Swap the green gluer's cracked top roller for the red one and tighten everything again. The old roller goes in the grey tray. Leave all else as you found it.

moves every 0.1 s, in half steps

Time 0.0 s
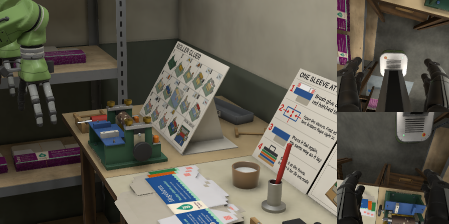C518 R416615604500600500449500586126t518426647i518574647m482574647r482426647e344571583 L382615670500600500552500414126t518574647i518426647m482426647r482574647e307568668

R498498499 L498498499
hold
Re502512501 Le500498500
L498500501
R498500501
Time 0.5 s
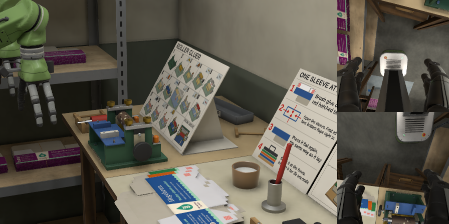C518 R416615604500600500449500586126t518426647i518574647m482574647r482426647e344573583 L382615670500600500551500414126t518574647i518426647m482426647r482574647e307568668

hold
hold
hold
B503499499
B509496497
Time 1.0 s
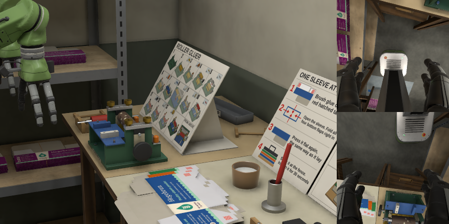C518 R416615604500600500449500586126t518426647i518574647m482574647r482426647e345573584 L383615670500600500551500414126t518574647i518426647m482426647r482574647e307568669

B518491494
B527486491
B536482488
B544479485
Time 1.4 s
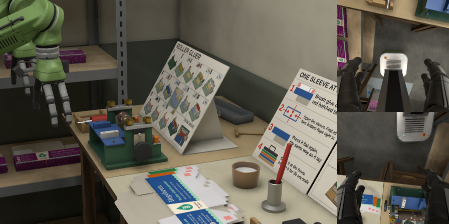C518 R429615601500600500451500587126t518426647i518574647m482574647r482426647e355573583 L397615669500600500549500413126t518574647i518426647m482426647r482574647e320568669

B550476483
B554473482
B557472481
B558471480
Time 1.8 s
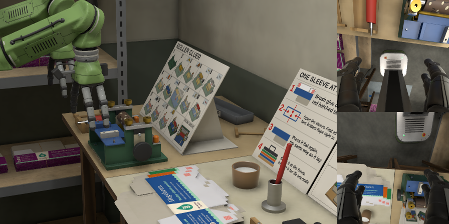C518 R454615597500600500456500590126t518426647i518574647m482574647r482426647e378573583 L426615666500600500544500410126t518574647i518426647m482426647r482574647e347568670

B558471480
B556472481
B554474482
B550476483
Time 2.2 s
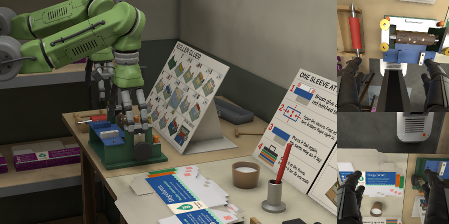C518 R479615590500600500461500592126t518426647i518574647m482574647r482426647e403573580 L455615660500600500539500408126t518574647i518426647m482426647r482574647e377568669

B543479485
B536483488
B527487491
B519491493
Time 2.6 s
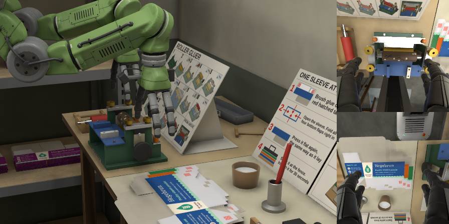C518 R494616585500600500464499593126t518426647i518574647m482574647r482426647e418573578 L472615656499600500536500407126t518574647i518426647m482426647r482574647e396568668

B509495496
hold
hold
hold
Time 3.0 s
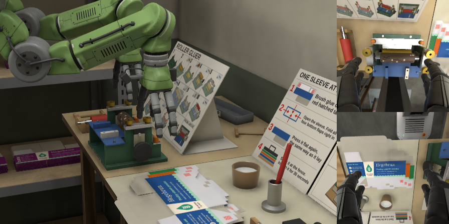C518 R494615584500600500465500594126t518426647i518574647m482574647r482426647e421573577 L473615656500600500536500407126t518574647i518426647m482426647r482574647e399568668

hold
hold
hold
hold
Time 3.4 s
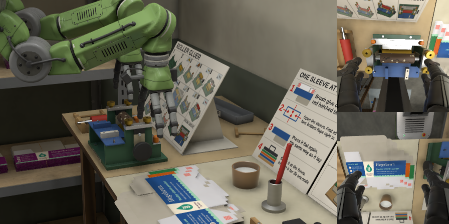C518 R495615585500600500465500593126t518426647i518574647m482574647r482426647e421573577 L474615656500600500536500407126t518574647i518426647m482426647r482574647e399568668

hold
hold
R495498506500504500500t500504500i500496500m500496500r500504500 L503488511501500498500t500496500i500504500m500504500r500496500
R498498513500510500500t500509500i500491500m500491500r500509500 L512478528502498493500t500490500i500510500m500510500r500490500
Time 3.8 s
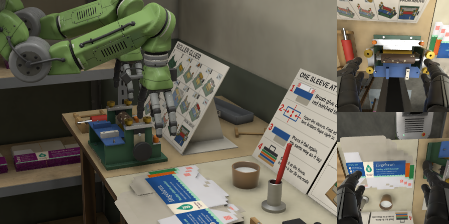C518 R495615585500600500467500594126t518428647i518571647m482571647r482429647e421573577 L474614657501600501536500407126t518572647i518428647m482428647r482572647e399568668

R498500521500518500500t500512500i500488500m500488500r500512500 L525464549503498489500t500488500i500512500m500512500r500488500
R498500528500524500500t500510500i500489500m500489500r500511500 L532452564506498486500t500491501i500506502m500506502r500494502
R498498536500530500500t500507500i500489500m500489500r500511500 L540440576507496483500t500479503i500533503m500533503r500467503
R496498543500536500500t500506500i500489500m500489500r500511500 L543436581509496481500t500502500i500503500m500503500r500497500
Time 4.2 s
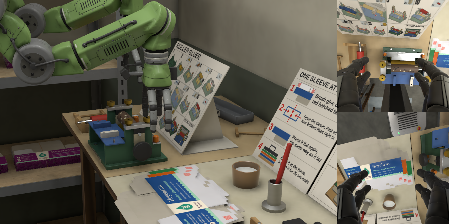C518 R495615592500600500485500599101t518441647i518557647m482557647r482443647e422574578 L482603671512599504538500407089t518554649i518449650m482449650r482551650e401565669

R494498550500542500500t500505500i500489500m500489500r500511500 L546434584509496481500t500504499i500498498m500498498r500502498
R493500554500546500500t500506500i500489500m500489500r500511500e507504504 L547438586509496481500t500507499i500493498m500493498r500507498
R492498557502548499500t500507500i500489500m500489500r500511500e507498504 L549442588509496481500t500480500i500528497m500528497r500472497
R492500557502548499500t500508500i500489500m500489500r500511500e508498506 L553446586511496480500t500499499i500497499m500497499r500503499
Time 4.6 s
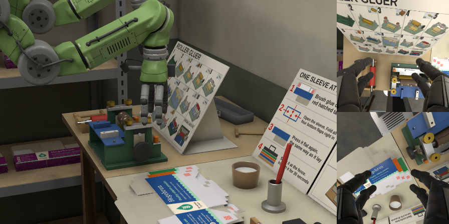C518 R494615603500600500518500598080t518449647i518544647m482544647r482456647e424575578 L493591690525596510540499408078t518551649i518457648m482457648r482543648e407562672

R492498557500548500500t500509500i500489500m500489500r500511500e512500507 L558452587511496480500
R491498555500546500500t500509500i500490500m500490500r500510500e514502511 L562458588510496478500e525496513
R492498550502542499500t500509500i500495500m500495500r500505500e513500509 L566464589510496478500e546492528
R491500547502540499500t500508500i500496500m500496500r500504500 L568466588509496481500
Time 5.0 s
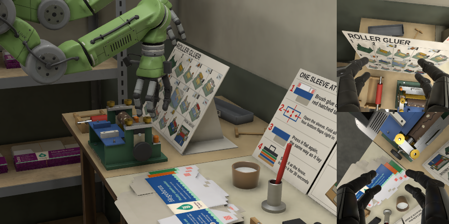C518 R492615614500600499549501587059t518459647i518535647m482535647r482465647e427575580 L507583709537591518543500410104t518560647i518440647m482440647r482560647e416560678

R492498544502538499500t500500499i500498499m500498499r500502499 L572472587511496480500
R493498540502534499500t500512498i500479495m500479495r500521495e512496511 L574480586511494480500
R492498536500530500500t500502500i500499500m500499500r500501500 L573486584509496481500
R490500530500526500500t500505501 L572488579509496481500
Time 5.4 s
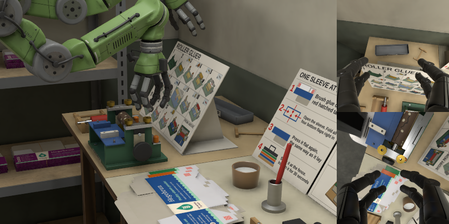C518 R491615623500600499568501573042t518467646i518525645m482525645r482475645e429575582 L523578728547585524546500411104t518560647i518440647m482440647r482560647e427557685

R492500528502524499500t500500501i500510502m500510502r500490502 L564494568509496483500
R495498525502520499500 L557494558508496485500
R496498520502518499500 L545496547507498488500
R494498516500514500500e507494508 L536496537505498488500
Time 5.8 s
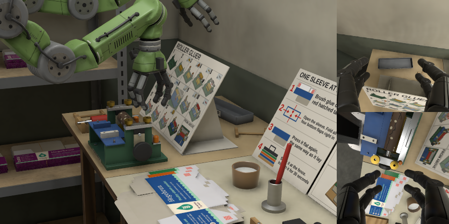C518 R490615628500600500578500562050t518467647i518533647m482533647r482467647e430576584 L535577740554579529548500412104t518560647i518440647m482440647r482560647e434555691

R495498510500510500500e504494507 L526498525503498491500
R496498507500508500500e504496505 L517498516
Re504502505 L508502506501500498500
hold
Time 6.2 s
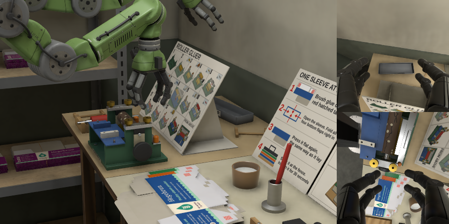C518 R490615629500600499581500559050t518467647i518533647m482533647r482467647e431575585 L538577744556577531548500412104t518560647i518440647m482440647r482560647e437553693

hold
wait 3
L497498497
R498498499 L496496495
L497496497
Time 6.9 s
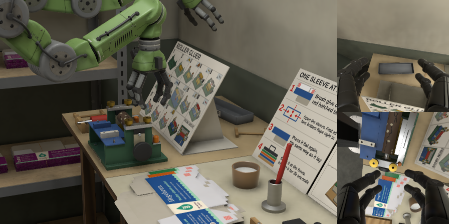C518 R490615629500600499581500559050t518467647i518533647m482533647r482467647e431575585 L538577743556577531548500412104t518560647i518440647m482440647r482560647e436554693

hold
hold
R499502498t500506500i500495500m500495500r500505500 L490502488501494502500t500493500i500505500m500505500r500495500
R501504496502500499500 L480506475497486505500t500487500i500510500m500510500r500490500
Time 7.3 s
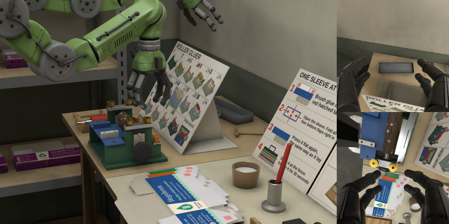C518 R490616629500600499581500559045t518470647i518531647m482531647r482469647e431575585 L537578742555577532551500414099t518557647i518442647m482442647r482558647e436554692

R501504496t500506500i500495500m500495500r500505500 L466508456494474508500i500511500m500511500r500489500
R499504498t500505500i500495500m500495500r500505500 L454510443493466511500t500492500i500511500m500511500r500489500
R498504499t500505499i500494499m500494499r500506499 L443514429489458514500i500511500m500511500r500489500
R498504499t500517494i500477492m500477492r500523492 L435516423486452515500t500497500i500511500m500511500r500489500
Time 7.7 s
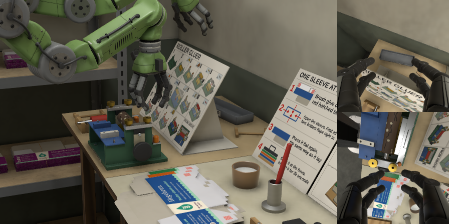C518 R490617629500600500581500559032t518477646i518525646m482525646r482475646e431576585 L527580730540583539571499429075t518547647i518455647m482455647r482545647e434556685

R498506499t500503499i500496499m500496499r500504499 L435520421484448515500t500496500i500512500m500512500r500488500
R498508499t500497501i500503501m500503501r500497501 L435524421484448515500t500493500i500512500m500512500r500488500
R498508499 L436534425481450514500t500492500i500512500m500512500r500488500
R498506501i500506502m500506502r500494502 L439544430480452510500t500490500i500512500m500512500r500488500
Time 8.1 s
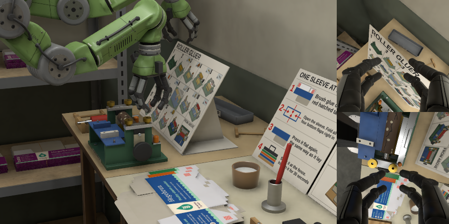C518 R490618629500600500581500559030t518477646i518523646m482523646r482477646e431577584 L513587714518591538591499459054t518539647i518469647m482469647r482531647e431556678

R498506501 L441550434481454508500t500488500i500506500m500506500r500494500
R498508499 L441552434481454508500t500488500i500506500m500506500r500495500
R498508499 L441554434481454506500t500495499i500508498m500508498r500491498
R500506500 L441552436480456504500t500481494i500531488m500531488r500469488
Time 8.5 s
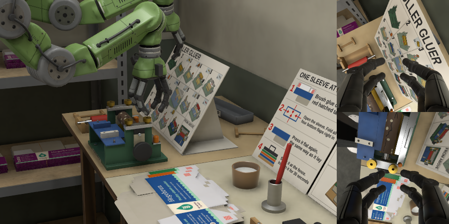C518 R490620629500600500581500559031t518476647i518524646m482524646r482476646e430578584 L501598701504595530600499490033t518527646i518478646m482478646r482522646e426560674

R498504501 L442552438480456504500t500497500i500501500m500501500r500499500
R498504499 L442552438480454502500t500486497i500514495m500514495r500486495
R498504499 L442554440481456499500t500506503i500484505m500484505r500516505
R500504500 L440552441480456498500
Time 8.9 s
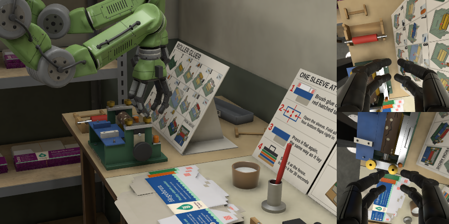C518 R490621629500600500581500559031t518476647i518524646m482524646r482476646e430578584 L489609688497598517598499522016t518518645i518486644m482486644r482514644e418566672

R498504501 L444550446482458497500
R498504499 L448544451484462496500
R498504499 L454540457486468496500
L459534462488472495500
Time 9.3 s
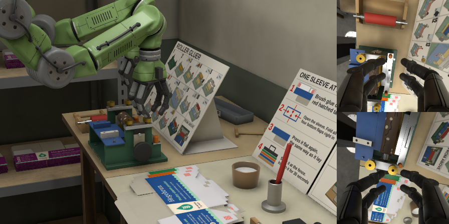C518 R490622629500600500581500559031t518476647i518524646m482524646r482476646e430579584 L479618677497600506588500547031t518524647i518477646m482477646r482523646e407574671

R498502501 L467528468491478497500
L474522475493482496500
R498502499 L480516483495486497500
L486510488496490499500
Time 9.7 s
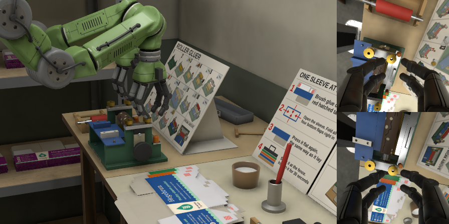C518 R490623629500600500581500559031t518476647i518524646m482524646r482476646e430579584 L474622672499600501582500558031t518524647i518477646m482477646r482523646e400578670

L492504494498496499500
R500500500 L495502497
hold
hold
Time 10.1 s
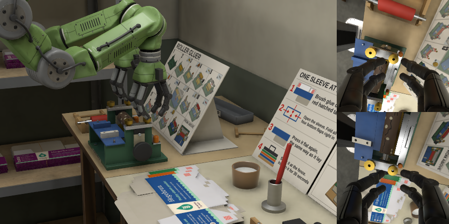C518 R490623629500600500581500559031t518476647i518524646m482524646r482476646e430579584 L474623672500600500581500558031t518524647i518477646m482477646r482523646e399579670

R498510499 L499512498
R499522498 L501524498
R499526498 L501526498
R499522498 L500520500
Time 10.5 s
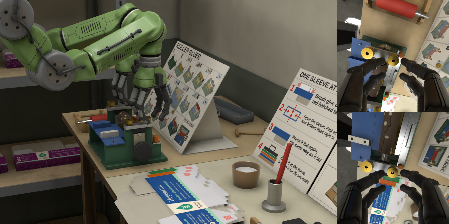C518 R490627629500600500581500559031t518476647i518524646m482524646r482476646e430581584 L474627672500600500581500558031t518524647i518477646m482477646r482523646e399580670

R498512499500500500500 L498512501
hold
hold
hold
hold
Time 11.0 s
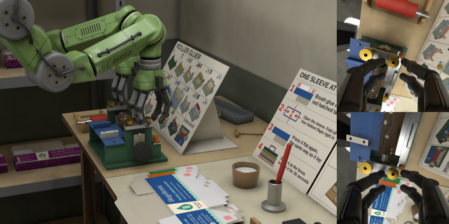C518 R490628629500600500581500559031t518476647i518524646m482524646r482476646e430581584 L474629672500600500581500558031t518524647i518477646m482477646r482523646e399581670

hold
hold
L498500501
hold
L498498501
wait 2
R500500500t500505500i500495500m500495500r500505500 L498500499500498500500t500495500i500504500m500504500r500496500
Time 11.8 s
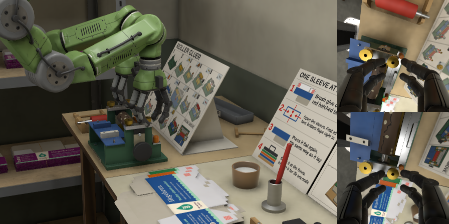C518 R490628629500600500581500559031t518476647i518524646m482524646r482476646e430581584 L474628672500600500581500558031t518524647i518477646m482477646r482523646e399581670

R500502500500498500500
Rt500505500 Lt500495500
Rt500505500i500495500m500495500r500505500 L500498500500498500500t500495500i500504500m500504500r500496500
Rt500501500i500495500m500495500r500505500 Lt500498500i500504500m500504500r500496500
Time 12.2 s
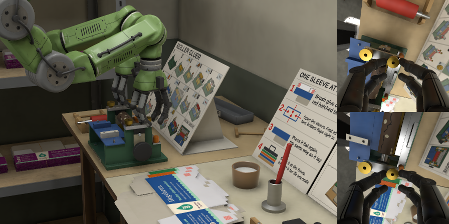C518 R491629629500600500581500559022t518481647i518519647m482519646r482481646e430581584 L474629672500600500580500560022t518519647i518480646m482480646r482519646e399581670

R498498501500490500500i500499500m500499500r500501500 L498500501500490500500t500500499
R504498505500452500500t500519491i500474487m500476488r500524488 L502500506500452500500t500498499i500501500m500501500r500499500
R507498510500410500500t500534480i500456470m500458471r500542471 L507498510500410500500t500480491i500524489m500523489r500477489
R507498515500386500500t500538475i500450461m500455464r500545464 L508498514500388500500t500465481i500543472m500542472r500458472
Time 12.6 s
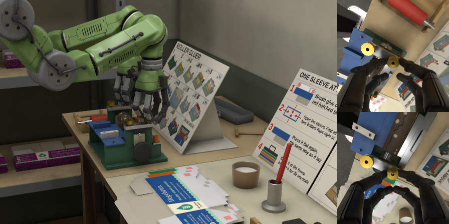C518 R491629630500600500557500582017t519484646i518517646m482505641r482495641e431580585 L475629673500600500556500583019t518517646i518482646m482486645r482513645e400582670

R503496518500380500500t500534479i500453466m500467475r500533475 L505498515499382498500t500458471i500552456m500548459r500452459
R499496519502380499500i500453467m500467476r500533476e506480507 L501498516499380498500t500462475i500550462m500536471r500464471
R497496518502388499500t500533480i500454468m500468477r500532477e504482505 L496496516500386500500t500465478i500547466m500533476r500467476
R495496510500428500500t500533481i500455469m500469478r500531478e503490503 L497496509500426500500t500467481i500545470m500531479r500469479
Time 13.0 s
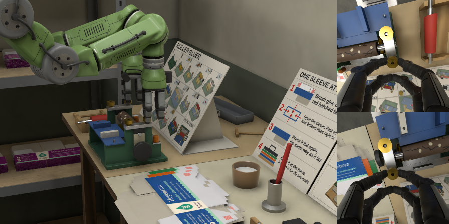C518 R492629633500600500476500597016t519484645i518516645m482505641r482495641e432577586 L476629677500600500476500597016t518515645i518483645m482495640r482504640e401583671

R495496504500472500500e501496502 Lt500468481i500544471m500529480r500471480
Rt500532482i500456471m500470479r500530479 L500496500500496500500t500469483i500543473m500528481r500472481
Rm500470480r500530480 Lt500470484i500541475m500527483r500473483
Rt500524488i500465481m500477486r500523486 Lt500477489i500532483m500521488r500480488
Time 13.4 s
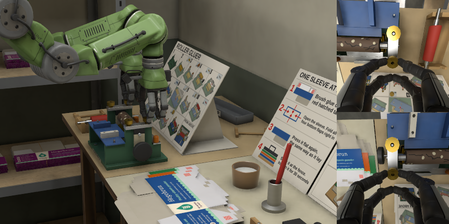C518 R492629634500600500464500593016t519484645i518516646m482505641r482495641e432576586 L476629677500600500464500593016t518515646i518483646m482495641r482505641e401584671

Rt500509497i500487495m500491496r500509496 Lt500492497i500512496m500508497r500492497
R498496499500500500500t500499500i500500501m500500499r500500499 Lt500501500i500500501m500500499r500500499
Rt500499500i500501500m500501500r500499500 L500498500500500500500i500499500m500499500r500501500
R498498499t500499499i500501499m500501499r500499499 L500498500500498500500t500501499i500499499m500499499r500501499
R498500501500498500500t500498500i500501499m500501500r500499500 Lt500501499i500498499m500499499r500501499
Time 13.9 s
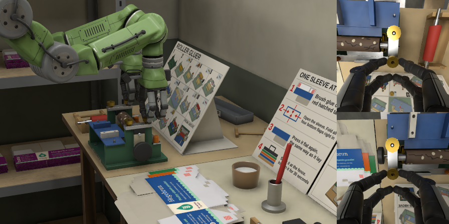C518 R492628634500600500464500593021t519482646i518519647m482507642r482493642e432576586 L476628677500600499463500593021t519518646i518481646m482493642r482507642e401584671

R491500498t500495500i500504499m500507501r500493501 L499498498t500505500i500495500m500493501r500507501
R458500492500502500500t500494500i500505500m500512503r500489503 L507498488502502499500t500507500i500494500m500488503r500512503
R432500489500504500500m500513504r500487504 L510500476502504499500t500505500i500496500m500487504r500513504
R466498512t500499501i500502501m500510504r500490504 L483498465t500502501i500499501m500490504r500510504
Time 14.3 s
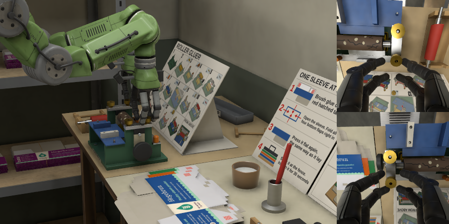C518 R485628633501600500464500593031t519476646i518523646m482517644r482481645e427577583 L477629675500600500464500593035t519526646i518476646m482483644r482517644e402583671

R519500534501502502500m500507503r500495502 L451498462m500494502r500507502
R552498520m500504501 L434500482t500493499m500496501r500504501
R557498487 L440500516498500501500t500495500
R532496461 L464504540t500499499
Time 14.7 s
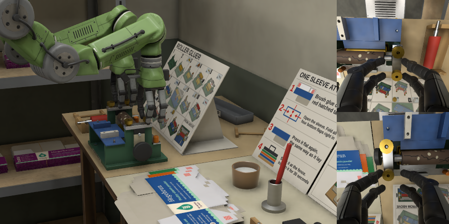C518 R492628635500600500465500594033t519474647i518524647m482523647r482475647e433576587 L467628673500600500465500594032t518524647i518476647m482477646r482526647e392585670

R492500446t499502499 L505500553
R453500456 L543498539t500501500r500499500
R435500478 L562500519m500509499
R444500515i500494499 L556498483m500508499
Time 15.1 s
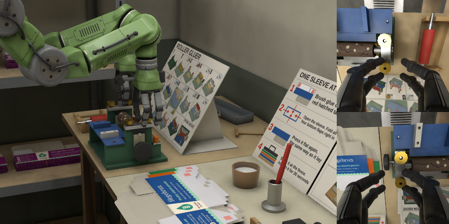C518 R486628628501600501465499594033t518476646i518525647m482529648r482475647e426577581 L473629680499600499465501594037t518524647i518471648m482474647r482524646e399584671

R463504538i500498500m500494499 L534496461m500502500
R507498552 L487500450i500504499
R543498546i500501500 L451498456i500501499
R560496518r500507498 L434500480t500493498
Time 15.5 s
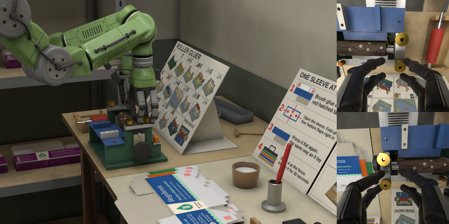C518 R486629637500600500465500594031t518476646i518523647m482524647r482471648e430577585 L473628671500600500465499594035t518527647i518476647m482477647r482524646e398584670

R557498483 L439498514
R534494461 L466502539t500499500
R492498446 L508500554
R455498455 L544498541
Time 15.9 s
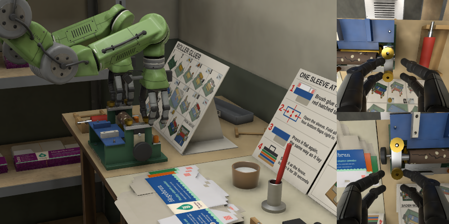C518 R493628632500600500465500594036t518476647i518528647m482524647r482476646e431577585 L466628676500600499465501594031t518523646i518476646m482472647r482524647e393584670

R435500478i500493498 L562500519
R444500517i500494499r500500501 L554498484m500507499
R462504541i500498500 L532496461m500502499
R509498552m500496499 L486498448i500504500m500501500
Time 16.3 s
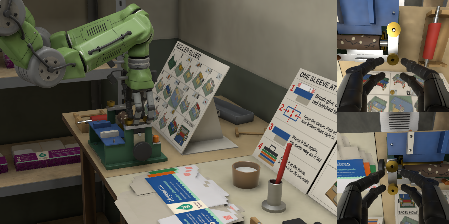C518 R482628632500600500465500594031t518476646i518523646m482525647r482476647e425578581 L477628676499600500465500594033t518524647i518475647m482476647r482524646e403583671

R542498544m500499500 L451498456
R560498518r500507498e546486534 L434500480i500501500m500499500e463508496
R556498483 L439500514t500496499e444510500
R535494458 L466502539e470502503
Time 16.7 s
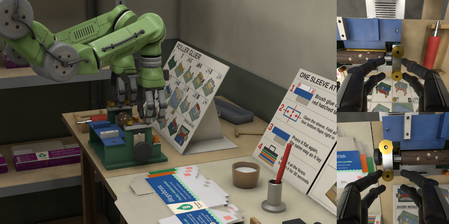C518 R490629636499600499465500594035t519473647i518524647m482524647r482476647e433576587 L468628672500600500465500594032t518524647i518476647m482476647r482528647e393585670

R494498445 L505500553
R454500457 L544498541
R433502478 L562500519m500509499
R444500515i500494498 L556498483m500508499
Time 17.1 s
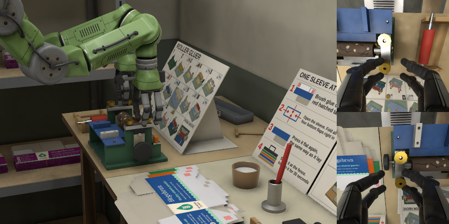C518 R486628628501600501465499594033t518476646i518525647m482529648r482477646e426576581 L473629680499600499465501594036t518523647i518471647m482474647r482524646e399584671

R463502538i500498499 L536494460m500503500
R509498552m500496499 L489498449
R543498546i500501500 L451500456m500499500
R560498518 L434500480
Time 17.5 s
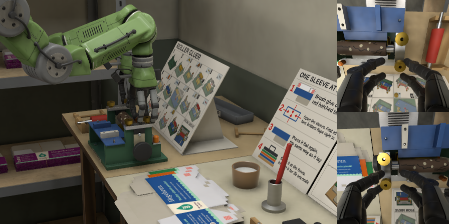C518 R486628637500600500465500594031t518476646i518523646m482524647r482472647e430576585 L473628671500600500465500594035t518527647i518476647m482477647r482524646e399585670

R556498483m500501500 L439498514
R534494459m500501500r500501500 L463502538
R492498446 L505500553
R453498462 L544498541
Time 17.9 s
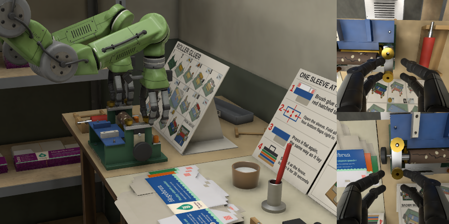C518 R492628630500600501465499594038t518476646i518530647m482524647r482476646e431576585 L467628678500600499465501594031t518524647i518476647m482469648r482524647e393585670

R440500487i500493499 L563498523m500508499
R485500519 L544498495m500508499
R536502537m500496499 L522496483m500503500
R545500532 L503500482i500506499m500501500
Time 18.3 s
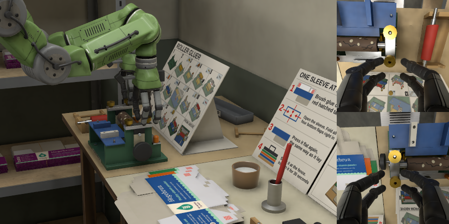C518 R489628632500600500465500594032t518476646i518524646m482525647r482476646e430576585 L475628678499600500465500594033t518523647i518475647m482477647r482524646e402584671

R519498513 Li500502500
Lt500501500m500499500
L493498496
hold
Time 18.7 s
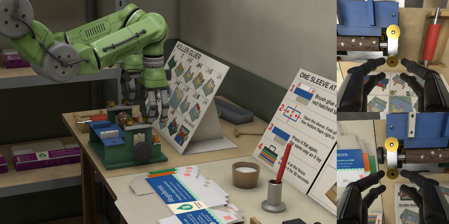C518 R492628634500600500465500594032t518476646i518524646m482524646r482476646e432576586 L476628677500600500464500593032t518524647i518476647m482476647r482524646e401584671

L498500499
R478500496 L505500494
R441502493 L514500483
R449500503 L497498470
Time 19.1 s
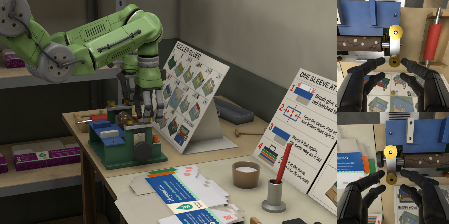C518 R487628633500600500465500594032t518476646i518524646m482524646r482476646e428576584 L477628676499600500465500594032t518525647i518477647m482476647r482524646e402584671

R502498527 L461496460t500499500
R545498524 L436498473
R558498493 L436500509t500493499
R538496461 L459504537t500498500
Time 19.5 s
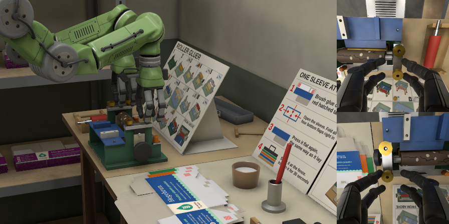C518 R492628635500600500465500594034t519474647i518524646m482524646r482476646e433576587 L467628672500600500465500594032t518524647i518476647m482476647r482527647e393585670

R492498444 L506500555
R451500456 L544498543t500501500
R430502483 L565498514m500507499
R444500521 L551498476m500506499
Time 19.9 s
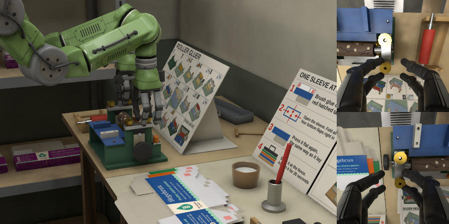C518 R486627629501600501465499594033t518476646i518525647m482528647r482476646e426577581 L473628679499600499465501594036t518524647i518472648m482474647r482524646e400584671

R476504547 L521496452m500502500
R524498553 L474500447
R558498535 L437500465
R560498499r500508499 L433500499t501492499
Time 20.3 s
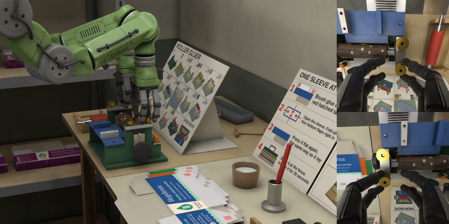C518 R488629637499600499465500594034t519474647i518524646m482524646r482474647e431577586 L471628671500600501465499594034t518526647i518476647m482476647r482526647e397585670

R543494462r500503500 L452500533t500497500
R501496448r500501500 L497498551t500499500r500495499
R456500451 L541498546t500501500r500499500
R434502476 L563500521
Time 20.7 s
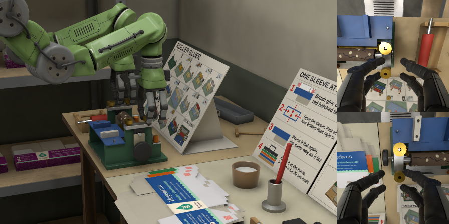C518 R489628629500600501465499594036t518476646i518528647m482524646r482477647e428577583 L469628679500600499465501594031t518523647i518476647m482470648r482524646e396585671

R440500516 L559500482m500507498
R466502541m500494499 L532496459m500502499
R516500554 L479498446
R549498539m500499500 L444498460
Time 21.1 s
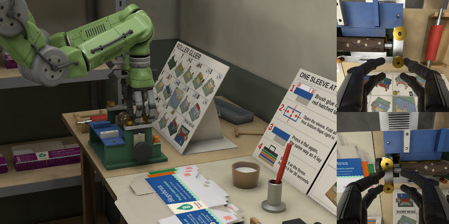C518 R484628635500600500465500594032t518476646i518524646m482524646r482471648e428577584 L475628673499600500465499594038t518530648i518476647m482477646r482524647e401584670

R563498508r500506499 L431500492t500493499
R548496471 L447500526t500497499
R511496447 L486500550t500499500r500495499
R467498447 L531498549
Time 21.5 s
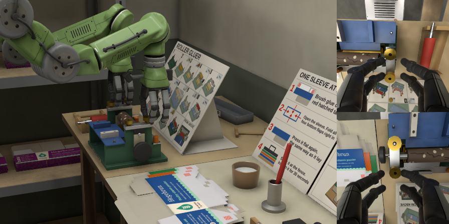C518 R493628631500600500465499594036t518476647i518528647m482524646r482476647e432576585 L466628676500600499465501594031t518523646i518476647m482472647r482525647e392585670

R437502471 L562498527t500501500r500499500
R437502506i500493499 L560500492m500508499
R458504540i500498500 L537496462i500502499m500503500
R505498553m500496499e530490529 L490498447i500503499m500501500e507502494
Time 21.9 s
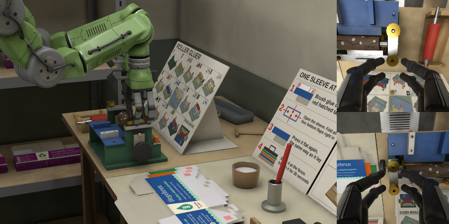C518 R482628632500600500465500594031t518476646i518523646m482525647r482476647e425577581 L477628676499600500465500594033t518524647i518475647m482476646r482524647e403584671

R547498544 L449498455
R561498515 L430500483t500493499
R551498474 L440500524
R522496454 L476500547t500499500
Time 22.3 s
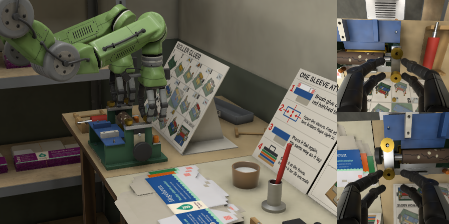C518 R492628635500600500465500594033t518475647i518524647m482524646r482476647e433575587 L466628673500600500465500594032t518524647i518476647m482477647r482526647e392585670

R473498445 L526498553
R442500465 L558498533
R433502499 L565500499m500509499
R452504533 L545496468m500503500
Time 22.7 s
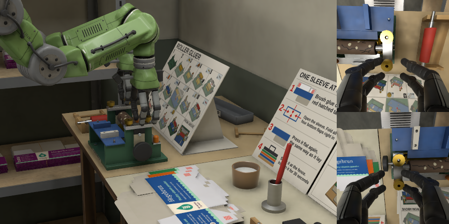C518 R485628629500600501465500594032t518476646i518524647m482528647r482476647e425576581 L475628679499600499465500594035t518524647i518473647m482476647r482524647e401584671

R495500552 L498498446m500501500
R537498545m500499500 L456498453
R561496521 L430498477
R556496485r500505499 L442500515t500496499
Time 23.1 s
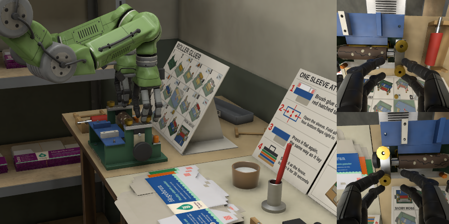C518 R489628636499600499465500594035t519473647i518524647m482524646r482475647e432576587 L470627671500600501465499594033t518525647i518476647m482477647r482529648e395585670

R530494455r500501500 L470502545t500499500
R482502447 L516500554
R440502466i500499500 L555500538
R453502497i500493499 L558500512m500508498
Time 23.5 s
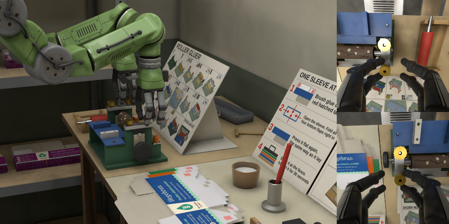C518 R488628629500600500465500594035t518476646i518527647m482525647r482476647e427576582 L471628680500600499465501594033t518524647i518475647m482473647r482524647e397585671

R511500530 L533496486
R544500537 L511500480i500507499m500501500
R532496522 Li500503500
Li500501500
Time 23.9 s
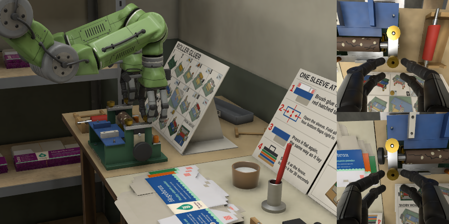C518 R492628634500600500465500594032t518476646i518524647m482524647r482476647e432576586 L476628677499600500465500593031t518524647i518476647m482476647r482524647e402584671

hold
R495498497 L494496495
hold
Rt500502500i500497500m500497500r500503500 Lt500497500i500503500m500503500r500497500
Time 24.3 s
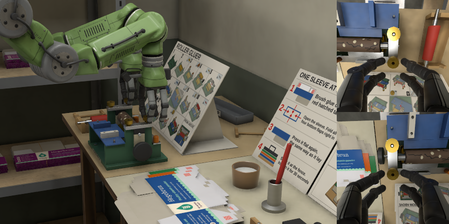C518 R492627634500600500465500594032t518476646i518524647m482524647r482476647e432576586 L475627677500600500465500593031t518524647i518476647m482476647r482524647e401584671

Rt500505500i500494500m500492500r500505500 Lt500494500i500505500m500505500r500494500
R500500500500498500500m500495500r500505500 Li500505500m500505500
R498500501t500505500i500494500m500495500r500506500 L498498501500498500500t500494500i500505500m500505500r500494500
Rt500505500i500499500m500495500r500506500 L498498499t500496500i500505500m500505500r500495500
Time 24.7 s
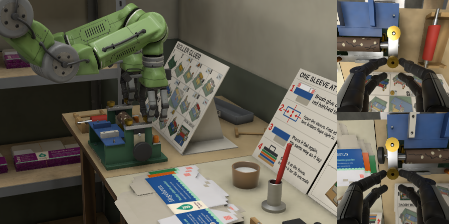C518 R492628634500600500464500593023t518481647i518519647m482519647r482481647e432576586 L476628677500600500464500593022t518518647i518481647m482481647r482518647e401584671

R496498499500498500500t500502499i500496498m500497499r500503499 Lt500495498i500507498m500507498r500493498
R496498499500490500500t500507497i500488495m500491496r500509496 L498498499499492498500t500491496i500515494m500513495r500487495
R495500506500454500500t500511495i500480492m500485493r500515493 L495500504500462500500t500486494i500520491m500517492r500483492
R491500511500414500500t500513495i500479492m500484493r500516493 L492500509500430500500t500486494
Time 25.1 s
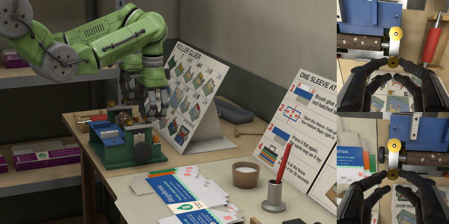C518 R492628634500600500452500587019t518482646i518518646m482510643r482490644e432576586 L475628677500600500454500589018t518517647i518483646m482493643r482507643e401585671

R487498512500390500500t500513495i500479492r500512495 L490498509500412500500t500484494i500520492m500510496r500490496
R484498509500384500500t500514495m500492497 L488498508500408500500
R483498505500382500500e490480495 L485498507500408500500e498506501
R480498502502382499500e489480493 L485498505500406500500t500485494
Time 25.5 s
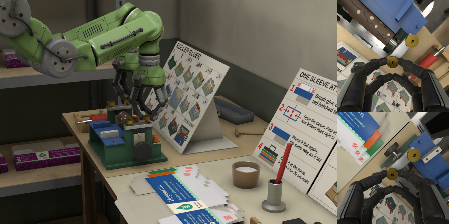C518 R489628637500600500403500524018t518483646i518517646m482506642r482494642e431573586 L473627679500600500409500542017t518516647i518483646m482494643r482506643e400586671

R481498499502382499500e487484491 L484498503500406500500
R482500495500382500500e487486491 L484500501500406500500
R483498491500384500500 L485500498500406500500t500486494i500520492m500508496r500492496e489502497
R484498488500384500500 L484500496500406500500
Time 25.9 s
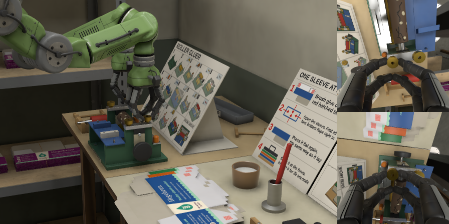C518 R485628636500600500418500443018t518483646i518517646m482506642r482494642e428569584 L470628680500600500403500475018t518516647i518483646m482494643r482506643e397588671

R486500488500384500500 L485498492500408500500
R489500484500390500500 L487498491500414500500
R493494490500430500500 L492494494501444502500
R496488495 L495490497
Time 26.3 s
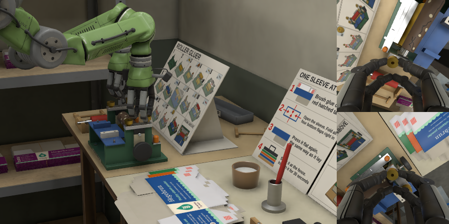C518 R483627633500600500476500403018t518483646i518517646m482506642r482494642e426566582 L468627678500600500432500427018t518516647i518483646m482494643r482506643e395588671

R498484499500496500500 L498484499
R498480501 L498480501499500498500
R498478501 L498480499
R498480501 L498480499500500500500
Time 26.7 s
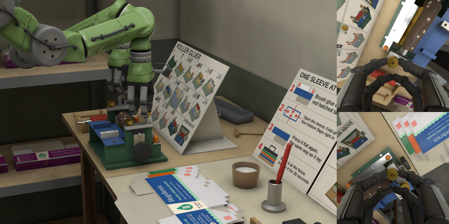C518 R483624633500600500478500402018t518483646i518517646m482506642r482494642e426565582 L468623678500600500433500425018t518516647i518483646m482494643r482506643e396588671

R498490499 L499488498
hold
hold
hold
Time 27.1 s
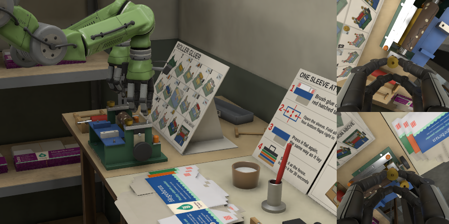C518 R483623633499600500478500403018t518483646i518517646m482506642r482494642e426564582 L468622678500600500433500426018t518516647i518483646m482494643r482506643e397587671

R517502493499506498500 L502502512500508500500
R535506485499514498500 L506506525500518500500
R564514477500524500500 L513510538500526500500
R585522470500532500500 L518512545502530499500
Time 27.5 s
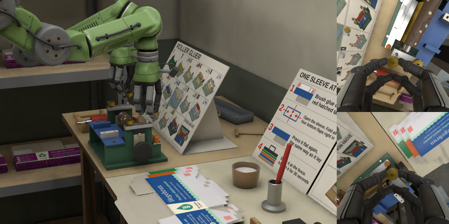C518 R491624631500600500469500405018t518483646i518517646m482506642r482494642e430565584 L470624683500600500425500434018t518516647i518483646m482494643r482506643e398587672

R602528465502538499500 L519516542502530499500
R609530461501540498500 L514522533500524500500
R613532458499540498500 L509536524499518498500
R612530456499540498500 L506548519501514498500
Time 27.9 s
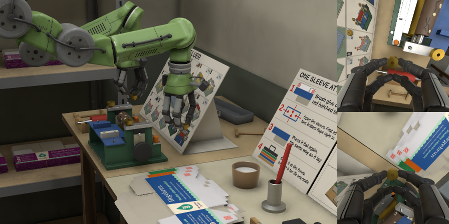C518 R513631623499600500444499417018t518483646i518517646m482506642r482494642e445567589 L473629691500600500414500448018t518516647i518483646m482494643r482506643e401587673

R613530458499542496500 L504564520502514499500
R611532458499542496500 L506572521500516500500
R594538465499534496500 L508574520499516498500
R573546472501526498500 L508568519501514498500
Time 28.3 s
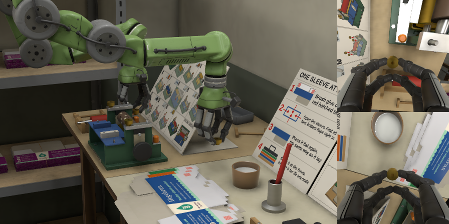C518 R536639615499600500423499436018t518483646i518517646m482506642r482494642e464564591 L475644695499600500409499458018t518516647i518483646m482494643r482506643e402588674

R539562484501516498500 L504560513501512498500
R511570495 L501552510499508498500
R496568499 L498540507499506498500
R496558501i499481493 L497534505
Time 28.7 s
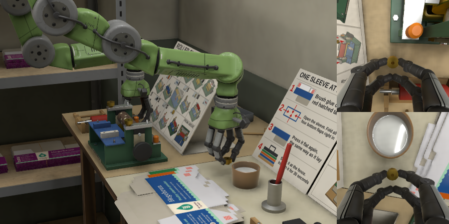C518 R541652613499600500419499442018t518483646i518517646m482506642r482494642e471565592 L476655697499600499407499464018t518516647i518483646m482494643r482506643e402588675

R496544501 L499524502
R496528501 L500516500
R496514501 L498508499
L498502499
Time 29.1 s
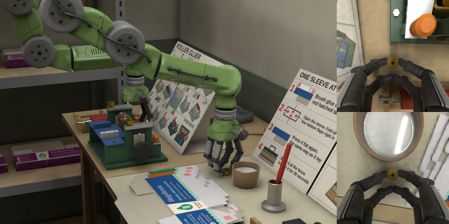C518 R541659613499600500419499442018t518483646i518517647m482506642r482494642e473566593 L476659698500600500406500465018t518516647i518483646m482494643r482506643e403588675

hold
hold
R498500499t500507497i500490496m500496498r500504498 Lt500493497i500510496m500504498r500496498
Rt500501500i500499500m500499500r500501500 Lt500499500i500501500m500501500r500499500
Rt500499500i500501500m500501500r500499500 L498498501500502500500t500501500i500499500m500499500r500501500
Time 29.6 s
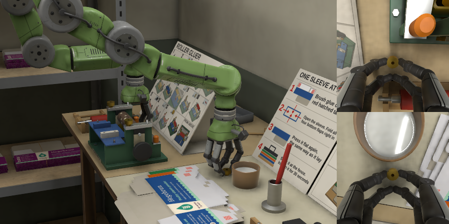C518 R541659613500600500419500442019t518483646i518518647m482506642r482494643e473566593 L476659698500600500406500465019t518517647i518482647m482493643r482506643e403588675

R498500501500502500500t500498500i500501500m500502500r500498500 Lt500502500i500499500m500498500r500502500
Rt500498500i500502500m500502500r500498500 L498500501502502499500t500502500i500498500m500498500r500502500
R498494501t500497500i500503500m500503500r500497500 L500498500t500503500i500498500m500497500r500503500
R498478499t500494500i500506500m500511502r500489502 L498484499500500500500t500506500i500494500m500489502r500512502
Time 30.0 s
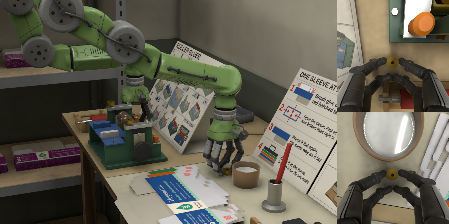C518 R541660613500600500418500443023t518480646i518519647m482508643r482492643e473566593 L476659698500600500406500466023t518519647i518480647m482492643r482508643e403589675

R498458499499498498500t500495500m500513503r500488503 L498468499t500505500i500495500m500488503r500513503
R498432499t500498500i500503500m500512503r500488503 L494446495500516500500i500498500m500488503r500512503
R494414500500502500500m500508502 L495428489500538500500r500507502
R483418505501524502500r500496501 L492418481500568500500m500496501r500504501
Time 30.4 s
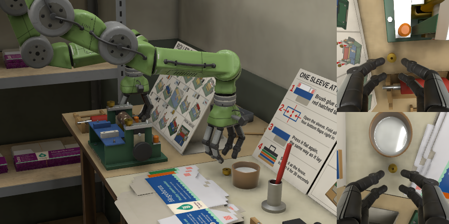C518 R541647613501600500418501442032t518476646i518524647m482521646r482479646e468565591 L476649697501600500402501478032t518524647i518476647m482479646r482521646e401588674

R467436514501550502500r500497501 L493416475501590502500m500498500
R448454522501580502500 L491416469501600502500m500498500
R434466524499604502500m500501501 L490418467499602502500r500501500
R426472524499618502500 L487432464499602502500
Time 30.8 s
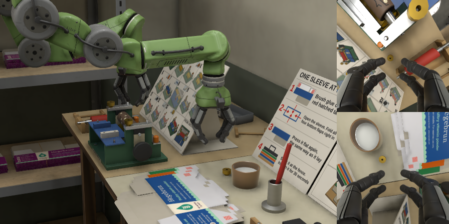C518 R532636617501600500400501491032t518476647i518524647m482523646r482476647e458568591 L474632691501600500410501544032t518524647i518476647m482476646r482523647e401587673

R425474521501620502500 L487448462501600502500
R424474517501620502500 L484468459501600502500
R421474513501622502500 L483480457501602502500
R418474512501622502500 L481488458499602502500
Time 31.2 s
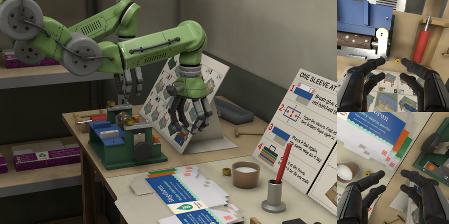C518 R516630620501600500429501570032t518476647i518524647m482524647r482476647e445573588 L471624683500600501463500593032t518524647i518476647m482476646r482524647e398585671

R417476510501620502500e443508484 L479488456498600501500e493494496
R412476508499620502500 L475490457498600501500
R410474506501620502500 L473490458500598500500
R406474505501618502500 L470490461500594500500
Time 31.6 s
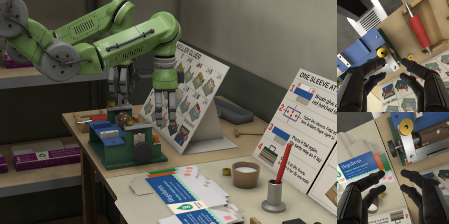C518 R498625622501600500507500600032t518476647i518524647m482524647r482476647e432575584 L467622674500600500533500594032t518524647i518476647m482476646r482524647e394584670

R406478505501612504500 L471492465500586500500
R414484507501602504500 L474500470500574500500
R427492507501586502500 L478512475498558501500
R449514505499558502500 L488526487498534501500
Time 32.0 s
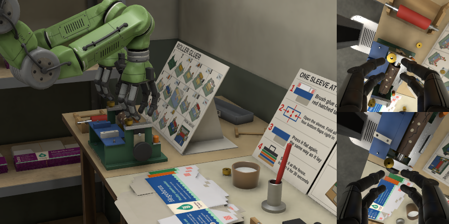C518 R481621623501600500572499570032t518476647i518524647m482524647r482476647e422578578 L461622667500600500577500563032t518524647i518476647m482476646r482524647e388582670

R471534502499532502500 L494534495500514500500
R488536502501514502500 L499532498
R496528501 L500522500
L498510501
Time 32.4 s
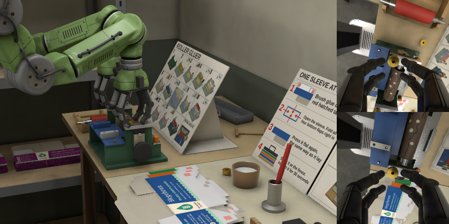C518 R477628624500600500581500558032t518476647i518524647m482524647r482476647e419581576 L461628667500600500581500558032t518524647i518476647m482476646r482524647e387584670

R498504501 L498502499
hold
hold
Rt500503500i500497500m500497500r500503500 Lt500496500i500503500m500503500r500497500
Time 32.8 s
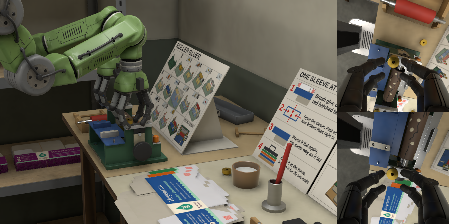C518 R477629624500600500581500558032t518476647i518524647m482524647r482476647e419581576 L461628667500600500581500558032t518524647i518476647m482476646r482524647e386584670

R499500498500498500500t500505500i500495500m500494500r500505500 L498500501t500494500i500505500m500505500r500494500
Ri500495500r500505500 Li500505500
Rt500505500i500495500m500494500r500505500 L498498501500498500500t500494500i500505500m500505500r500494500
R498498499499498498500t500505500i500495500m500495500r500505500 Lt500499500i500505500m500505500r500495500
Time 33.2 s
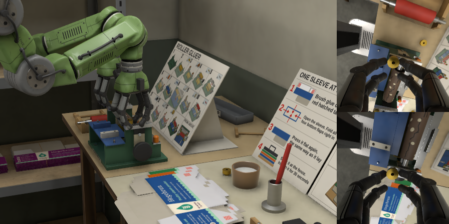C518 R477629624499600500581500559023t518481647i518520647m482519647r482480647e419581576 L461629667500600500581500559023t518519647i518481647m482480646r482519647e386584670

R498498501499490498500t500504499i500493498m500493498r500507498 L500500500500490500500m500505500
R502498506500452500500t500520490i500471485m500472485r500528485 L504500505500452500500t500490496i500512495m500511496r500489495
R507500510500410500500t500532480i500454468m500457469r500543470 L507500510500410500500t500475488i500532483m500529484r500470483
R507498515500388500500m500463472r500537473 L508498514499388498500t500465480i500544470m500540472r500459471
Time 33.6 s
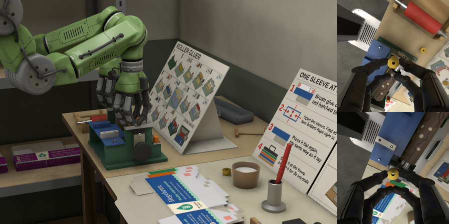C518 R478629625500600500557500582017t518484646i518517646m482505641r482495641e420580577 L462629668500600500557500582018t518517647i518484646m482493643r482506642e388585670

R505498517500382500500t500530483i500456471m500469479r500530480 L505498517500382500500t500469482i500540474m500529480r500471480
R499496519500380500500i500456472m500470480 L501498516500380500500t500471485i500539476m500525484r500475484
R497496518500386500500i500457472r500529481 L496498516500386500500t500473486i500537478m500524486r500477486
R495498512500428500500t501529484i500457473m500471480 L497496509500428500500t500474487i500536479m500523487r500478487
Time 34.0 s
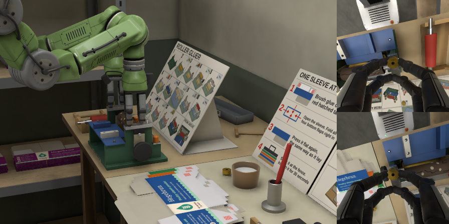C518 R479629628500600499476501597016t518485645i518517646m482504642r482495641e422578578 L463629672500600500477501597016t518516646i518484646m482494642r482504641e388587670

R497498503502472499500t501528485i500458474m500472481r500528482 L497498503502472499500m500522487
Ri500459475m500473482 L498498501t500475488i500535481m500522488
Rt500527486i500460476r500527483 L498498501500500500500t500476488i500534481m500521488r500479488
Ri500460477m500474484r500526484 Lt500476489i500533482m500520489r500480489
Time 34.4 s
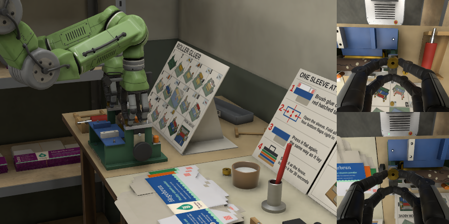C518 R479629629501600500464500593016t519485645i518517646m482504642r482495642e422578578 L462629672500600500465500594017t518516646i518484646m482494642r482504642e388587670

Rt499526487i500461477 Lt500477489m500519489r500481489
Rt500520491i500469485m500480489r500520489 Lt500483493i500525489m500515493r500486493
Rt500507498i500489497m500493497r500507497 Lt500494498i500509497m500505498r500495498
R498498501498498501500t501500500i500501500m500500499r500499500 Lt500501500i500499500m500499500r500501500
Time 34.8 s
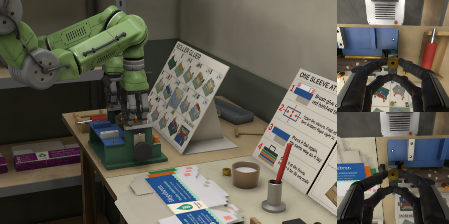C518 R479629629501600500465500594017t519484646i518517646m482505642r482494642e422578578 L462629672500600500465500594018t518517646i518483647m482493643r482504642e388587670

Rt500499500m500501500 L498498501500498500500t500501500
Rt500499499i500501499m500501499r500499499 Lt500502500i500499500m500499500r500501500
Rt500498499i500502499m500502499r500499499 Lt500502500i500499500m500498500r500502500
R491498498500498500500t500495500i500505500m500508501r500492501 L499498498t500506500i500495500m500492501r500508501
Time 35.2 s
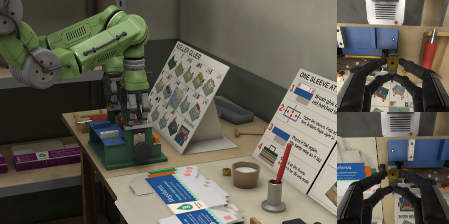C518 R479629629500600500464500593022t519482646i518520646m482507642r482492642e422578578 L463628672500600500464500593023t518519647i518481647m482491643r482506643e388587670

R456498492500500500500t500493500i500506500m500512503r500488503 L507498489i500494499m500489502r500513502
R431498492502502499500t500495501i500503501m500513504r500487504 L510500476500502500500t500503500i500496500m500488503r500514503
R466500510t500498501m500510503r500490503 L483500463t500501500r500511503
R519500534501502502500m500507501r500496501 L452498460m500494502
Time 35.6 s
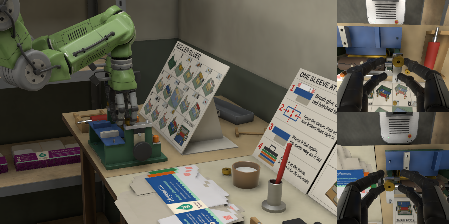C518 R471628628501600500464500593033t519476646i518524646m482518645r482475646e418578574 L464628670500600500465500594037t518528647i518476647m482481645r482519645e389587670

R553498522m500504501 L436500482t501493498r500504501
R557498489 L440500516
R532496461r500501500 L462502541t500499500r500494499
R490498445t499503499 L505498553
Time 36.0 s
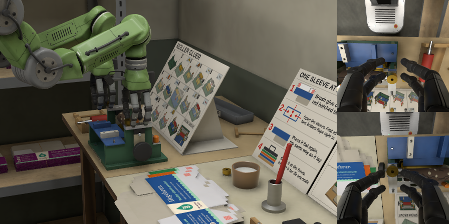C518 R480628628500600500465500594033t519475647i518524647m482524647r482475646e423578579 L453628670501600499465501594032t519523646i518476647m482476647r482525647e378587670

R453498456t499501500 L543498539r500499500
R435502478 L562500519m500509498
R446502514i500495499e480494477 L554500484
R466504539i500498499 L534498461i500505499m500502500
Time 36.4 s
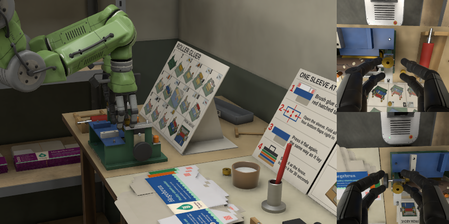C518 R470628624500600500465500594032t518476647i518524647m482527647r482476646e415577571 L463628674500600499465500594035t518524647i518473647m482476646r482524647e389587670

R509498552m500496499 L489500449
R543498546m500499500 L453498456
R560496518i500501500r500507499 L434500480
R556498483 L438498515t500495499
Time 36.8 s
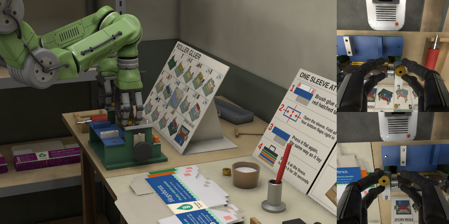C518 R476629632499600499465501594034t520473648i518523646m482524647r482475647e422577578 L457628666501600501465500594033t518525647i518476647m482476647r482529648e383587670

R534494459 L463502538t500499500r500495499
R492498446t500503499 L507500552
R456500457t500501499 L544498541
R435502480i500493499r500499500 L562500519m500508498
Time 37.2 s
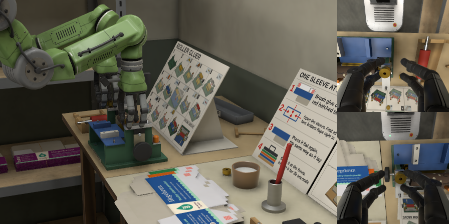C518 R476628623500600500465500594036t518477647i518528647m482524647r482477647e418577575 L457628675500600499465501594031t518524647i518476647m482470648r482524647e383587669

R444500515t500499500 L554500484m500507498
R463504538i500498500 L534496461m500502499
R509500552m500496499 L489498449
R543498546 L453498456
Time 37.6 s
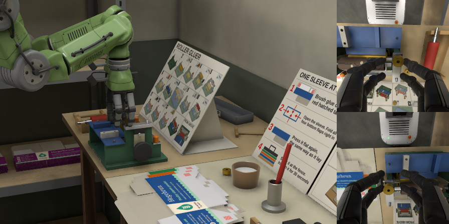C518 R470629629500600499465501594032t518476646i518524647m482524647r482470647e418578574 L463628669500600501465500594038t518530648i518476647m482477646r482524647e389587670

R560496520m500499500r500507499 L434500480
R556496483 L439498514t501496499
R532494459t499504499r500502500 L463502538
R492498444 L505500553
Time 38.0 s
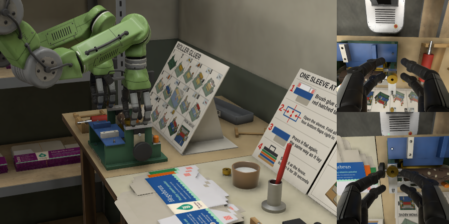C518 R480628628500600500465500594033t518475647i518524647m482524647r482476647e423577579 L453628670501600500465501594032t519524647i518476647m482476646r482525647e378587670

R455500455t500501500 L544500541
R435502478 L565500520t500501500m500508499
R444500517i500495499 L556498483m500508499
R464504540m500494498 L534496461m500502500
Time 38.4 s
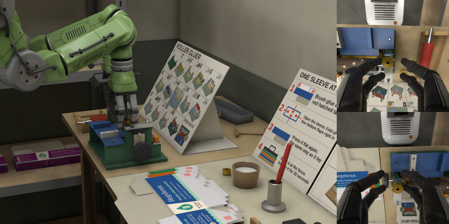C518 R470628624500600500465500594032t518476647i518524647m482527648r482476647e415577571 L463628674500600499465501594035t519524647i518473647m482476646r482524647e389587670

R509498552 L489498449
R542498544 L451498456
R560498518 L432500481t500493499
R556498483r500505499e523490520 L438500515
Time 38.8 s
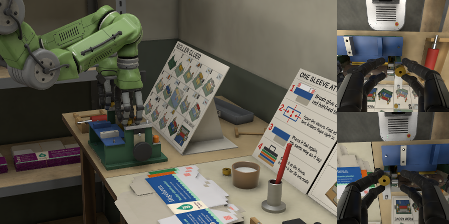C518 R476629632499600499465500594035t520473647i518524647m482523646r482475647e422578579 L457628666501600501465500594033t519525647i518476647m482477646r482529648e383587670

R532494459r500501499 L465502538
R490498447 L507498552t499500500
R452500460 L546500541t500501500
R440502487 L563500521m500508499
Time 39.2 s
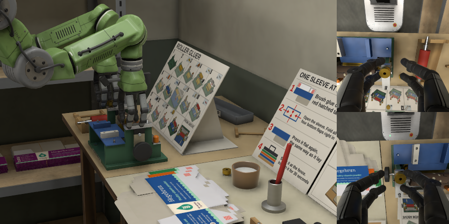C518 R476628624500600500465500594036t518476647i518528647m482523646r482476646e418577575 L457628675500600499465501594032t518524647i518476647m482470648r482524647e383586669

R485500519i500495499r500500501 L544500495m500508499
R536502535i500499500m500496500 L522496483m500502500
R545498530 L504500484i500505499
R519498513 L500498494
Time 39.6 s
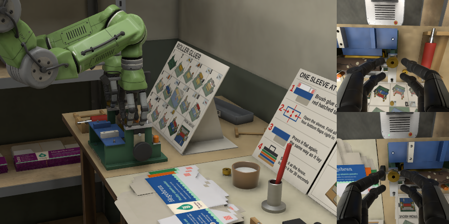C518 R479628629500600500465500594032t518476647i518524647m482524647r482476647e422577578 L463628672500600500465500594033t519524647i518476647m482477647r482524647e389586670

R501498502
Li500499500
Rm500501500 L495498497i500499500
hold
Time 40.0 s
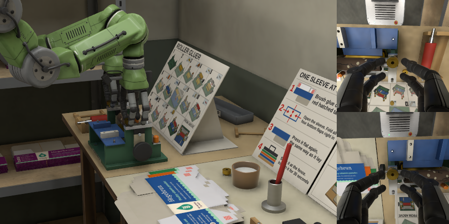C518 R479628629500600500465500594032t518476647i518524647m482523647r482476647e422577578 L462628672500600500465500594032t519524647i518476647m482477647r482524647e388586670

R480500496 L504500493
R441502491 L513500481
R446502502 L497500470
R502500527 L461498460
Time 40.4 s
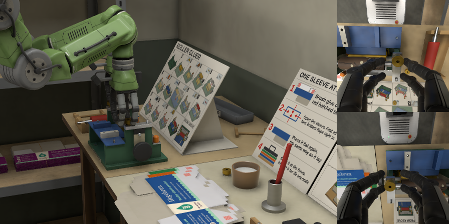C518 R472628628500600500465500594032t518476647i518524647m482524647r482476647e418577574 L464628670500600500465500594036t519527647i518476647m482477647r482524647e389586670

R547498525r500501499 L436500473500500500500t500494499
R559496495r500504499 L436500509t500493499
R537496464 L459502537t500498500
R492498444r500501500 L506498555r500496499
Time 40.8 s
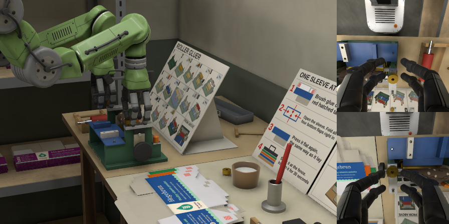C518 R480628628500600500465500594033t519475647i518524647m482524647r482476647e423577579 L453628670500600500465500594031t519523647i518476647m482476647r482525647e378586670

R451500454r500499500 L544498541t500501500
R430502481r500499500 L564500512
R446500521i500495499 L551500476m500505499
R479502548i500498500m500494499 L519498452i500504499
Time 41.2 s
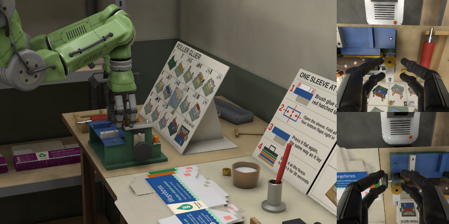C518 R470628625500600500465500594033t518476647i518524647m482527647r482476647e415577571 L463628673500600500465500594034t519524647i518474647m482476647r482524646e389586670

R524498553m500497499 L474500449
R557498535 L438498467i500501500m500500499
R561498501r500507499 L435498499t500493498m500499500
R541496463 L452500533t500498499m500499500
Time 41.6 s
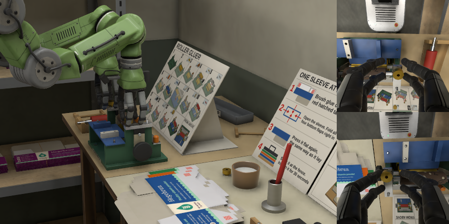C518 R477629632499600499465500594036t519471648i518523647m482523646r482474647e423577579 L457628666501600501465499594033t519525647i518476646m482477646r482529647e381586670

R500496446t499505499i500501500r500501500 L494498550r500495499
R456498451t500501500 L541498546r500499500
R434502476i500494498 L565500520t500501501m500507499
R440502516 L559500482
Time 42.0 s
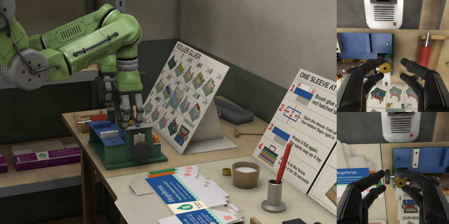C518 R473627623501600501465499594033t518476647i518526647m482529647r482476647e416577573 L459628674500600499465501594035t519524646i518472647m482474647r482524646e386586670

R468502541 L529498458
R517498556 L481498445i500503499m500501500
R549498539m500499500 L444500460i500501500
R562498506r500506499e536492535 L429500492t500493498
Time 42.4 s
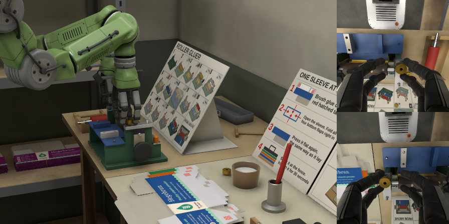C518 R474628632500600500465500594032t519476647i518524646m482524646r482474647e421578578 L459628666500600501465499594035t519527647i518476646m482476647r482525647e385586670

R548498471 L447500526
R509496447 L486498550r500495499
R467498447 L531498549
R436500469 L562500527r500499500
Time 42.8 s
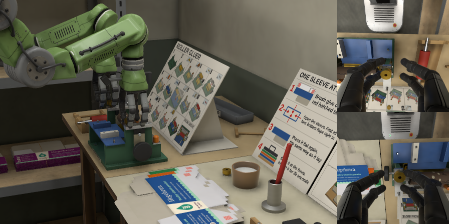C518 R478628625500600500465499594039t519476647i518530647m482524646r482476647e418576575 L454627673500600499465501594032t518523646i518476647m482468648r482524647e382586669

R440502508i500493499 L560500492m500509498
R460506539i500498500 L537496462m500503499
R504500555m500495499 L492498446i500504499
R547498544 L449500455m500499500
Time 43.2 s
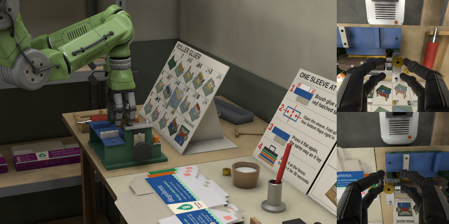C518 R471628629500600500465501594032t519476647i518523646m482524647r482470648e418577574 L463628668500600501465499594039t518530647i518475647m482477646r482524647e389586670

R563496515i500501500m500499500 L432500483t500493499i500501500
R551496474r500504499 L442498524
R519496452 L476500545
R471500444 L524500553t500501500
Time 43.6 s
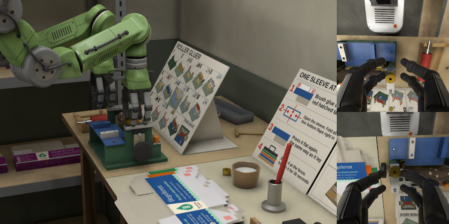C518 R480628627500600500465500594035t519476647i518527647m482523646r482476647e422577578 L453628671500600500465500594031t518523646i518476647m482473647r482525647e379586670

R442500465i500497500 L556498533m500503500
R433500499i500492499 L565500499m500509499
R452504533i500497500m500498499 L545496468m500504500
R497500553i500499500m500495499 L503498447i500504499m500501500
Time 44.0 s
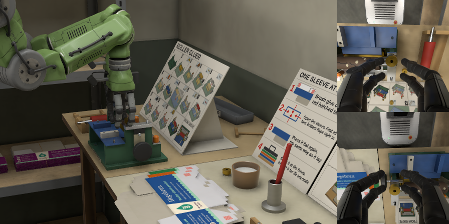C518 R469628626500600500465500594032t519476647i518524647m482525647r482476646e416577572 L464628672500600500465500594033t518524646i518475647m482476647r482524647e390586670

R539498547m500499500 L458498452
R563496523 L430500477t500494500
R554498484 L440500516t500495500
R526496455r500501500 L467502543
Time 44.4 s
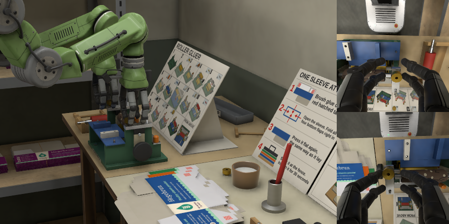C518 R478628631500600500465500594035t519473648i518523647m482524647r482476647e423577579 L455628667500600501465500594032t518524647i518476647m482476647r482528647e379586670

R480500448 L516498552
R440500468 L555498538t500501500
R455502497 L558500514m500508499
R512500528 L533498486m500504499
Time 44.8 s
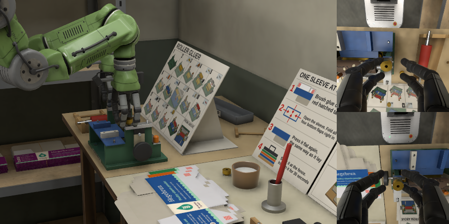C518 R473628624500600500465500594033t519476647i518525647m482527647r482476647e416577573 L461627675500600499465500594037t518524647i518471648m482475647r482524647e387586670

R546500536m500496499 L511500480m500501500
R532498524m500498500
Rm500499500 L499500498
L497498497
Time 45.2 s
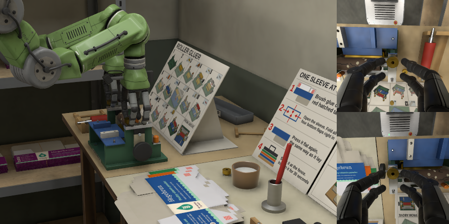C518 R479628629500600500465500594032t519476647i518524647m482524647r482476647e422577578 L463628672500600500465500594032t518524647i518476647m482476647r482524647e388586670

hold
hold
hold
hold
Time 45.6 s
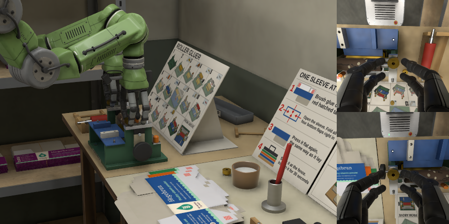C518 R479628629500600500465500594032t519476647i518524647m482524647r482476647e422577578 L462627672500600500465500594032t518524647i518476647m482476647r482524647e388586670

L500500500
hold
hold
hold
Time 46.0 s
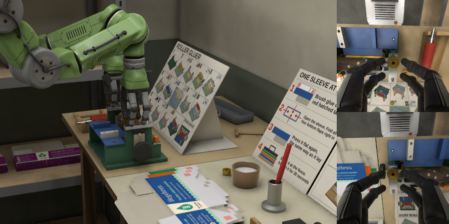C518 R479628629500600500465500594032t519476647i518524647m482524647r482476647e422577578 L463628672500600500465500594032t518524647i518476647m482476647r482524647e388586670

L507498488
L512498478
L488498466
L453500462t500497499
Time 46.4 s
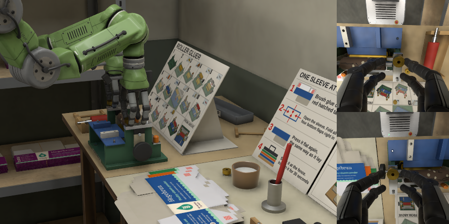C518 R479628629500600500465500594032t519476647i518524647m482524647r482476647e422577578 L463627668500600501465499594038t518531648i518476647m482476647r482524647e389586670

L434500482t500492498
L437498513
L463500538t500499500
L505500553
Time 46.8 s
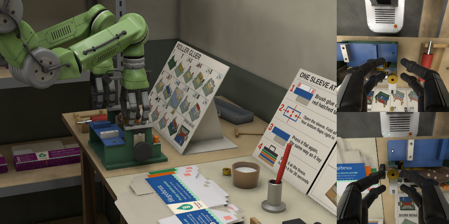C518 R479628629500600500465500594032t519476647i518524647m482524647r482476647e422577578 L452627670501600500465500594031t518523646i518476647m482476647r482525647e378586670

L546500543
L565502522m500507498
L547502496
L520498482
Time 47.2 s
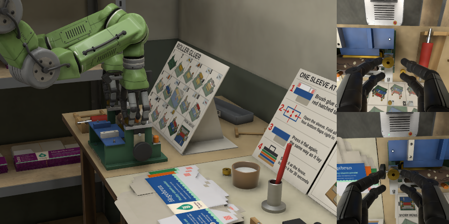C518 R479628629500600500465500594032t519476647i518524647m482524647r482476647e422577578 L462627674500600500465500594035t518524647i518473647m482476646r482524647e388586670

L499498482i500504499
Li500501500
Lm500500501
hold
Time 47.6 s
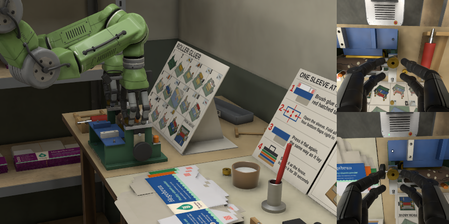C518 R479628629500600500465500594032t519476647i518524647m482524647r482476647e422577578 L462627672500600500465500594032t518524647i518476647m482476646r482524647e388586670

Rt500504500i500497500m500497500r500503500 Lt500497500i500503500m500502500r500497500
Rt500506500i500495500m500495500r500505500 Lt500495500i500505500m500505500r500495500
R498500501500498500500i500495500m500495500r500505500 L499500498t500495500i500505500m500506500r500495500
Rt500506500i500495500m500494500r500505500 L499500498500498500500t500495500i500505500m500505500r500495500
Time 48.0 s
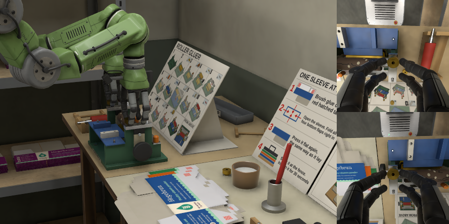C518 R479628629500600500464500593024t519481647i518521647m482520647r482480647e422577578 L463627672500600500465500594024t518520647i518480647m482480647r482520647e388586670

Rt500505500i500498500m500495500r500505500 Lt500495500i500505500m500505500r500495500
R498498499500498500500t500503499i500496499m500496499r500503499 Lt500497499i500505499m500504499r500496499
R496498501500490500500t500508496i500488495m500490496r500510496 L498500501500492500500t500492497i500512496m500511496r500489496
R493500506500454500500t500513494i500480492m500484493r500515493e500488500 L495500506500462500500t500487494i500519491m500517492r500484492
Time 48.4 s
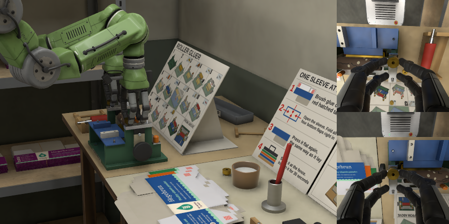C518 R479628629500600500461500592021t519482647i518519647m482514646r482485646e422577578 L463628672500600500462500593020t518518647i518482647m482486646r482514646e389586670

R491498511500414500500t500515494i500479491m500484493r500516493e498484499 L492500509500430500500t500486494i500519491m500516493r500484493
R487498512500392500500t500515494i500480492e498486499 L488498510500412500500t500485494i500521491m500512495r500488495
R484498509500386500500i500480492e495484497 L486498508500408500500i500520492m500508497r500491497
R481498506500384500500r500508497 L485498507500406500500
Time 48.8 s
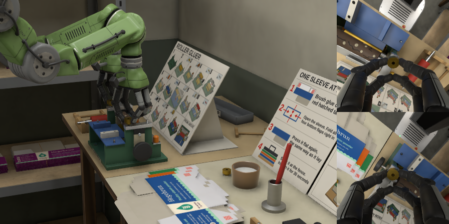C518 R477628631500600500416500554018t519483646i518518646m482505642r482494642e422574578 L461628674500600500423500564018t518517646i518483646m482494642r482506642e388588670

R480498504502384499500 L485500505500406500500
R481498499502384499500 L484500503500406500500
R480500496500384500500 L484498501500408500500
R481498491500384500500 L484498496500406500500
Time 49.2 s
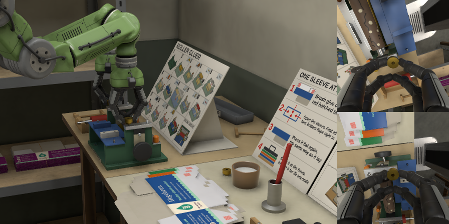C518 R473628631500600500407500463018t519483646i518517646m482506642r482494642e420571576 L458628675500600500400500493018t518517646i518483646m482494643r482506643e385589670

R484498488500382500500 L484500494500406500500
R487500485500384500500 L485500492500406500500
R489500484500392500500 L487498491500412500500
R493494490500430500500 L492494494500444500500
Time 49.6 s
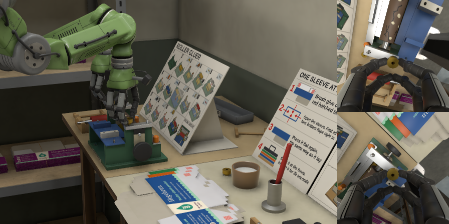C518 R471628629499600500464500407018t519483646i518517646m482506642r482494642e417568574 L455628674500600500427500432018t518517646i518483646m482494643r482506643e383589669

R496488495 L495488497500480500500
R498482499 L498484499
R498480499 L498480499
R498480499 L498482499
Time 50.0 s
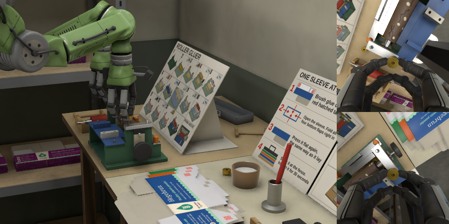C518 R470625628500600500475500403018t519483646i518517646m482506642r482494642e417566573 L455625673500600500433500426018t518517646i518483646m482494643r482506643e383589670

R498482501 L498482501
R498488501
hold
L499498498
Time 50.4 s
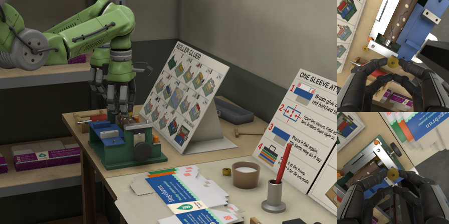C518 R470622628500600500475500403018t519483646i518517646m482506642r482494642e417565573 L455622673500600500433500426018t518517646i518483646m482494643r482506643e383588670

hold
hold
R518502497500504500500 L491502505500510500500
R539504497500510500500 L484504511500520500500
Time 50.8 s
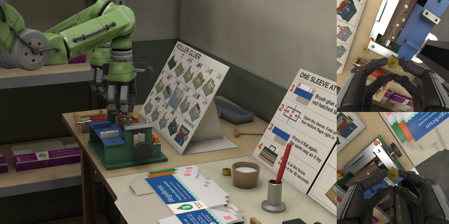C518 R471623628500600500474500403018t519483646i518517646m482506642r482494642e418566574 L455622673500600500431500428018t518517646i518483646m482494643r482506643e383588670

R565506495499520498500 L477508515500534500500
R588510494499526498500 L472512519500546500500
R607520493499530498500 L469522522502552499500
R614530491499532498500 L469534522502554499500
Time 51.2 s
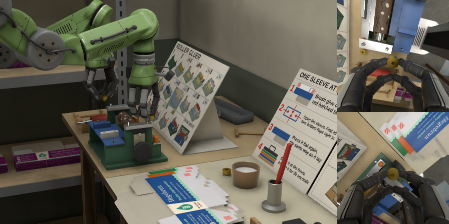C518 R489625627499600500458499409018t519483646i518517646m482506642r482494642e427567582 L449625677500600500413500451018t518517646i518483646m482494643r482506643e377588669

R612544489501532498500 L470552519500552500500
R606556491501532498500 L474566516500546500500
R604562492499532498500 L478572511500534500500
R604562492499530498500 L483572507502524499500
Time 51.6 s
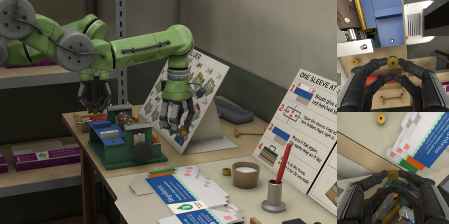C518 R512637626499600499439499421018t519483646i518517646m482506642r482494642e445570590 L444638681500600500402500482018t518517646i518483646m482494643r482506643e370588667

R602558490501528496500 L489566503502514499500
R595556490501528496500 L494560502500508500500
R585552491501526496500 L496552501
R574548495501522496500 L496546499
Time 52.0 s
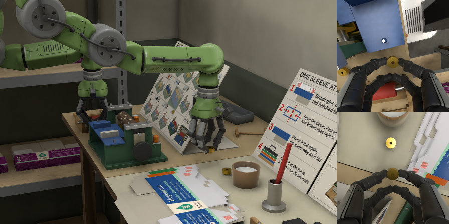C518 R532649624499600499424499435018t519483646i518517646m482506642r482494642e464567595 L443651682499600500401499490018t518517646i518483646m482494643r482506643e368588666

R553544497501516496500 L498536499
R532540497501510498500 L498528499
R514534498501506498500 L498522499
R502524499 L498516499
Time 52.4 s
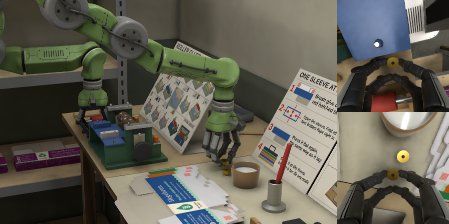C518 R541658623499600500419499441018t519483646i518517646m482506642r482494642e475563598 L443658682499600500401499490018t518517646i518483646m482494643r482506643e368588666

R496514501
hold
hold
R498498499 L498500501
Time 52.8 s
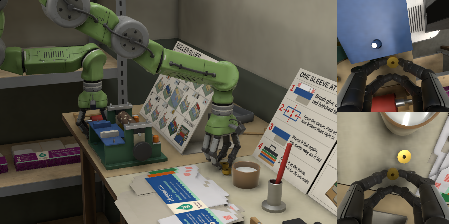C518 R541660624500600500419500442018t519483646i518517646m482506642r482494642e475564598 L443659682500600500401500490018t518517646i518483646m482494643r482506643e368588666

Rt500511496i501485495m500494498r500506498 Lt500489496i499516494m500507497r500494497
Rt500504499i500495499m500498499r500502499 Lt500496499i500505499m500502499r500498499
Rt500499500i500501500m500501500r500499500 L498500501499502498500t500501500i500499500m500499500r500501500
R498500501500502500500t500499500i500501500 Lt500501500i500499500r500501500
Rt500498500i500501500m500502500r500498500 L498500499500502500500t500502500i500498500m500498500r500502500
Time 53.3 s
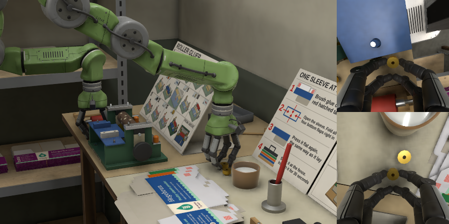C518 R541660624500600500419500442022t519482647i518519647m482507643r482493643e476564598 L443659682500600500400500491022t518518647i518481647m482493643r482507643e368588666

Rt500498500i500502500m500502500r500498500 Lt500502500i500498500m500498500r500502500
R498494499t500494500i500506500m500508501r500492501 L500496500t500506500i500495500m500492501r500508501
R498478499t500493500i500507500m500512503r500488503 L500482500t500505500i500495500m500488503r500512503
R496460499500502500500t500496500i500504500m500512503r500488503 L498464499502498499500t500503500i500497500m500488503r500512503
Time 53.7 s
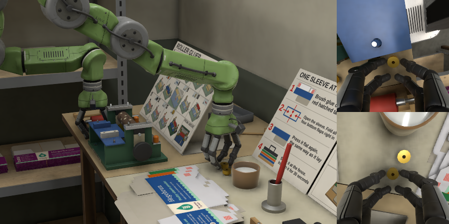C518 R541658624500600500418500442031t519477647i518524647m482513644r482486644e475564598 L443658682500600500400500491030t518523647i518477647m482487644r482513644e368588666

R474444504500520500500i500501500m500510503r500491503 L498440499m500491502r500509502
R447434510500542500500t500501500i500499500m500506501r500494501 L499418498m500494501r500506501
R421434513500566500500r500497501e418520485 L502398499500506500500
R407436516500582500500i500499500m500502500 L506392498498514501500
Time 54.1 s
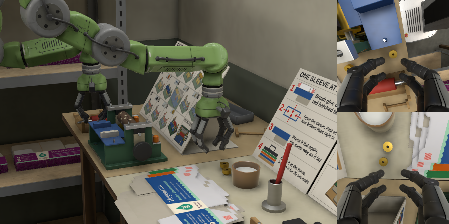C518 R532645625501600500406501467033t519476647i518525647m482523646r482477646e461568595 L443642682501600501400501492032t518524647i518476647m482477646r482523646e367587666

R400438515499590502500r500499500 L519404494499534502500
R398440516499590504500 L536426489501558502500
R400440513501590504500 L553452482501582502500
R400442509501590502500 L560472478501596502500
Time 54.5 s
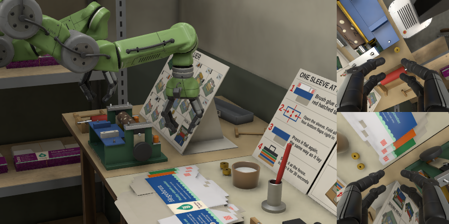C518 R511632628501600500405501530032t519476647i518524647m482524646r482476646e443571590 L450626680500600500405500530032t518524647i518476647m482477646r482523646e377586668

R396450508499592502500 L560484476500600500500
R393462507499592504500 L553490474500596500500
R401480503501586504500 L545498476500586500500
R411498502501576502500 L535506479499572498500
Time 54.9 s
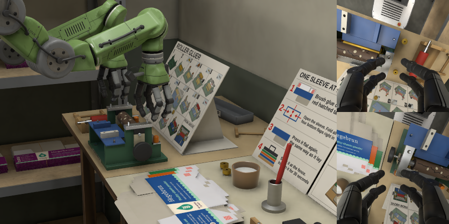C518 R490624630501600500442500581032t519476647i518524647m482524646r482476646e429573583 L462624675500600501445499584032t518524647i518476647m482477646r482523646e389585670

R438522502499552502500 L523522487498546499500
R465538502499528502500 L508536493499522498500
R485538500 L501536498
R496528499501504502500 L500524500
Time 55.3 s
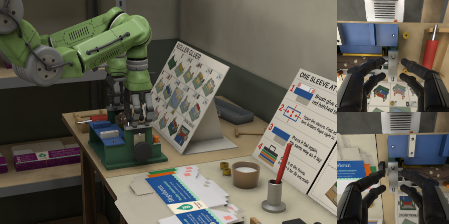C518 R481630630500600499464501593032t519476647i518524647m482524646r482476646e424577580 L465630673500600500465500594032t518524647i518476647m482477646r482523646e390586670

R498514501 L498512501
R498506499
L496498499500500500500
L498498499
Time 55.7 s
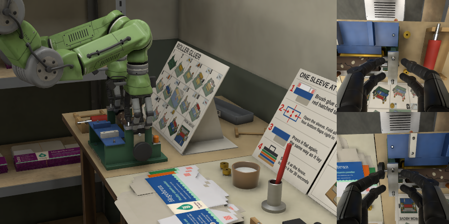C518 R481632630500600500465500594032t519476647i518524647m482524646r482476646e424577580 L465632673500600500465500594032t518524647i518476647m482477646r482523646e389586670

hold
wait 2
L498498501
hold
hold
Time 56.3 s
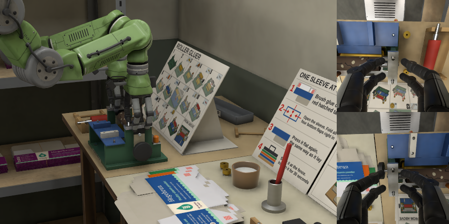C518 R481632630500600500465500594032t519476647i518524647m482524646r482476646e424577580 L465632673500600500465500594032t518524647i518476647m482477646r482523646e390586670

L498500501
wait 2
Rt500505500i500495500m500496500r500504500 Lt500495500i500506500m500504501r500496501
hold
Rt500505500i500495500m500496500r500504500 L498498499t500495500m500505500r500495500
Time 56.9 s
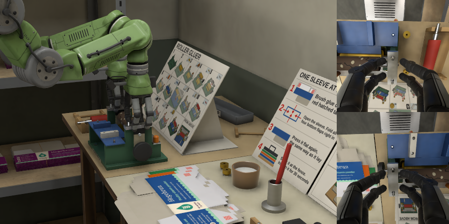C518 R481632630500600500465500594026t519479647i518521647m482521646r482479646e424577580 L465632673500600500465500594025t518520647i518479647m482479647r482521647e390586670

Rt500505500i500495500m500496500r500504500 Lt500495500i500506500m500506500r500494500
Rt500505500i500495500m500496500r500504500 Lt500498499i500503499m500504499r500496499
Rm500496500r500504500 Lt500493497i500511496m500511496r500489496
Rt500502499i500498499m500499500r500501500 Lt500487495i500519492m500519492r500482492
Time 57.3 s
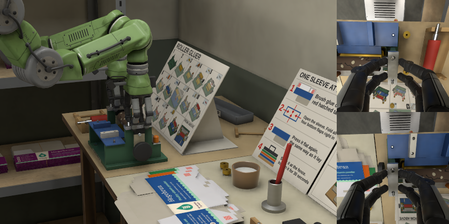C518 R481632630500600500465500594019t519483647i518518647m482518647r482482647e424577580 L465632673500600500465500594019t518518646i518483647m482483647r482517647e390586670

R498496501t500508497i500489496m500491497r500509497 L498496501t500484494i500523490m500523490r500477490
R498482501t500514494i500481492m500482493r500517493 L498484501r500478490
R502464499502498499500t500517493i500476489m500477490r500522490 L498472501
R513454500502488499500 L497460505500498500500i500522490r500479491
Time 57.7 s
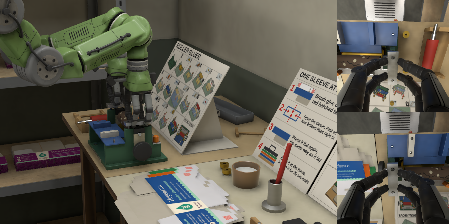C518 R481630630500600500465500593017t519484647i518517646m482517646r482484646e424576580 L465630673500600500465500594016t518516646i518484646m482484646r482516646e390586670

R531452505500472500500 L498458515500494500500
R564462510499446498500m500479491 L498478540500484500500
R594476514499424498500 L497504568501472502500
R607484514498412501500 L499524588501464502500
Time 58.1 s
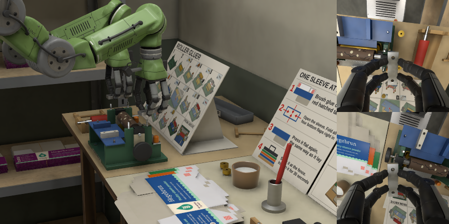C518 R494621632500600500434500575016t519484646i518517646m482516646r482484646e433572586 L464625681500600500454500589016t518516646i518484646m482484646r482516646e392585671

R608486513500408500500 L498532599500462500500
R607486510499406498500 L497536601500460500500
R604486506501406498500e581456534 L494536600502458499500
R602486505501408498500 L493536600502458499500
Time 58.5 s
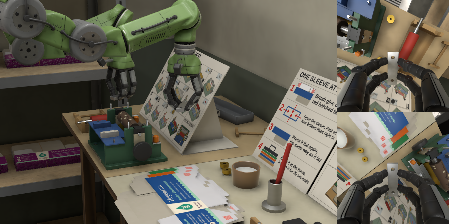C518 R517619634499600500402499517016t519484646i518517646m482516646r482484646e451564595 L464632702500600499431500572016t518516646i518484646m482484646r482516646e395586673

R597490502501412498500 L492534598502460499500
R575504500501432498500 L494534600502460499500
R552526499501454498500 L494536600502458499500
R523562499501476498500 L494536598504460499500
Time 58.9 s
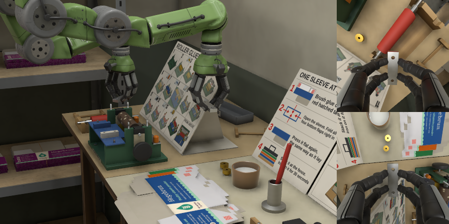C518 R533620635499600500405499468016t519484646i518517646m482516646r482484646e465557600 L463640723500600499413500549016t518516646i518484646m482484646r482516646e400586680

R506588498 L493534596504460499500
R498606499 L493532588502462499500
R496608499 L494532577502468499500
R496602499 L496540557502476499500
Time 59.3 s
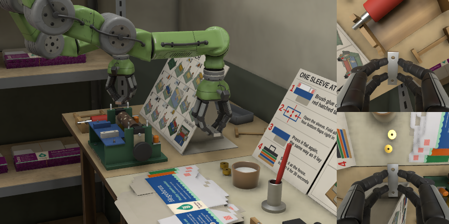C518 R534640635499600500407499464016t519484646i518517646m482516646r482484646e467562601 L462648742500600499403500524016t518516646i518484646m482484646r482516646e406584689

R498588499 L499546538502484499500
R498572499 L499544517502492499500
R495558497 L500538506504496499500
R495542497 L499530498
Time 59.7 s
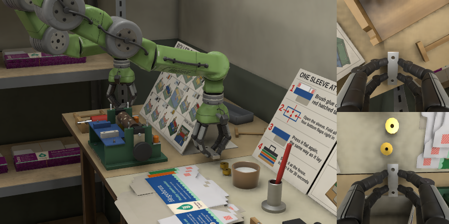C518 R534656635499600500407499464016t519484646i518517646m482516646r482484646e471564602 L462658748500600499401500516016t518516646i518484646m482484646r482516646e409583693

R495526497 L499518496
R498512499 L497508497
R498504499
hold
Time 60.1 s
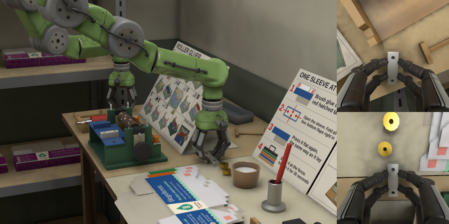C518 R534660635500600500407500464016t519485646i518517646m482516646r482484646e472564603 L462660748500600500401500516016t518516646i518484646m482484646r482516646e409583693

hold
Rt500508497i500488496m500489496r500510496 Lt500493497i500511496m500511496r500489496
Rt500499500i500499500m500499500r500501500 L499502498500502500500t500499500i500501500m500501500r500499500
R498502499500502500500i500501500m500501500r500499500 Lt500501500i500499500m500499500r500501500
Rt500499500i500502500m500502500r500499500 L499504498500502500500t500501500i500498500m500498500r500501500
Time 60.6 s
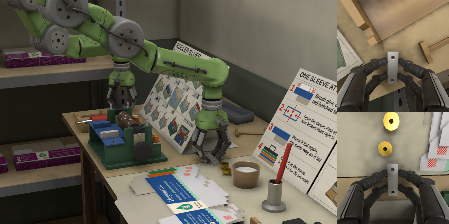C518 R534660635500600500406500465019t519483647i518518646m482518646r482482646e472564603 L462660748500600500401500516019t518517646i518482646m482482646r482517646e409583693

Rt500499500i500502500m500502500r500499500 Lt500502500i500498500m500498500r500502500
R495500497t500497500i500503500m500503500r500498500 L497500497t500503500i500497500m500497500r500503500
R495486497t500493500i500506500m500506500r500494500 L497484497t500507500i500494500m500494500r500506500
R493466498500502500500t500492500i500507500m500507500 L498462492t500507500i500493500m500494500r500507500
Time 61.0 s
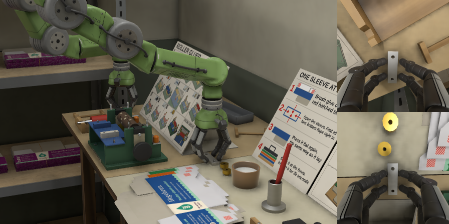C518 R534658635500600500406500465028t519478647i518522646m482522646r482479646e471565602 L462658748500600500401500517028t518522646i518478646m482478646r482521646e408583693

R479444498504518501500t499495500i500504500m500504500r500496500 L502440466506512498500t500504500i500496500m500496500r500504500
R455432497509540503500t499499500i500501500 L506430431510526497500
R431426494516562504500 L509432399513540496500
R417426494519578501500t500501500 L512436381515548495500
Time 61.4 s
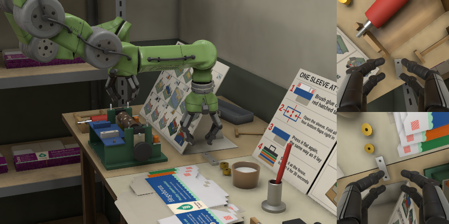C518 R524644635501600508400501498033t518476646i518524646m482525646r482476646e458570596 L464644733504600508407501537033t518524646i518475646m482476646r482524646e402586683

R410428494521584500500 L514442373517552493500
R410428494522584497500 L514444373516552491500
R411432495520582496500 L512446373514552490500
R415438494517578493500e397504449 L512446373511552488500
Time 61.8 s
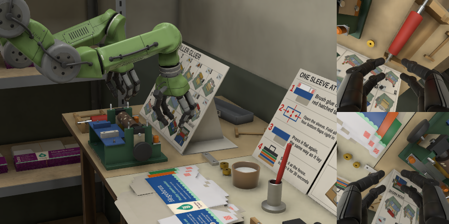C518 R509631634511598518412501548032t518476646i518524646m482525646r482476646e434576585 L467634710513598516424500564033t518524646i518475646m482476646r482524646e389588671

R429452494513566494500 L511448378511552486500
R442470494511552495500 L510454386509548487500
R444486496508550493500 L507468404507540488500
R440496495508552491500 L506482421503534489500
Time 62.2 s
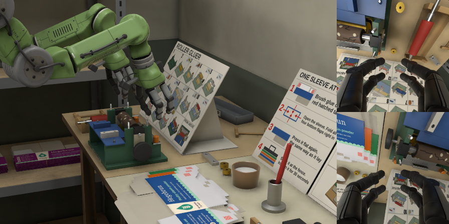C518 R494623632527595518444500583032t518476646i518524646m482525646r482476646e419576576 L469624685529594517451499587033t518524646i518475646m482476646r482524646e379587669

R448508495505544490500 L502502439502526491500
R461518497504530493500 L503516453502520493500
R477522499503518497500 L500522466501514496500
R485520500501512498500 L499520477499510496500
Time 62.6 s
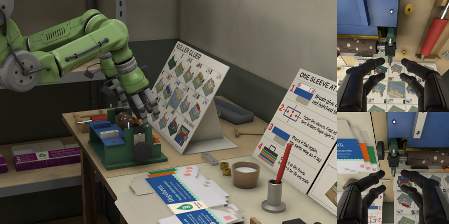C518 R487627632535593514463500593032t518476646i518524646m482525646r482476646e412577569 L470627676534593514463500593033t518524646i518475646m482476646r482524646e374587670

R491512498 L500512487
R496504499500502500500
hold
hold
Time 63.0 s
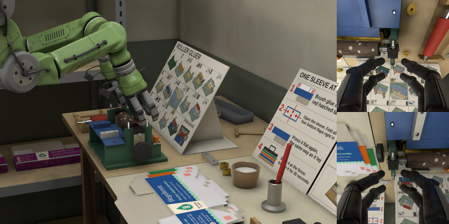C518 R487628632535593513464500593032t518476646i518524646m482525646r482476646e412577568 L470628675535593513464500593033t518524646i518475646m482476646r482524646e373587670

R500512500 L498510501t500499500i500501500m500501500
R500524500t500504499i500495499m500494499r500505499 L499522502t500497499i500505499m500505499r500495499
R500528500t500501500i500499500m500499500r500501500 L499526502t500499500i500501500m500501500r500499500
R500520500 L498522501t500496499i500507498m500507498r500493498
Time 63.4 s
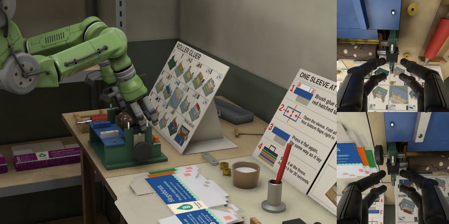C518 R487632632535593513464500593028t518478646i518522646m482522646r482478646e412578568 L470632676535593513464501593029t518523646i518478646m482478646r482522646e373587670

R500512500t500498501r500498501 L498514499t500501501i500498501m500498501r500502501
Li500498501
Rt500499500i500503501 Li500496502
R496504499500500500500 Li500495501
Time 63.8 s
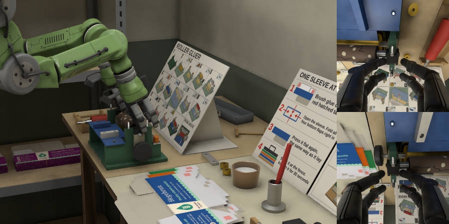C518 R487633632535593513464500593029t518476647i518521646m482523646r482477647e412578568 L470633676535593513464501593028t518523647i518479646m482477647r482523647e372587670

Li500495502
Ri500504502 Li500495502
Rt500503500i500501501m500498500r500503500 Lt500497500i500497501m500503500r500497500
Rt500505500i500497501m500496500r500505500 L499502498502500501500t500495500i500498500m500505500r500495500
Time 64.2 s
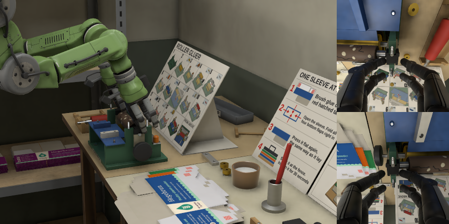C518 R487633632535593514465499593027t518478647i518521646m482523646r482478647e412578568 L470633676535593513464501593028t518522647i518479646m482478647r482522647e372587670

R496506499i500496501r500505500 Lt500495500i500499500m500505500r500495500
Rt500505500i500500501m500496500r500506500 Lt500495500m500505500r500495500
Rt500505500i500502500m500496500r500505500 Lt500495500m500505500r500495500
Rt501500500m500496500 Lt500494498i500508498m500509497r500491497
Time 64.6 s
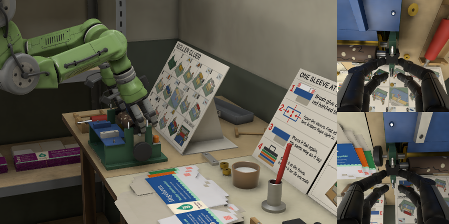C518 R487633632535593514464500593021t518482647i518519646m482518646r482484647e412578568 L470633676535593513464500593022t518517647i518479646m482484647r482516647e373587670

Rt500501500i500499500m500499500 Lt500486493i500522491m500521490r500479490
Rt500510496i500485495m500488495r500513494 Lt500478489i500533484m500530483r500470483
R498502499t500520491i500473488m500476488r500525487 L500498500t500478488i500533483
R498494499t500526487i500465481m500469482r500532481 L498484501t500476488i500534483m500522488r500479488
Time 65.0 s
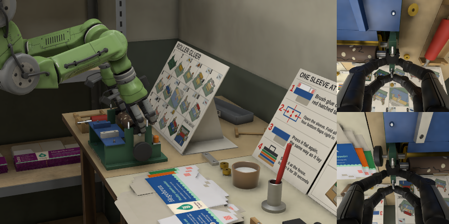C518 R487633632535593514464500593018t519483646i518518646m482507642r482496642e412578568 L470633676535593513464500593018t518515646i518482645m482495641r482505641e373587670

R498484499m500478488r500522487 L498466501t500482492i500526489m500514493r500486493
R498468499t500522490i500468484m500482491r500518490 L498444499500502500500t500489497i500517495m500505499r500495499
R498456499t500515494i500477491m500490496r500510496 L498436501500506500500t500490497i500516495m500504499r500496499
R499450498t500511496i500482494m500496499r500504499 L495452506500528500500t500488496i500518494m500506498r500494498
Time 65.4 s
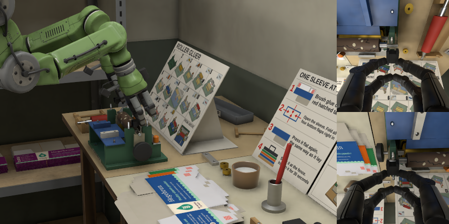C518 R487626632535593514464500593018t519484646i518518646m482507642r482496642e412577568 L470622676536593512468500595019t518516647i518481646m482494643r482506643e374586670

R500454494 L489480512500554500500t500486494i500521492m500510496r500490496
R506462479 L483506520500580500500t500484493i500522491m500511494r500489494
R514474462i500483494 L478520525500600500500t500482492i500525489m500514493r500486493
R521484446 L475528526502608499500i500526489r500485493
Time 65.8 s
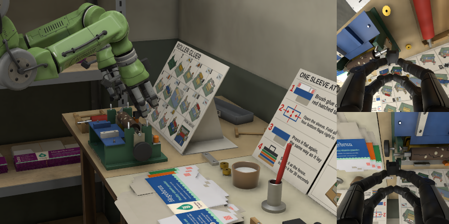C518 R489619626535593514464500593019t519483647i518518646m482507643r482495643e411575568 L466624679536593489528501596018t518516646i518481646m482495643r482506643e372586667

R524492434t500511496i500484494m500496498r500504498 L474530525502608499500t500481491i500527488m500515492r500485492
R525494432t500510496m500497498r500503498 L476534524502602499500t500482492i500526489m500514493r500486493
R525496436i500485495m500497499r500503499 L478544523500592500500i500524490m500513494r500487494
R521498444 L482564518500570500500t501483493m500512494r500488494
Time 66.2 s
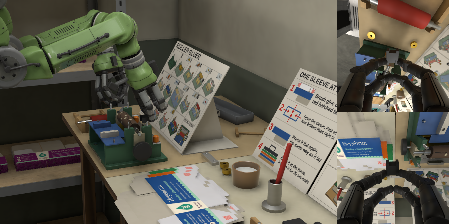C518 R494618613535593514464499593019t519483647i518518647m482508643r482495643e406574569 L461632684521592468583500556018t518515646i518481646m482495643r482505643e380586667

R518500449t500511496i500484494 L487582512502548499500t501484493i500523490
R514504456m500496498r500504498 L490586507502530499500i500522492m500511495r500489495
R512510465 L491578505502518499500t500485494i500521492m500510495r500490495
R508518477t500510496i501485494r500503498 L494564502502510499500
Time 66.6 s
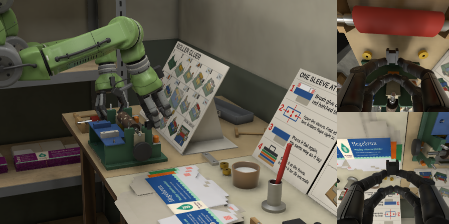C518 R497619605535593514464500593019t519483647i518518647m482508643r482495643e404574571 L460648685514592465592500538018t519515646i518481646m482494643r482506643e384587668

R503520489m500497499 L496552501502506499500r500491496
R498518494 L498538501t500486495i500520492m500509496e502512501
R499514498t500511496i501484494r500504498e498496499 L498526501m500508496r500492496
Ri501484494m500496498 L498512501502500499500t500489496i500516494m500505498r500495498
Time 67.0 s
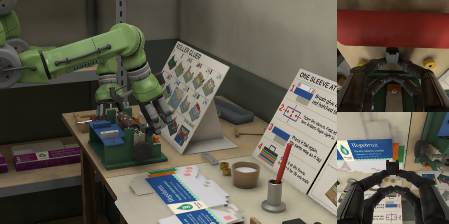C518 R498623603535593513464500593019t519483647i518518646m482508643r482495643e403575572 L459657685513593465593500536018t519515647i518481646m482494643r482506643e385589669

R498500501 Lt500493497i500510497m500499500r500501500
Lt500495498i500508498m500497501r500503501
Lt500494498i500509498m500498501r500502501
R500494500 L498496499t500495498i500507498m500501500r500499500
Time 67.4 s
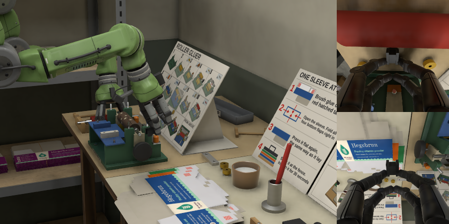C518 R498624603535593513464500593019t519483647i518518646m482508643r482495643e403574572 L459657685513593465593500535020t519516647i518481647m482492644r482508644e385588669

Lt500498500i500503500m500501500r500499500e500510500
Ri501484494r500505498 Lt500501500i500500499
R498498499i501484494 L500498500t500501500i500499500m500499500r500501500
Ri501484494 L500498500500498500500t500502500i500498500m500498500r500502500
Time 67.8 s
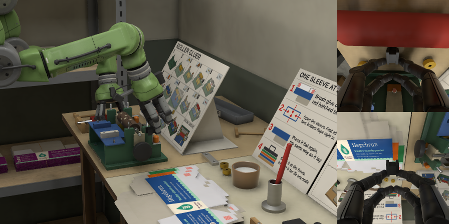C518 R498623603535593513464500593019t519483647i518518646m482508643r482495643e403574572 L459657685513593465593500536023t519518647i518479647m482492644r482508644e385588669

Ri501484494 Lt500502500i500498500m500497500r500503500
L498496499t500505500i500494500m500491501r500509501
L498480499t500510500i500489500m500484502r500516502
L499460498500502500500t500512499i500487500m500480502r500520502
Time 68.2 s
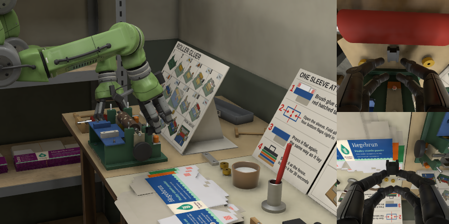C518 R498623603535593513464500593019t519483647i518518646m482508643r482495643e403574572 L459654685514593466593500536037t519525647i518472647m482482645r482518645e384588669

L503430495i500492500
L503406491502502501500i500497500m500490501r500510501
L504390484i500501500
L508388477505500503500
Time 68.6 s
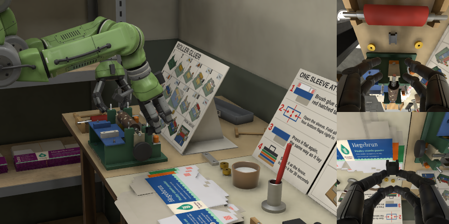C518 R498623603535593513464500593019t519483647i518518646m482508643r482495643e403574572 L460634683513594467593499536049t519532646i518467647m482469647r482531647e384587669

L518410455512500505500
L525442436517502509500m500499500r500501500
Ri501484494r500504498 L527470431519502509500
Ri501484494 L526490434519500507500
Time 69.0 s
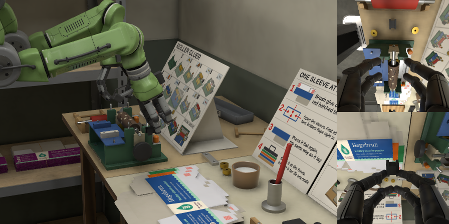C518 R498623603535593513464500593019t519483647i518518646m482508643r482495643e403574572 L465624671508598480594499535048t519532646i518468647m482468647r482532647e387585670

Ri501484494 L530500426519500509500
Ri501484494 L533506415522500510500
Ri501484494 L533516415524500510500
Ri501484494 L526526427521500506500
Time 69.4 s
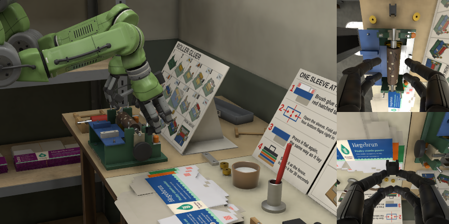C518 R498623603535593513464500593019t519483647i518518646m482508643r482495643e403574572 L472626655501600497594500535048t519532646i518468647m482468647r482532647e396584668

Ri502484494 L516540457511500503500
Ri502484494 L504548486
Ri502484494 L498542501
Ri502484494 L497528503
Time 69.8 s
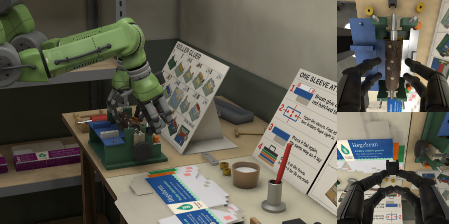C518 R498623603535593513464500593019t519483647i518518646m482508643r482495643e403574572 L473634651500600500594500535048t519532646i518468647m482468647r482532647e399585667

Ri502484494 L497514503
Ri502484494
Ri502484494
Ri502484494
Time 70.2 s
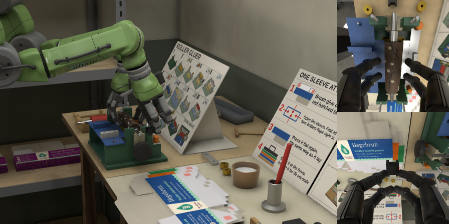C518 R498623603535593513464500593019t519483647i518518646m482508643r482495643e403574572 L473636652500600500594500535048t519532646i518468647m482468647r482532647e399586667

Ri502484494
Ri502484494
Ri502484494 L498502501
Ri502484494 L498504501
Ri502484494
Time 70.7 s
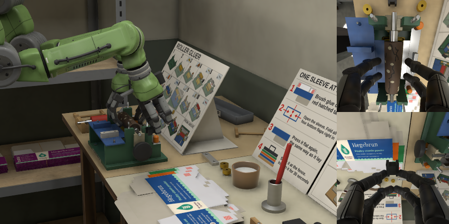C518 R498623603535593513464500593019t519483647i518518646m482508643r482495643e403574572 L473637652500600500594500535048t519532646i518468647m482468647r482532647e398586667

Ri502484494
Ri502484494
Ri502484494
Ri502484494 Lt500496500i500505500m500505500r500496500
Ri502484494 L496498501t500490500i500511500m500510500r500490500
Ri502484494 Lt500497500i500506499m500505499r500495499
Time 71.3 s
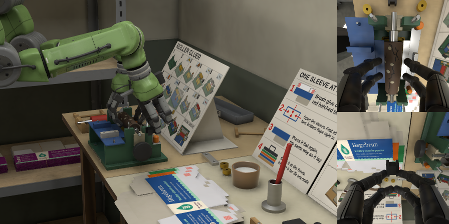C518 R498623603535593513464500593019t519483647i518518646m482508643r482495643e403574572 L473637652500600500594500535041t519528646i518472647m482472647r482529647e398586667

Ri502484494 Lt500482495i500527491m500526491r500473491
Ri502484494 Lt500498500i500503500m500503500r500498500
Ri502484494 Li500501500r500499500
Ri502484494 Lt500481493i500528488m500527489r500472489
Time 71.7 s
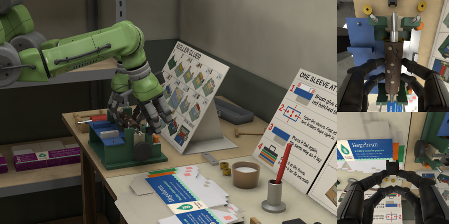C518 R498623603535593513464500593019t519483647i518518646m482508643r482495643e403574572 L473637652500600500594500535032t519524646i518477647m482477646r482524646e398586667

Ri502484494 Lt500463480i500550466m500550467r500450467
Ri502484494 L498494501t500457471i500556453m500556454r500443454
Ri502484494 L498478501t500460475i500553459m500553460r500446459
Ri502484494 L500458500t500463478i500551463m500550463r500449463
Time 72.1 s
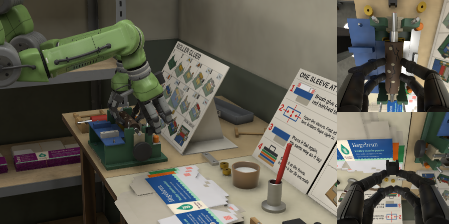C518 R498623603535593513464500593019t519483647i518518646m482508643r482495643e403574572 L473635652500600500594500535025t519521645i518479645m482480645r482521645e398586667

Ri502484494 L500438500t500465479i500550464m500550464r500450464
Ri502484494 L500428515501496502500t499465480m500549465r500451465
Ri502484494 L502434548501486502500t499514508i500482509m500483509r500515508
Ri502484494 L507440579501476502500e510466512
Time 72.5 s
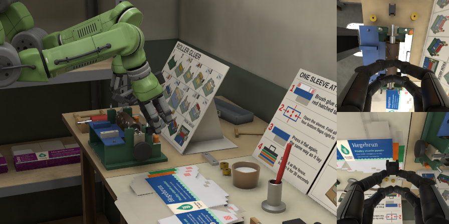C518 R498623603535593514464500593019t519483647i518518646m482508643r482495643e403574572 L473622656500600500592500539000t518507640i518497638m482495639r482505639e401582667

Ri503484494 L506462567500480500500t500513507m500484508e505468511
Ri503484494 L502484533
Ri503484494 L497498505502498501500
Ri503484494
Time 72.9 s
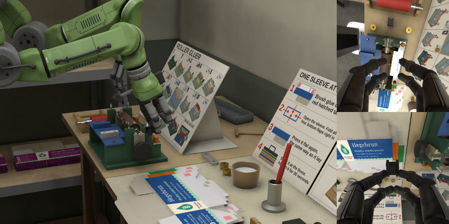C518 R498623603535593513464500593019t519483647i518518646m482508643r482495643e403574572 L474617665500600500588500547024t518520647i518480647m482480647r482519646e401578669

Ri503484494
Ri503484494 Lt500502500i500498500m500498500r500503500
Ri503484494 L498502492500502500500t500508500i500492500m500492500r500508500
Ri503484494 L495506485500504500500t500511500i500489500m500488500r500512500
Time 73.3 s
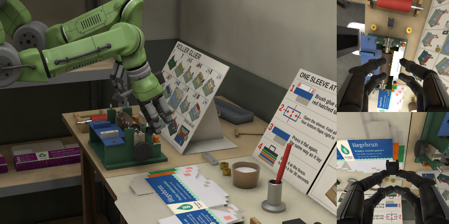C518 R498623603535593513464500593019t519483647i518518646m482508643r482495643e403574572 L474617664500600500588500547029t518523647i518478647m482478647r482522646e401578669

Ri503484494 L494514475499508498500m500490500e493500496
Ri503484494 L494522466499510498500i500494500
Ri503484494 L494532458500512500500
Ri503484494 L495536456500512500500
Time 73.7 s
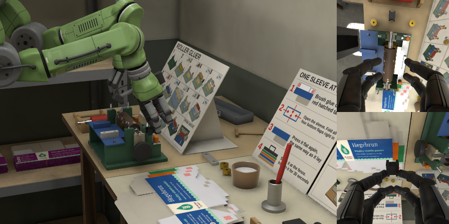C518 R498623603535593513464500593019t519483647i518518646m482508643r482495643e403574572 L474622657500600501591500541047t518531647i518469647m482468647r482532646e400579668

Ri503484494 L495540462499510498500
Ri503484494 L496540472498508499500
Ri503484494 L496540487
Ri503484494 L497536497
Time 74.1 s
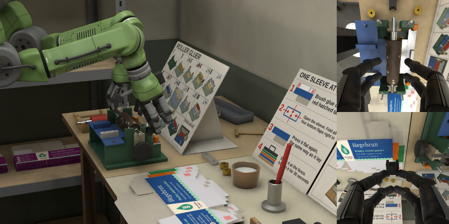C518 R498623603535593513464500593019t519483647i518518646m482508643r482495643e403574572 L473630651500600500594500535047t518531647i518468647m482468647r482532646e399582667

Ri503484494 L498530501
Ri503484494 L498526501
Ri503484494 L498518501
Ri503484494 L498512501
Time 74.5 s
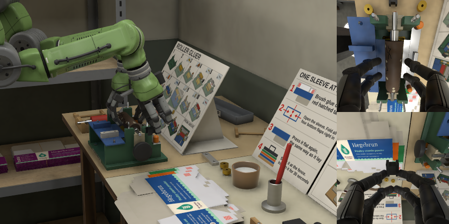C518 R498623603535593513464500593019t519483647i518518646m482508643r482495643e403574572 L473636651500600500593500536047t518531647i518468647m482468647r482532646e399584667

Rt499511496i503484494 L498506501
Ri503484494
Ri503484494
Rt500511496i503484494
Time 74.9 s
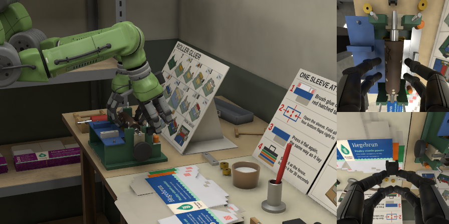C518 R498623603535593513464500593019t518483647i518517646m482508643r482495643e403574572 L473637651500600500593500536047t518531647i518468647m482468647r482532646e398584667

Ri503484494 Lt500497500i500503500m500503500r500497500
Ri503484494 L498502501t500491500i500509500m500509500r500492500
Ri503484494 L497504503t500497500i500502500m500502500r500498500
Ri503484494 Lt500486496i500520494m500520494r500480495
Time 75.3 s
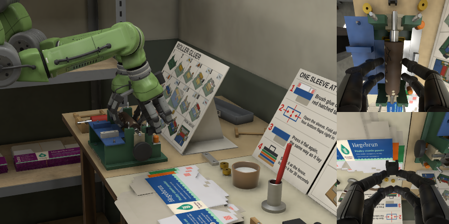C518 R498623603535593513464500593019t518483647i518517646m482508643r482495643e403574572 L473638651500600500593500536037t518526647i518473647m482473647r482527646e398584667

Ri503484494 Lt500470486i500542479m500542478r500458479
Ri503484494 Lt500455472i500557457m500557457r500443458
Ri503484494 Lt500454469i500557453m500557453r500442452
Ri503484494 Li500556454r500443453
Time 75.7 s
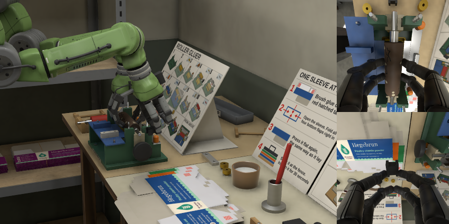C518 R498623603535593513464500593019t518483647i518517646m482508643r482495643e403574572 L473638652500600500593500536028t518522645i518478645m482478645r482522645e398584667

Ri503484494 L498494499t500456471i500556455m500556455r500444455
Ri503484494 L498480499i500556454m500556454r500444455
Ri503484494 L498460501m500557454r500444454
Ri502484494 L499442502
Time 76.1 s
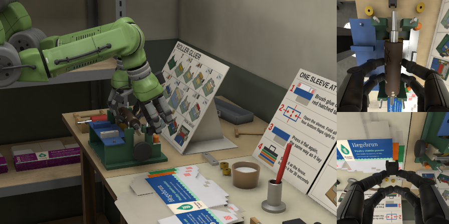C518 R498623603535593513464500593019t518483647i518517646m482508643r482495643e403574572 L473633652500600500593500536028t518522645i518478645m482478645r482522645e398583667

Ri502484494 L498432509500498500500
Ri502484494 L502438529500490500500
Ri502484494 L505450553500482500500
Ri502484494 L506452584501472502500
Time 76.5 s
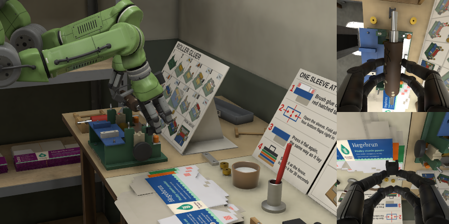C518 R498623603535593514464500593019t518483647i518517646m482508643r482495643e403574572 L474621659501600499590500544028t518522645i518478645m482478645r482522645e400580668

Ri502484494 L508444604502466501500
Ri502484494 L509440614502464501500e516454518
Ri502484494 L511440614500464500500e517438522
Ri502484494 L509440612500464500500e520430523
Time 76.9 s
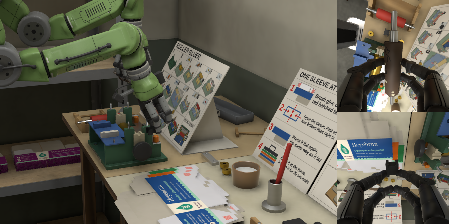C518 R498623603535593513464500593019t518483647i518517646m482508643r482495643e403574572 L476611679500600499578500563028t518522645i518478645m482478645r482522645e403572672

Ri502484494 L508440608502464501500e522436525
Ri502484494 L506446596502468501500e524442524
Ri502484494 L507452586502472499500e524454524
Ri502484494 L504462570502476499500e520464523
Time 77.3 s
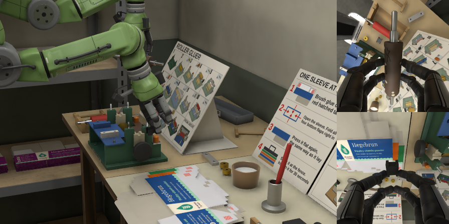C518 R498623603535593513464500593019t518483647i518517646m482508643r482495643e403574572 L478599702500600499560500580028t518522645i518478645m482478645r482522645e408560677

Ri502484494 L502468556502482499500e516470518
Ri502484494 L499476540502486499500e512476513
Ri502484494 L499482525502490499500
Ri502484494 L498490513
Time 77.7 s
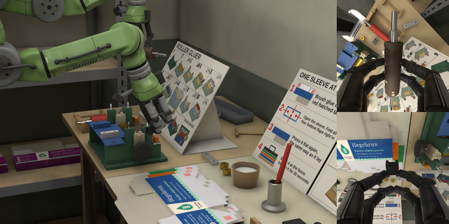C518 R498623603535593513464500593019t518483647i518517646m482508643r482495643e403574572 L478595710500600500552500586028t518522645i518478645m482478645r482522645e410555680

Ri502484494
Ri502484494
Ri501484494
Ri501484494
Ri501484494
Ri501484494 L499496496
hold
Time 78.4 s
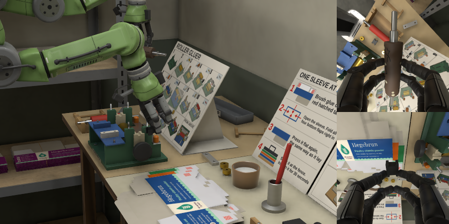C518 R498623603535593513464500593019t518483647i518517646m482508643r482495643e403574572 L479595710500600500552500585028t518522645i518478645m482478645r482522645e411555680

hold
hold
L498498499 B500501498
B500502491
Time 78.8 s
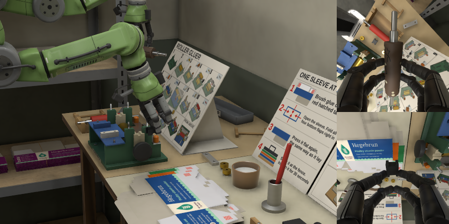C518 R498623603535593513465500594019t518483647i518517646m482508643r482495643e403574572 L479595709500600500552500585028t518522645i518478645m482478645r482522645e411555680

B501505480
B501507469
B501510459
B502512450
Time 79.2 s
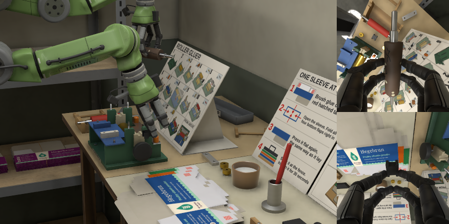C518 R495623595536593510474500597019t518483647i518517646m482508643r482495643e399574573 L487595703500600500560500580028t518522645i518478645m482478645r482522645e415555681

B503514441
B503516434
B503518428
B503519423
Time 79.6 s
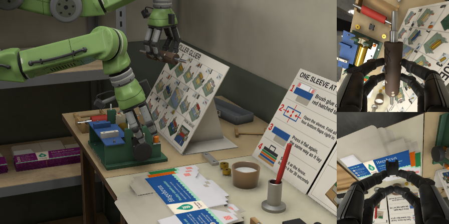C518 R489623583537593504491500600019t518483647i518517646m482508643r482495643e389574578 L499595691500600500573500568028t518522645i518478645m482478645r482522645e426555681

B503519420
B503519418
B504520417
B504520418
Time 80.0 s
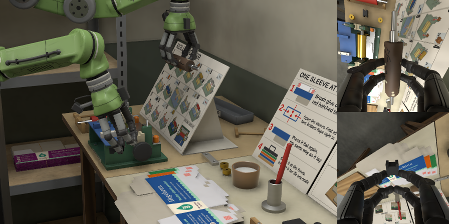C518 R475623566537593494518500598019t518483647i518517646m482508643r482495643e379574586 L513595667500600500588500547028t518522645i518478645m482478645r482522645e438555677

B504519420
B503518424
B503517428
B502516434
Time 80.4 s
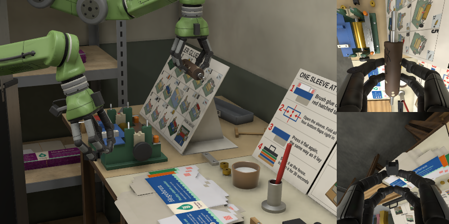C518 R461623555535593486538500592019t518483647i518517646m482508643r482495643e371574596 L520595645500600500596500526028t518522645i518478645m482478645r482522645e450555671

B502514442
B502512451
B502510460
B501507470
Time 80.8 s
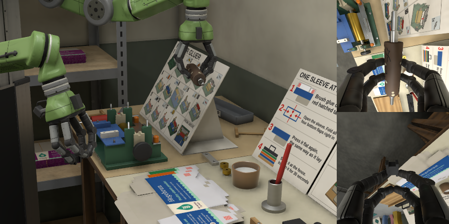C518 R451623550532593481551500586019t518483647i518517646m482508643r482495643e367574603 L522595631500600500599500513028t518522645i518478645m482478645r482522645e456555666

B500504481
hold
hold
hold
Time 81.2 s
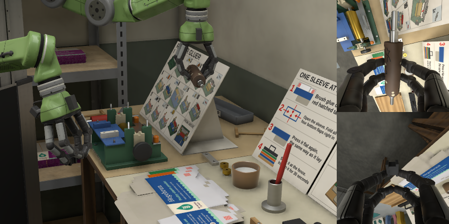C518 R449623549532593480553500585019t518483647i518517646m482508643r482495643e366574605 L522595629500600500599500511028t518522645i518478645m482478645r482522645e457555665

hold
hold
L504488520500498500500
L511480543499496498500
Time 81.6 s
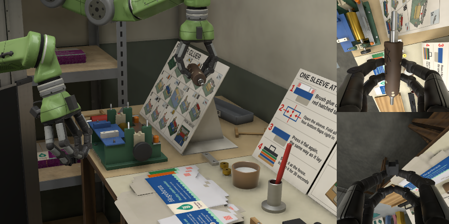C518 R449623549532593480553500585019t518483647i518517646m482508643r482495643e366574605 L523594631501600500599499512028t518522645i518478645m482478645r482522645e457554665

L517472572499492496500
L522466596498490494500e492494530
L528462613499488490500e491498532
Re502500499 L532460620500486485500e497508530
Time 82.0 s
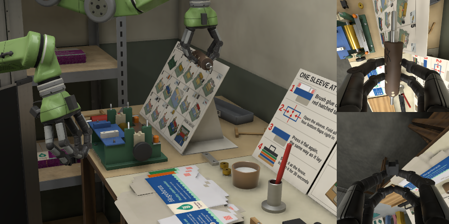C518 R449623549532593480553500585019t518483647i518517646m482508643r482495643e366575605 L528588652507600499598494519028t518522645i518478645m482478645r482522645e455553671

L531462618500486487500
L530466614503486489500
L531476610505488494500
L530486608504488499500
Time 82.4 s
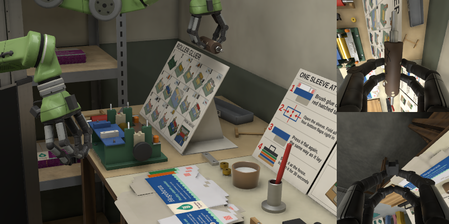C518 R449623549532593480553500585019t518483647i518517646m482508643r482495643e367574605 L534582672513599500596488527028t518522645i518478645m482478645r482522645e457553677

L533496615502486508500
L537500623502486514500
L537506624502486512500
L535516623502486506500
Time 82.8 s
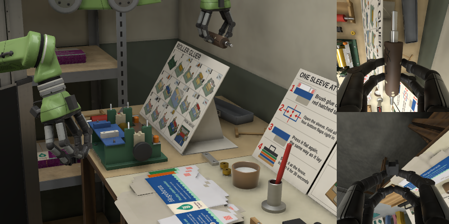C518 R449623549532593480553500585019t518483647i518517646m482508643r482495643e366574605 L542583697505600501593495536028t518522645i518478645m482478645r482522645e468548684

L531536618502488499500
Re500498500 L528554608503488497500e532524543
Rt501511496i499484494 L523572597503488495500
Ri499484494 L521586585503490495500
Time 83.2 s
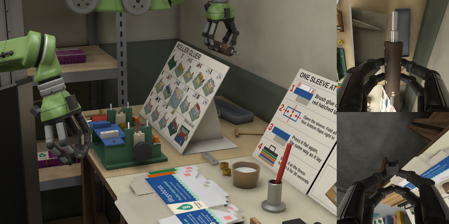C518 R449623549532593480553500585019t518483647i518517646m482508643r482495643e366574605 L548595720504600502590496544028t518522645i518478645m482478645r482522645e476551693

Ri499484494 L519600570503492495500
Ri499484494 L515610556503494497500
Ri499484494 L513614550501494498500
Ri499484494 L512610548501494496500
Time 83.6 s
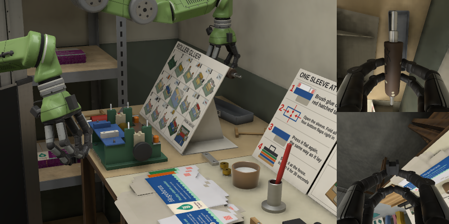C518 R449623549532593480553500585019t519483647i518517646m482508643r482495643e366574605 L552617734504600503587496548028t518522645i518478645m482478645r482522645e480559700

L511600543503494495500t501457472i499557453m499557454r499444453
L507588538
L507570529503496495500
L505556524
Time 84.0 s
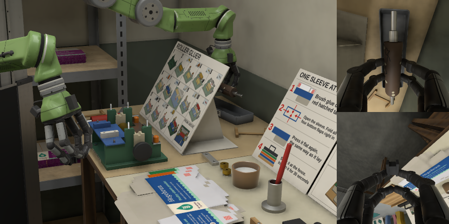C518 R449623549532593480553500585019t519483647i518517646m482508643r482495643e366574605 L555639743505600503585494552028t519522645i518478645m482478645r482522645e484562705

L503540516501498498500
L501526510
L502510506
hold
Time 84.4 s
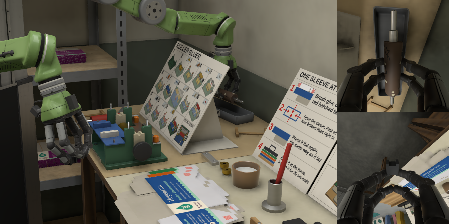C518 R449623549532593480553500585019t519483647i518517646m482508643r482495643e366574605 L556644745505600504585493552028t519522645i518478645m482478645r482522645e486561707

hold
hold
hold
hold
L497496497
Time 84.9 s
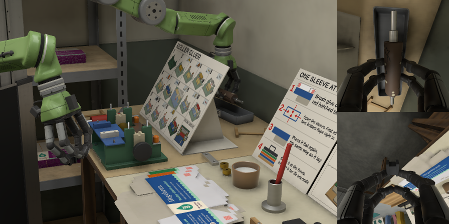C518 R449623549532593480553500585019t519483647i518517646m482508643r482495643e366574605 L556644745506600504585493552028t519522645i518478645m482478645r482522645e486561707

hold
hold
hold
L496512501
L496530501499502498500
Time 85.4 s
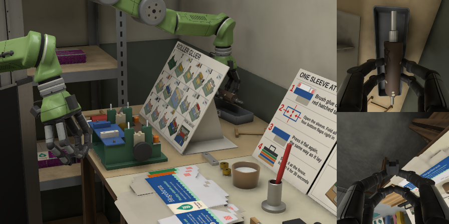C518 R449623549532593480553500585019t519483647i518517646m482508643r482495643e366574605 L556645745506600504585493552028t519522645i518478645m482478645r482522645e487561707

L496540499e514488511
L498538501e521482513
L498532501
L498522499
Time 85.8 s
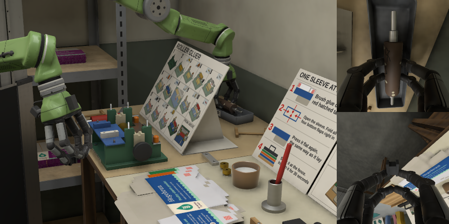C518 R449623549532593480553500585019t519483647i518517646m482508643r482495643e366574605 L555654745506600503586493551028t519522645i518478645m482478645r482522645e490559709

L498508499
hold
hold
hold
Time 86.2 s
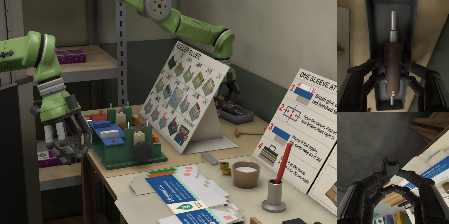C518 R449623549532593480553500585019t519483647i518517646m482508643r482495643e366574605 L555655745506600503586493551028t519522645i518478645m482478645r482522645e491558710

Lt500465481i500548468m500548469r500452468
L498500499t500487495i500520493m500519493r500481493
L496498499t500501500i500500501m500500501r500500501
L498496499t500501500i500499500m500499500r500501500
L498494499t500501500
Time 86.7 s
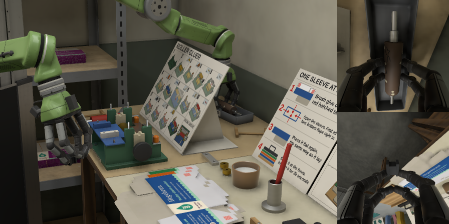C518 R449623549532593480553500585019t519483647i518517646m482508643r482495643e366574605 L555655745506600503586493551032t519524645i518476646m482476646r482523646e491558709

L498490499
L496480499
L498466501t500499500
L498450499t500499500i500499500m500499500r500501500
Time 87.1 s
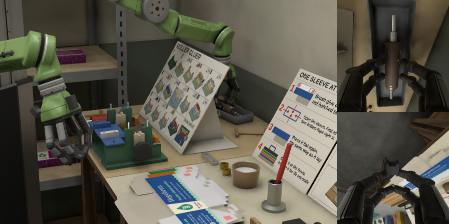C518 R449623549532593480553500585019t519483647i518517646m482508643r482495643e366574605 L555651745506600504586493551032t519524645i518476645m482476645r482523645e488560708

L498442499t500502501i500498501m500498501r500503501
L498460499t500503501i500497501m500497501
L498484499t500503501i500497501m500497501r500503501
Lt500502501r500502501
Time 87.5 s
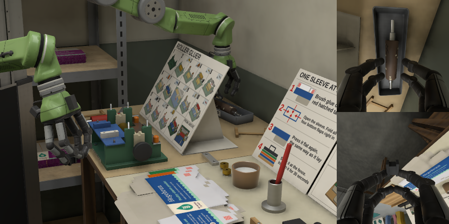C518 R449623549532593480553500585019t519483647i518517646m482508643r482495643e366574605 L555643745507600504585492551036t519526646i518474646m482474646r482526646e486560707

L498498501
hold
hold
Re500498500 L493480492t500505500i500495500m500495500r500505500e492510494
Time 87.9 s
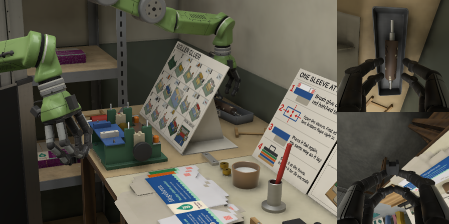C518 R449623549532593480553500585019t519483647i518517646m482508643r482495643e366574605 L556644745506600504586493551038t519527647i518473646m482473646r482527647e486560707

L491458484500498500500e483512486
L488428474500496500500e477508480
Re500506500 L488406466498496501500e479500477
L485390458499496502500
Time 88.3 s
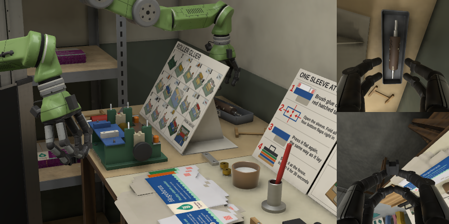C518 R449623549532593480553500585019t519483647i518517646m482508643r482495643e366574605 L554630740507600504584492553047t519532647i518469646m482468646r482532647e481562703

L487380456499496502500
L487376456499494502500
L486378454499494502500
Ri501484494 L483386443499492502500
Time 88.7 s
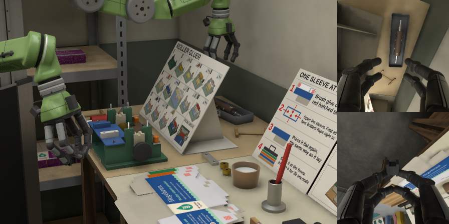C518 R449623549532593480553500585019t519483647i518517646m482508643r482495643e366574605 L551606731506600504582493556048t519532647i518468646m482468646r482532647e478558698

Ri501484494 L478396427497492503500
Ri501484494 L471414411497490505500
Ri501484494 L467432397497488505500e475460457
Ri502484494 L465458385497486505500e465470452
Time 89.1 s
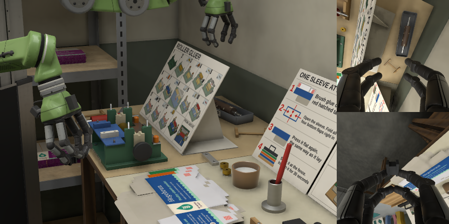C518 R449623549532593480553500585019t519483647i518517646m482508643r482495643e366574605 L546587713505600503578494562048t519532647i518468646m482468646r482532647e473551690

Ri502484494 L464480379497486503500e461488453
Rt499511496i502484494 L461496376498486499500
Ri502484494 L459498377498484494500
Ri502484494 L459500377496484493500
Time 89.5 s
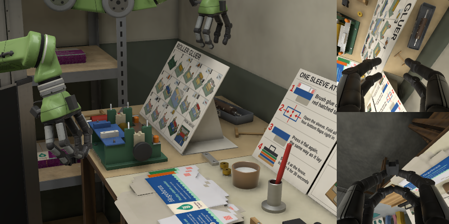C518 R449623549532593480553500585019t518483647i518517646m482508643r482495643e366574605 L539585688507600504571492570048t519532647i518468646m482468646r482532647e463552680

Rt500511496i502484494 L459500377494484493500
Ri502484494 L461504378493486496500
Ri502484494 L462510380492486500500
Ri502484494 L465530385495486510500e493504475
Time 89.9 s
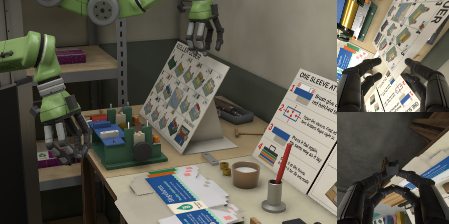C518 R449623549532593480553500585019t518483647i518517646m482508643r482495643e366574605 L532585666511599501563492577048t519532647i518468646m482468646r482532647e456557674

Ri502484494 L470550394497488518500e505496474
Ri502484494 L474556407498490515500e505500475
Ri501484494 L476554420499490511500e502508479
Ri501484494 L479544435499492504500e495510485
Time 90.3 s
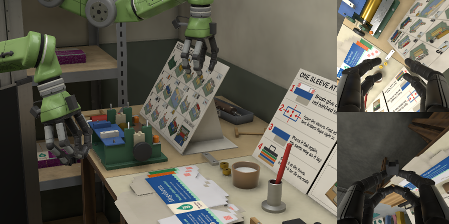C518 R449623549532593480553500585019t518483647i518517646m482508643r482495643e366574605 L526596643501600501556499583048t519532647i518468646m482468646r482532647e457557669

Ri501484494 L483536449498494501500
Ri501484494 L485526463498496499500
Ri501484494 L490516474498496501500
Ri501484494 L494508487498498501500
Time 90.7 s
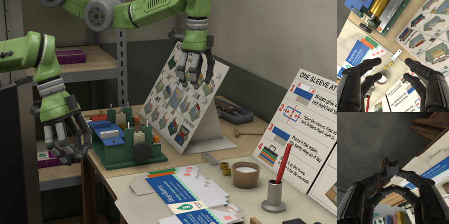C518 R449623549532593480553500585019t518483647i518517646m482508643r482495643e366574605 L523602634500600501553499585048t519532647i518468646m482468646r482532647e456560667

Ri501484494
Ri501484494
hold
hold
hold
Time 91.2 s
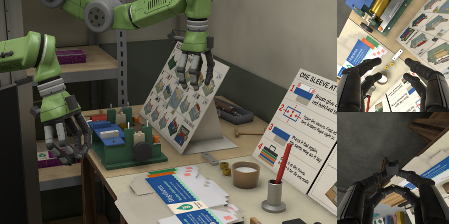C518 R449623549532593480553500585019t518483647i518517646m482508643r482495643e366574605 L523603634500600500553500585048t519532647i518468646m482468646r482532647e456560667

hold
L499500502
hold
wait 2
B500499502
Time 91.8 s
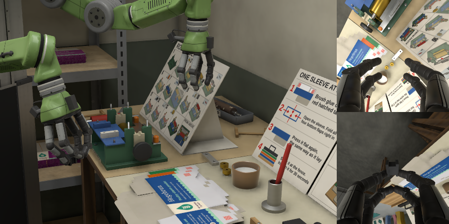C518 R449623549532593480553500585019t518483647i518517646m482508643r482495643e366574605 L523603634500600500553500585048t519532647i518468646m482468646r482532647e456560667

B500498509
B500495519
L498498501 B500493530
B499490541
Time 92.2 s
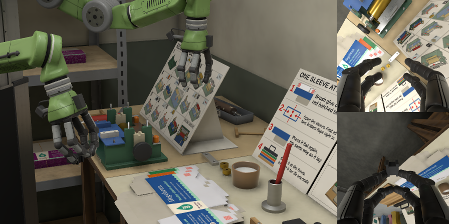C518 R454623551533593482547500588019t518483647i518517646m482508643r482495643e368574602 L522603641500600500547500588048t519532647i518468646m482468646r482532647e454560669

B499488550
B499486558
B500485565
B500483571
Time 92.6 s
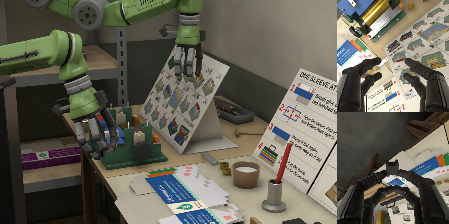C518 R467623559536593488531500595019t518483647i518517646m482508643r482495643e372574594 L518603659500600500531500595048t519532647i518468646m482468646r482532647e447560674

B500482576
B500481580
B500480582
B500480584
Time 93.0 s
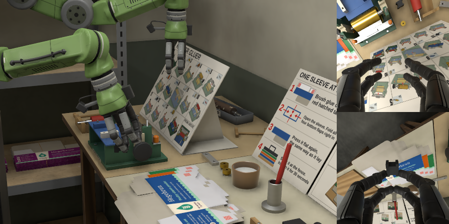C518 R481623572537593497508500600019t518483647i518517646m482508643r482495643e381574585 L508603681500600500508500600048t519532647i518468646m482468646r482532647e435560679

B500480583
B500481580
B500482576
B500483572
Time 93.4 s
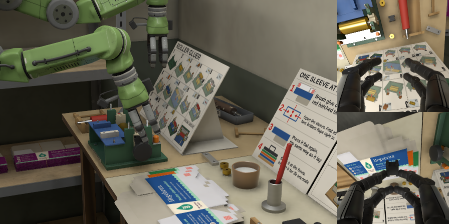C518 R492623587537593506485500599019t518483647i518517646m482508643r482495643e392574577 L493603700500600500485500599048t519532647i518468646m482468646r482532647e422560682

B499484566
B499486559
B500488551
B500490542
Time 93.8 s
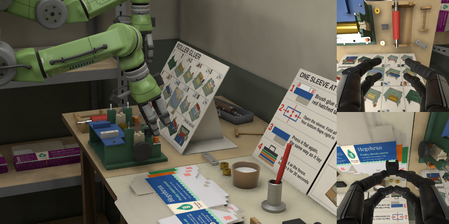C518 R498623600536593512469500595019t518483647i518517646m482508643r482495643e401574573 L480603711500600500469500595048t519532647i518468646m482468646r482532647e412560682

B499492532
B499495521
B500498510
hold
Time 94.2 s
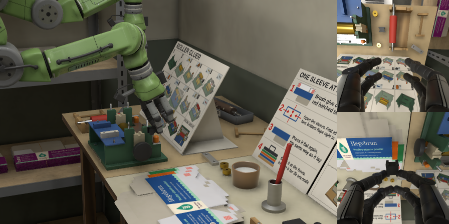C518 R499623604535593514464500593019t518483647i518517646m482508643r482495643e404574572 L475603714500600500464500593048t519532647i518468646m482468646r482532647e409560681

hold
L489514497
L478534490
L464562484
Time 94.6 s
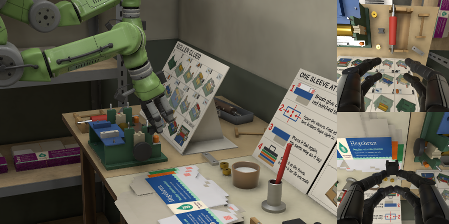C518 R499623605535593514464500593019t518483647i518517646m482508643r482495643e404574572 L473608713500600500464500593048t519532647i518468646m482468646r482532647e407562680

L452584479
L444602475500498500500
L443606476
L447598478
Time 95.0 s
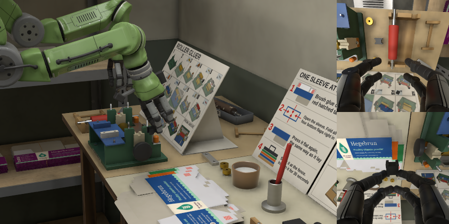C518 R499623604535593514464500593019t518483647i518517646m482508643r482495643e404574572 L462629708500600500463500593048t519532647i518468646m482468646r482532647e395573674

L454586480
L461570482
L468556484
L476540490
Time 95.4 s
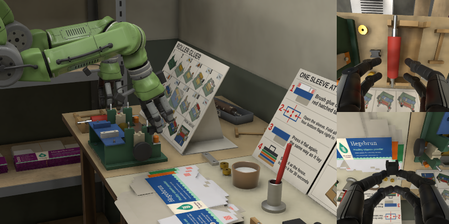C518 R499623604535593514464500593019t518483647i518517646m482508643r482495643e404574572 L454643705500600500463500593048t519532647i518468646m482468646r482532647e387578670

L484526494501498498500
L491514497
L497504497500500500500
hold
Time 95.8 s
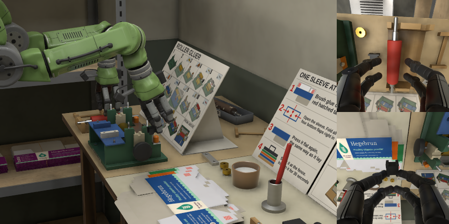C518 R499623604535593514464500593019t518483647i518517646m482508643r482495643e404574572 L453645704500600500463500593048t519532647i518468646m482468646r482532647e384578669

L500498500
L498502501
L497512503500502500500
L497522503500504500500
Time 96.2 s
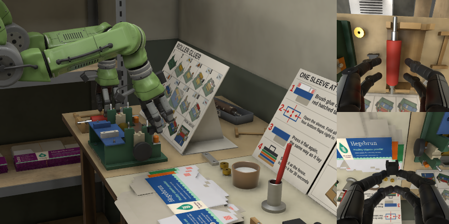C518 R499623604535593514464500593019t518483647i518517646m482508643r482495643e404574572 L453647705500600500464500593048t519532647i518468646m482468646r482532647e385579669

L499528502500504500500
L499530502
L498526501
L500518500
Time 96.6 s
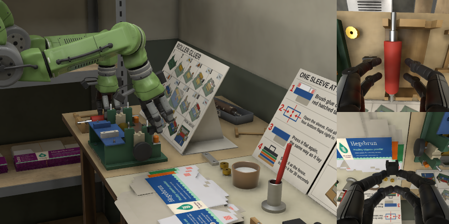C518 R499623604535593514464500593019t518483647i518517646m482508643r482495643e404574572 L453653705500600500465500594048t519532647i518468646m482468646r482532647e385580669

L500508500
hold
hold
Lt500497500i500502500m500502500r500497500
L498498499t500491500i500508500m500508500r500492500
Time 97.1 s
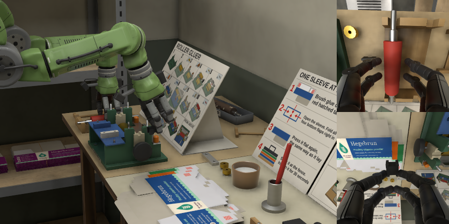C518 R499623604535593514464500593019t518483647i518517646m482508643r482495643e404574572 L453654705500600500465500594046t519531647i518469646m482469646r482531647e385580669

Lt500497500i500502500m500502500r500498500
Lt500487496i500520495m500520495r500480494
Lt500498500i500501500m500501500r500498500
Lt500496501i500498501r500496501
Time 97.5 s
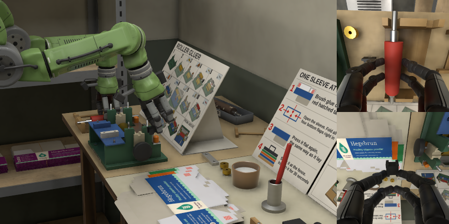C518 R499623604535593514464500593019t518483647i518517646m482508643r482495643e404574572 L453654705500600500465500594033t519524646i518476646m482475646r482524646e385580669

Lt500483495i500522492m500523492r500477492
Lt500465482i500547472m500548472r500453472
Lt500457470i500559453m500559452r500444453
Lt500461474i500555460m500555459r500448460
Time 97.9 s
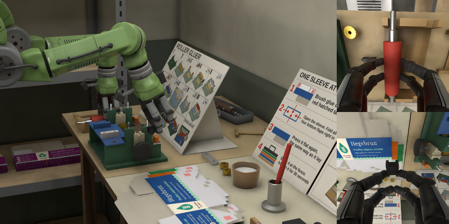C518 R499623604535593514464500593019t518483647i518517646m482508643r482495643e404574572 L453654705500600500465500594028t519520645i518476645m482477645r482521645e385580669

Lt499464478i500552464m500552464r500450465
Lt499466479i500551466m500551465r500452467
Li500552465m500552464
Lt500465479m500552463r500451466
L499494498t500464478i500553463m500553462r500450465
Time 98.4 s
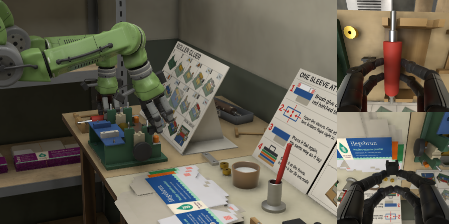C518 R499623604535593514464500593019t518483647i518517646m482508643r482495643e404574572 L453654705500600500465500594028t518521645i518476645m482477646r482521645e385580669

L499480498t500463477i500554461m500554460r500450463
L501462496500504500500
L507440481500516500500
L516420462500530500500
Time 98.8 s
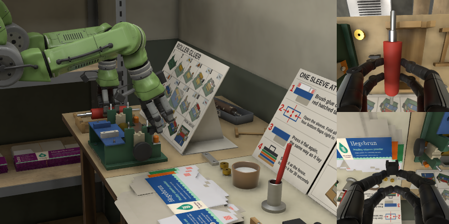C518 R499623604535593514464500593019t518483647i518517646m482508643r482495643e404574572 L454645702500600500472500596028t518521645i518476645m482477645r482521645e384579669

Ri499484494 L524408443500546500500e501470502
Ri499484494 L531408428500558500500e506466505
Ri499484494 L528418427500558500500
Rt501511496i499484494 L526432434498554501500
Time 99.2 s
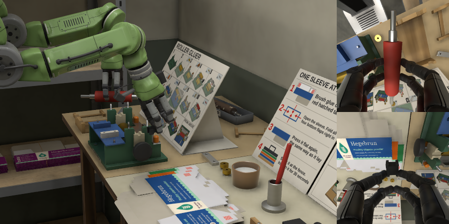C518 R499623604535593514464500593019t518483647i518517646m482508643r482495643e404574572 L460627689501600501510499599028t518520645i518476645m482477645r482521645e385573669

Ri499484494 L525452436498552501500
Ri499484494 L524472434498554501500
Ri499484494 L529484416498570501500
Ri499484494 L536492397498586501500
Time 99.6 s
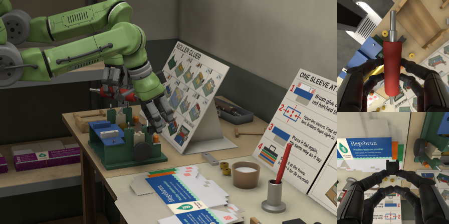C518 R499623604535593514464500593019t519483647i518517646m482508643r482495643e404574572 L466622673500600500553500585028t518520645i518476645m482477645r482521645e389570670

Ri499484494 L535496395500586500500
L531498407500576500500
L522506429498560499500
L515518447498546499500
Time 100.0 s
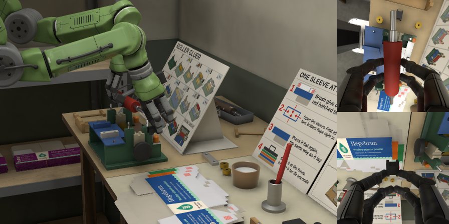C518 R499623604535593514464500593019t519483647i518517646m482508643r482495643e404574572 L472623655500600500588500548028t518520645i518476645m482477645r482521645e396569668

L509530466498532499500
L506536477498522499500
L503534489
L499526496
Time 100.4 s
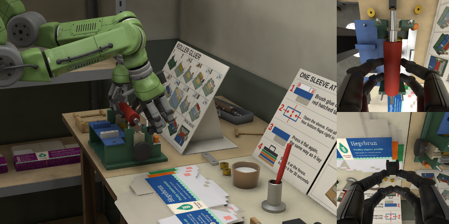C518 R499623604535593514464500593019t519483647i518517646m482508643r482495643e404574572 L473631651499600500594500535028t518520645i518476645m482477645r482521645e398571667

L498512501499500498500
hold
hold
hold
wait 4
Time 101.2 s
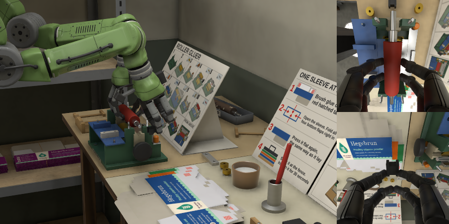C518 R499623604535593514464500593019t519483647i518517646m482508643r482495643e404574572 L473632651500600500594500535028t518520645i518476645m482477645r482521645e398572667

L498508501
L498518501
L498522501
L498520501
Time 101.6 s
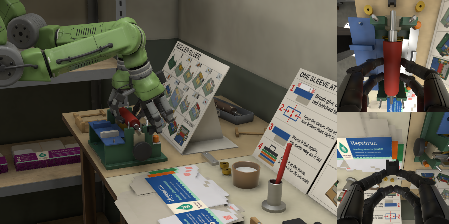C518 R499623604535593514464500593019t519483647i518517646m482508643r482495643e404574572 L473634651500600500594500535028t518520645i518476645m482477645r482521645e398573667

L500516500
L498512501
Lt500463478i500554462m500554459r500450464
hold
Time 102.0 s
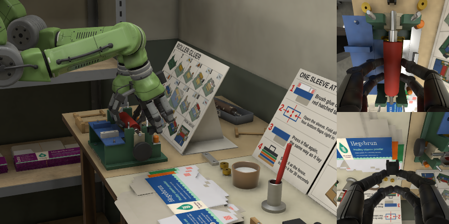C518 R499623604535593514464500593019t519483647i518517646m482508643r482495643e404574572 L474638651500600500594500535028t518520645i518476645m482477645r482521645e398574667

hold
L498500501t500471485i500545475m500545473r500458476
Lt500489496i500517494m500518494r500484494
Lt500501500i500500501m500500501r500500501
L498500501500498500500t500501500i500499500m500499500r500501500
Lt500501500i500499500m500499500r500501500
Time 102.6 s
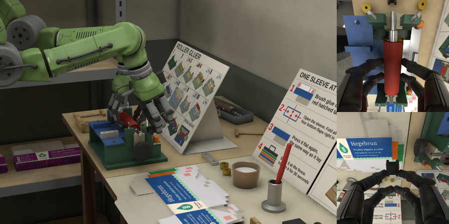C518 R499623604535593514464500593019t519483647i518517646m482508643r482495643e404574572 L474638651500600500593500536033t519523645i518474646m482474646r482523646e398573667

L498498501t500501500i500499500m500499500r500501500
L498482501t500503500i500497500m500498500r500503500
L496462501500502500500m500497500
Ri501484494 L493444512496502499500t500503500i500498500m500498500r500503500
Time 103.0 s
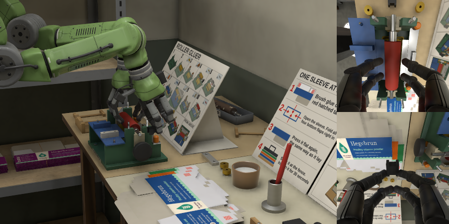C518 R499623604535593514464500593019t519483647i518517646m482508643r482495643e404574572 L474634651500600500593500536038t519526645i518472646m482472646r482525646e398573667

Ri501484494 L486442529491502498500t500503500i500499500r500503500
Ri501484494 L475454556484500494500t500503501i500499500m500499500r500503501e458482513
Ri502484494 L465470577479498492500r500503501
Ri502484494 L461484585476498490500
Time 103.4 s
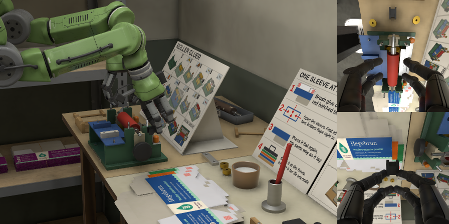C518 R499623604535593514464500593019t519483647i518517646m482508643r482495643e404574572 L468624664505599486593500536042t519529646i518471646m482471646r482529646e390569670

Ri502484494 L465494577479500492500
Ri502484494 L470502567481500493500t500501500
Ri502484494 L474512560484500494500
Ri502484494 L474540558484500494500
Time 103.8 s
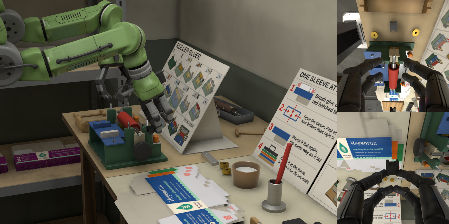C518 R499623604535593514464500593019t519483647i518517646m482508643r482495643e404574572 L462625677511595472593500536043t519530646i518471646m482471646r482529647e383569669

Ri502484494 L476566553486500494500
Rt499511497i502484494 L480582539491498497500
Ri502484494 L488586522496498499500
Rt499511496i502484494 L493578511498500499500
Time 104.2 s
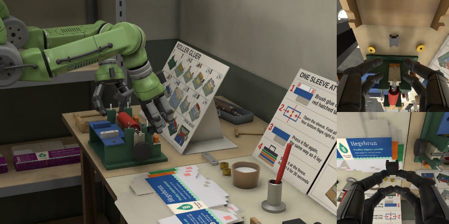C518 R499623604535593514464500593019t518483647i518517646m482508643r482495643e404574572 L459643684512593465593501536044t519530646i518471646m482471646r482529647e384573669

Rt500510496i502485494m500497499r500503499 L495564506
Rt500509496i502486495m500498500r500502500 L497546505
Ri502487496m500499500r500501500 L499530502
Rt500508497i502488496m500499500r500501500 L498514501
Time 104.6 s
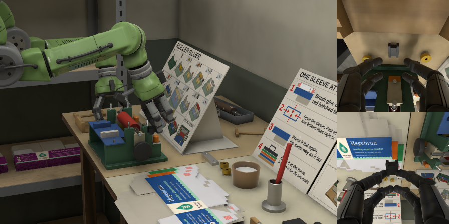C518 R499623604535593514464500593019t518483647i518518646m482508643r482495643e404574572 L459652685513593465593500536044t519530646i518471646m482471646r482529647e385581669

Ri502488496
Ri502487495
Ri502487495
Ri502487495
Ri502488496r500501499
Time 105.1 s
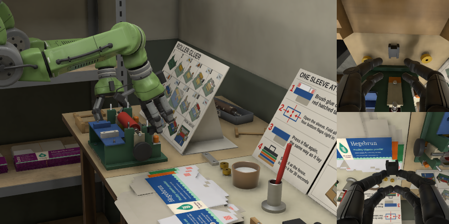C518 R499623604535593514464500593019t518482647i518517646m482508644r482494643e404574572 L459652685513593465593500536044t519530646i518471646m482471646r482529647e385582669

R500494500i502488496e500498500 L499502498t500496500i500504500m500505500r500495500e498512499
Ri502488496 L499510498500498500500
R498498499i502488496 L499518498t500496500r500495500
Rt500509497i502487495 L500520500t500499500i500501500m500500501r500499500
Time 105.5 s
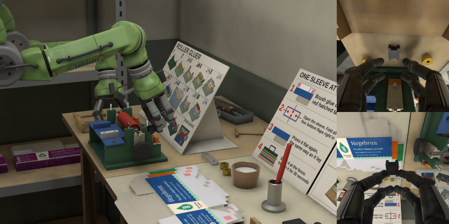C518 R499622604535593514464500593019t518482647i518518646m482508644r482494643e404574572 L459654685513593465593500537037t519526646i518474646m482475646r482525647e384584669

Ri502487495m500498499r500502499 L500516500t500490497i500515496m500515495r500485495
Ri502487495 Lt500499500i500501500m500502500r500499500
Ri502487495 Lt500492498i500511497m500512496r500488496
Ri502487495 Lt500503502i500495502m500494502r500506502
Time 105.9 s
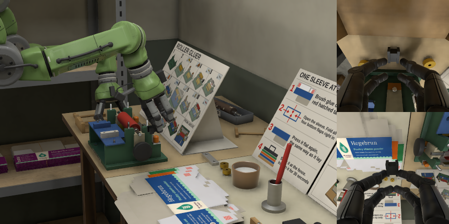C518 R499622604535593514464500593019t518482647i518517646m482508643r482494643e404574572 L459656685513593465593500537026t519522645i518480645m482481645r482519645e384586669

Ri502487495
R498504499i502487495 Lt500499501i500500502m500500502r500501502
Ri502487495 L500502500m500503501r500498501
Ri502487495 Lt500495500
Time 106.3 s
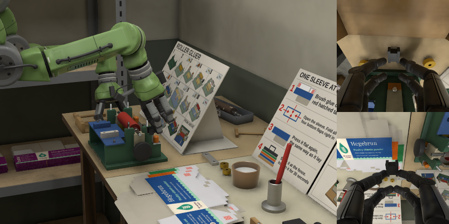C518 R499623604535593514464500593019t518482647i518517646m482508643r482494643e404574572 L459656685513593465593500537024t519520646i518480646m482481646r482519646e385586669

Ri502487495 Lt500496500i500504500m500504500r500496500e495520497
Ri502487495 L498500499t500501500i500501500m500501500r500499500
R498498501i502487495 Lt500492497i500514495m500512495r500488495
Ri502487495 Lt500483493i500526488m500524489r500476489
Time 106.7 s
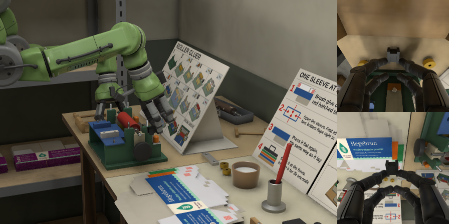C518 R499623604535593514464500593019t518482647i518517646m482508643r482494643e404574572 L459656685513593465593500537021t519519646i518482646m482485646r482515646e384587669

Ri502487495 Lt500476488i500534481m500532482r500469482
R497498503i502487495 L498490499i500532483m500523487r500478488
R495498510499500502500i502487495 L498474499t500475488i500533482m500522487r500478488
R491498519i502487495 L502450499500496500500t500479491i500530485m500518490r500482491
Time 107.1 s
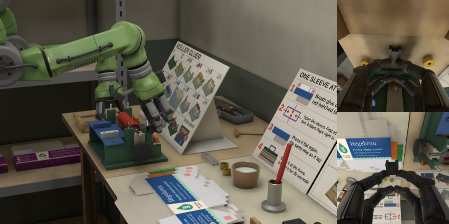C518 R498623605535593514464500593019t518482647i518517646m482508643r482494643e405574572 L459655685513593465593500537007t519512644i518490644m482495641r482506641e384586669

R488496529499500504500i502487496 L505424496500490500500m500519490r500481490
R485494540498500507500i502487496 L505402494500482500500t500483492i500526486m500520489r500480489
R480492550498500509500i502488496 L506392492502474501500t500482491i500527485m500521488r500479488
R477492557498500509500i502487495 L511402486503460503500t500482491i500525486m500520488r500480489
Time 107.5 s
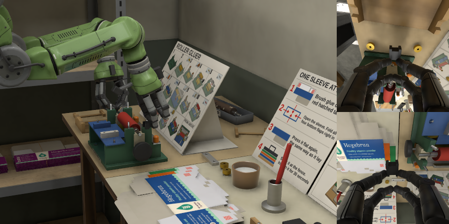C518 R495622613530595512464500593019t518482647i518517647m482508643r482494643e409574571 L460635684518593469588499548007t519513645i518490644m482495642r482505642e382584667

R476492557497500511500i502487495 L517426480504444505500t500483492i500523487m500518490r500482490
R477492557497500511500i502488496 L524448476504422507500t500485493i500522488m500517491r500484491
R479492554498500509500i502488496 L528462475505404509500i500521489m500516492r500485492
R481498548498500509500i502488496 L530470474505394509500t500486494i500520490m500515493r500486493
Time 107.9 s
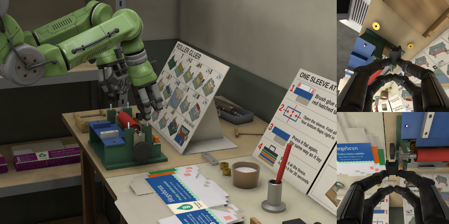C518 R490620625524597510464500593019t518482647i518517646m482508643r482494643e416574573 L465623680526595484551500586007t519513645i518490644m482495642r482505642e378584667

R484504543500500508500i502488496 L528474475503396510500t500487494i500519490m500514493
R487512533500500506500i501488496 L524480476500404508500i500518491m500513493r500487494
R491522517i501488496 L519488480498414507500t500488495i500516492m500512494r500489495
R495524506i501488496 L512504486497436505500t500489495i500515493m500510495r500490495
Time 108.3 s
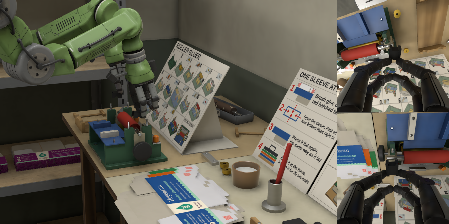C518 R488623632520598508465499593019t518482647i518517646m482508643r482494643e419575575 L470619676524597504484500599007t519513645i518490644m482495643r482506643e383584670

R498524501i501488496m500499500 L506524492499462504500t500490495i500514493r500491495
R498518501i501488496 L501532496499482502500t500491496i500513494m500508496r500492496
R498514499i501488496 L498530499i500512494
R498508499i501488496r500501500 L498518499r500492497
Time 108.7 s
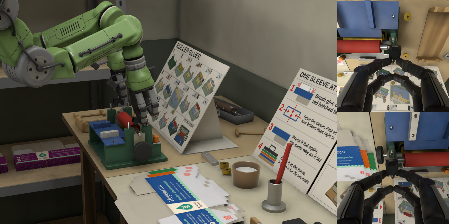C518 R488627632520598509464499593019t518482647i518517647m482509644r482494643e419576575 L471625675520598507466500594007t519513645i518490644m482495643r482506643e385585670

Ri501488496 L498508501t500492497i500512495
Ri501488496 Lm500507497
Ri501488496 Li500511495r500493497
Ri501489496
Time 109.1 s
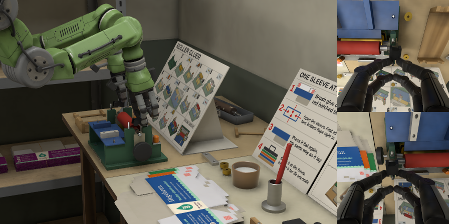C518 R488628632520598509464499593019t518482647i518517647m482508644r482494643e419576575 L471626675521598507466500594007t519514645i518491644m482495643r482506643e384586670

Ri501489497m500499500 Lt500494497i500508496m500505498r500495498
Rt500508497i501489497r500501500 L498498499t500495498i500506497m500503499r500497499
Ri501489497 L498496499t500496498i500505498m500501499r500499499
Ri501489496m500500499r500500499 L498494499
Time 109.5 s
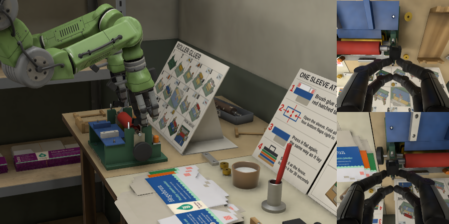C518 R488628632520598509464499593019t518483647i518518647m482509644r482494644e419576575 L471625675521598507466500594008t519514645i518490644m482494643r482507643e384586670

Rt500507497i501489496r500500499 Li500504498
Ri501490496m500501500r500499500 Lt500495498i500507497m500504498r500496498
Rt500508497i501489496m500499500r500501500 Lt500492497i500511495m500508497r500492497
Rt500511496i501485494m500496498r500504498 L499500498t500490496i500514493m500510495r500490495
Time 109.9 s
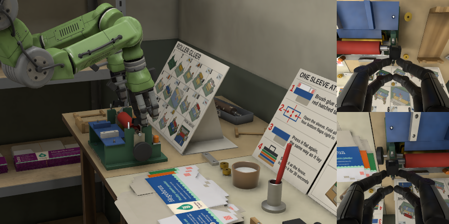C518 R488628632520598509464499593019t518482647i518518647m482509644r482493643e419576575 L471625675521598507466500594008t519514645i518490645m482494643r482507643e384585670

Rt500512496i501484494m500494498r500506498 L501504498501496504500m500510495
Ri501484494 L504508499502494508500t500491496i500513494m500508496r500492496
Ri501484494 L506508498502494508500i500511495m500507497r500493497
Rt500511496i501485494m500497498r500503498 L505506496502496508500t500492496
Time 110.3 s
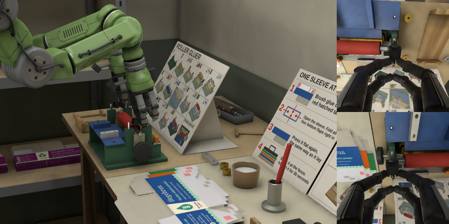C518 R488628632520598509464499593019t518483647i518517647m482508643r482495643e419576575 L472626675517598508464498593008t519514645i518490645m482495643r482506642e387585670

Rt500510496i501486495m500498499r500502499 Lm500506497r500494497
Rt500509496i501487495m500499499r500501499 Lt500492497i500510495r500494498
Rt500509497i501487496 Li500511495m500507497r500493497
Ri501487496 Lt500490496i500513494m500509496r500491496
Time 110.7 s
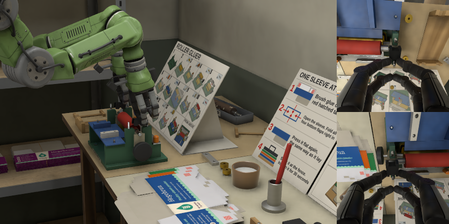C518 R488628632520598509464499593019t518483647i518518647m482508643r482495643e419576575 L472627675514599510463497593008t519514645i518490645m482494643r482506643e389585670

Rt500511496i501485494m500496498r500504498 L498500501r500492496
R498504501499502502500i501485494 Lt500491496i500511495m500507497r500493497
R498508501497504505500i501485494m500497499r500503499 L499502498t500492496i500510495m500506497r500494497
R498510499i501486495 L499504498502500499500t500493497m500505498r500495498
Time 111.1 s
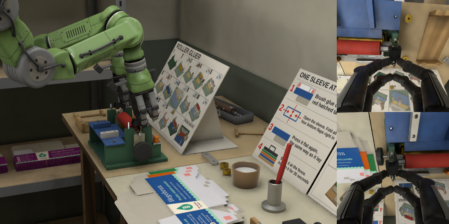C518 R488629632518598508466499594019t518483647i518517646m482508643r482495643e420576576 L472627675514598510463497593008t519514645i518490645m482494643r482506643e389585670

R498508499 L498504499i500509496
Lt500492497i500511495m500506497r500494497
R498500501 L498502499m500507497r500493497
R500500500 L498502499501500498500
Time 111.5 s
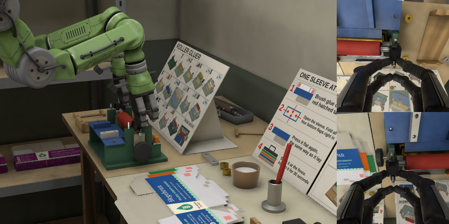C518 R488630632518598507466499594019t518483647i518517647m482508643r482495643e420576576 L472628675515598510462496593009t519514645i518490645m482494643r482506643e389585670

R502500499 L498500499503500495500i500510495m500506497r500494497
R500500500501500496500 L496500499503500491500i500510496
R496498499503500491500t500510496i501487495m500498499r500502499 L493500498503500489500t500493497i500509496m500505498r500495498
R493500496506500484500i501487495 L493500498503500489500
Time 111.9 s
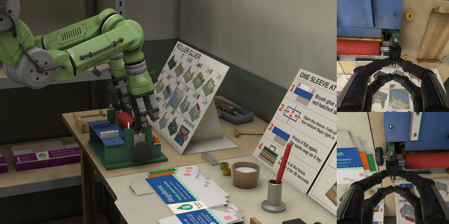C518 R488630632520598508466499594019t518483647i518517647m482508643r482495643e419577575 L472628675520597512462496593009t519514645i518489645m482494643r482506643e385586670

R491500497508500479500i501487495 L493500498503500491500
R491502497507500483500i501486495m500497499 L495502497502500493500r500496498
R494502500505500490500
L498502501
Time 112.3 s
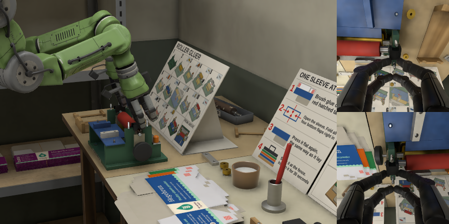C518 R487630632531594513466499594019t518483647i518518647m482508643r482495643e414578569 L472629674525596514462496592009t519514645i518490645m482494643r482507643e381586670

hold
hold
hold
R497508497 L498506499
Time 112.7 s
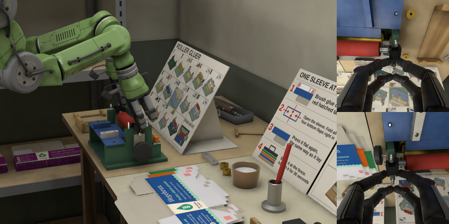C518 R487631632531594513466498594019t518483647i518518647m482508643r482495643e414578569 L472629675525596514462496592009t519514645i518489645m482494643r482507643e381586670

R499516496 L498512499
Rt500511496i500484494m500496498r500504498 L499510498
Rt500513495i500481493m500493497r500507497
Rt500510497i500485495m500497499r500503499
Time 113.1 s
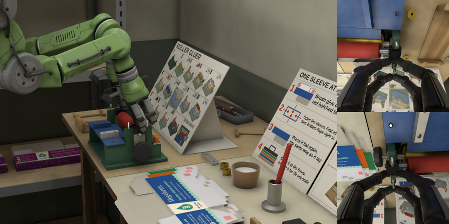C518 R487633632531594513466499594019t518483647i518518647m482508643r482495643e413578569 L472631674525596514462496592009t519514645i518490645m482494643r482507643e381587670

hold
R498500501t500507497i500489496m500498499r500502499 Lt500494497i500508496m500504498
Rt500503499i500496499m500499500r500501500 Lt500498499i500503498m500499500r500501500
R498500501500498500500t500500499i500501500m500500499r500500499 L498498501502498499500t500504500i500494500m500489502r500510502
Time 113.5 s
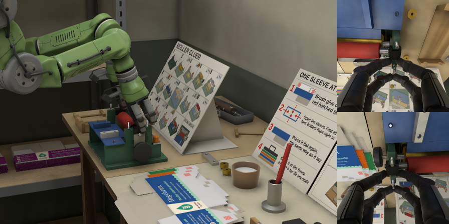C518 R487633632532594513466499594020t518482647i518518647m482508643r482495643e413578569 L472631674525596514462496592009t519514645i518489644m482494643r482507643e381587670

Rt500499500m500501500r500499500 Lt499509501i500487502m500483503r500516503
Rt500499500i500502500m500502500r500498500 L498500501500498500500t499510502i500486503m500484503r500515503
R499498498500498500500t500498500i500503500m500503500r500497500 Lt500507501i500490502
R500496500t500495500i500506500m500508501r500491501 L498496501i500496501
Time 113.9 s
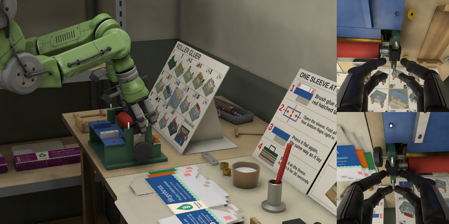C518 R487633632531594513465498594023t518480647i518519647m482510643r482493643e413578569 L472631675524596515461496592030t518524647i518477647m482478646r482522646e381587670

R498486501500500500500t500495499i500508499m500510502r500487502 L498480501
R498472501500502500500t500497500i500508500m500510503r500487503 L497466505
R504460501498498501500i500504500m500508502r500490503 L497464524499492502500
R515456500499488502500i500499500r500494502 L495472545497482505500
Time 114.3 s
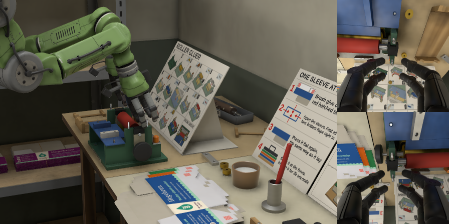C518 R487628632531594513464499593035t518476647i518527646m482520646r482480646e414577570 L471626677524596515459496591032t519524646i518476647m482477647r482523646e382586670

R540468502495466506500i500497500m500503501 L494486562495476506500
R562488506493444511500r500498500 L494500569495472506500
R580512507489430514500 L493520581496468507500
R584534508487426512500 L492536592494464508500
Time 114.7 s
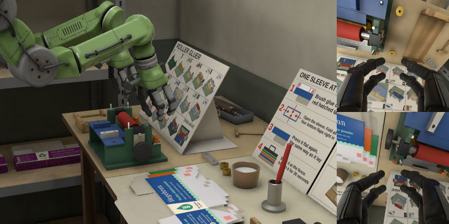C518 R499625633519597518434499575033t518476647i518524646m482523647r482477646e424576579 L470625691517597515442498581032t519524646i518476647m482477647r482523646e386586670

R581550507486426508500 L487546604492458509500
R575558507487428506500 L486548613492454509500
R570560504487430504500 L483550616490454507500
R566558503486432502500 L483550616490454507500
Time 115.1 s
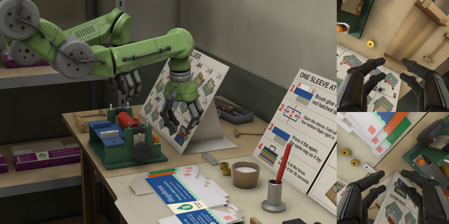C518 R515637634504599514405499532032t518476647i518524646m482524647r482476646e444574590 L467636714507599511420499560032t519524646i518476647m482477647r482523646e394586674

R559554503485436500500 L483548611491454505500
R555550502487442498500 L484548607491456505500
R548544500489450497500 L485544594492462502500
R540538501491458497500 L487540581494466502500
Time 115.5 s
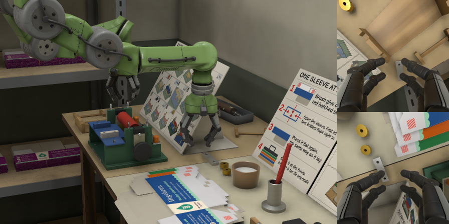C518 R527648635498600505400499491032t518476647i518524646m482524647r482476646e461569597 L464646736501600504405499532032t519524646i518476647m482477647r482523646e404585684

R531530499493464496500 L487536562496474501500
R525524499494470495500 L490532545496480499500
R518518497496478495500 L494526527498486499500
R511512497497486497500 L495518518500492500500
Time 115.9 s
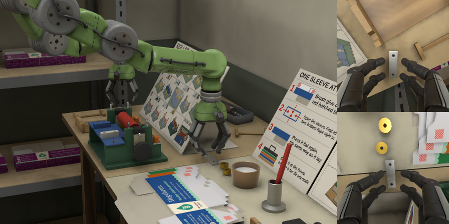C518 R533654635499600501405500469032t518476647i518524646m482524647r482476646e468566601 L462653747500600500401500517032t519524646i518476647m482477647r482523646e408583692

L496508507
R502500499 L498502501
hold
hold
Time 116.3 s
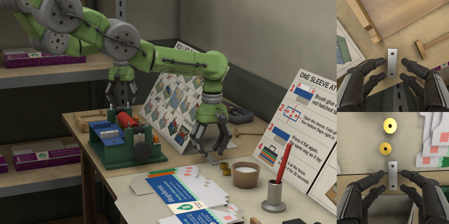C518 R534655635500600500406500467032t518476647i518524646m482524647r482476646e469566602 L462655748500600500401500516032t519524646i518476647m482477647r482523646e408583693

hold
hold
L499498498
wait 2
R497512497 L499510496
R497524497 L499522496499502498500
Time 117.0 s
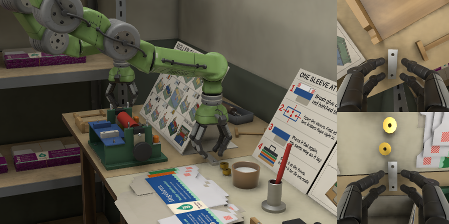C518 R534656635500600500406500467032t518476647i518524646m482524647r482476646e469566602 L462656748500600500401500516032t519524646i518476647m482477647r482523646e408583693

R497526497 L499526498
R499518498 L500520500
R499512498 L499510498
hold
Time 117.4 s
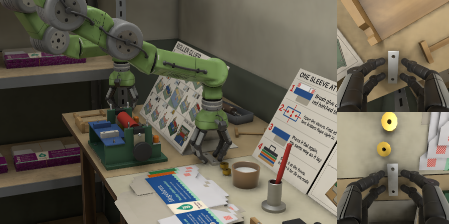C518 R534660635500600500406500467032t518477647i518524646m482524647r482476646e471566603 L462660748501600500401501517032t519524646i518476647m482477646r482523646e409583693

Rt501499500
hold
Rt501503500i500498500m500497500r500502500 Lt500498500i500503500m500503500r500498500
R498504499t500505500i500492500m500495500r500504500 L497504497t500492500i500505500m500505500r500496500
R498506499i500490500 L497506497t500490500
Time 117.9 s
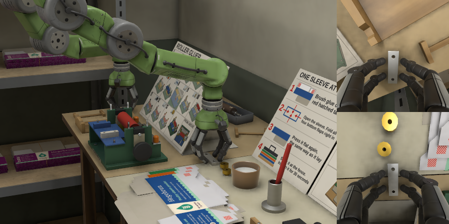C518 R534660635500600500406500467026t519479647i518521646m482522646r482478646e471565603 L462660748501600500401501517026t519520646i518478647m482479647r482521646e409583693

Rt500505500i500496500m500495500r500504500 L497506497501500502500t500495500i500505500m500505500r500496500
R495506497t500505500i500495500m500495500r500504500 Lt500496500i500505500m500505500r500496500
Rt500505500i500497500m500495500r500504500 Li500505500m500505500r500496500
Rt500501499i500500501m500495500r500504500 Lt500499500i500505500r500496500
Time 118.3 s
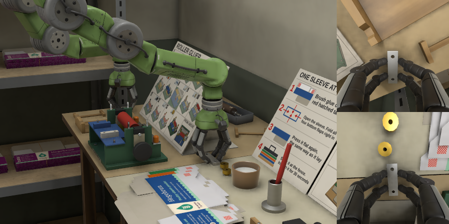C518 R535660635500600500406500467020t519482647i518517647m482518647r482482647e472565603 L462660748500600500401500517020t519517647i518482647m482483647r482518647e409583694

Rt500505498i500494498m500495498r500505498 Lt500496498i500505498m500505498r500495498
R495504497t500511496i500485494m500487495r500513495 L495504497t500490496i500514495m500514495r500487495
R495488497t500517493i500478490m500479491r500521491 L495494497t500484493i500521490m500522490r500479490
R495466497t500517493i500477490m500479491r500521491 L496478495t500484493i500522490m500523489r500478490
R498432499r500521491 L498454488500504500500m500522490r500479491
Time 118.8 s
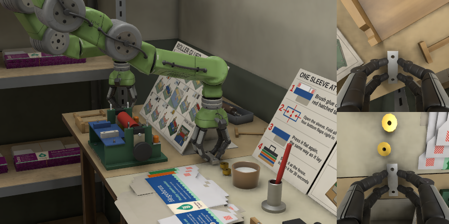C518 R534657635500600500406500467016t519483646i518516646m482516646r482484646e470566602 L462658748500600500401500517016t519516646i518483646m482484646r482517646e408583693

R497406497 L498438471500510500500i500521491
R497388497e488472493 L500438444500522500500
R497382497500502500500 L503446420500532500500
R495382497500504500500 L503454407498538501500
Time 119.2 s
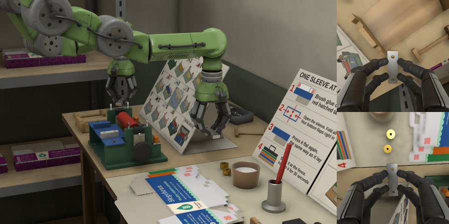C518 R534635635501600500405501467016t519483646i518516646m482516646r482484646e465562599 L462646738501600501405500531016t519516646i518483646m482484646r482517646e404584686

R491394498499508502500 L504460401498540501500
R479424500499518502500 L505462398498540501500
R463460501499532502500 L505464398498540501500
R434490497499554502500 L503464399498540501500
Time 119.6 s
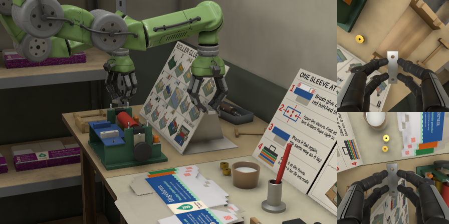C518 R530620635501600500402501480016t519483646i518516646m482516646r482484646e461560598 L464638717500600500417500556016t519516646i518483646m482484646r482517646e398585677

R411502497501572502500 L502462397498540501500
R396512494501584502500 L501462398498540501500
R393512490499590502500 L501462399498540501500
R393514490499590502500 L501466406498536501500
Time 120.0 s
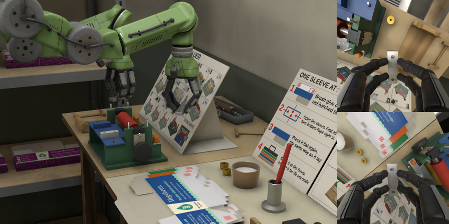C518 R510621633501600500407501537016t519483646i518516646m482516646r482484646e445567592 L464630696500600500437500577016t519516646i518483646m482484646r482517646e392584672

R397514491501586502500 L502470416498532501500
R407514488501578502500 L502476424498530501500
R417512489499568502500e444512467 L503482434498526501500
R433510491499554502500 L500490446498522501500
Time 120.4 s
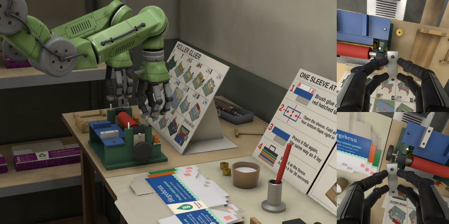C518 R493623631501600500437500577016t519483646i518516646m482516646r482484646e430572584 L465626682500600500453500588016t519516646i518483646m482484646r482517646e391582671

R443508492501544502500 L499496454498518501500
R458506494501532502500 L498500467498514501500
R471506494501522502500 L499502477498508501500
R485502498 L498500488
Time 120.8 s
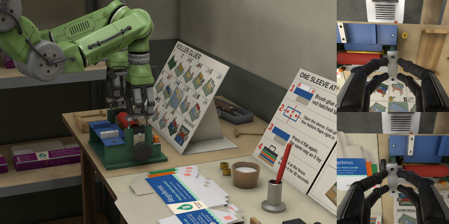C518 R482625630500600500463500593016t519483646i518516646m482516646r482484646e424574580 L465625673499600500464500593016t519516646i518483646m482484646r482517646e391582670

R494500500
hold
hold
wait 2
R498504499498504499500 L500506500499504498500
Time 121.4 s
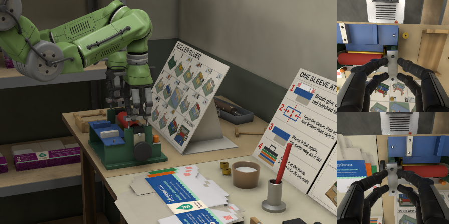C518 R481625630499600500464500593016t519483646i518516646m482516646r482484646e424574580 L465625673499600499464501593016t519516646i518483646m482484646r482517646e391582670

R498510501498506499500 L502512499499508498500
R498512501498504499500 L502514501
R498510501 L500512500
hold
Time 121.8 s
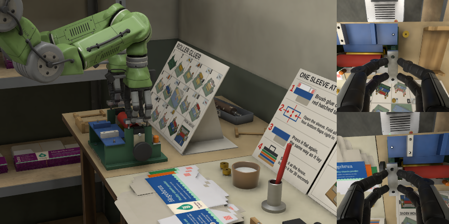C518 R481627630500600498467502594016t519483646i518516646m482516646r482484646e424575580 L466627673500600499467501594016t519516646i518483646m482484646r482517646e391583670

R499502498 L498502499
hold
hold
R498506499 L498506499
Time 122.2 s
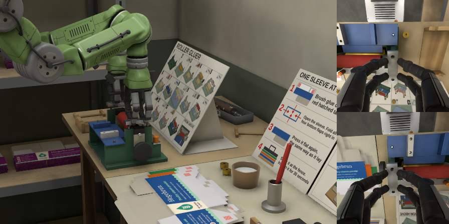C518 R481628630500600498467502594016t519483646i518516646m482516646r482484646e424575580 L465628673500600499467501594016t519516646i518483646m482484646r482517646e390583670

R498514501 L498514499
R498516501 L498516499
R498512501 L500512500
hold
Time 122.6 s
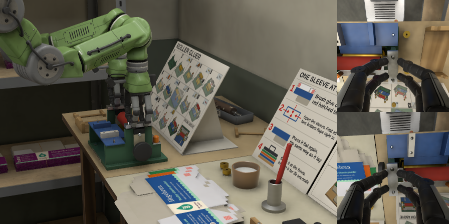C518 R481631630500600498467502594016t519483646i518516646m482516646r482484646e424576580 L465631673500600499467501594016t519516646i518483646m482484646r482517646e390584670

R498500499 L498502499
hold
L498498499
Rt500511496i500483493m500484494r500516494 Lt500489496i500516494m500516494r500484494
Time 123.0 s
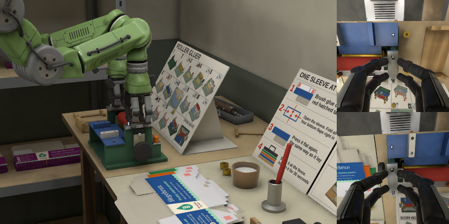C518 R481631630500600498467502594016t519483646i518516646m482516646r482484646e424576580 L465632673500600499467501594016t519516646i518483646m482484646r482517646e390584670

Rt500504499i500494498m500494498r500505498 Lt500496498i500506498m500506498r500494498
Rt500499500i500501500m500501500r500499500 Lt500501500i500499500m500499500r500501500
R498498499500498500500t500499500m500501500r500499500 Lt500501500i500499500m500499500r500501500
Rt500498500i500502500m500502500r500499500 L498500499502498499500t500502500i500498500m500498500r500502500
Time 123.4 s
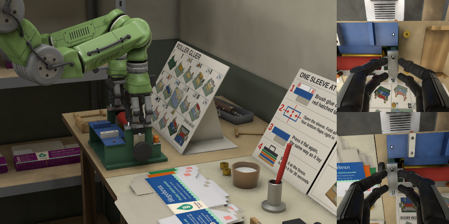C518 R481631630500600498466502594020t519481647i518518646m482518646r482482646e424576580 L465631673500600499467501594020t519517646i518481646m482482646r482519646e390584670

R498498499500498500500t500498500i500502500m500502500r500498500 Lt500502500i500498500m500498500r500502500
R498496501t500495500i500506500m500505500r500495500 L498496501t500505500i500495500m500495500r500505500
R500484500 L498482501t500505500i500496500m500495500
R504470499500498500500r500496500 L496470501500498500500
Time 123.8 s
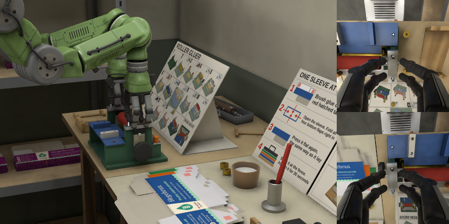C518 R481630630500600498465502594029t519477647i518522646m482522646r482478646e424575580 L465630673500600500466500594028t519522646i518478646m482479646r482522646e390584670

R529468498500478500500 L485468505500480500500
R558474497500454500500 L469474514500454500500i500499500m500499500
R584492496500430500500 L453484523500426500500
R596510494500418500500 L441496526501408502500
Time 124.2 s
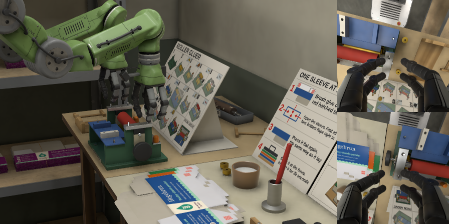C518 R492625630500600499439501579032t519476647i518524647m482523646r482477646e431572585 L460625676501600500440501580031t519524646i518476646m482477646r482524646e385583670

R600532493502416499500 L435506526501400502500
R596550492501418498500 L436514523501400502500
R591558489501420498500 L445530519501414502500
R588560488501422498500 L454546514501432502500
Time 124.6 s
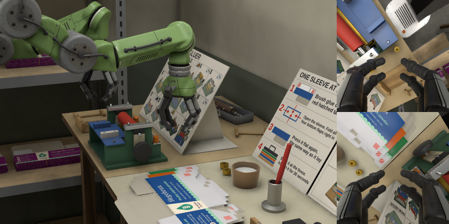C518 R513635628500600499405500531032t519476647i518524647m482523646r482476646e446571591 L447628681500600500403500523031t519524646i518476646m482477646r482524646e374585668

R586558487501424498500 L469560507500458500500
R579556487501428498500 L484566503500480500500
R572550489501436498500 L494568500500492500500
R564544489501444498500 L498568499
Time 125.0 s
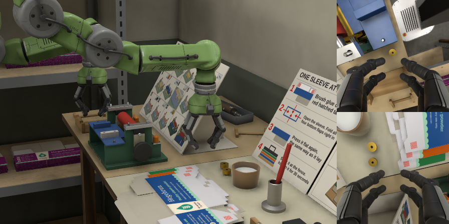C518 R530646626499600500402499480032t519476647i518524647m482524646r482476646e461568595 L443641682499600500400499502031t519524646i518476646m482477646r482524646e368586666

R551534489501454498500 L499560498
R541528490501464498500 L498548499
R529520493501474496500 L496534499
R518512497501482498500 L498522501
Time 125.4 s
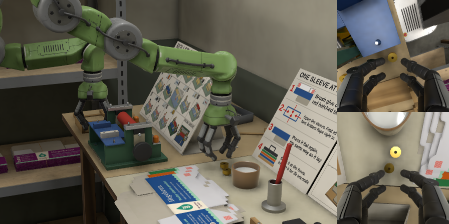C518 R540653624499600500411500454032t519476647i518524647m482524646r482476646e472564597 L443652682499600500400499502031t519524646i518476646m482477646r482524646e368587666

R506506498499490498500 L498510501
R502500499
hold
hold
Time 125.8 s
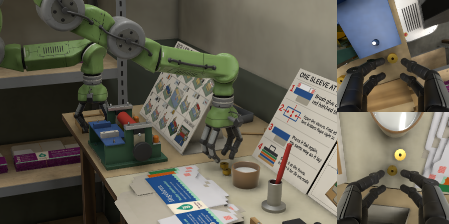C518 R541654624500600500413500450032t519476647i518524647m482524646r482476646e473564598 L443654682500600500400500502031t519524646i518476646m482477646r482524646e368587666

hold
hold
R499498502
hold
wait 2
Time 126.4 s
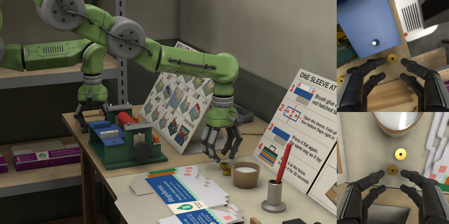C518 R541654624500600500413500450032t519476647i518524647m482524646r482476646e473564598 L443654682500600500400500502031t519524646i518476646m482477646r482524646e368587666

R498512499 L499512498502502499500
R498524499500502500500 L500524500502504499500
R498526499 L498526501
R499518498 L498520501
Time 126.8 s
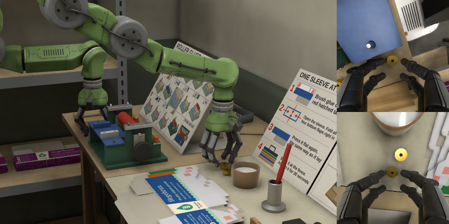C518 R541658624500600500413500451032t519476647i518524647m482524646r482476646e475563598 L443658682500600500400500504031t519524646i518476646m482477646r482524646e368587666

R498510499
L498504499
L498500499
R498498499
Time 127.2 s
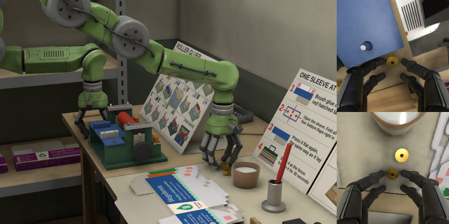C518 R541659624500600500413500451032t519476647i518524647m482524646r482476646e476563599 L443659682500600500400500504031t519524646i518476646m482477646r482524646e368587666

Rt500503500i500497500m500498500r500502500 Lt500498500i500502500m500502500r500498500
Rt500506500i500495500m500495500r500504500 L500498500t500496500i500508500m500505500r500493500
Li500509500r500491500
Rt500505500i500495500m500496500r500504500 Lt500496500i500504500m500505500r500496500
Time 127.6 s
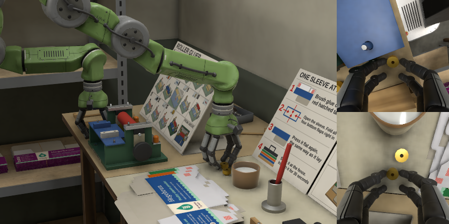C518 R541659624500600500413500451024t519481647i518520647m482520646r482479646e476563599 L443659682500600500400500504023t519520646i518481646m482480646r482519646e368587666

Rt500505500i500495500m500495500r500504500 Lt500496500i500501500m500505500r500496500
Rt500501500i500499500r500504500 Lt499500500i500501500m500501500r500499500
Ri500500499m500496500r500504500 Lt500497499i500508498m500505498r500495498
Rt500505498i500494498m500497499r500503499 Lt500494498i500513496m500508497r500490497
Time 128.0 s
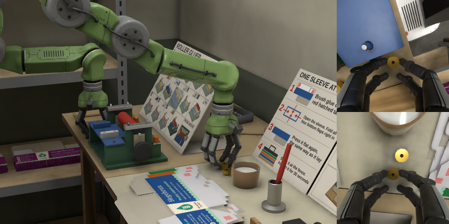C518 R541659624500600500413500451022t519482647i518520647m482516646r482483646e476563599 L443659682500600500400500504022t518520647i518482647m482484646r482516646e368587666

R498496499t500509497i500488496m500493497r500507497 L498496501t500493497i500513495m500509496r500490496
R498480499t500510496i500486496m500491496r500509496 L498486501t500491497i500512495m500508497r500492497
R494460500502498499500t500510497i500486496 L498474499i500512496
R466442504500494500500 L498454499
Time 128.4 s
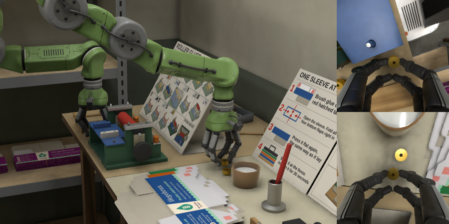C518 R541655624500600500413500451019t519483647i518518647m482508643r482492643e473564598 L443656682500600500400500504019t518519646i518484646m482492643r482506643e368587666

R435432507500488500500 L498436499500502500500t500491497m500502500r500498500
R407428509500484500500r500501500e406514478 L498420499
R393430511500482500500 L498414501500500500500
R386432511499480502500 L500422500500494500500
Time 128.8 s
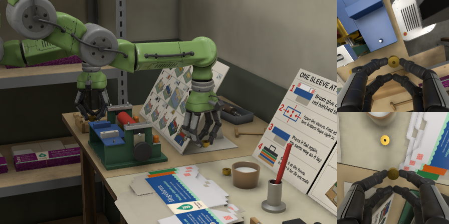C518 R524641626502600501418502442019t519484647i518518647m482507643r482492643e454568593 L443641682501600500400501505019t518519646i518484646m482492643r482506643e368586666

R389432513499480502500 L503438497498488501500
R393436513499480502500 L512452492499472502500
R395442513499480504500 L519462488501454502500
R391456512499480504500 L525464484501440502500
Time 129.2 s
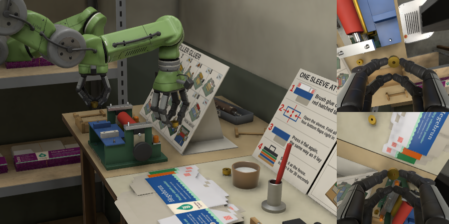C518 R502628628502600501427502431019t519484647i518518647m482507643r482492643e436567587 L445630681500600500401500485019t518519646i518484646m482492643r482506643e372586667

R388472511499480502500 L524464482500432500500
R392488509499480502500 L522472483500436500500
R401496511499482502500 L518480484500444500500
R417500508499484502500 L516490485498454501500
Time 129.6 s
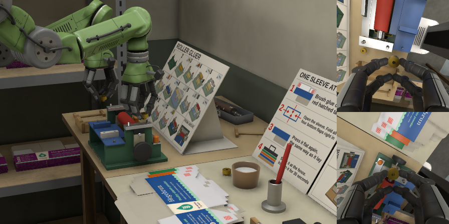C518 R480624631502600500438501422019t519484647i518518647m482507643r482492643e423566578 L450624677500600500418500443019t518519646i518484646m482492643r482506643e378586669

R433500506501488502500 L513494488500464500500
R451500504501490502500 L510498491500474500500
R466500504 L507498494500482500500
R482500501e496492495 L503498497
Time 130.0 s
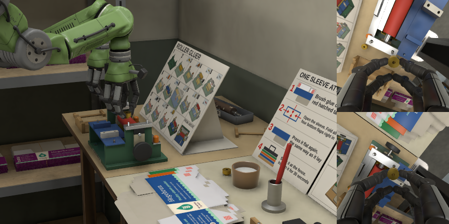C518 R469623632501600500443501418019t519484647i518518647m482507643r482492643e418565574 L453624675500600500432500427019t518519646i518484646m482492643r482506643e381587669

hold
R498500501501498502500 L500500500500500500500
hold
hold
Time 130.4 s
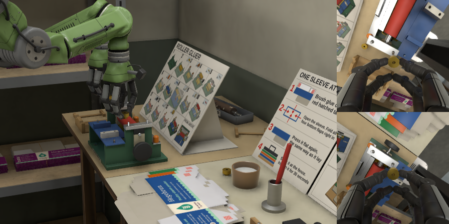C518 R468624632500600500444500417019t519484647i518518647m482507643r482492643e418564573 L453624675499600500433500426019t518519646i518484646m482492643r482506643e381587670

L498498499
hold
R503502495 L503502495
R512506490 L510506491
R516512489 L514510490501500498500
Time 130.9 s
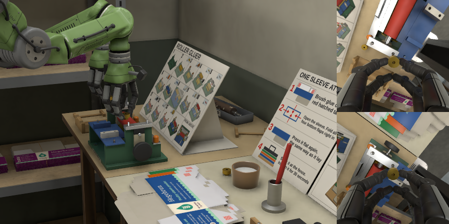C518 R470624631500600500444500417019t519484647i518518647m482507643r482492643e418565574 L454624674499600500433500426019t518519646i518484646m482492643r482506643e382587670

R510514493500502500500 L508514493i499512495
R501512498 L503512497i499512495
R498506499500500500500 L498506499i499512495
Li499512496
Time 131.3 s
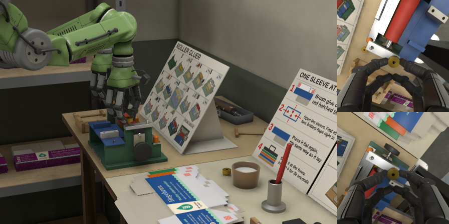C518 R471627630500600500443500418019t519484647i518518647m482507643r482492643e418565574 L456627674500600501433501426019t518519646i518484646m482492643r482506643e382588670

Li499512496
Li499512496
Li498512495
Li498512495
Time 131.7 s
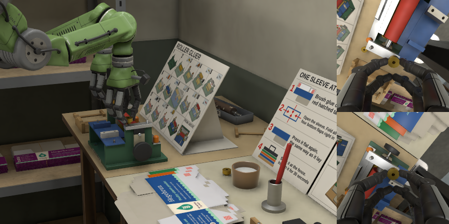C518 R471627630500600500444500417019t519484647i518518647m482507643r482492643e418565574 L455627674500600501433501426019t518519646i518484646m482492643r482506643e382588670

L498500501i498512495
Li498512496
Li498512496
Li498512496
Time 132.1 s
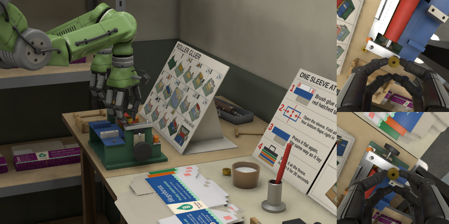C518 R471627630500600500444500417019t519484647i518518647m482507643r482492643e418565574 L455627674500600501433501426019t518519646i518484646m482492643r482506643e382588670

Li498512496
Rt500511496i500484494m500497499r500503499 Lt500490496i498515494m500504498r500496498
R500502500t500513495i500482493m500495498r500506498 L498502501t500484494i498522490m500511494r500489494
Ri500481493m500494498 Li498523490m500512494r500488494
R498502501m500495498r500505498 L498502501t500483494i498524490m500512494r500488494
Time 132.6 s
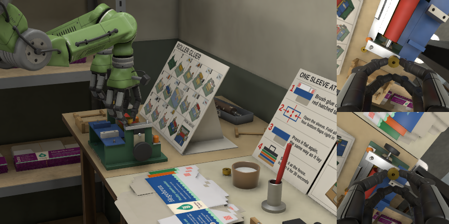C518 R471627630500600500444500417018t519484647i518518647m482506643r482493643e418566574 L455627674500600501433501426018t518518646i518484646m482493643r482505642e382588670

R498502501500508500500t500511495i500483493m500496498r500503498 L500502500500506500500i498524490
R503500503500548500500t500510496i500485494m500498499r500502499 L503500503500546500500i498524489
R509500508500592500500i500486495m500499500r500501500 L509500508500588500500i498524489
R513500509500616500500t500512495i500484494m500497499r500503499 L512500507500610500500i498524489
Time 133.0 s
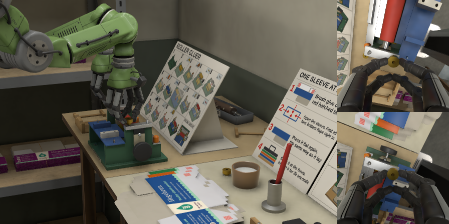C518 R472628631500600500420500440019t519483647i518518647m482506643r482493643e419567575 L456628675500600500413501451018t519518646i518484647m482494642r482505642e383588670

R514498506500620500500t500514494i500481492m500494497r500506497 L514500504500616500500i498524489
R515500502500622500500i500481493 L515500500500616500500i498524489
R516500497500622500500 L513500496500616500500i498524489
R515498493498620501500t500514494i500480492m500493497r500507497 L512500492500616500500i498524489
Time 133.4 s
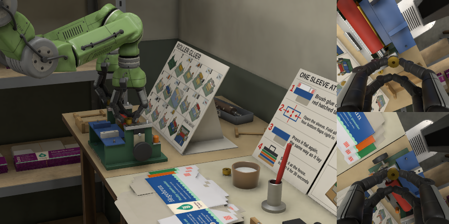C518 R475628632500600501401500513018t519484647i518518647m482506642r482494643e421571577 L460628675500600500402500521018t519518646i518484647m482494642r482505642e386586670

R512498492498620501500t500515494i500478491m500492496r500508496 L510500491500616500500i498524489
R511500488499620498500 L507500488500616500500i498524489
R509498487499612498500e499508498 L504500486500608500500i498525489
R503498491500572500500 L502500491500570500500i498525489
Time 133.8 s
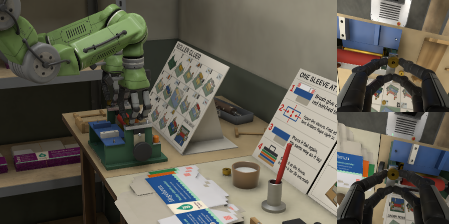C518 R479628629500600500453500589018t519484647i518518647m482505642r482494642e422574578 L463628672500600500458500591018t518517646i518484647m482494642r482505642e388585670

R499498496500528500500 L499500496500528500500i498525489
Li498525489
Li498525489
R498500501t500511496i500484494m500495498r500505498 Lt500488495i498519492m500509496r500491496
Rt500504498i500494498m500498499r500502499 Lt500496499i499507498m500503499r500497499
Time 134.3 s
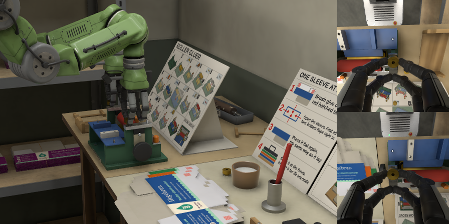C518 R479628629500600500465500594019t519483647i518518647m482506642r482493643e422574578 L463628672499600500469500595018t518517646i518483647m482493643r482505643e389584670

R498498501t500499500i500501500m500501500r500499500 Lt500501500i500499500m500499500r500501500
R498498501500498500500t500499500i500501500m500501500r500499500 L496500501500498500500t500501500i500499500m500499500r500501500
Rt500499500i500502500m500502500r500498500 Lt500502500i500499500m500498500r500502500
Rt500498500i500502500m500502500r500498500 Lt500502500i500499500m500498500r500502500
R493500496t500495500i500506500m500508501r500492501 L499498502501498498500t500506500i500495500m500492501r500508501
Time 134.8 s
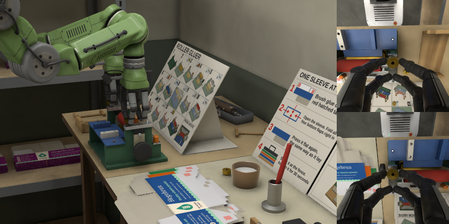C518 R479628629500600500464500593023t519481647i518520647m482508643r482491643e422574578 L463628672499600499468500595023t518520647i518480647m482491643r482507643e388584670

R462500478t500494500m500512503r500489503 L498498515501494498500t500504500i500494499m500489502r500513502
R442500461500502500500t500496500i500503500m500513503r500488503 L493500525500492500500m500488503r500513503
R482500468m500510503r500491503 L465500515i500498499r500510502
R536502487m500504501 L439498498i500503499m500494502r500506502
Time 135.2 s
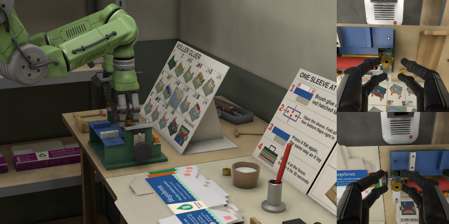C518 R473628624500600500465500593033t519476647i518525647m482527647r482480646e416574572 L460628675500600499464501593040t518524647i518468647m482479646r482520645e386584670

R554500521r500497501 L441500470i500509499
R535498548m500497499r500498500 L466500450r500502501
R499496552i500495499 L497504447i500502500
R457498536m500499500 L539500463r500501500
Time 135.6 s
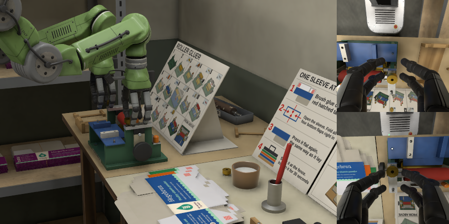C518 R479628631500600499465500594034t519475647i518525647m482524646r482477646e423575579 L454628667500600500464500593032t518524647i518476646m482475647r482523647e379584670

R437498500 L560500497
R435500471t500508498 L560498526r500494499
R466500450t500506498 L531498547r500494499
R497504447t500502499 L498494551r500498500
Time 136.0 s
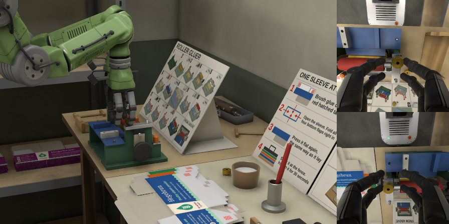C518 R469628627500600500464500593032t519476647i518524647m482524647r482473647e416574572 L464628671499600500464500593034t519526647i518476646m482476647r482524647e390585670

R541500469 L455498532
R561500496t500499501 L435500505
R559500528 L439502472i500507499
R534498550t500499500m500494499 L464500450i500505499
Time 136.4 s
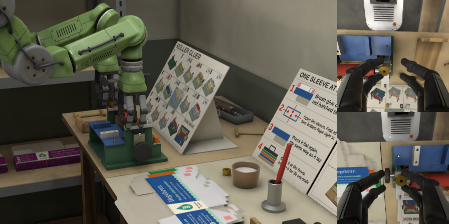C518 R478628625498600500464499593036t519476647i518528647m482525647r482476646e420575576 L455627673501600500464501593034t518524647i518474647m482470648r482524647e380584670

R499496552m500498499 L498504446i500502500
R456500534 L541500463m500504499
R437498500 L561500496
R437498471t500508499m500501500e455490453 L560498526
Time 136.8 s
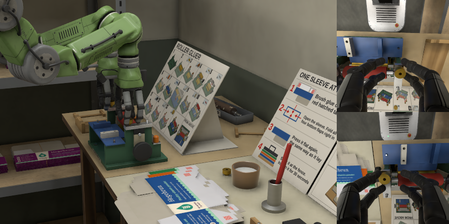C518 R473628631500600499464501593036t519472647i518524647m482523646r482476646e421575576 L460628666500600500465500593032t518524647i518476647m482476647r482528648e386585670

R467500452 L529498548
R497502447t500501500 L499494552
R541498469 L455500532
R562498498 L434500503
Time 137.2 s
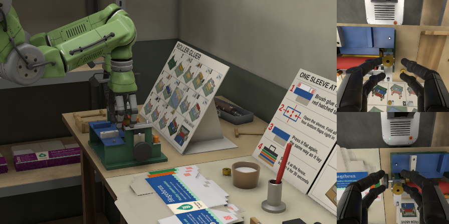C518 R472628623499600501464499593031t519476647i518524647m482531647r482476646e415574572 L461628675500600499464501593039t518524647i518470648m482476646r482524647e386585670

R559500528m500492499 L438502473
R532500551 L464500450i500505499
R499496552m500498500 L499504448i500501500
R456500534 L541500463
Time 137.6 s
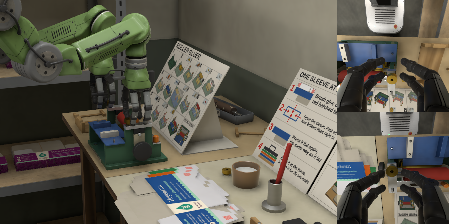C518 R479628631499600500464500593033t519476647i518525647m482524646r482476646e424574579 L454628667500600500464500593032t518524647i518476647m482475647r482524647e379585670

R437500500 L561500496m500501500
R435500471t500508499 L560498526
R467500452t500506499 L528498546
R497502447t500501500 L497494551
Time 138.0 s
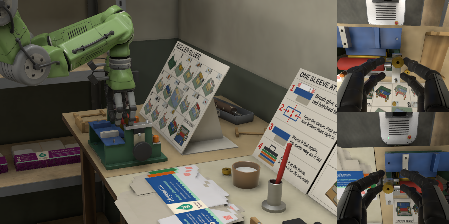C518 R469628627500600500464500593031t519476647i518524647m482524647r482473647e416574572 L464628671499600500464500593034t519526647i518476647m482476647r482524647e390585670

R538500468 L455498532
R561500496 L435500505
R558500526 L439502472i500507498
R534498550m500494499 L466500450
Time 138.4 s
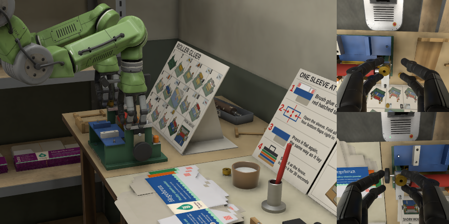C518 R478629625498600500464499593036t519476647i518528647m482525647r482476646e420575576 L455628673501600500464501593033t518524647i518475647m482470648r482524647e380585670

R499496552m500498500 L499504448
R458498534 L539500463
R438498496m500501500 L561500494
R442500467t500507498 L559498522
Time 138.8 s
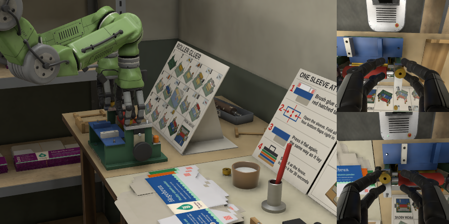C518 R474628631500600499464501593036t519472648i518524647m482523647r482476646e421575576 L460628666500600500465500593032t518524647i518476646m482476647r482528648e386585670

R499500475t500506499 L529498533r500494499
R549502498t500501500 L505494530r500499499
R555498509 L493500517t499495499
R525498505 Lt500498500
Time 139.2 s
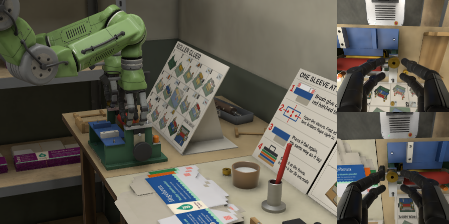C518 R477628629500600500465500594031t519477647i518524647m482524647r482476646e422575578 L463628672500600500464500593032t518524647i518476646m482476647r482523646e388585670

L498500501t500499500
Lt500501500
Lt500501500
hold
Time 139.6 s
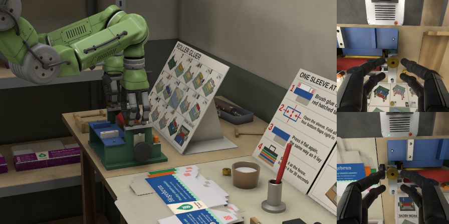C518 R479628629500600500465500594031t519476647i518524647m482524647r482476646e422575578 L463628672500600500465500594031t518524647i518476646m482476647r482524646e388585670

R498500499
L498498501
R498500499
R498500499
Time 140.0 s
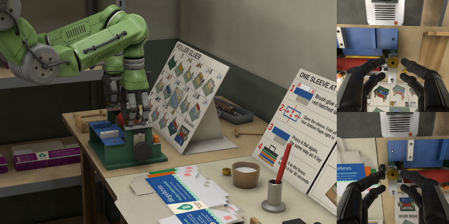C518 R479628629500600500465500594031t519476647i518524647m482524647r482476646e422575578 L462628672500600500465500594032t518524647i518476646m482476647r482524646e388585670

hold
hold
R464498477e470490471 L498500513
R444498460 L492500523
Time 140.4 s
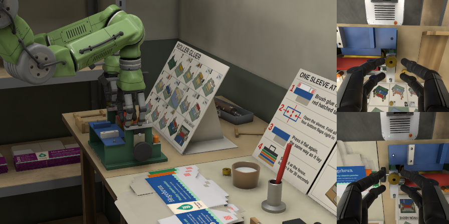C518 R474628626500600500465500594031t519476647i518524647m482524647r482476646e420574576 L463628674500600499465500594033t518524647i518475647m482476647r482524646e388585670

R484500469 L462498513
R542500494 L435498492
R550500529m500495499 L442502465i500508499
R522498554 L475502445i500503500
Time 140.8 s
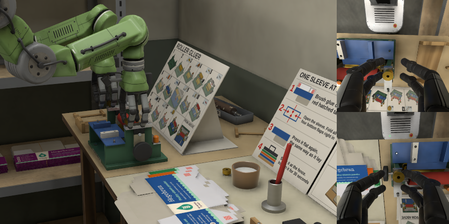C518 R479628627500600500464500593035t519476647i518527647m482525647r482476646e421574577 L453628670500600500464500593032t518524647i518476646m482473647r482524646e379585670

R483498547m500499500 L520502454
R444500521 L558500478i500499500
R434500482 L563500515
R450498452t500507498 L546498543r500493499
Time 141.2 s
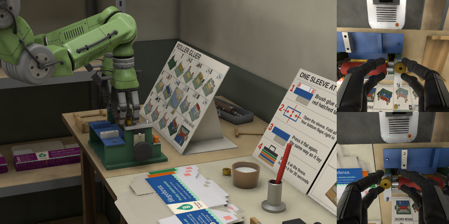C518 R471628629501600500464500593033t519475647i518524647m482524647r482472647e419574575 L462629669499600500464500593035t519527647i518476647m482476647r482525646e387585670

R489502443t500502499 L503496553r500497500
R534500461 L460498539t499496499r500499500
R560500497t500499500 L435500505t500499500
R561500530m500492499 L438500473i500505499
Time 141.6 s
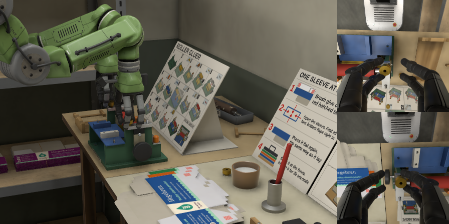C518 R477629624499600500464499593032t519476646i518524647m482527647r482476646e417574574 L455628673501600500464501593034t518524647i518474647m482472648r482524646e382585670

R530500552 L474500449
R493496552m500498499 L511502447
R449500524 L550500472
R430500490t500502500 L565500508
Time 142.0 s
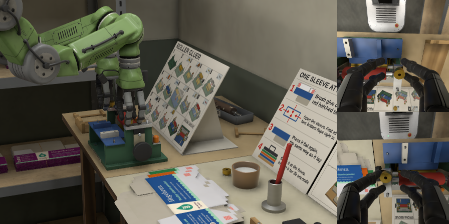C518 R474629631500600499464501593036t518472647i518524647m482524646r482476646e422575578 L459628666500600500465500594032t518524647i518476646m482476647r482529647e383585670

R446500458t500508499 L549498538r500492499
R478500442t500503500 L513496557
R525500457t500501500r500505499 L471498542t499496499r500499500
R559500487 L438500515
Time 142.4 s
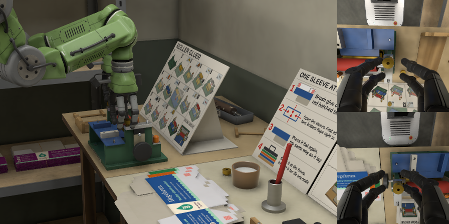C518 R473628623500600501464499593031t518477647i518524647m482531647r482476646e415574571 L459628674500600499464501593037t518524647i518471647m482476647r482523646e387585670

R563498523t500499500m500495500e546496543 L435502478
R540500551m500492499 L460500451
R502496554m500497500 L500504446
R454500535m500499500 L545500463m500504499
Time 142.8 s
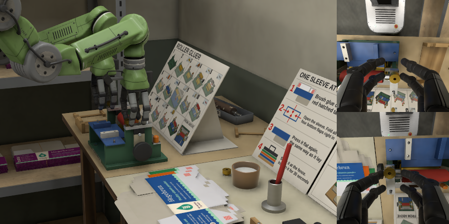C518 R478629631500600499464501593036t518472647i518524647m482523646r482476646e423574579 L455629667500600500464500593032t518524647i518476646m482476647r482527647e379585670

R434500495 L563500500m500501500
R439500464t500507499 L558498533r500493499
R478500446 L517498551
R516500449t500501500 L480496550
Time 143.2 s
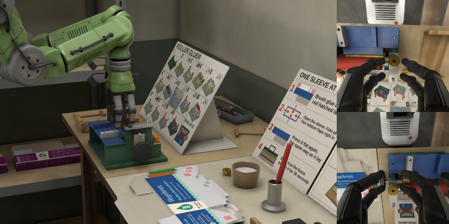C518 R470629624500600500464500593032t518476647i518524647m482524647r482475647e415574571 L463628673499600499465500593032t519525647i518476646m482476647r482524646e389585670

R553498482 L441500520
R567498515 L431500485
R542500544m500491498 L458500456
R508498556 L489504443r500501500
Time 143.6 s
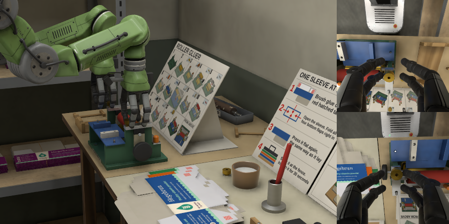C518 R479629629499600500465500594034t518476647i518526647m482524646r482476646e422574578 L453628669500600500464500593032t518524647i518476646m482474647r482523646e378585670

R463500536m500499500 L537500462m500505499
R435498505 L564500491
R436500469 L561498528r500494499
R467500445t500504499 L528498552
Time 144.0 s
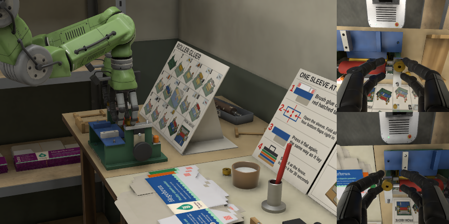C518 R470629628500600500464500593032t518476647i518524647m482524647r482472647e418575574 L463629670499600500464500593035t519527647i518476646m482476647r482524646e388585670

R507502448t500501500 L488496552
R550500472 L446498529
R564500510 L435500492i500501500
R554500540m500491498 L449500461i500506499
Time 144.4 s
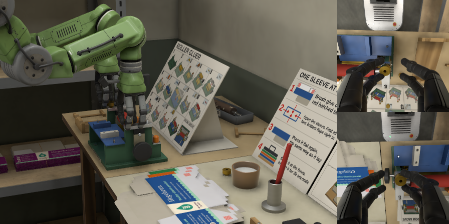C518 R478629625498600500464499593034t518476647i518526647m482525646r482476646e419575575 L455628673501600500464501593033t518524647i518475647m482471648r482523646e381585670

R514498552 L483504443i500502500m500502499r500501500
R474498545m500499500 L525502453m500505499
R441500505m500501500e470494471 L559500487
R441498472 L565498520r500495499
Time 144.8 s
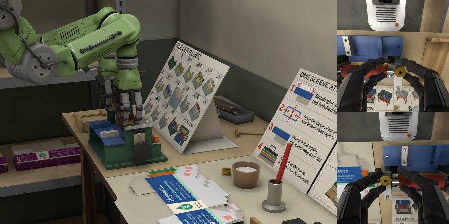C518 R473629630500600499464501593034t518474647i518524647m482523646r482476646e421575577 L461629667499600500464500593032t519524647i518476647m482476647r482528647e385585670

R494498475t500505498 L537496533r500492499
R547500496t500501499 L507494529r500497500
R555500509 L493498519t499495499m500499500r500499500
R525500505
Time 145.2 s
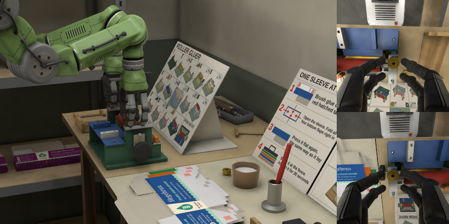C518 R479629629500600500465500594032t518476646i518524647m482524646r482476646e422574578 L462628672500600500465500594032t518524647i518476647m482476647r482523647e388585670

hold
hold
hold
hold
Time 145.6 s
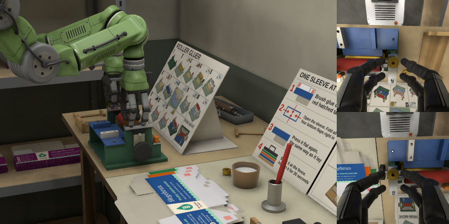C518 R479629629500600500465500594032t518476646i518524647m482524646r482476646e422574578 L462628672500600500465500594031t518524647i518476647m482476647r482524646e388585670

Rt500505500i500495500m500495500r500505500 Lt500495500i500505500m500505500r500495500
Rt500509500m500490500 L500500500
R500500500499502498500t500504500i500495500m500494500 L498500501500502500500t500495500i500505500m500505500
Rt500504500i500495500m500495500r500505500 Lt500495500i500505500m500505500r500495500
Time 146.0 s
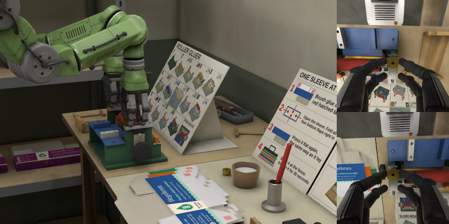C518 R479629629500600500465501594022t518482646i518520647m482517646r482481646e422574578 L462629672500600500465500594022t518519647i518481647m482480647r482519646e388585670

R498498499500502500500t500499500i500498500m500497500r500504500 Lt500495500i500505500m500505500r500495500
R498498499500510500500m500499500r500501500 L499498496502508499500t500497499i500505499m500505499r500496499
R498498492502548499500t500507497i500488495m500490496r500509496 L499500490500548500500t500490495i500516493m500514494r500487494
R500498487502582499500t500515494i500478490m500481491r500518491 L500500485500582500500t500483492i500525488m500522489r500479489
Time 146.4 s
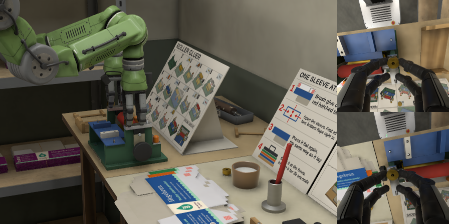C518 R479629628500600500488500599020t518482646i518518646m482512645r482487645e421575577 L463629671500600500487500599018t519517646i518483646m482490644r482510644e388585670

R501500489500564500500t500520491i500472486m500475487r500525487 L499498490499564498500t500481491i500527487m500522489r500478489
R501498496i500473488m500482491r500518492 L498498494499526498500t500480491i500528487
Rt501519492i500473488 Li500527487
hold
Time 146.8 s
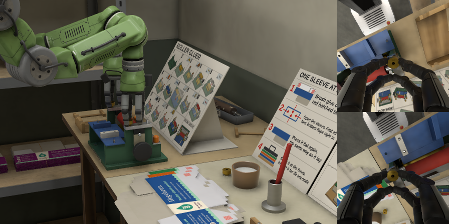C518 R478629627500600500507500600017t519484646i518517646m482505642r482494642e421576577 L463629670500600500507500600017t519517646i518484646m482495642r482505641e388584670

R501498498500506500500i500473487 L499498498500506500500t499480491
R502498493500538500500 L498498492500540500500
R500498487499568498500 L497498489500568500500
R501498489499554498500 L497498490500554500500
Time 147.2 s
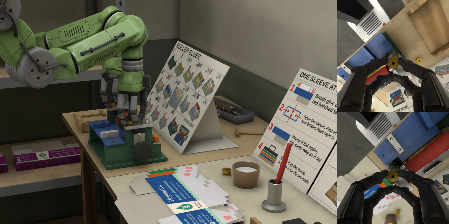C518 R478629626500600500537500593016t519485645i518517646m482505642r482494642e420577577 L462629669500600500537500593017t519516646i518484646m482495642r482505641e387584670

L498498494500522500500
hold
hold
R507498496t500513495i500479492m500489495r500511495 Lt500485494i501519492m500511495r500489495
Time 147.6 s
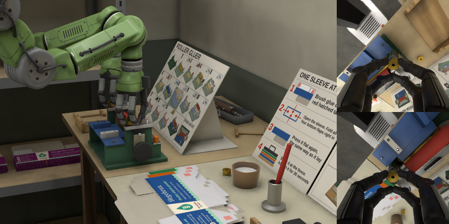C518 R478629626500600500541501591016t519485646i518517646m482505642r482494642e420577576 L461629669500600500541500591015t519516646i518485646m482494642r482506642e387583670

Rt500504499i500493498m500496499r500504499 L505498496t500495499i500507498m500504499r500496499
Rt500499500i500501500m500501500r500499500 L505498496500498500500t500501500i500499500m500499500r500501500
R507498496499498498500t500499500r500499500 Lt500501500i500499500r500501500
Rt500498499i500501499m500502499r500498499 Lt500501499i500499499m500498499r500502499
R503496497t500498499i500501499r500498499 L503496497500498500500t500501500i500498500m500498500r500502500
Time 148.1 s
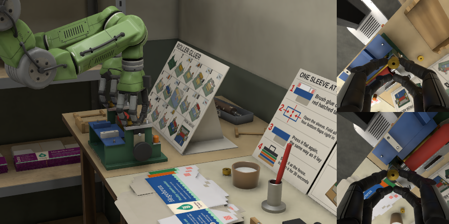C518 R479628626500600499541500591022t519482646i518520646m482507642r482492642e420577576 L462629669500600500541500591021t519519647i518482646m482492642r482508642e387583670

R499482498t500495500i500504500m500508501r500492501 L501482498t499505499i500495499m500492501r500508501
R502466499500498500500t500493501i500505500m500512503r500488503 L500468500t499506500i500494500m500489503r500511503
R522466497500476500500t500495501m500513504r500488504 L503466510500484500500t499506500m500488504r500512504
R548480494500448500500t500498500i500502500m500510503r500491503 L510472520500462500500t500501500i500497501m500490503r500510503
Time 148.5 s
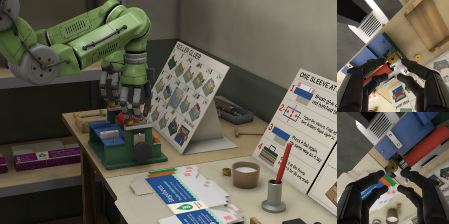C518 R482623625500600500530500596033t519476646i518524646m482519645r482481645e422575578 L463623670500600500533500594033t518526647i518477646m482481645r482518645e389582670

R579500491500418500500m500506502r500494502 L520486532500434500500t500499500
R601518488500394500500m500504501e561482536 L525500543500412500500m500496501r500504501
R609528488500382500500e571480535 L528510550500398500500
R607530487499380498500 L526512551500394500500
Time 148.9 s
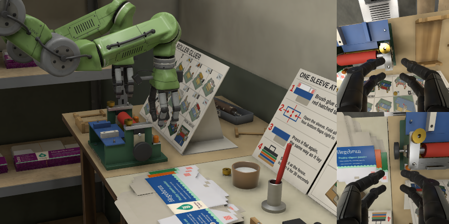C518 R503627623499600500456500590032t519476646i518524646m482523647r482477647e434572585 L468623679500600500470501595032t518524646i518476647m482477646r482523646e394584671

R602530484501380498500t500500501 L521512550501394502500
R597528481501380498500 L516512547502396499500
R596530478501380498500 L513528542502402499500
R594530474501380498500 L511546536500408500500
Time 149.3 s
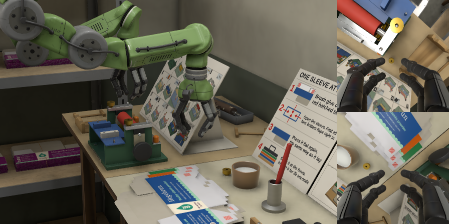C518 R524634619499600500403498524032t519476647i518524646m482524647r482477647e451568590 L472628688500600500414500550032t518524646i518476647m482476646r482523646e400586673

R590530473501384498500 L510566534500412500500
R584532473501392496500 L510578533502414499500
R566542476501416496500 L508576527501420498500
R542552481501444496500 L506568521501430498500
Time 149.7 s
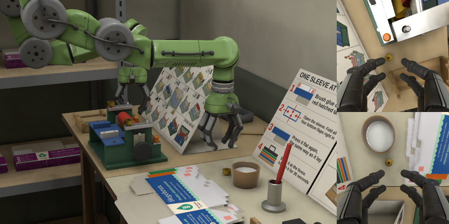C518 R540642614499600500410499457032t519476647i518524646m482524647r482476647e467564592 L475644695499600500400499493032t518524646i518476647m482476646r482523646e401589674

R518556490501472498500 L503556516501444498500
R503554497 L502544512501456498500
R498542501 L500532508501468498500
R496530501 L502522506499478498500
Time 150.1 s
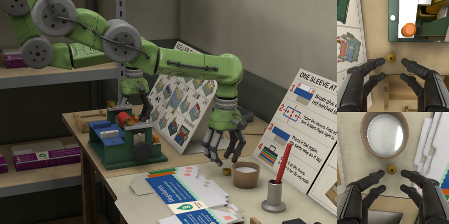C518 R541652613499600501413499450032t519476647i518524646m482524647r482476647e471564592 L476653697500600500407500464032t518524646i518476647m482476646r482523646e402589675

R498514501499500498500 L501510504499488498500
hold
R498498501
hold
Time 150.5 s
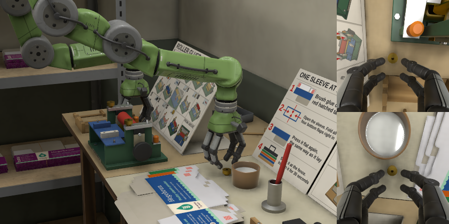C518 R541654613499600500413500450032t519476647i518524646m482524647r482476647e472565592 L476654698500600500408500461032t518524646i518476647m482476646r482523646e402589675

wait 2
R498498501
hold
R500498500
hold
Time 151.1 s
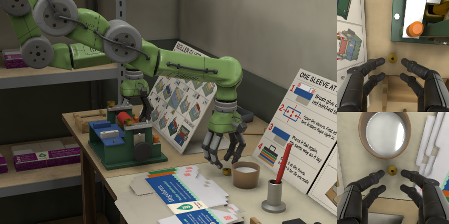C518 R542654613499600500413500450032t519476647i518524646m482524647r482476647e472565592 L476654698500600500408500461032t518524646i518476647m482476646r482523646e402589675

hold
hold
R496510501 L498512501
R496522501499498498500 L498524501500502500500
R496526501 L498526501
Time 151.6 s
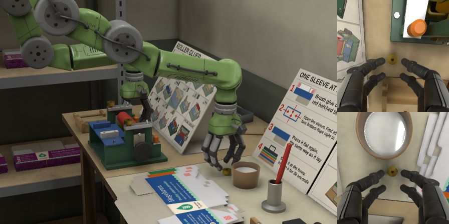C518 R541656613500600500414500450032t519476647i518524646m482524647r482476647e472565593 L476656698500600500408500461032t518524646i518476647m482476646r482523646e402589675

R498520499 L498520501
R498510499
L498502499
L498498499
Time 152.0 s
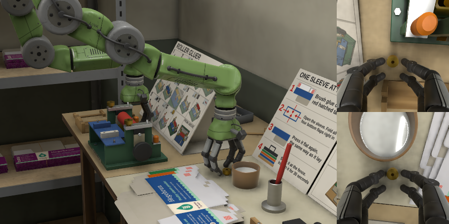C518 R541659613500600500414500450032t519476647i518524646m482524647r482476647e473566593 L476659698500600500408500462032t518524646i518476647m482476646r482523646e402589675

hold
hold
hold
L500500500
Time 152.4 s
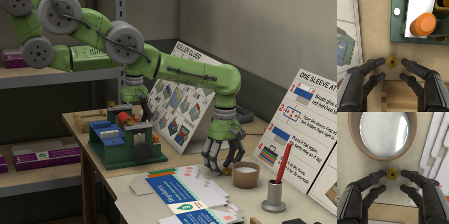C518 R541659613500600500414500449032t519476647i518524646m482524647r482476647e473566593 L476659698500600500408500462032t518524646i518476647m482476646r482523646e402589675

L501500502
hold
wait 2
Rt500506500i500495500m500495500r500505500 L498498499t500495500i500505500m500505500r500496500
R498500501i500490500 Lt500490500
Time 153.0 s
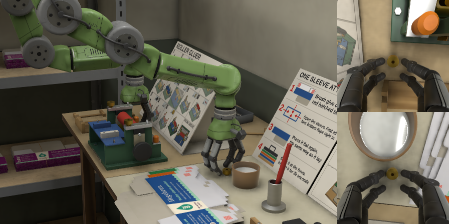C518 R541659613500600500414500449031t519477647i518524646m482523647r482477647e473566593 L476659698500600500408500462031t518523646i518476647m482477647r482523646e402589675

Rt500506500m500495500r500505500 L498498499t500495500i500505500r500496500
Rt500505500i500496500m500495500r500505500 Lt500495500i500505500m500505500r500496500
Rt500501500i500501500m500495500r500505500 Lt500501500i500501500m500505500r500496500
R498498499t500504498i500494498m500496498r500504498 Lr500496500
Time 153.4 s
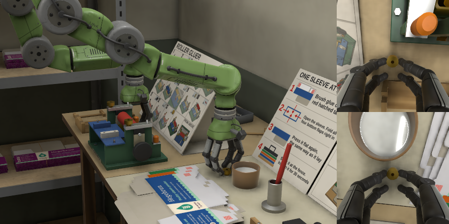C518 R541659614500600500414500449021t519482647i518519647m482517647r482483647e473566593 L476659698500600500408500462021t518517647i518480647m482483647r482518646e402589675

Rt500507497i500488496m500492497r500508497 Lt500497499i500504498m500502499r500498499
R498494499t500509496i500486495m500492496r500509496 L498498501t500493498i500510497m500506498r500494498
R498478499i500486495m500493497 L498490499t500490497i500514495m500509496r500491496
R498456499t500509497 L498478499502498499500
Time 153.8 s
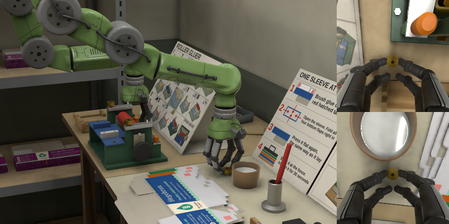C518 R541658613500600500414500449018t519483646i518517646m482509643r482492643e472566593 L476658698500600500408500461019t518517647i518482646m482489645r482512645e402589675

R498430499 L494464495502496499500t500491497i500513496m500506498r500494498
R494410502m500499500e484476496 L491454492500494500500
R478414509500496500500 L490440486500490500500
R455430518501492502500 L488430483500488500500
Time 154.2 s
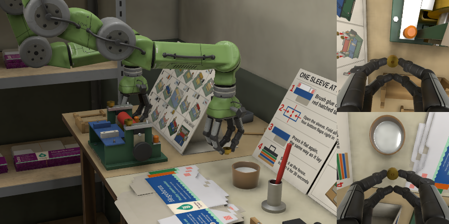C518 R540641614501600501414501449018t519483647i518517646m482508643r482493643e467563591 L475649697500600501410501457018t518516647i518482647m482494643r482508643e400588674

R421450530499484502500 L487426479498486501500
R396456542499478502500 L487424479499484502500
R380462546499474502500 L487430479501484502500
R378462547501474502500 L487438479500486500500
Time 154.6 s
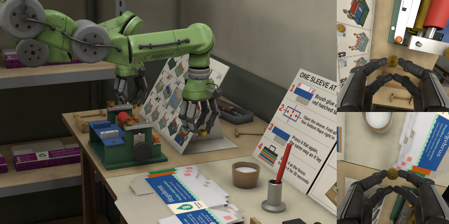C518 R521632621501600500422501437018t519483647i518517646m482508643r482493643e450565590 L472634692500600501415501448018t518516647i518482647m482494643r482508643e399588673

R380464546501474502500 L487448479498486501500
R384466543499476502500 L487460479499484502500
R393474540499478502500 L486474473501480502500
R407482536501480502500 L482482468500476500500
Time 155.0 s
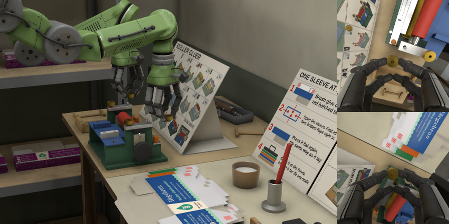C518 R497625631501600500434501425018t519483647i518517646m482508643r482493643e433564586 L470625687500600500422501438018t518516647i518482647m482494643r482508643e398587672

R423488529501482502500 L480490468500478500500
R436492523501486504500 L483494472498482501500
R453498516501490502500 L487496479498486501500
R468502512501494502500e490494495 L492498486500488500500
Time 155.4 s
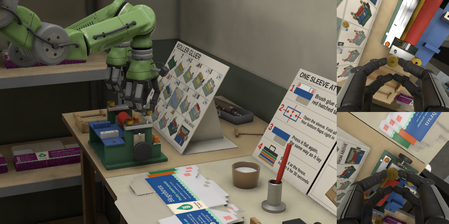C518 R484623636501600500442501418018t519483647i518517646m482508643r482493643e427564583 L466624682500600500431500428018t518516647i518482647m482494643r482508643e395587671

R483502507501496502500 L495500491
R492502502
hold
hold
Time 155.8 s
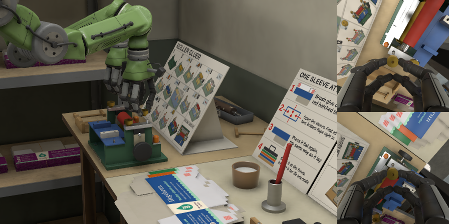C518 R482624637500600501444500417018t519483647i518517646m482508643r482493643e427563582 L466624681500600500433500426018t518516647i518482647m482494643r482508643e394587671

R506504492 L504502493498500501500
R513510488 L510508484
R511516488498500501500 L511512486
R505516494 L504514493
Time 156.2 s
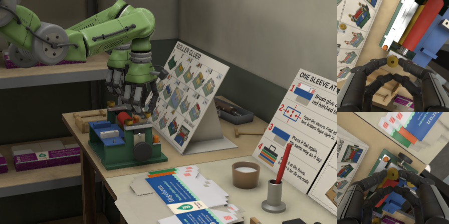C518 R484626635500600500444500417018t519483647i518517646m482508643r482493643e427564583 L468625679500600500433499426018t518516647i518482647m482494643r482508643e396587671

R499510498 L499510498
hold
hold
hold
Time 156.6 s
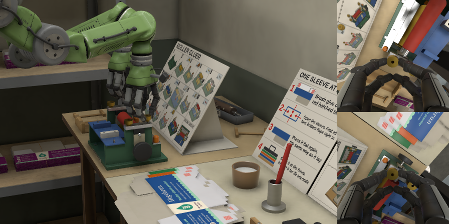C518 R484627635500600500444499417018t519483647i518517646m482508643r482493643e427565583 L468627678500600499433499426018t518516647i518482647m482494643r482508643e395588671

R498500501t500511496i500484494m500497499r500503499 L498500499t500489496i500515495m500504498r500496499
R498502501t500516493i500477490m500490495r500510495 L498502499t500484493i500523490m500511494r500489495
R499504498t500517493i500476489m500489495r500511495 L498502501t500483493i500524490m500512494r500488494
R500502500500508500500t499518493i500475489m500489495r500511495 L500502500500508500500i500525490
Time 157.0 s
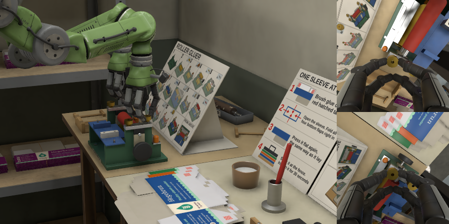C518 R484628635500600500444500417017t519483646i518516646m482506642r482494642e427565583 L468627678500600499433499426018t518516646i518482647m482495642r482506643e395588671

R504500505500548500500 L505500503500546500500i500524490m500510495r500490495
R509498508500592500500 L511498507500590500500i500522491m500509496r500491496
R513498509500616500500 L514500506500612500500t500485494
R514500506499620498500 L516500504500616500500i500521492m500508497r500492497
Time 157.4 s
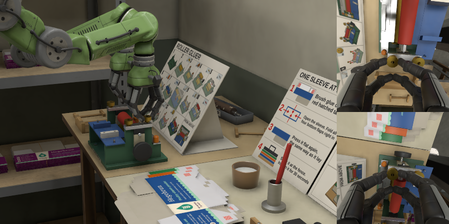C518 R486628636499600500409499459017t518483647i518516646m482506642r482495642e429567585 L470628680499600500405499470017t518516646i518482647m482495643r482506643e397587671

R515498502499622498500 L516498499499616498500t500486494i500520492r500493497
R516498497500620500500t501517493i500476489 L515498495499616498500t500486495m500507497
R517500493502620499500 L514498492501616498500t500487495i500519493m500506497r500494497
R514498492500620500500t501516493i500477490m500491496r500509496 L513498488502616499500i500518494m500505498r500495498
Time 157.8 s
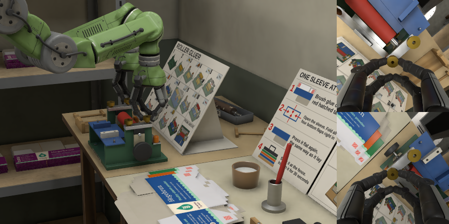C518 R490628636500600500410500544017t518483647i518517646m482506642r482495642e431571586 L474628680500600500414500551018t518516647i518482647m482495643r482506643e400585671

R511498486500620500500e507508502 L510498484500614500500t500488495i500517494m500504498r500496498
R510500484500614500500e504506499 L507500483500608500500t500489496i500516495m500503499r500497499
R505498488499572498500 L501500489500570500500t500490496i500514495m500502499r500498499
R501498496499528498500 L498498494m500501499r500499499
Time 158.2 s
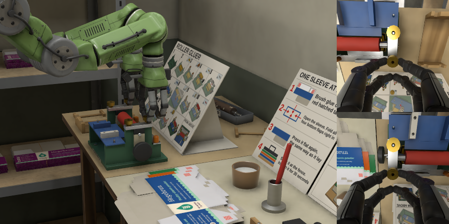C518 R492628634500600500463500593017t519483647i518517647m482506642r482494642e432572586 L476627677500600500468500595018t518516647i518482647m482494643r482507643e401584671

R498498499500504500500 L497500497500504500500t500491497i500513496m500501500
Li500512496m500501500r500499500
Li500513495
Rt500512495i500483493m500493497r500507497 Lt500492497i500510496m500502499
Rt500504499i500494498m500498499r500502499 Lt500497499i500504499m500501499r500499499
Rt500499500i500501500m500501500r500499500 L496500499500498500500t500501500i500499500m500499500r500500499
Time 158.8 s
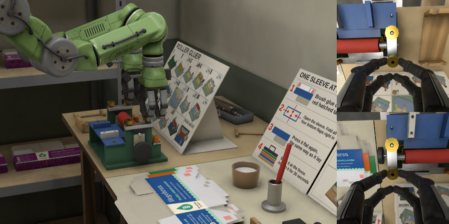C518 R492628634500600500464500593018t519483647i518517647m482506643r482494643e432572586 L476628677500600500470500595019t518517647i518482647m482494643r482508644e401584671

Rt500499500i500501500m500501500r500499500 Lt500501500i500499500m500498500r500501499
R498500499500498500500t500498500i500502500m500502500r500498500 L496498499500496500500t500502500i500498500m500497500r500502500
Rt500498500i500502500m500502500r500498500 L498498501t500502500i500498500m500497500r500503500
R493498496t500495500i500505500m500508501r500492501 L499498502t500505499i500495500m500492501r500508501
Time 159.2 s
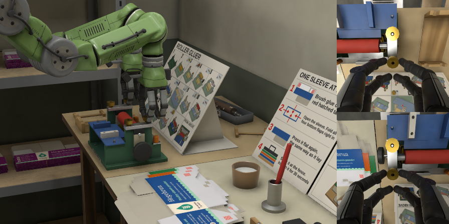C518 R492628634500600500464500593023t519480647i518520647m482508643r482492643e432572586 L476627677500600500468500595023t518519647i518480647m482491643r482509643e401584671

R465498479i500506500m500512503r500488503 L500500515500496500500t500505499m500488502r500511502
R445500462500502500500i500504500m500512503r500488503 L493500525500492500500m500488503r500511503
R481502466m500509503r500490503 L465498517i500499499m500491502r500508502
R536502487m500504501 L439498498r500505501
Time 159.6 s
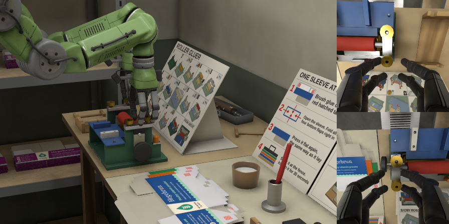C518 R486628629500600501464500593032t519476647i518524647m482527647r482480646e426573581 L474627680500600500465500594040t518524646i518468648m482479646r482521646e399584671

R554500519 L439502470i500509498m500497500r500503501
R535498548m500497499r500498500 L466500450
R498496551i500495499 L497504449i500502500
R456500534 L539498463
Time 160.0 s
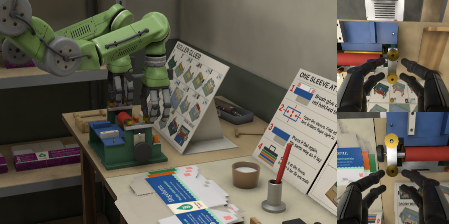C518 R493628636500600500464500593033t519476647i518525647m482524646r482477647e433573587 L467628672500600501464499593032t518524646i518477646m482475646r482524646e392585670

R435500501 L559498495m500501500
R435500471t500507498 L559498524
R467500452 L529500548r500494499
R497502447 L497496553r500498499
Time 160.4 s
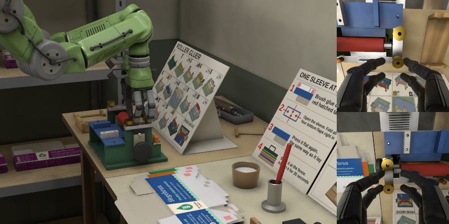C518 R482628632500600500464500593031t519476646i518524647m482524646r482473647e425573581 L477628676499600500464500593034t519527647i518476647m482476646r482524647e403584671

R541498469 L456500534t500497500
R561500496t500499500 L435498505t500499500r500501500
R559500528 L439502472
R534498550m500494499 L465500448i500505499
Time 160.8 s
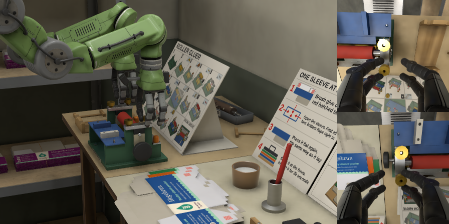C518 R491628630498600500464499593036t519476646i518528647m482525647r482476647e431573584 L468627678501600500464500593033t519524647i518475647m482470647r482524646e393585671

R498494551m500498500 L498504446i500501500m500507499
R456500534 L539500463
R435500501 L560498497m500501500
R435500471t500507499m500501500 L560498526r500493499
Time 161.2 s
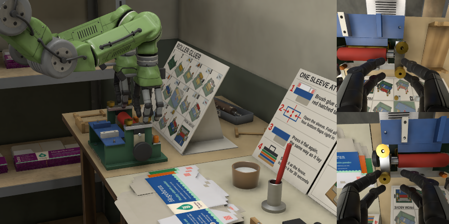C518 R486628637500600499464500593036t519472647i518524647m482523647r482476647e430574585 L473628671500600501465499593032t518524646i518476647m482477647r482529647e399585670

R467500452t500506499 L529498548
R498502446t500502500r500506499e479492477 L497496553r500498500
R540500467 L455500532
R561500496t500499500r500501500 L434498503
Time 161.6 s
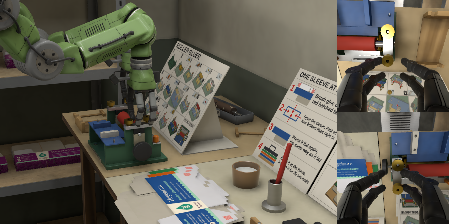C518 R485628628499600501464499593031t519477646i518524647m482531648r482476647e425573580 L474628680500600500465500594039t519524647i518469648m482476647r482524647e400584671

R559498528m500492499 L438502473i500508498
R534498550 L466500450
R498494551m500498500 L498504446i500501500m500507499
R457498536 L539500463500500500500
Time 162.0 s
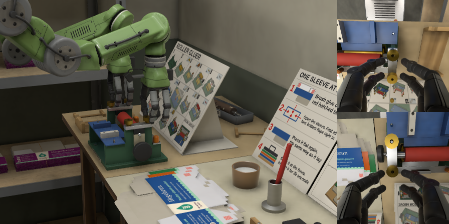C518 R492628636499600500464500593033t519476646i518525647m482524647r482476647e433572587 L467628672500600501465500594031t518524646i518477646m482475647r482524647e392585670

R435500501 L560500497m500501500
R435500471t500507499 L559498524
R467500452t500506499 L529498548r500494499
R499502448t500502500 L497494553r500498500
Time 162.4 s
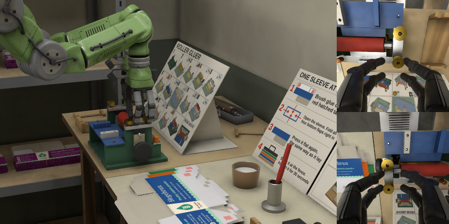C518 R482628632500600500464500593032t519476646i518524647m482524647r482473647e425573581 L477628676500600500464500593035t519526647i518476647m482476647r482524647e403584671

R541500469r500504499 L455498532
R561500496t500499500r500501500 L435500505
R558500526m500493499 L439502472i500507498
R533498548m500494499 L466500450
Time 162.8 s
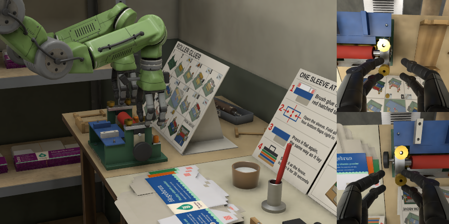C518 R491629630498600500464499593036t519476646i518528647m482525647r482476647e431573584 L468627678501600500464500593033t518524646i518475647m482470648r482524647e393585671

R498496551m500498499 L498504446m500507498
R456498534 L539500463m500504499
R436498496m500501500 L559500495
R443500469t500507499 L559498522r500493498
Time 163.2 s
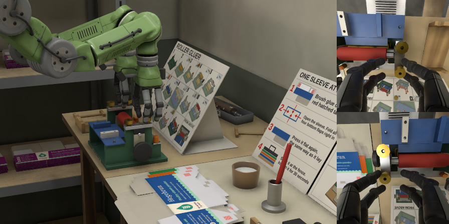C518 R486628636500600499464500593036t518472647i518524647m482523646r482476647e430574585 L473628671500600501464499593032t518524646i518476646m482476646r482528648e398585670

R501500475 L529498533
R551502497 L503494530m500499500r500499499
R555500509 L491500517t499495499
hold
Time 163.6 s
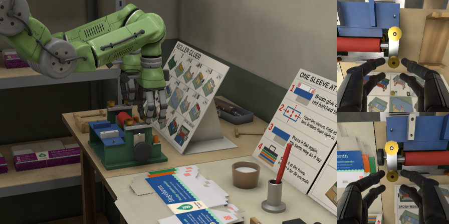C518 R492628634499600500464500593031t518477646i518524647m482524647r482475647e432573586 L476628677500600500464500593032t518524647i518476646m482476646r482524646e401584671

Lt500499500
R495496497 Lt500501500
L495496497t500501500
hold
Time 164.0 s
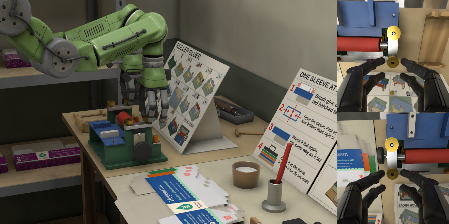C518 R492628634500600500464500593031t518477646i518524647m482524647r482476647e432573586 L475628677500600500464500593032t518524646i518476646m482476646r482524646e401584671

hold
hold
hold
R498500499
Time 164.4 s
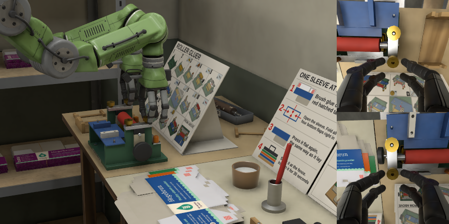C518 R492628634500600500464500593031t518477646i518524647m482524647r482476647e432573586 L476628677500600500464500593032t518524646i518476646m482476646r482524646e401584671

hold
hold
R464498477e467494474 L498498513
R442498459 L491500526
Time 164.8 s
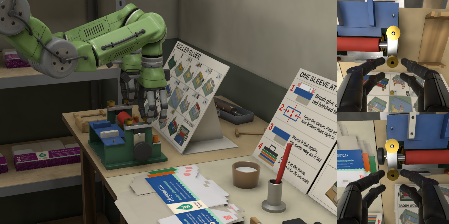C518 R490628633500600500464500593031t518477646i518524647m482524647r482476647e430573584 L476628678500600500465500594032t518524646i518476646m482476646r482524646e401584671

R482500468t500499500 L462498513
R542498494 L434500490i500504500
R552500528m500495499 L442502465i500508499
R524498553 L476502447i500503500
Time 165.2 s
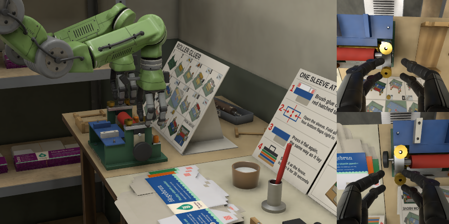C518 R491628631499600500464499593036t518476646i518528647m482525647r482476647e431573585 L467628677501600500464500593033t518524646i518476647m482470647r482524646e392585670

R483498547m500499500 L520502454m500507499
R444500521 L558500476m500503500
R434500482 L563498515m500501500r500498500
R450498452t500507499 L544498543r500494499
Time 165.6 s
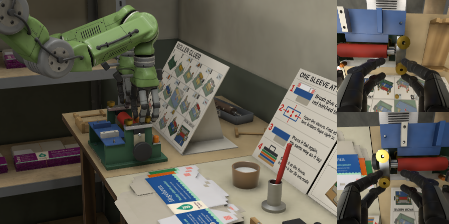C518 R485628635501600500464501593034t518474647i518524647m482524647r482474647e428573583 L474629672499600500464499593034t519526647i518476647m482476647r482526647e400585670

R488502445t500502500 L503494553t499498500r500498500
R534500461r500504499 L460498539t499496499
R561500496r500501499 L435500507t500499500
R563500529m500493499 L436502473
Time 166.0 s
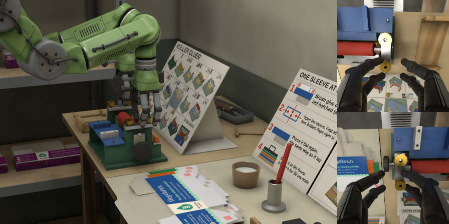C518 R489628628500600500464499593032t518476647i518524647m482530648r482476647e428573582 L470628679500600500464500593035t518524646i518473647m482476647r482524646e396585671

R528500550 L472502450i500504499
R490496551 L509502445m500506499
R446498522 L548498473
R430498490m500500499 L564498506
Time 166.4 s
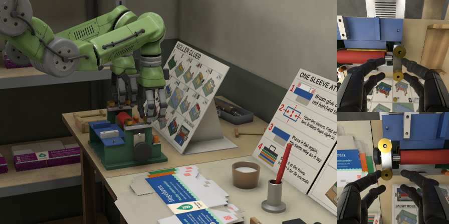C518 R489628637500600499464501593038t518470648i518524647m482524647r482476646e431573586 L471628671500600501464499593032t518524647i518476647m482476647r482530648e396585670

R446500460t500507499m500501500 L547498538r500493499
R479500444m500501500r500501500 L513496557
R525500459t500501500r500505500 L469498543t499495499r500499500
R561500486r500502500 L438500515t500499500
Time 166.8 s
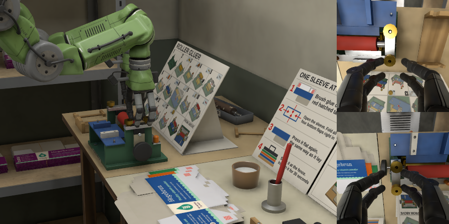C518 R484628628500600501464499593031t518477647i518524647m482529647r482475646e425574580 L474628679500600500464500593036t518524647i518472647m482476647r482524647e400584671

R563500523t500499500m500495499 L437502477
R538498549m500492499 L460500451
R498494551m500497500e517492522 L498504446i500501500
R453498533m500499500 L542500465
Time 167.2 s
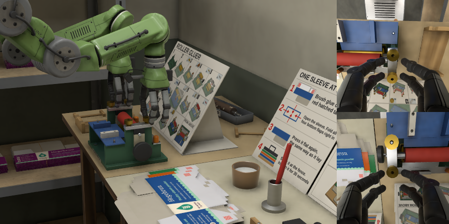C518 R492628636499600500464500593033t518476647i518525647m482523647r482476646e433573587 L467628672500600501464500593032t519524647i518476647m482475647r482524647e392585670

R434500495m500501500 L563498500
R439500464t501507498 L556498533
R476500447 L517498551r500496499
R517502451t500501500 L479496548t499496499
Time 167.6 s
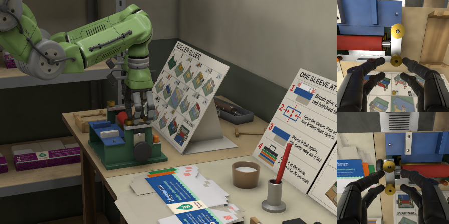C518 R482629630500600500464500593032t519476646i518524647m482524647r482474647e424573580 L477628677500600500464500593033t519525647i518476647m482476647r482524647e402584671

R555500481 L441500520
R567498515 L431500485
R542500544m500491498 L456502457i500507498
R508496556m500497500 L489504443i500502499
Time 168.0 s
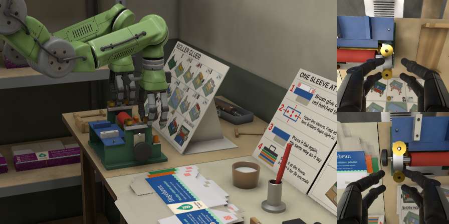C518 R492629630499600500464499593037t518476647i518529647m482526647r482476646e432573585 L467628677501600500464500593033t519524647i518475647m482470648r482524646e392585670

R461498537m500499500 L534500461m500505499
R435498505 L562498492
R436500469 L558498526
R467500445t500504499 L528498552
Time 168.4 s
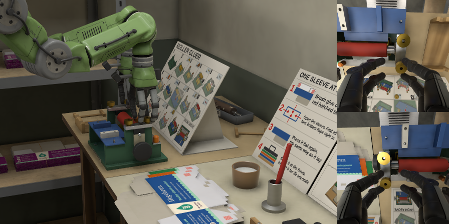C518 R484628634501600500464500593033t518475647i518524647m482524647r482472647e427573582 L475629673499600500464499593035t520527647i518476646m482476647r482525647e401585670

R505502448t500501499 L488494552r500499500
R550498472 L446498529
R564498510 L434500490i500502500
R554500540m500491498 L447500462i500506499
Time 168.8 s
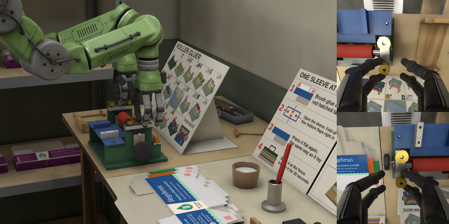C518 R490629629499600500464499593032t518476646i518524647m482528647r482476646e429573583 L469628679501600500464500593034t519524647i518474647m482474647r482524647e395585671

R512498553m500495499 L483504444m500502499
R471498542m500499500 L524502453i500501500m500505499
R440498503e463498475 L556498485
R438500473t501505500 L562498519
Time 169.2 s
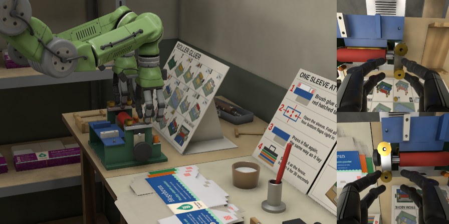C518 R487629636500600500464500593036t518472647i518524647m482524647r482476646e430573585 L472629671500600501464499593032t519524647i518476646m482476646r482530648e397585670

R493500475 L534498531r500493499
R549500498t500501500 L508494533r500498500
R557500508 L496500520t498496499
hold
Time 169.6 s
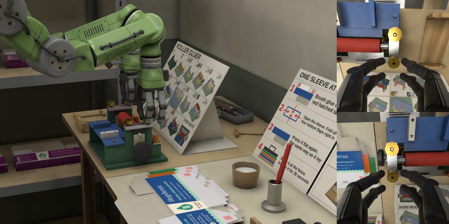C518 R491629634500600500464500593032t518476647i518524647m482524647r482476646e432573586 L475628677500600500464500593032t519524647i518476646m482476646r482524647e401584671

hold
L495498497
Lt501500500
hold
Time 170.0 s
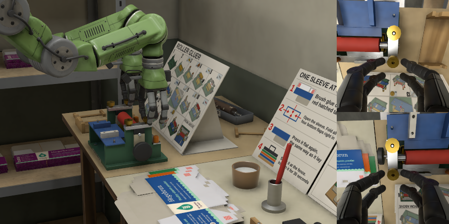C518 R492629634500600500464500593032t518476646i518524647m482524647r482476646e432573586 L476628677500600500464500593031t518524646i518476646m482476646r482524647e401585671

L498498499
hold
hold
hold
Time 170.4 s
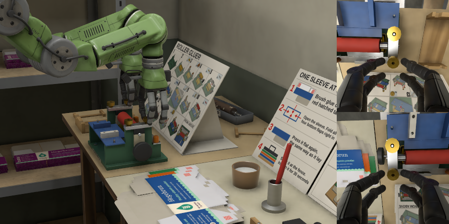C518 R492629634500600500464500593032t518476646i518524647m482524647r482476646e432573586 L476628677500600500464500593031t519524646i518476646m482476646r482524647e401585671

R498498499
hold
Rt500505500i500495500m500495500r500505500 Lt500495500i500505500m500505500r500494500
R498498501499502498500 L498500501500502500500
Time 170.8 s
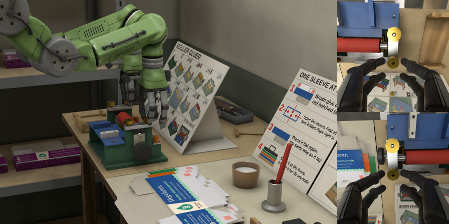C518 R492629634500600500464500593030t518477646i518523647m482523647r482477646e432573586 L475628677500600500464500593030t519523646i518477646m482477647r482523647e401585671

Ri500495500m500495500 L500500500r500494500
R500500500500502500500t500505500i500495500m500495500r500505500 Lt500495500i500505500m500505500r500494500
Rt500505500i500495500m500495500r500505500 Li500505500m500505500
Rt501500500i500499500m500498500r500502500 L498498499500502500500t500499500i500501500m500501500r500498500
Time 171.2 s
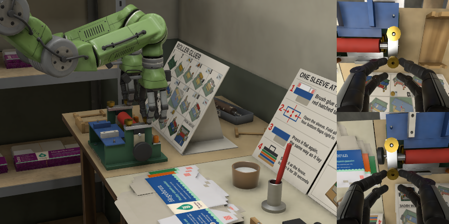C518 R492629634500600500466500594020t518482647i518519647m482517647r482483647e432573586 L475628677500600500465500594021t519518647i518481647m482483647r482516647e401584671

R499498496500526500500t500506497i500489495m500491496r500509496 L498498494500528500500t500493497i500511496m500509496r500490495
R499500490500570500500t500514493i500478490m500482491r500518491 L498500488500570500500t500486493i500521490m500518491r500480490
R500500487500578500500t500520491i500472486m500475487r500524488 L500500487499578498500t500481491i500528486m500525487r500475486
R500498492500546500500i500474488m500482491 L500498492499546498500i500525488m500518491r500482491
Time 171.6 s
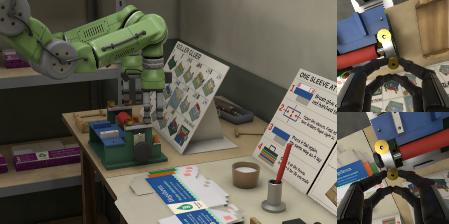C518 R492629632500600500501500600018t518483646i518517646m482506642r482494641e432574585 L475629675500600500501500600016t520517646i518484645m482493642r482504642e400584671

Ri500473488m500485493r500514494 Lt499481492i500525489m500516493
hold
hold
L504496499r500484492
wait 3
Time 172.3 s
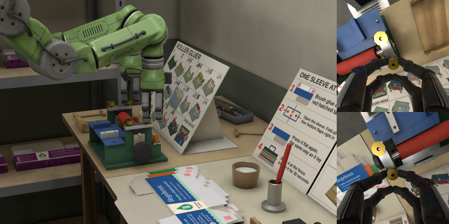C518 R492629632500600500507500600017t518483646i518516646m482505642r482494642e432574585 L475629675500600500508500600015t520516646i518485645m482494643r482504642e400584671

R500498492500540500500
R498498488500572500500
R497498490499558498500
hold
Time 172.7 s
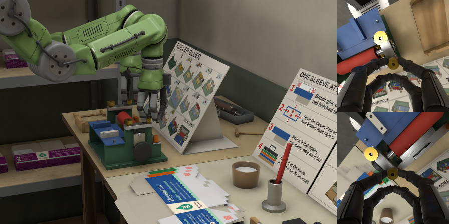C518 R492629631500600500539500592017t518483646i518517646m482505642r482494642e431576585 L475629675500600500508500600015t520516646i518485645m482494643r482504642e400584671

R499498498500504500500 Li501524489
Li501524489
R499498498500508500500 Li502524489
R496498493500540500500 Lt498481492i502524489
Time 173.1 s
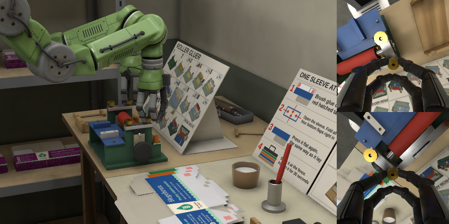C518 R492629631500600499542500591018t518483646i518517646m482505642r482494642e431576585 L475629675500600500508500600015t520516646i518485645m482494643r482504642e400584671

R495498489500568500500 Li502524489
R495498491502554499500 Li502524489
R497498497500524500500 Li502524489
Li502524489
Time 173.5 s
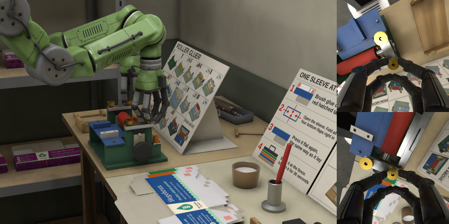C518 R491629629501600500569500572018t517483646i518517647m482505642r482494642e430577584 L475629675500600500508500600015t519516646i518485645m482494643r482504642e400584671

Li502524489r500485492
R503500495 Lt499486494i502518492m500512494r500488494
Lt500495498i501507498m500504498r500496498
L506498498500498500500t500501500i500499500m500499500r500501500
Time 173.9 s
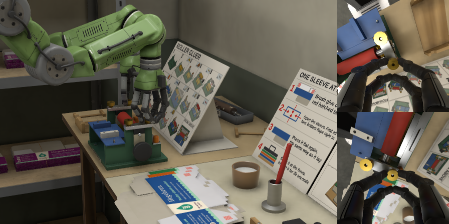C518 R491629630500600499570500571017t519483646i518516646m482505642r482494642e430577584 L475629675500600500508500600017t520517646i518484646m482493643r482505643e400584671

Lt500502500m500499500r500501500
L504498499500494500500t500502500i500499500m500498500r500502500
L502498501502474499500t500502500i500499500m500498500r500502500
L500498506502452499500t499505500i500495500m500492501r500508501
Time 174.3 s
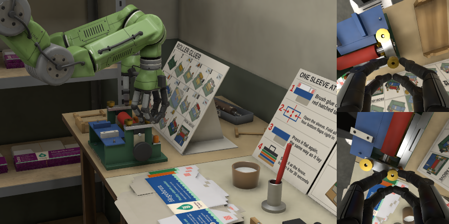C518 R491629630500600499570500571017t519483646i518516646m482505642r482494642e430577584 L476628676500600500495500600023t520520646i518481646m482491643r482507643e401584671

L498498509500440500500t499506500i500493500m500489502r500513502
L498498507500440500500t499504500i500493500m500489503r500513503
L499500502500460500500t499500500i500497500m500492502r500510502
Li500501500m500495501
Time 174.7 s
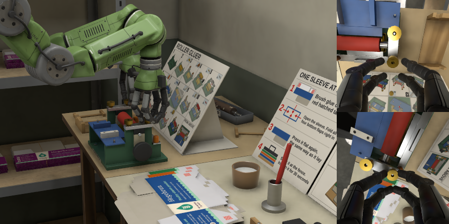C518 R491629630500600499570500571017t519483646i518516646m482505642r482494642e430577584 L476628677500600500461500592033t519524647i518475646m482479646r482521646e401585671

Li500502500m500497501r500504501
hold
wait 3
L501500498
hold
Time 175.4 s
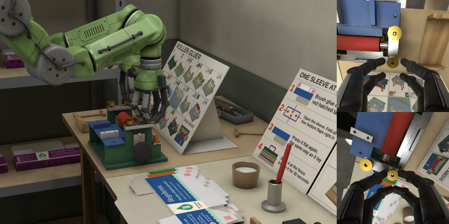C518 R491629630500600499570500571017t519483646i518516646m482505642r482494642e430577584 L476629677500600500461500592031t518523647i518477646m482477647r482523646e401585671

hold
hold
L499498498t500495500i500504500m500505500r500495500
hold
Lt500495500i500504500m500506500
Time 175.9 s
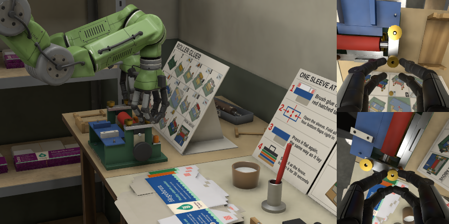C518 R491629630500600499570500571017t519483646i518516646m482505642r482494642e430577584 L476628677500600500462500592025t518520647i518479646m482480647r482520647e401585671

L499498498500502500500t500495500i500504500m500506500r500495500
Ri501473487 Lt501500500i500504500r500495500
L499500496500510500500t500499500i500501500m500501500r500499500
Ri501473487 L501500489502548499500t500492497i500510496m500510496r500491496
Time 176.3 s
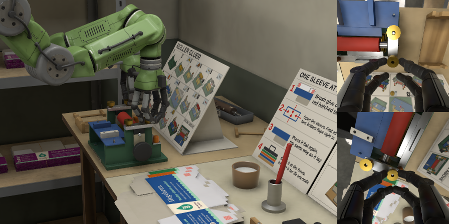C518 R491629630500600499570500571017t519483646i518516646m482505642r482494642e430577584 L476629677500600500468500595022t519518647i518481647m482485647r482516646e401584671

Ri501473487 L501500483502582499500t500484494i500520492m500519491r500482492
Ri501473487 L500498487500564500500t500480491i500528487m500526487r500475488
Rt499519492i502473487 Li500526488m500518490r500482491
Ri502473487 L503498497500504500500t499479491i500526488m500516492r500484492
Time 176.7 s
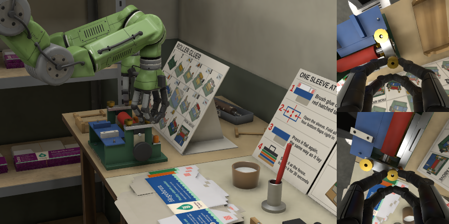C518 R491629630500600499570500571017t519483646i518516646m482505642r482494642e430577584 L476629675500600500504500600018t519517646i518483646m482495642r482506642e401584671

Ri502473487
Ri502473487 L503496495499506498500
Ri502473487 L501496489499538498500m500516491
Ri502473487 L500498485500568500500
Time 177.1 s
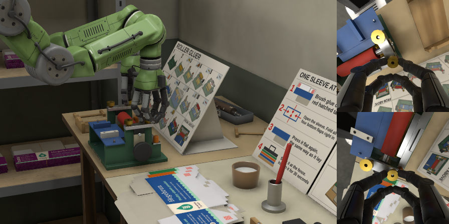C518 R491629630500600499570501571017t518483646i518516646m482505642r482494642e430577584 L476629675500600500522500598017t519516646i518483646m482495642r482506642e401584671

Ri502473486r500514492 L498498488500554500500
Ri502473486 L498498492500522500500t499481492i501525489m500515492r500485493
Ri502473487
Ri502473487r500514493 L499498496t499482492i501524489m500514493r500486493
Rt500515494i501479491m500489495r500511495 Lt499486494i501518493m500510495r500490495
Rt500505498i501493497m500496498r500504498 Lt500495498i500506498m500504498r500496498
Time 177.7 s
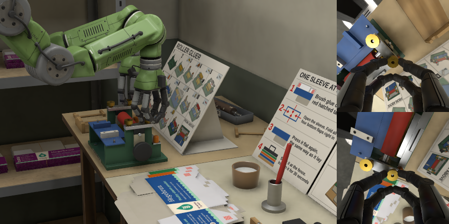C518 R491629630500600499570501571017t519483646i518516646m482505642r482494642e430577584 L476629674500600500538500593018t519516647i518483646m482495643r482506643e401583671

Rt500499500i500501500m500501500r500499500 Lt500501500i500499500m500499500r500501500
R503498495500498500500t500499500i500501500m500501500r500499500 L499498496500498500500t500501500i500499500r500501500
Rt500498500i500501500m500502500r500498500 L499498498t500501500i500498500m500498500r500502500
R501500498500498500500t500498500i500501500m500502500r500498500 Lt500501500i500498500m500498500r500502500
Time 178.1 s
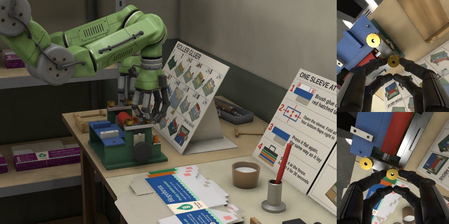C518 R491628629500600499570501572023t519480647i518519647m482508643r482492643e430577584 L476628674500600500537500593022t519519647i518481646m482493643r482508643e401583671

R499498498t500495500i500505500m500508501r500492501 L499496498t500505500i500494500m500492501r500508501
R498482499t500488500i500511500m500517503r500483503 L498484499t499512499i500489500m500482502r500516502
R494464495499498498500t500484499i500515499m500523503r500477503 L494466500t499516499i500484500m500477503r500522503
R488442487499478496500t500486500i500515500m500523503r500477503e489472493 L481446506499488496500t499515499i500483500m500476502r500522502
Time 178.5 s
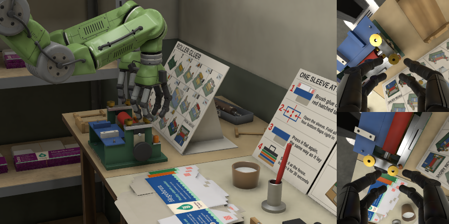C518 R491623629501600499568500573048t519467646i518530647m482525646r482475645e430576584 L475624673500600500536500593047t518532646i518469646m482475646r482525646e401582670

R477428473496450495500t500493500e476460482 L464432513498472494500t500508500i500489500r500516501e471476500
R465428460496424493500m500509500 L441430520500454492500i500496500e444470500
R455438453495408491500m500504500r500496500 L424436525499440490500e422468496
R455448453495408489500 L420446526499438490500e417472494
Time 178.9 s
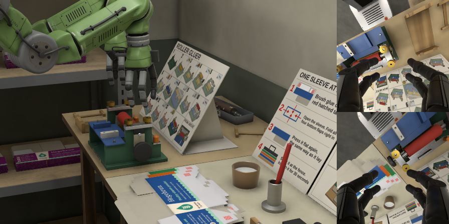C518 R484609621508600500519499598059t519462647i518537647m482537646r482463647e421568577 L463610678508600500502500600060t519538646i518462646m482463646r482537646e390577670

R460458458497418490500 L430456523500444492500e426474491
R469466466498432492500m500501500e452488466 L443466519502454493500e439480491
R475474472498446494500e461498474 L455472516503462495500e450480492
R481482479499462496500e472508483 L468480512501472498500e465488494
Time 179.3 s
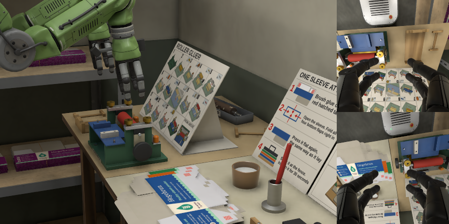C518 R478602614513599504473500596059t519462647i518538647m482538646r482462646e411565570 L452603682513599504471500596060t519538646i518462646m482463646r482537646e376573668

R486488488499474498500e483508491 L480486508501480498500e478492496
R492494494500486500500 L489494503
hold
hold
hold
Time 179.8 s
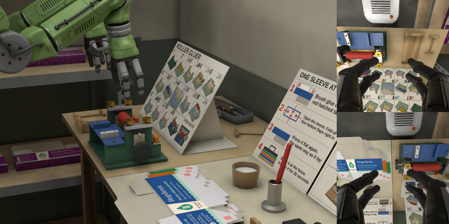C518 R476601613513599505465500594059t519462647i518538647m482538646r482462646e409566569 L450601682514599505465500594060t519538646i518462646m482463646r482537646e373572668

hold
hold
L498500501
L499500502
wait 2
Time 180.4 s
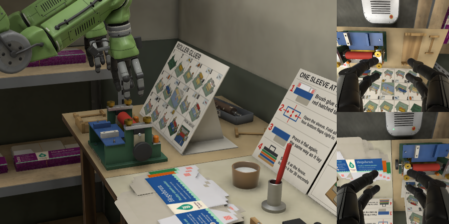C518 R476601613513599505465500594059t519462647i518538647m482538646r482462646e409566569 L450601683513599505465500594060t519538646i518462646m482463646r482537646e373572668

hold
hold
hold
hold
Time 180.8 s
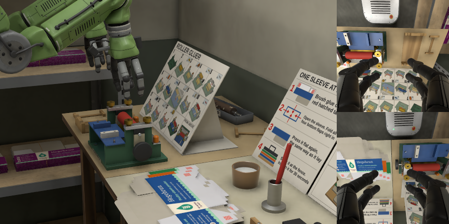C518 R476601613513599505465500594059t519462647i518538647m482538646r482462646e409566569 L450601683513599505465500594060t519538646i518462646m482463646r482537646e373572668

hold
hold
hold
hold
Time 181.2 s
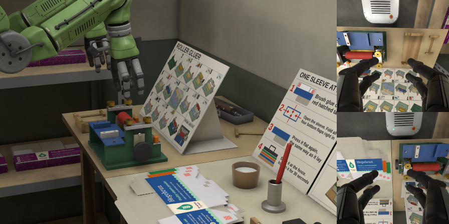C518 R476601613513599505465500594059t519462647i518538647m482538646r482462646e409566569 L450601683513599505465500594060t519538646i518462646m482463646r482537646e373572668

done
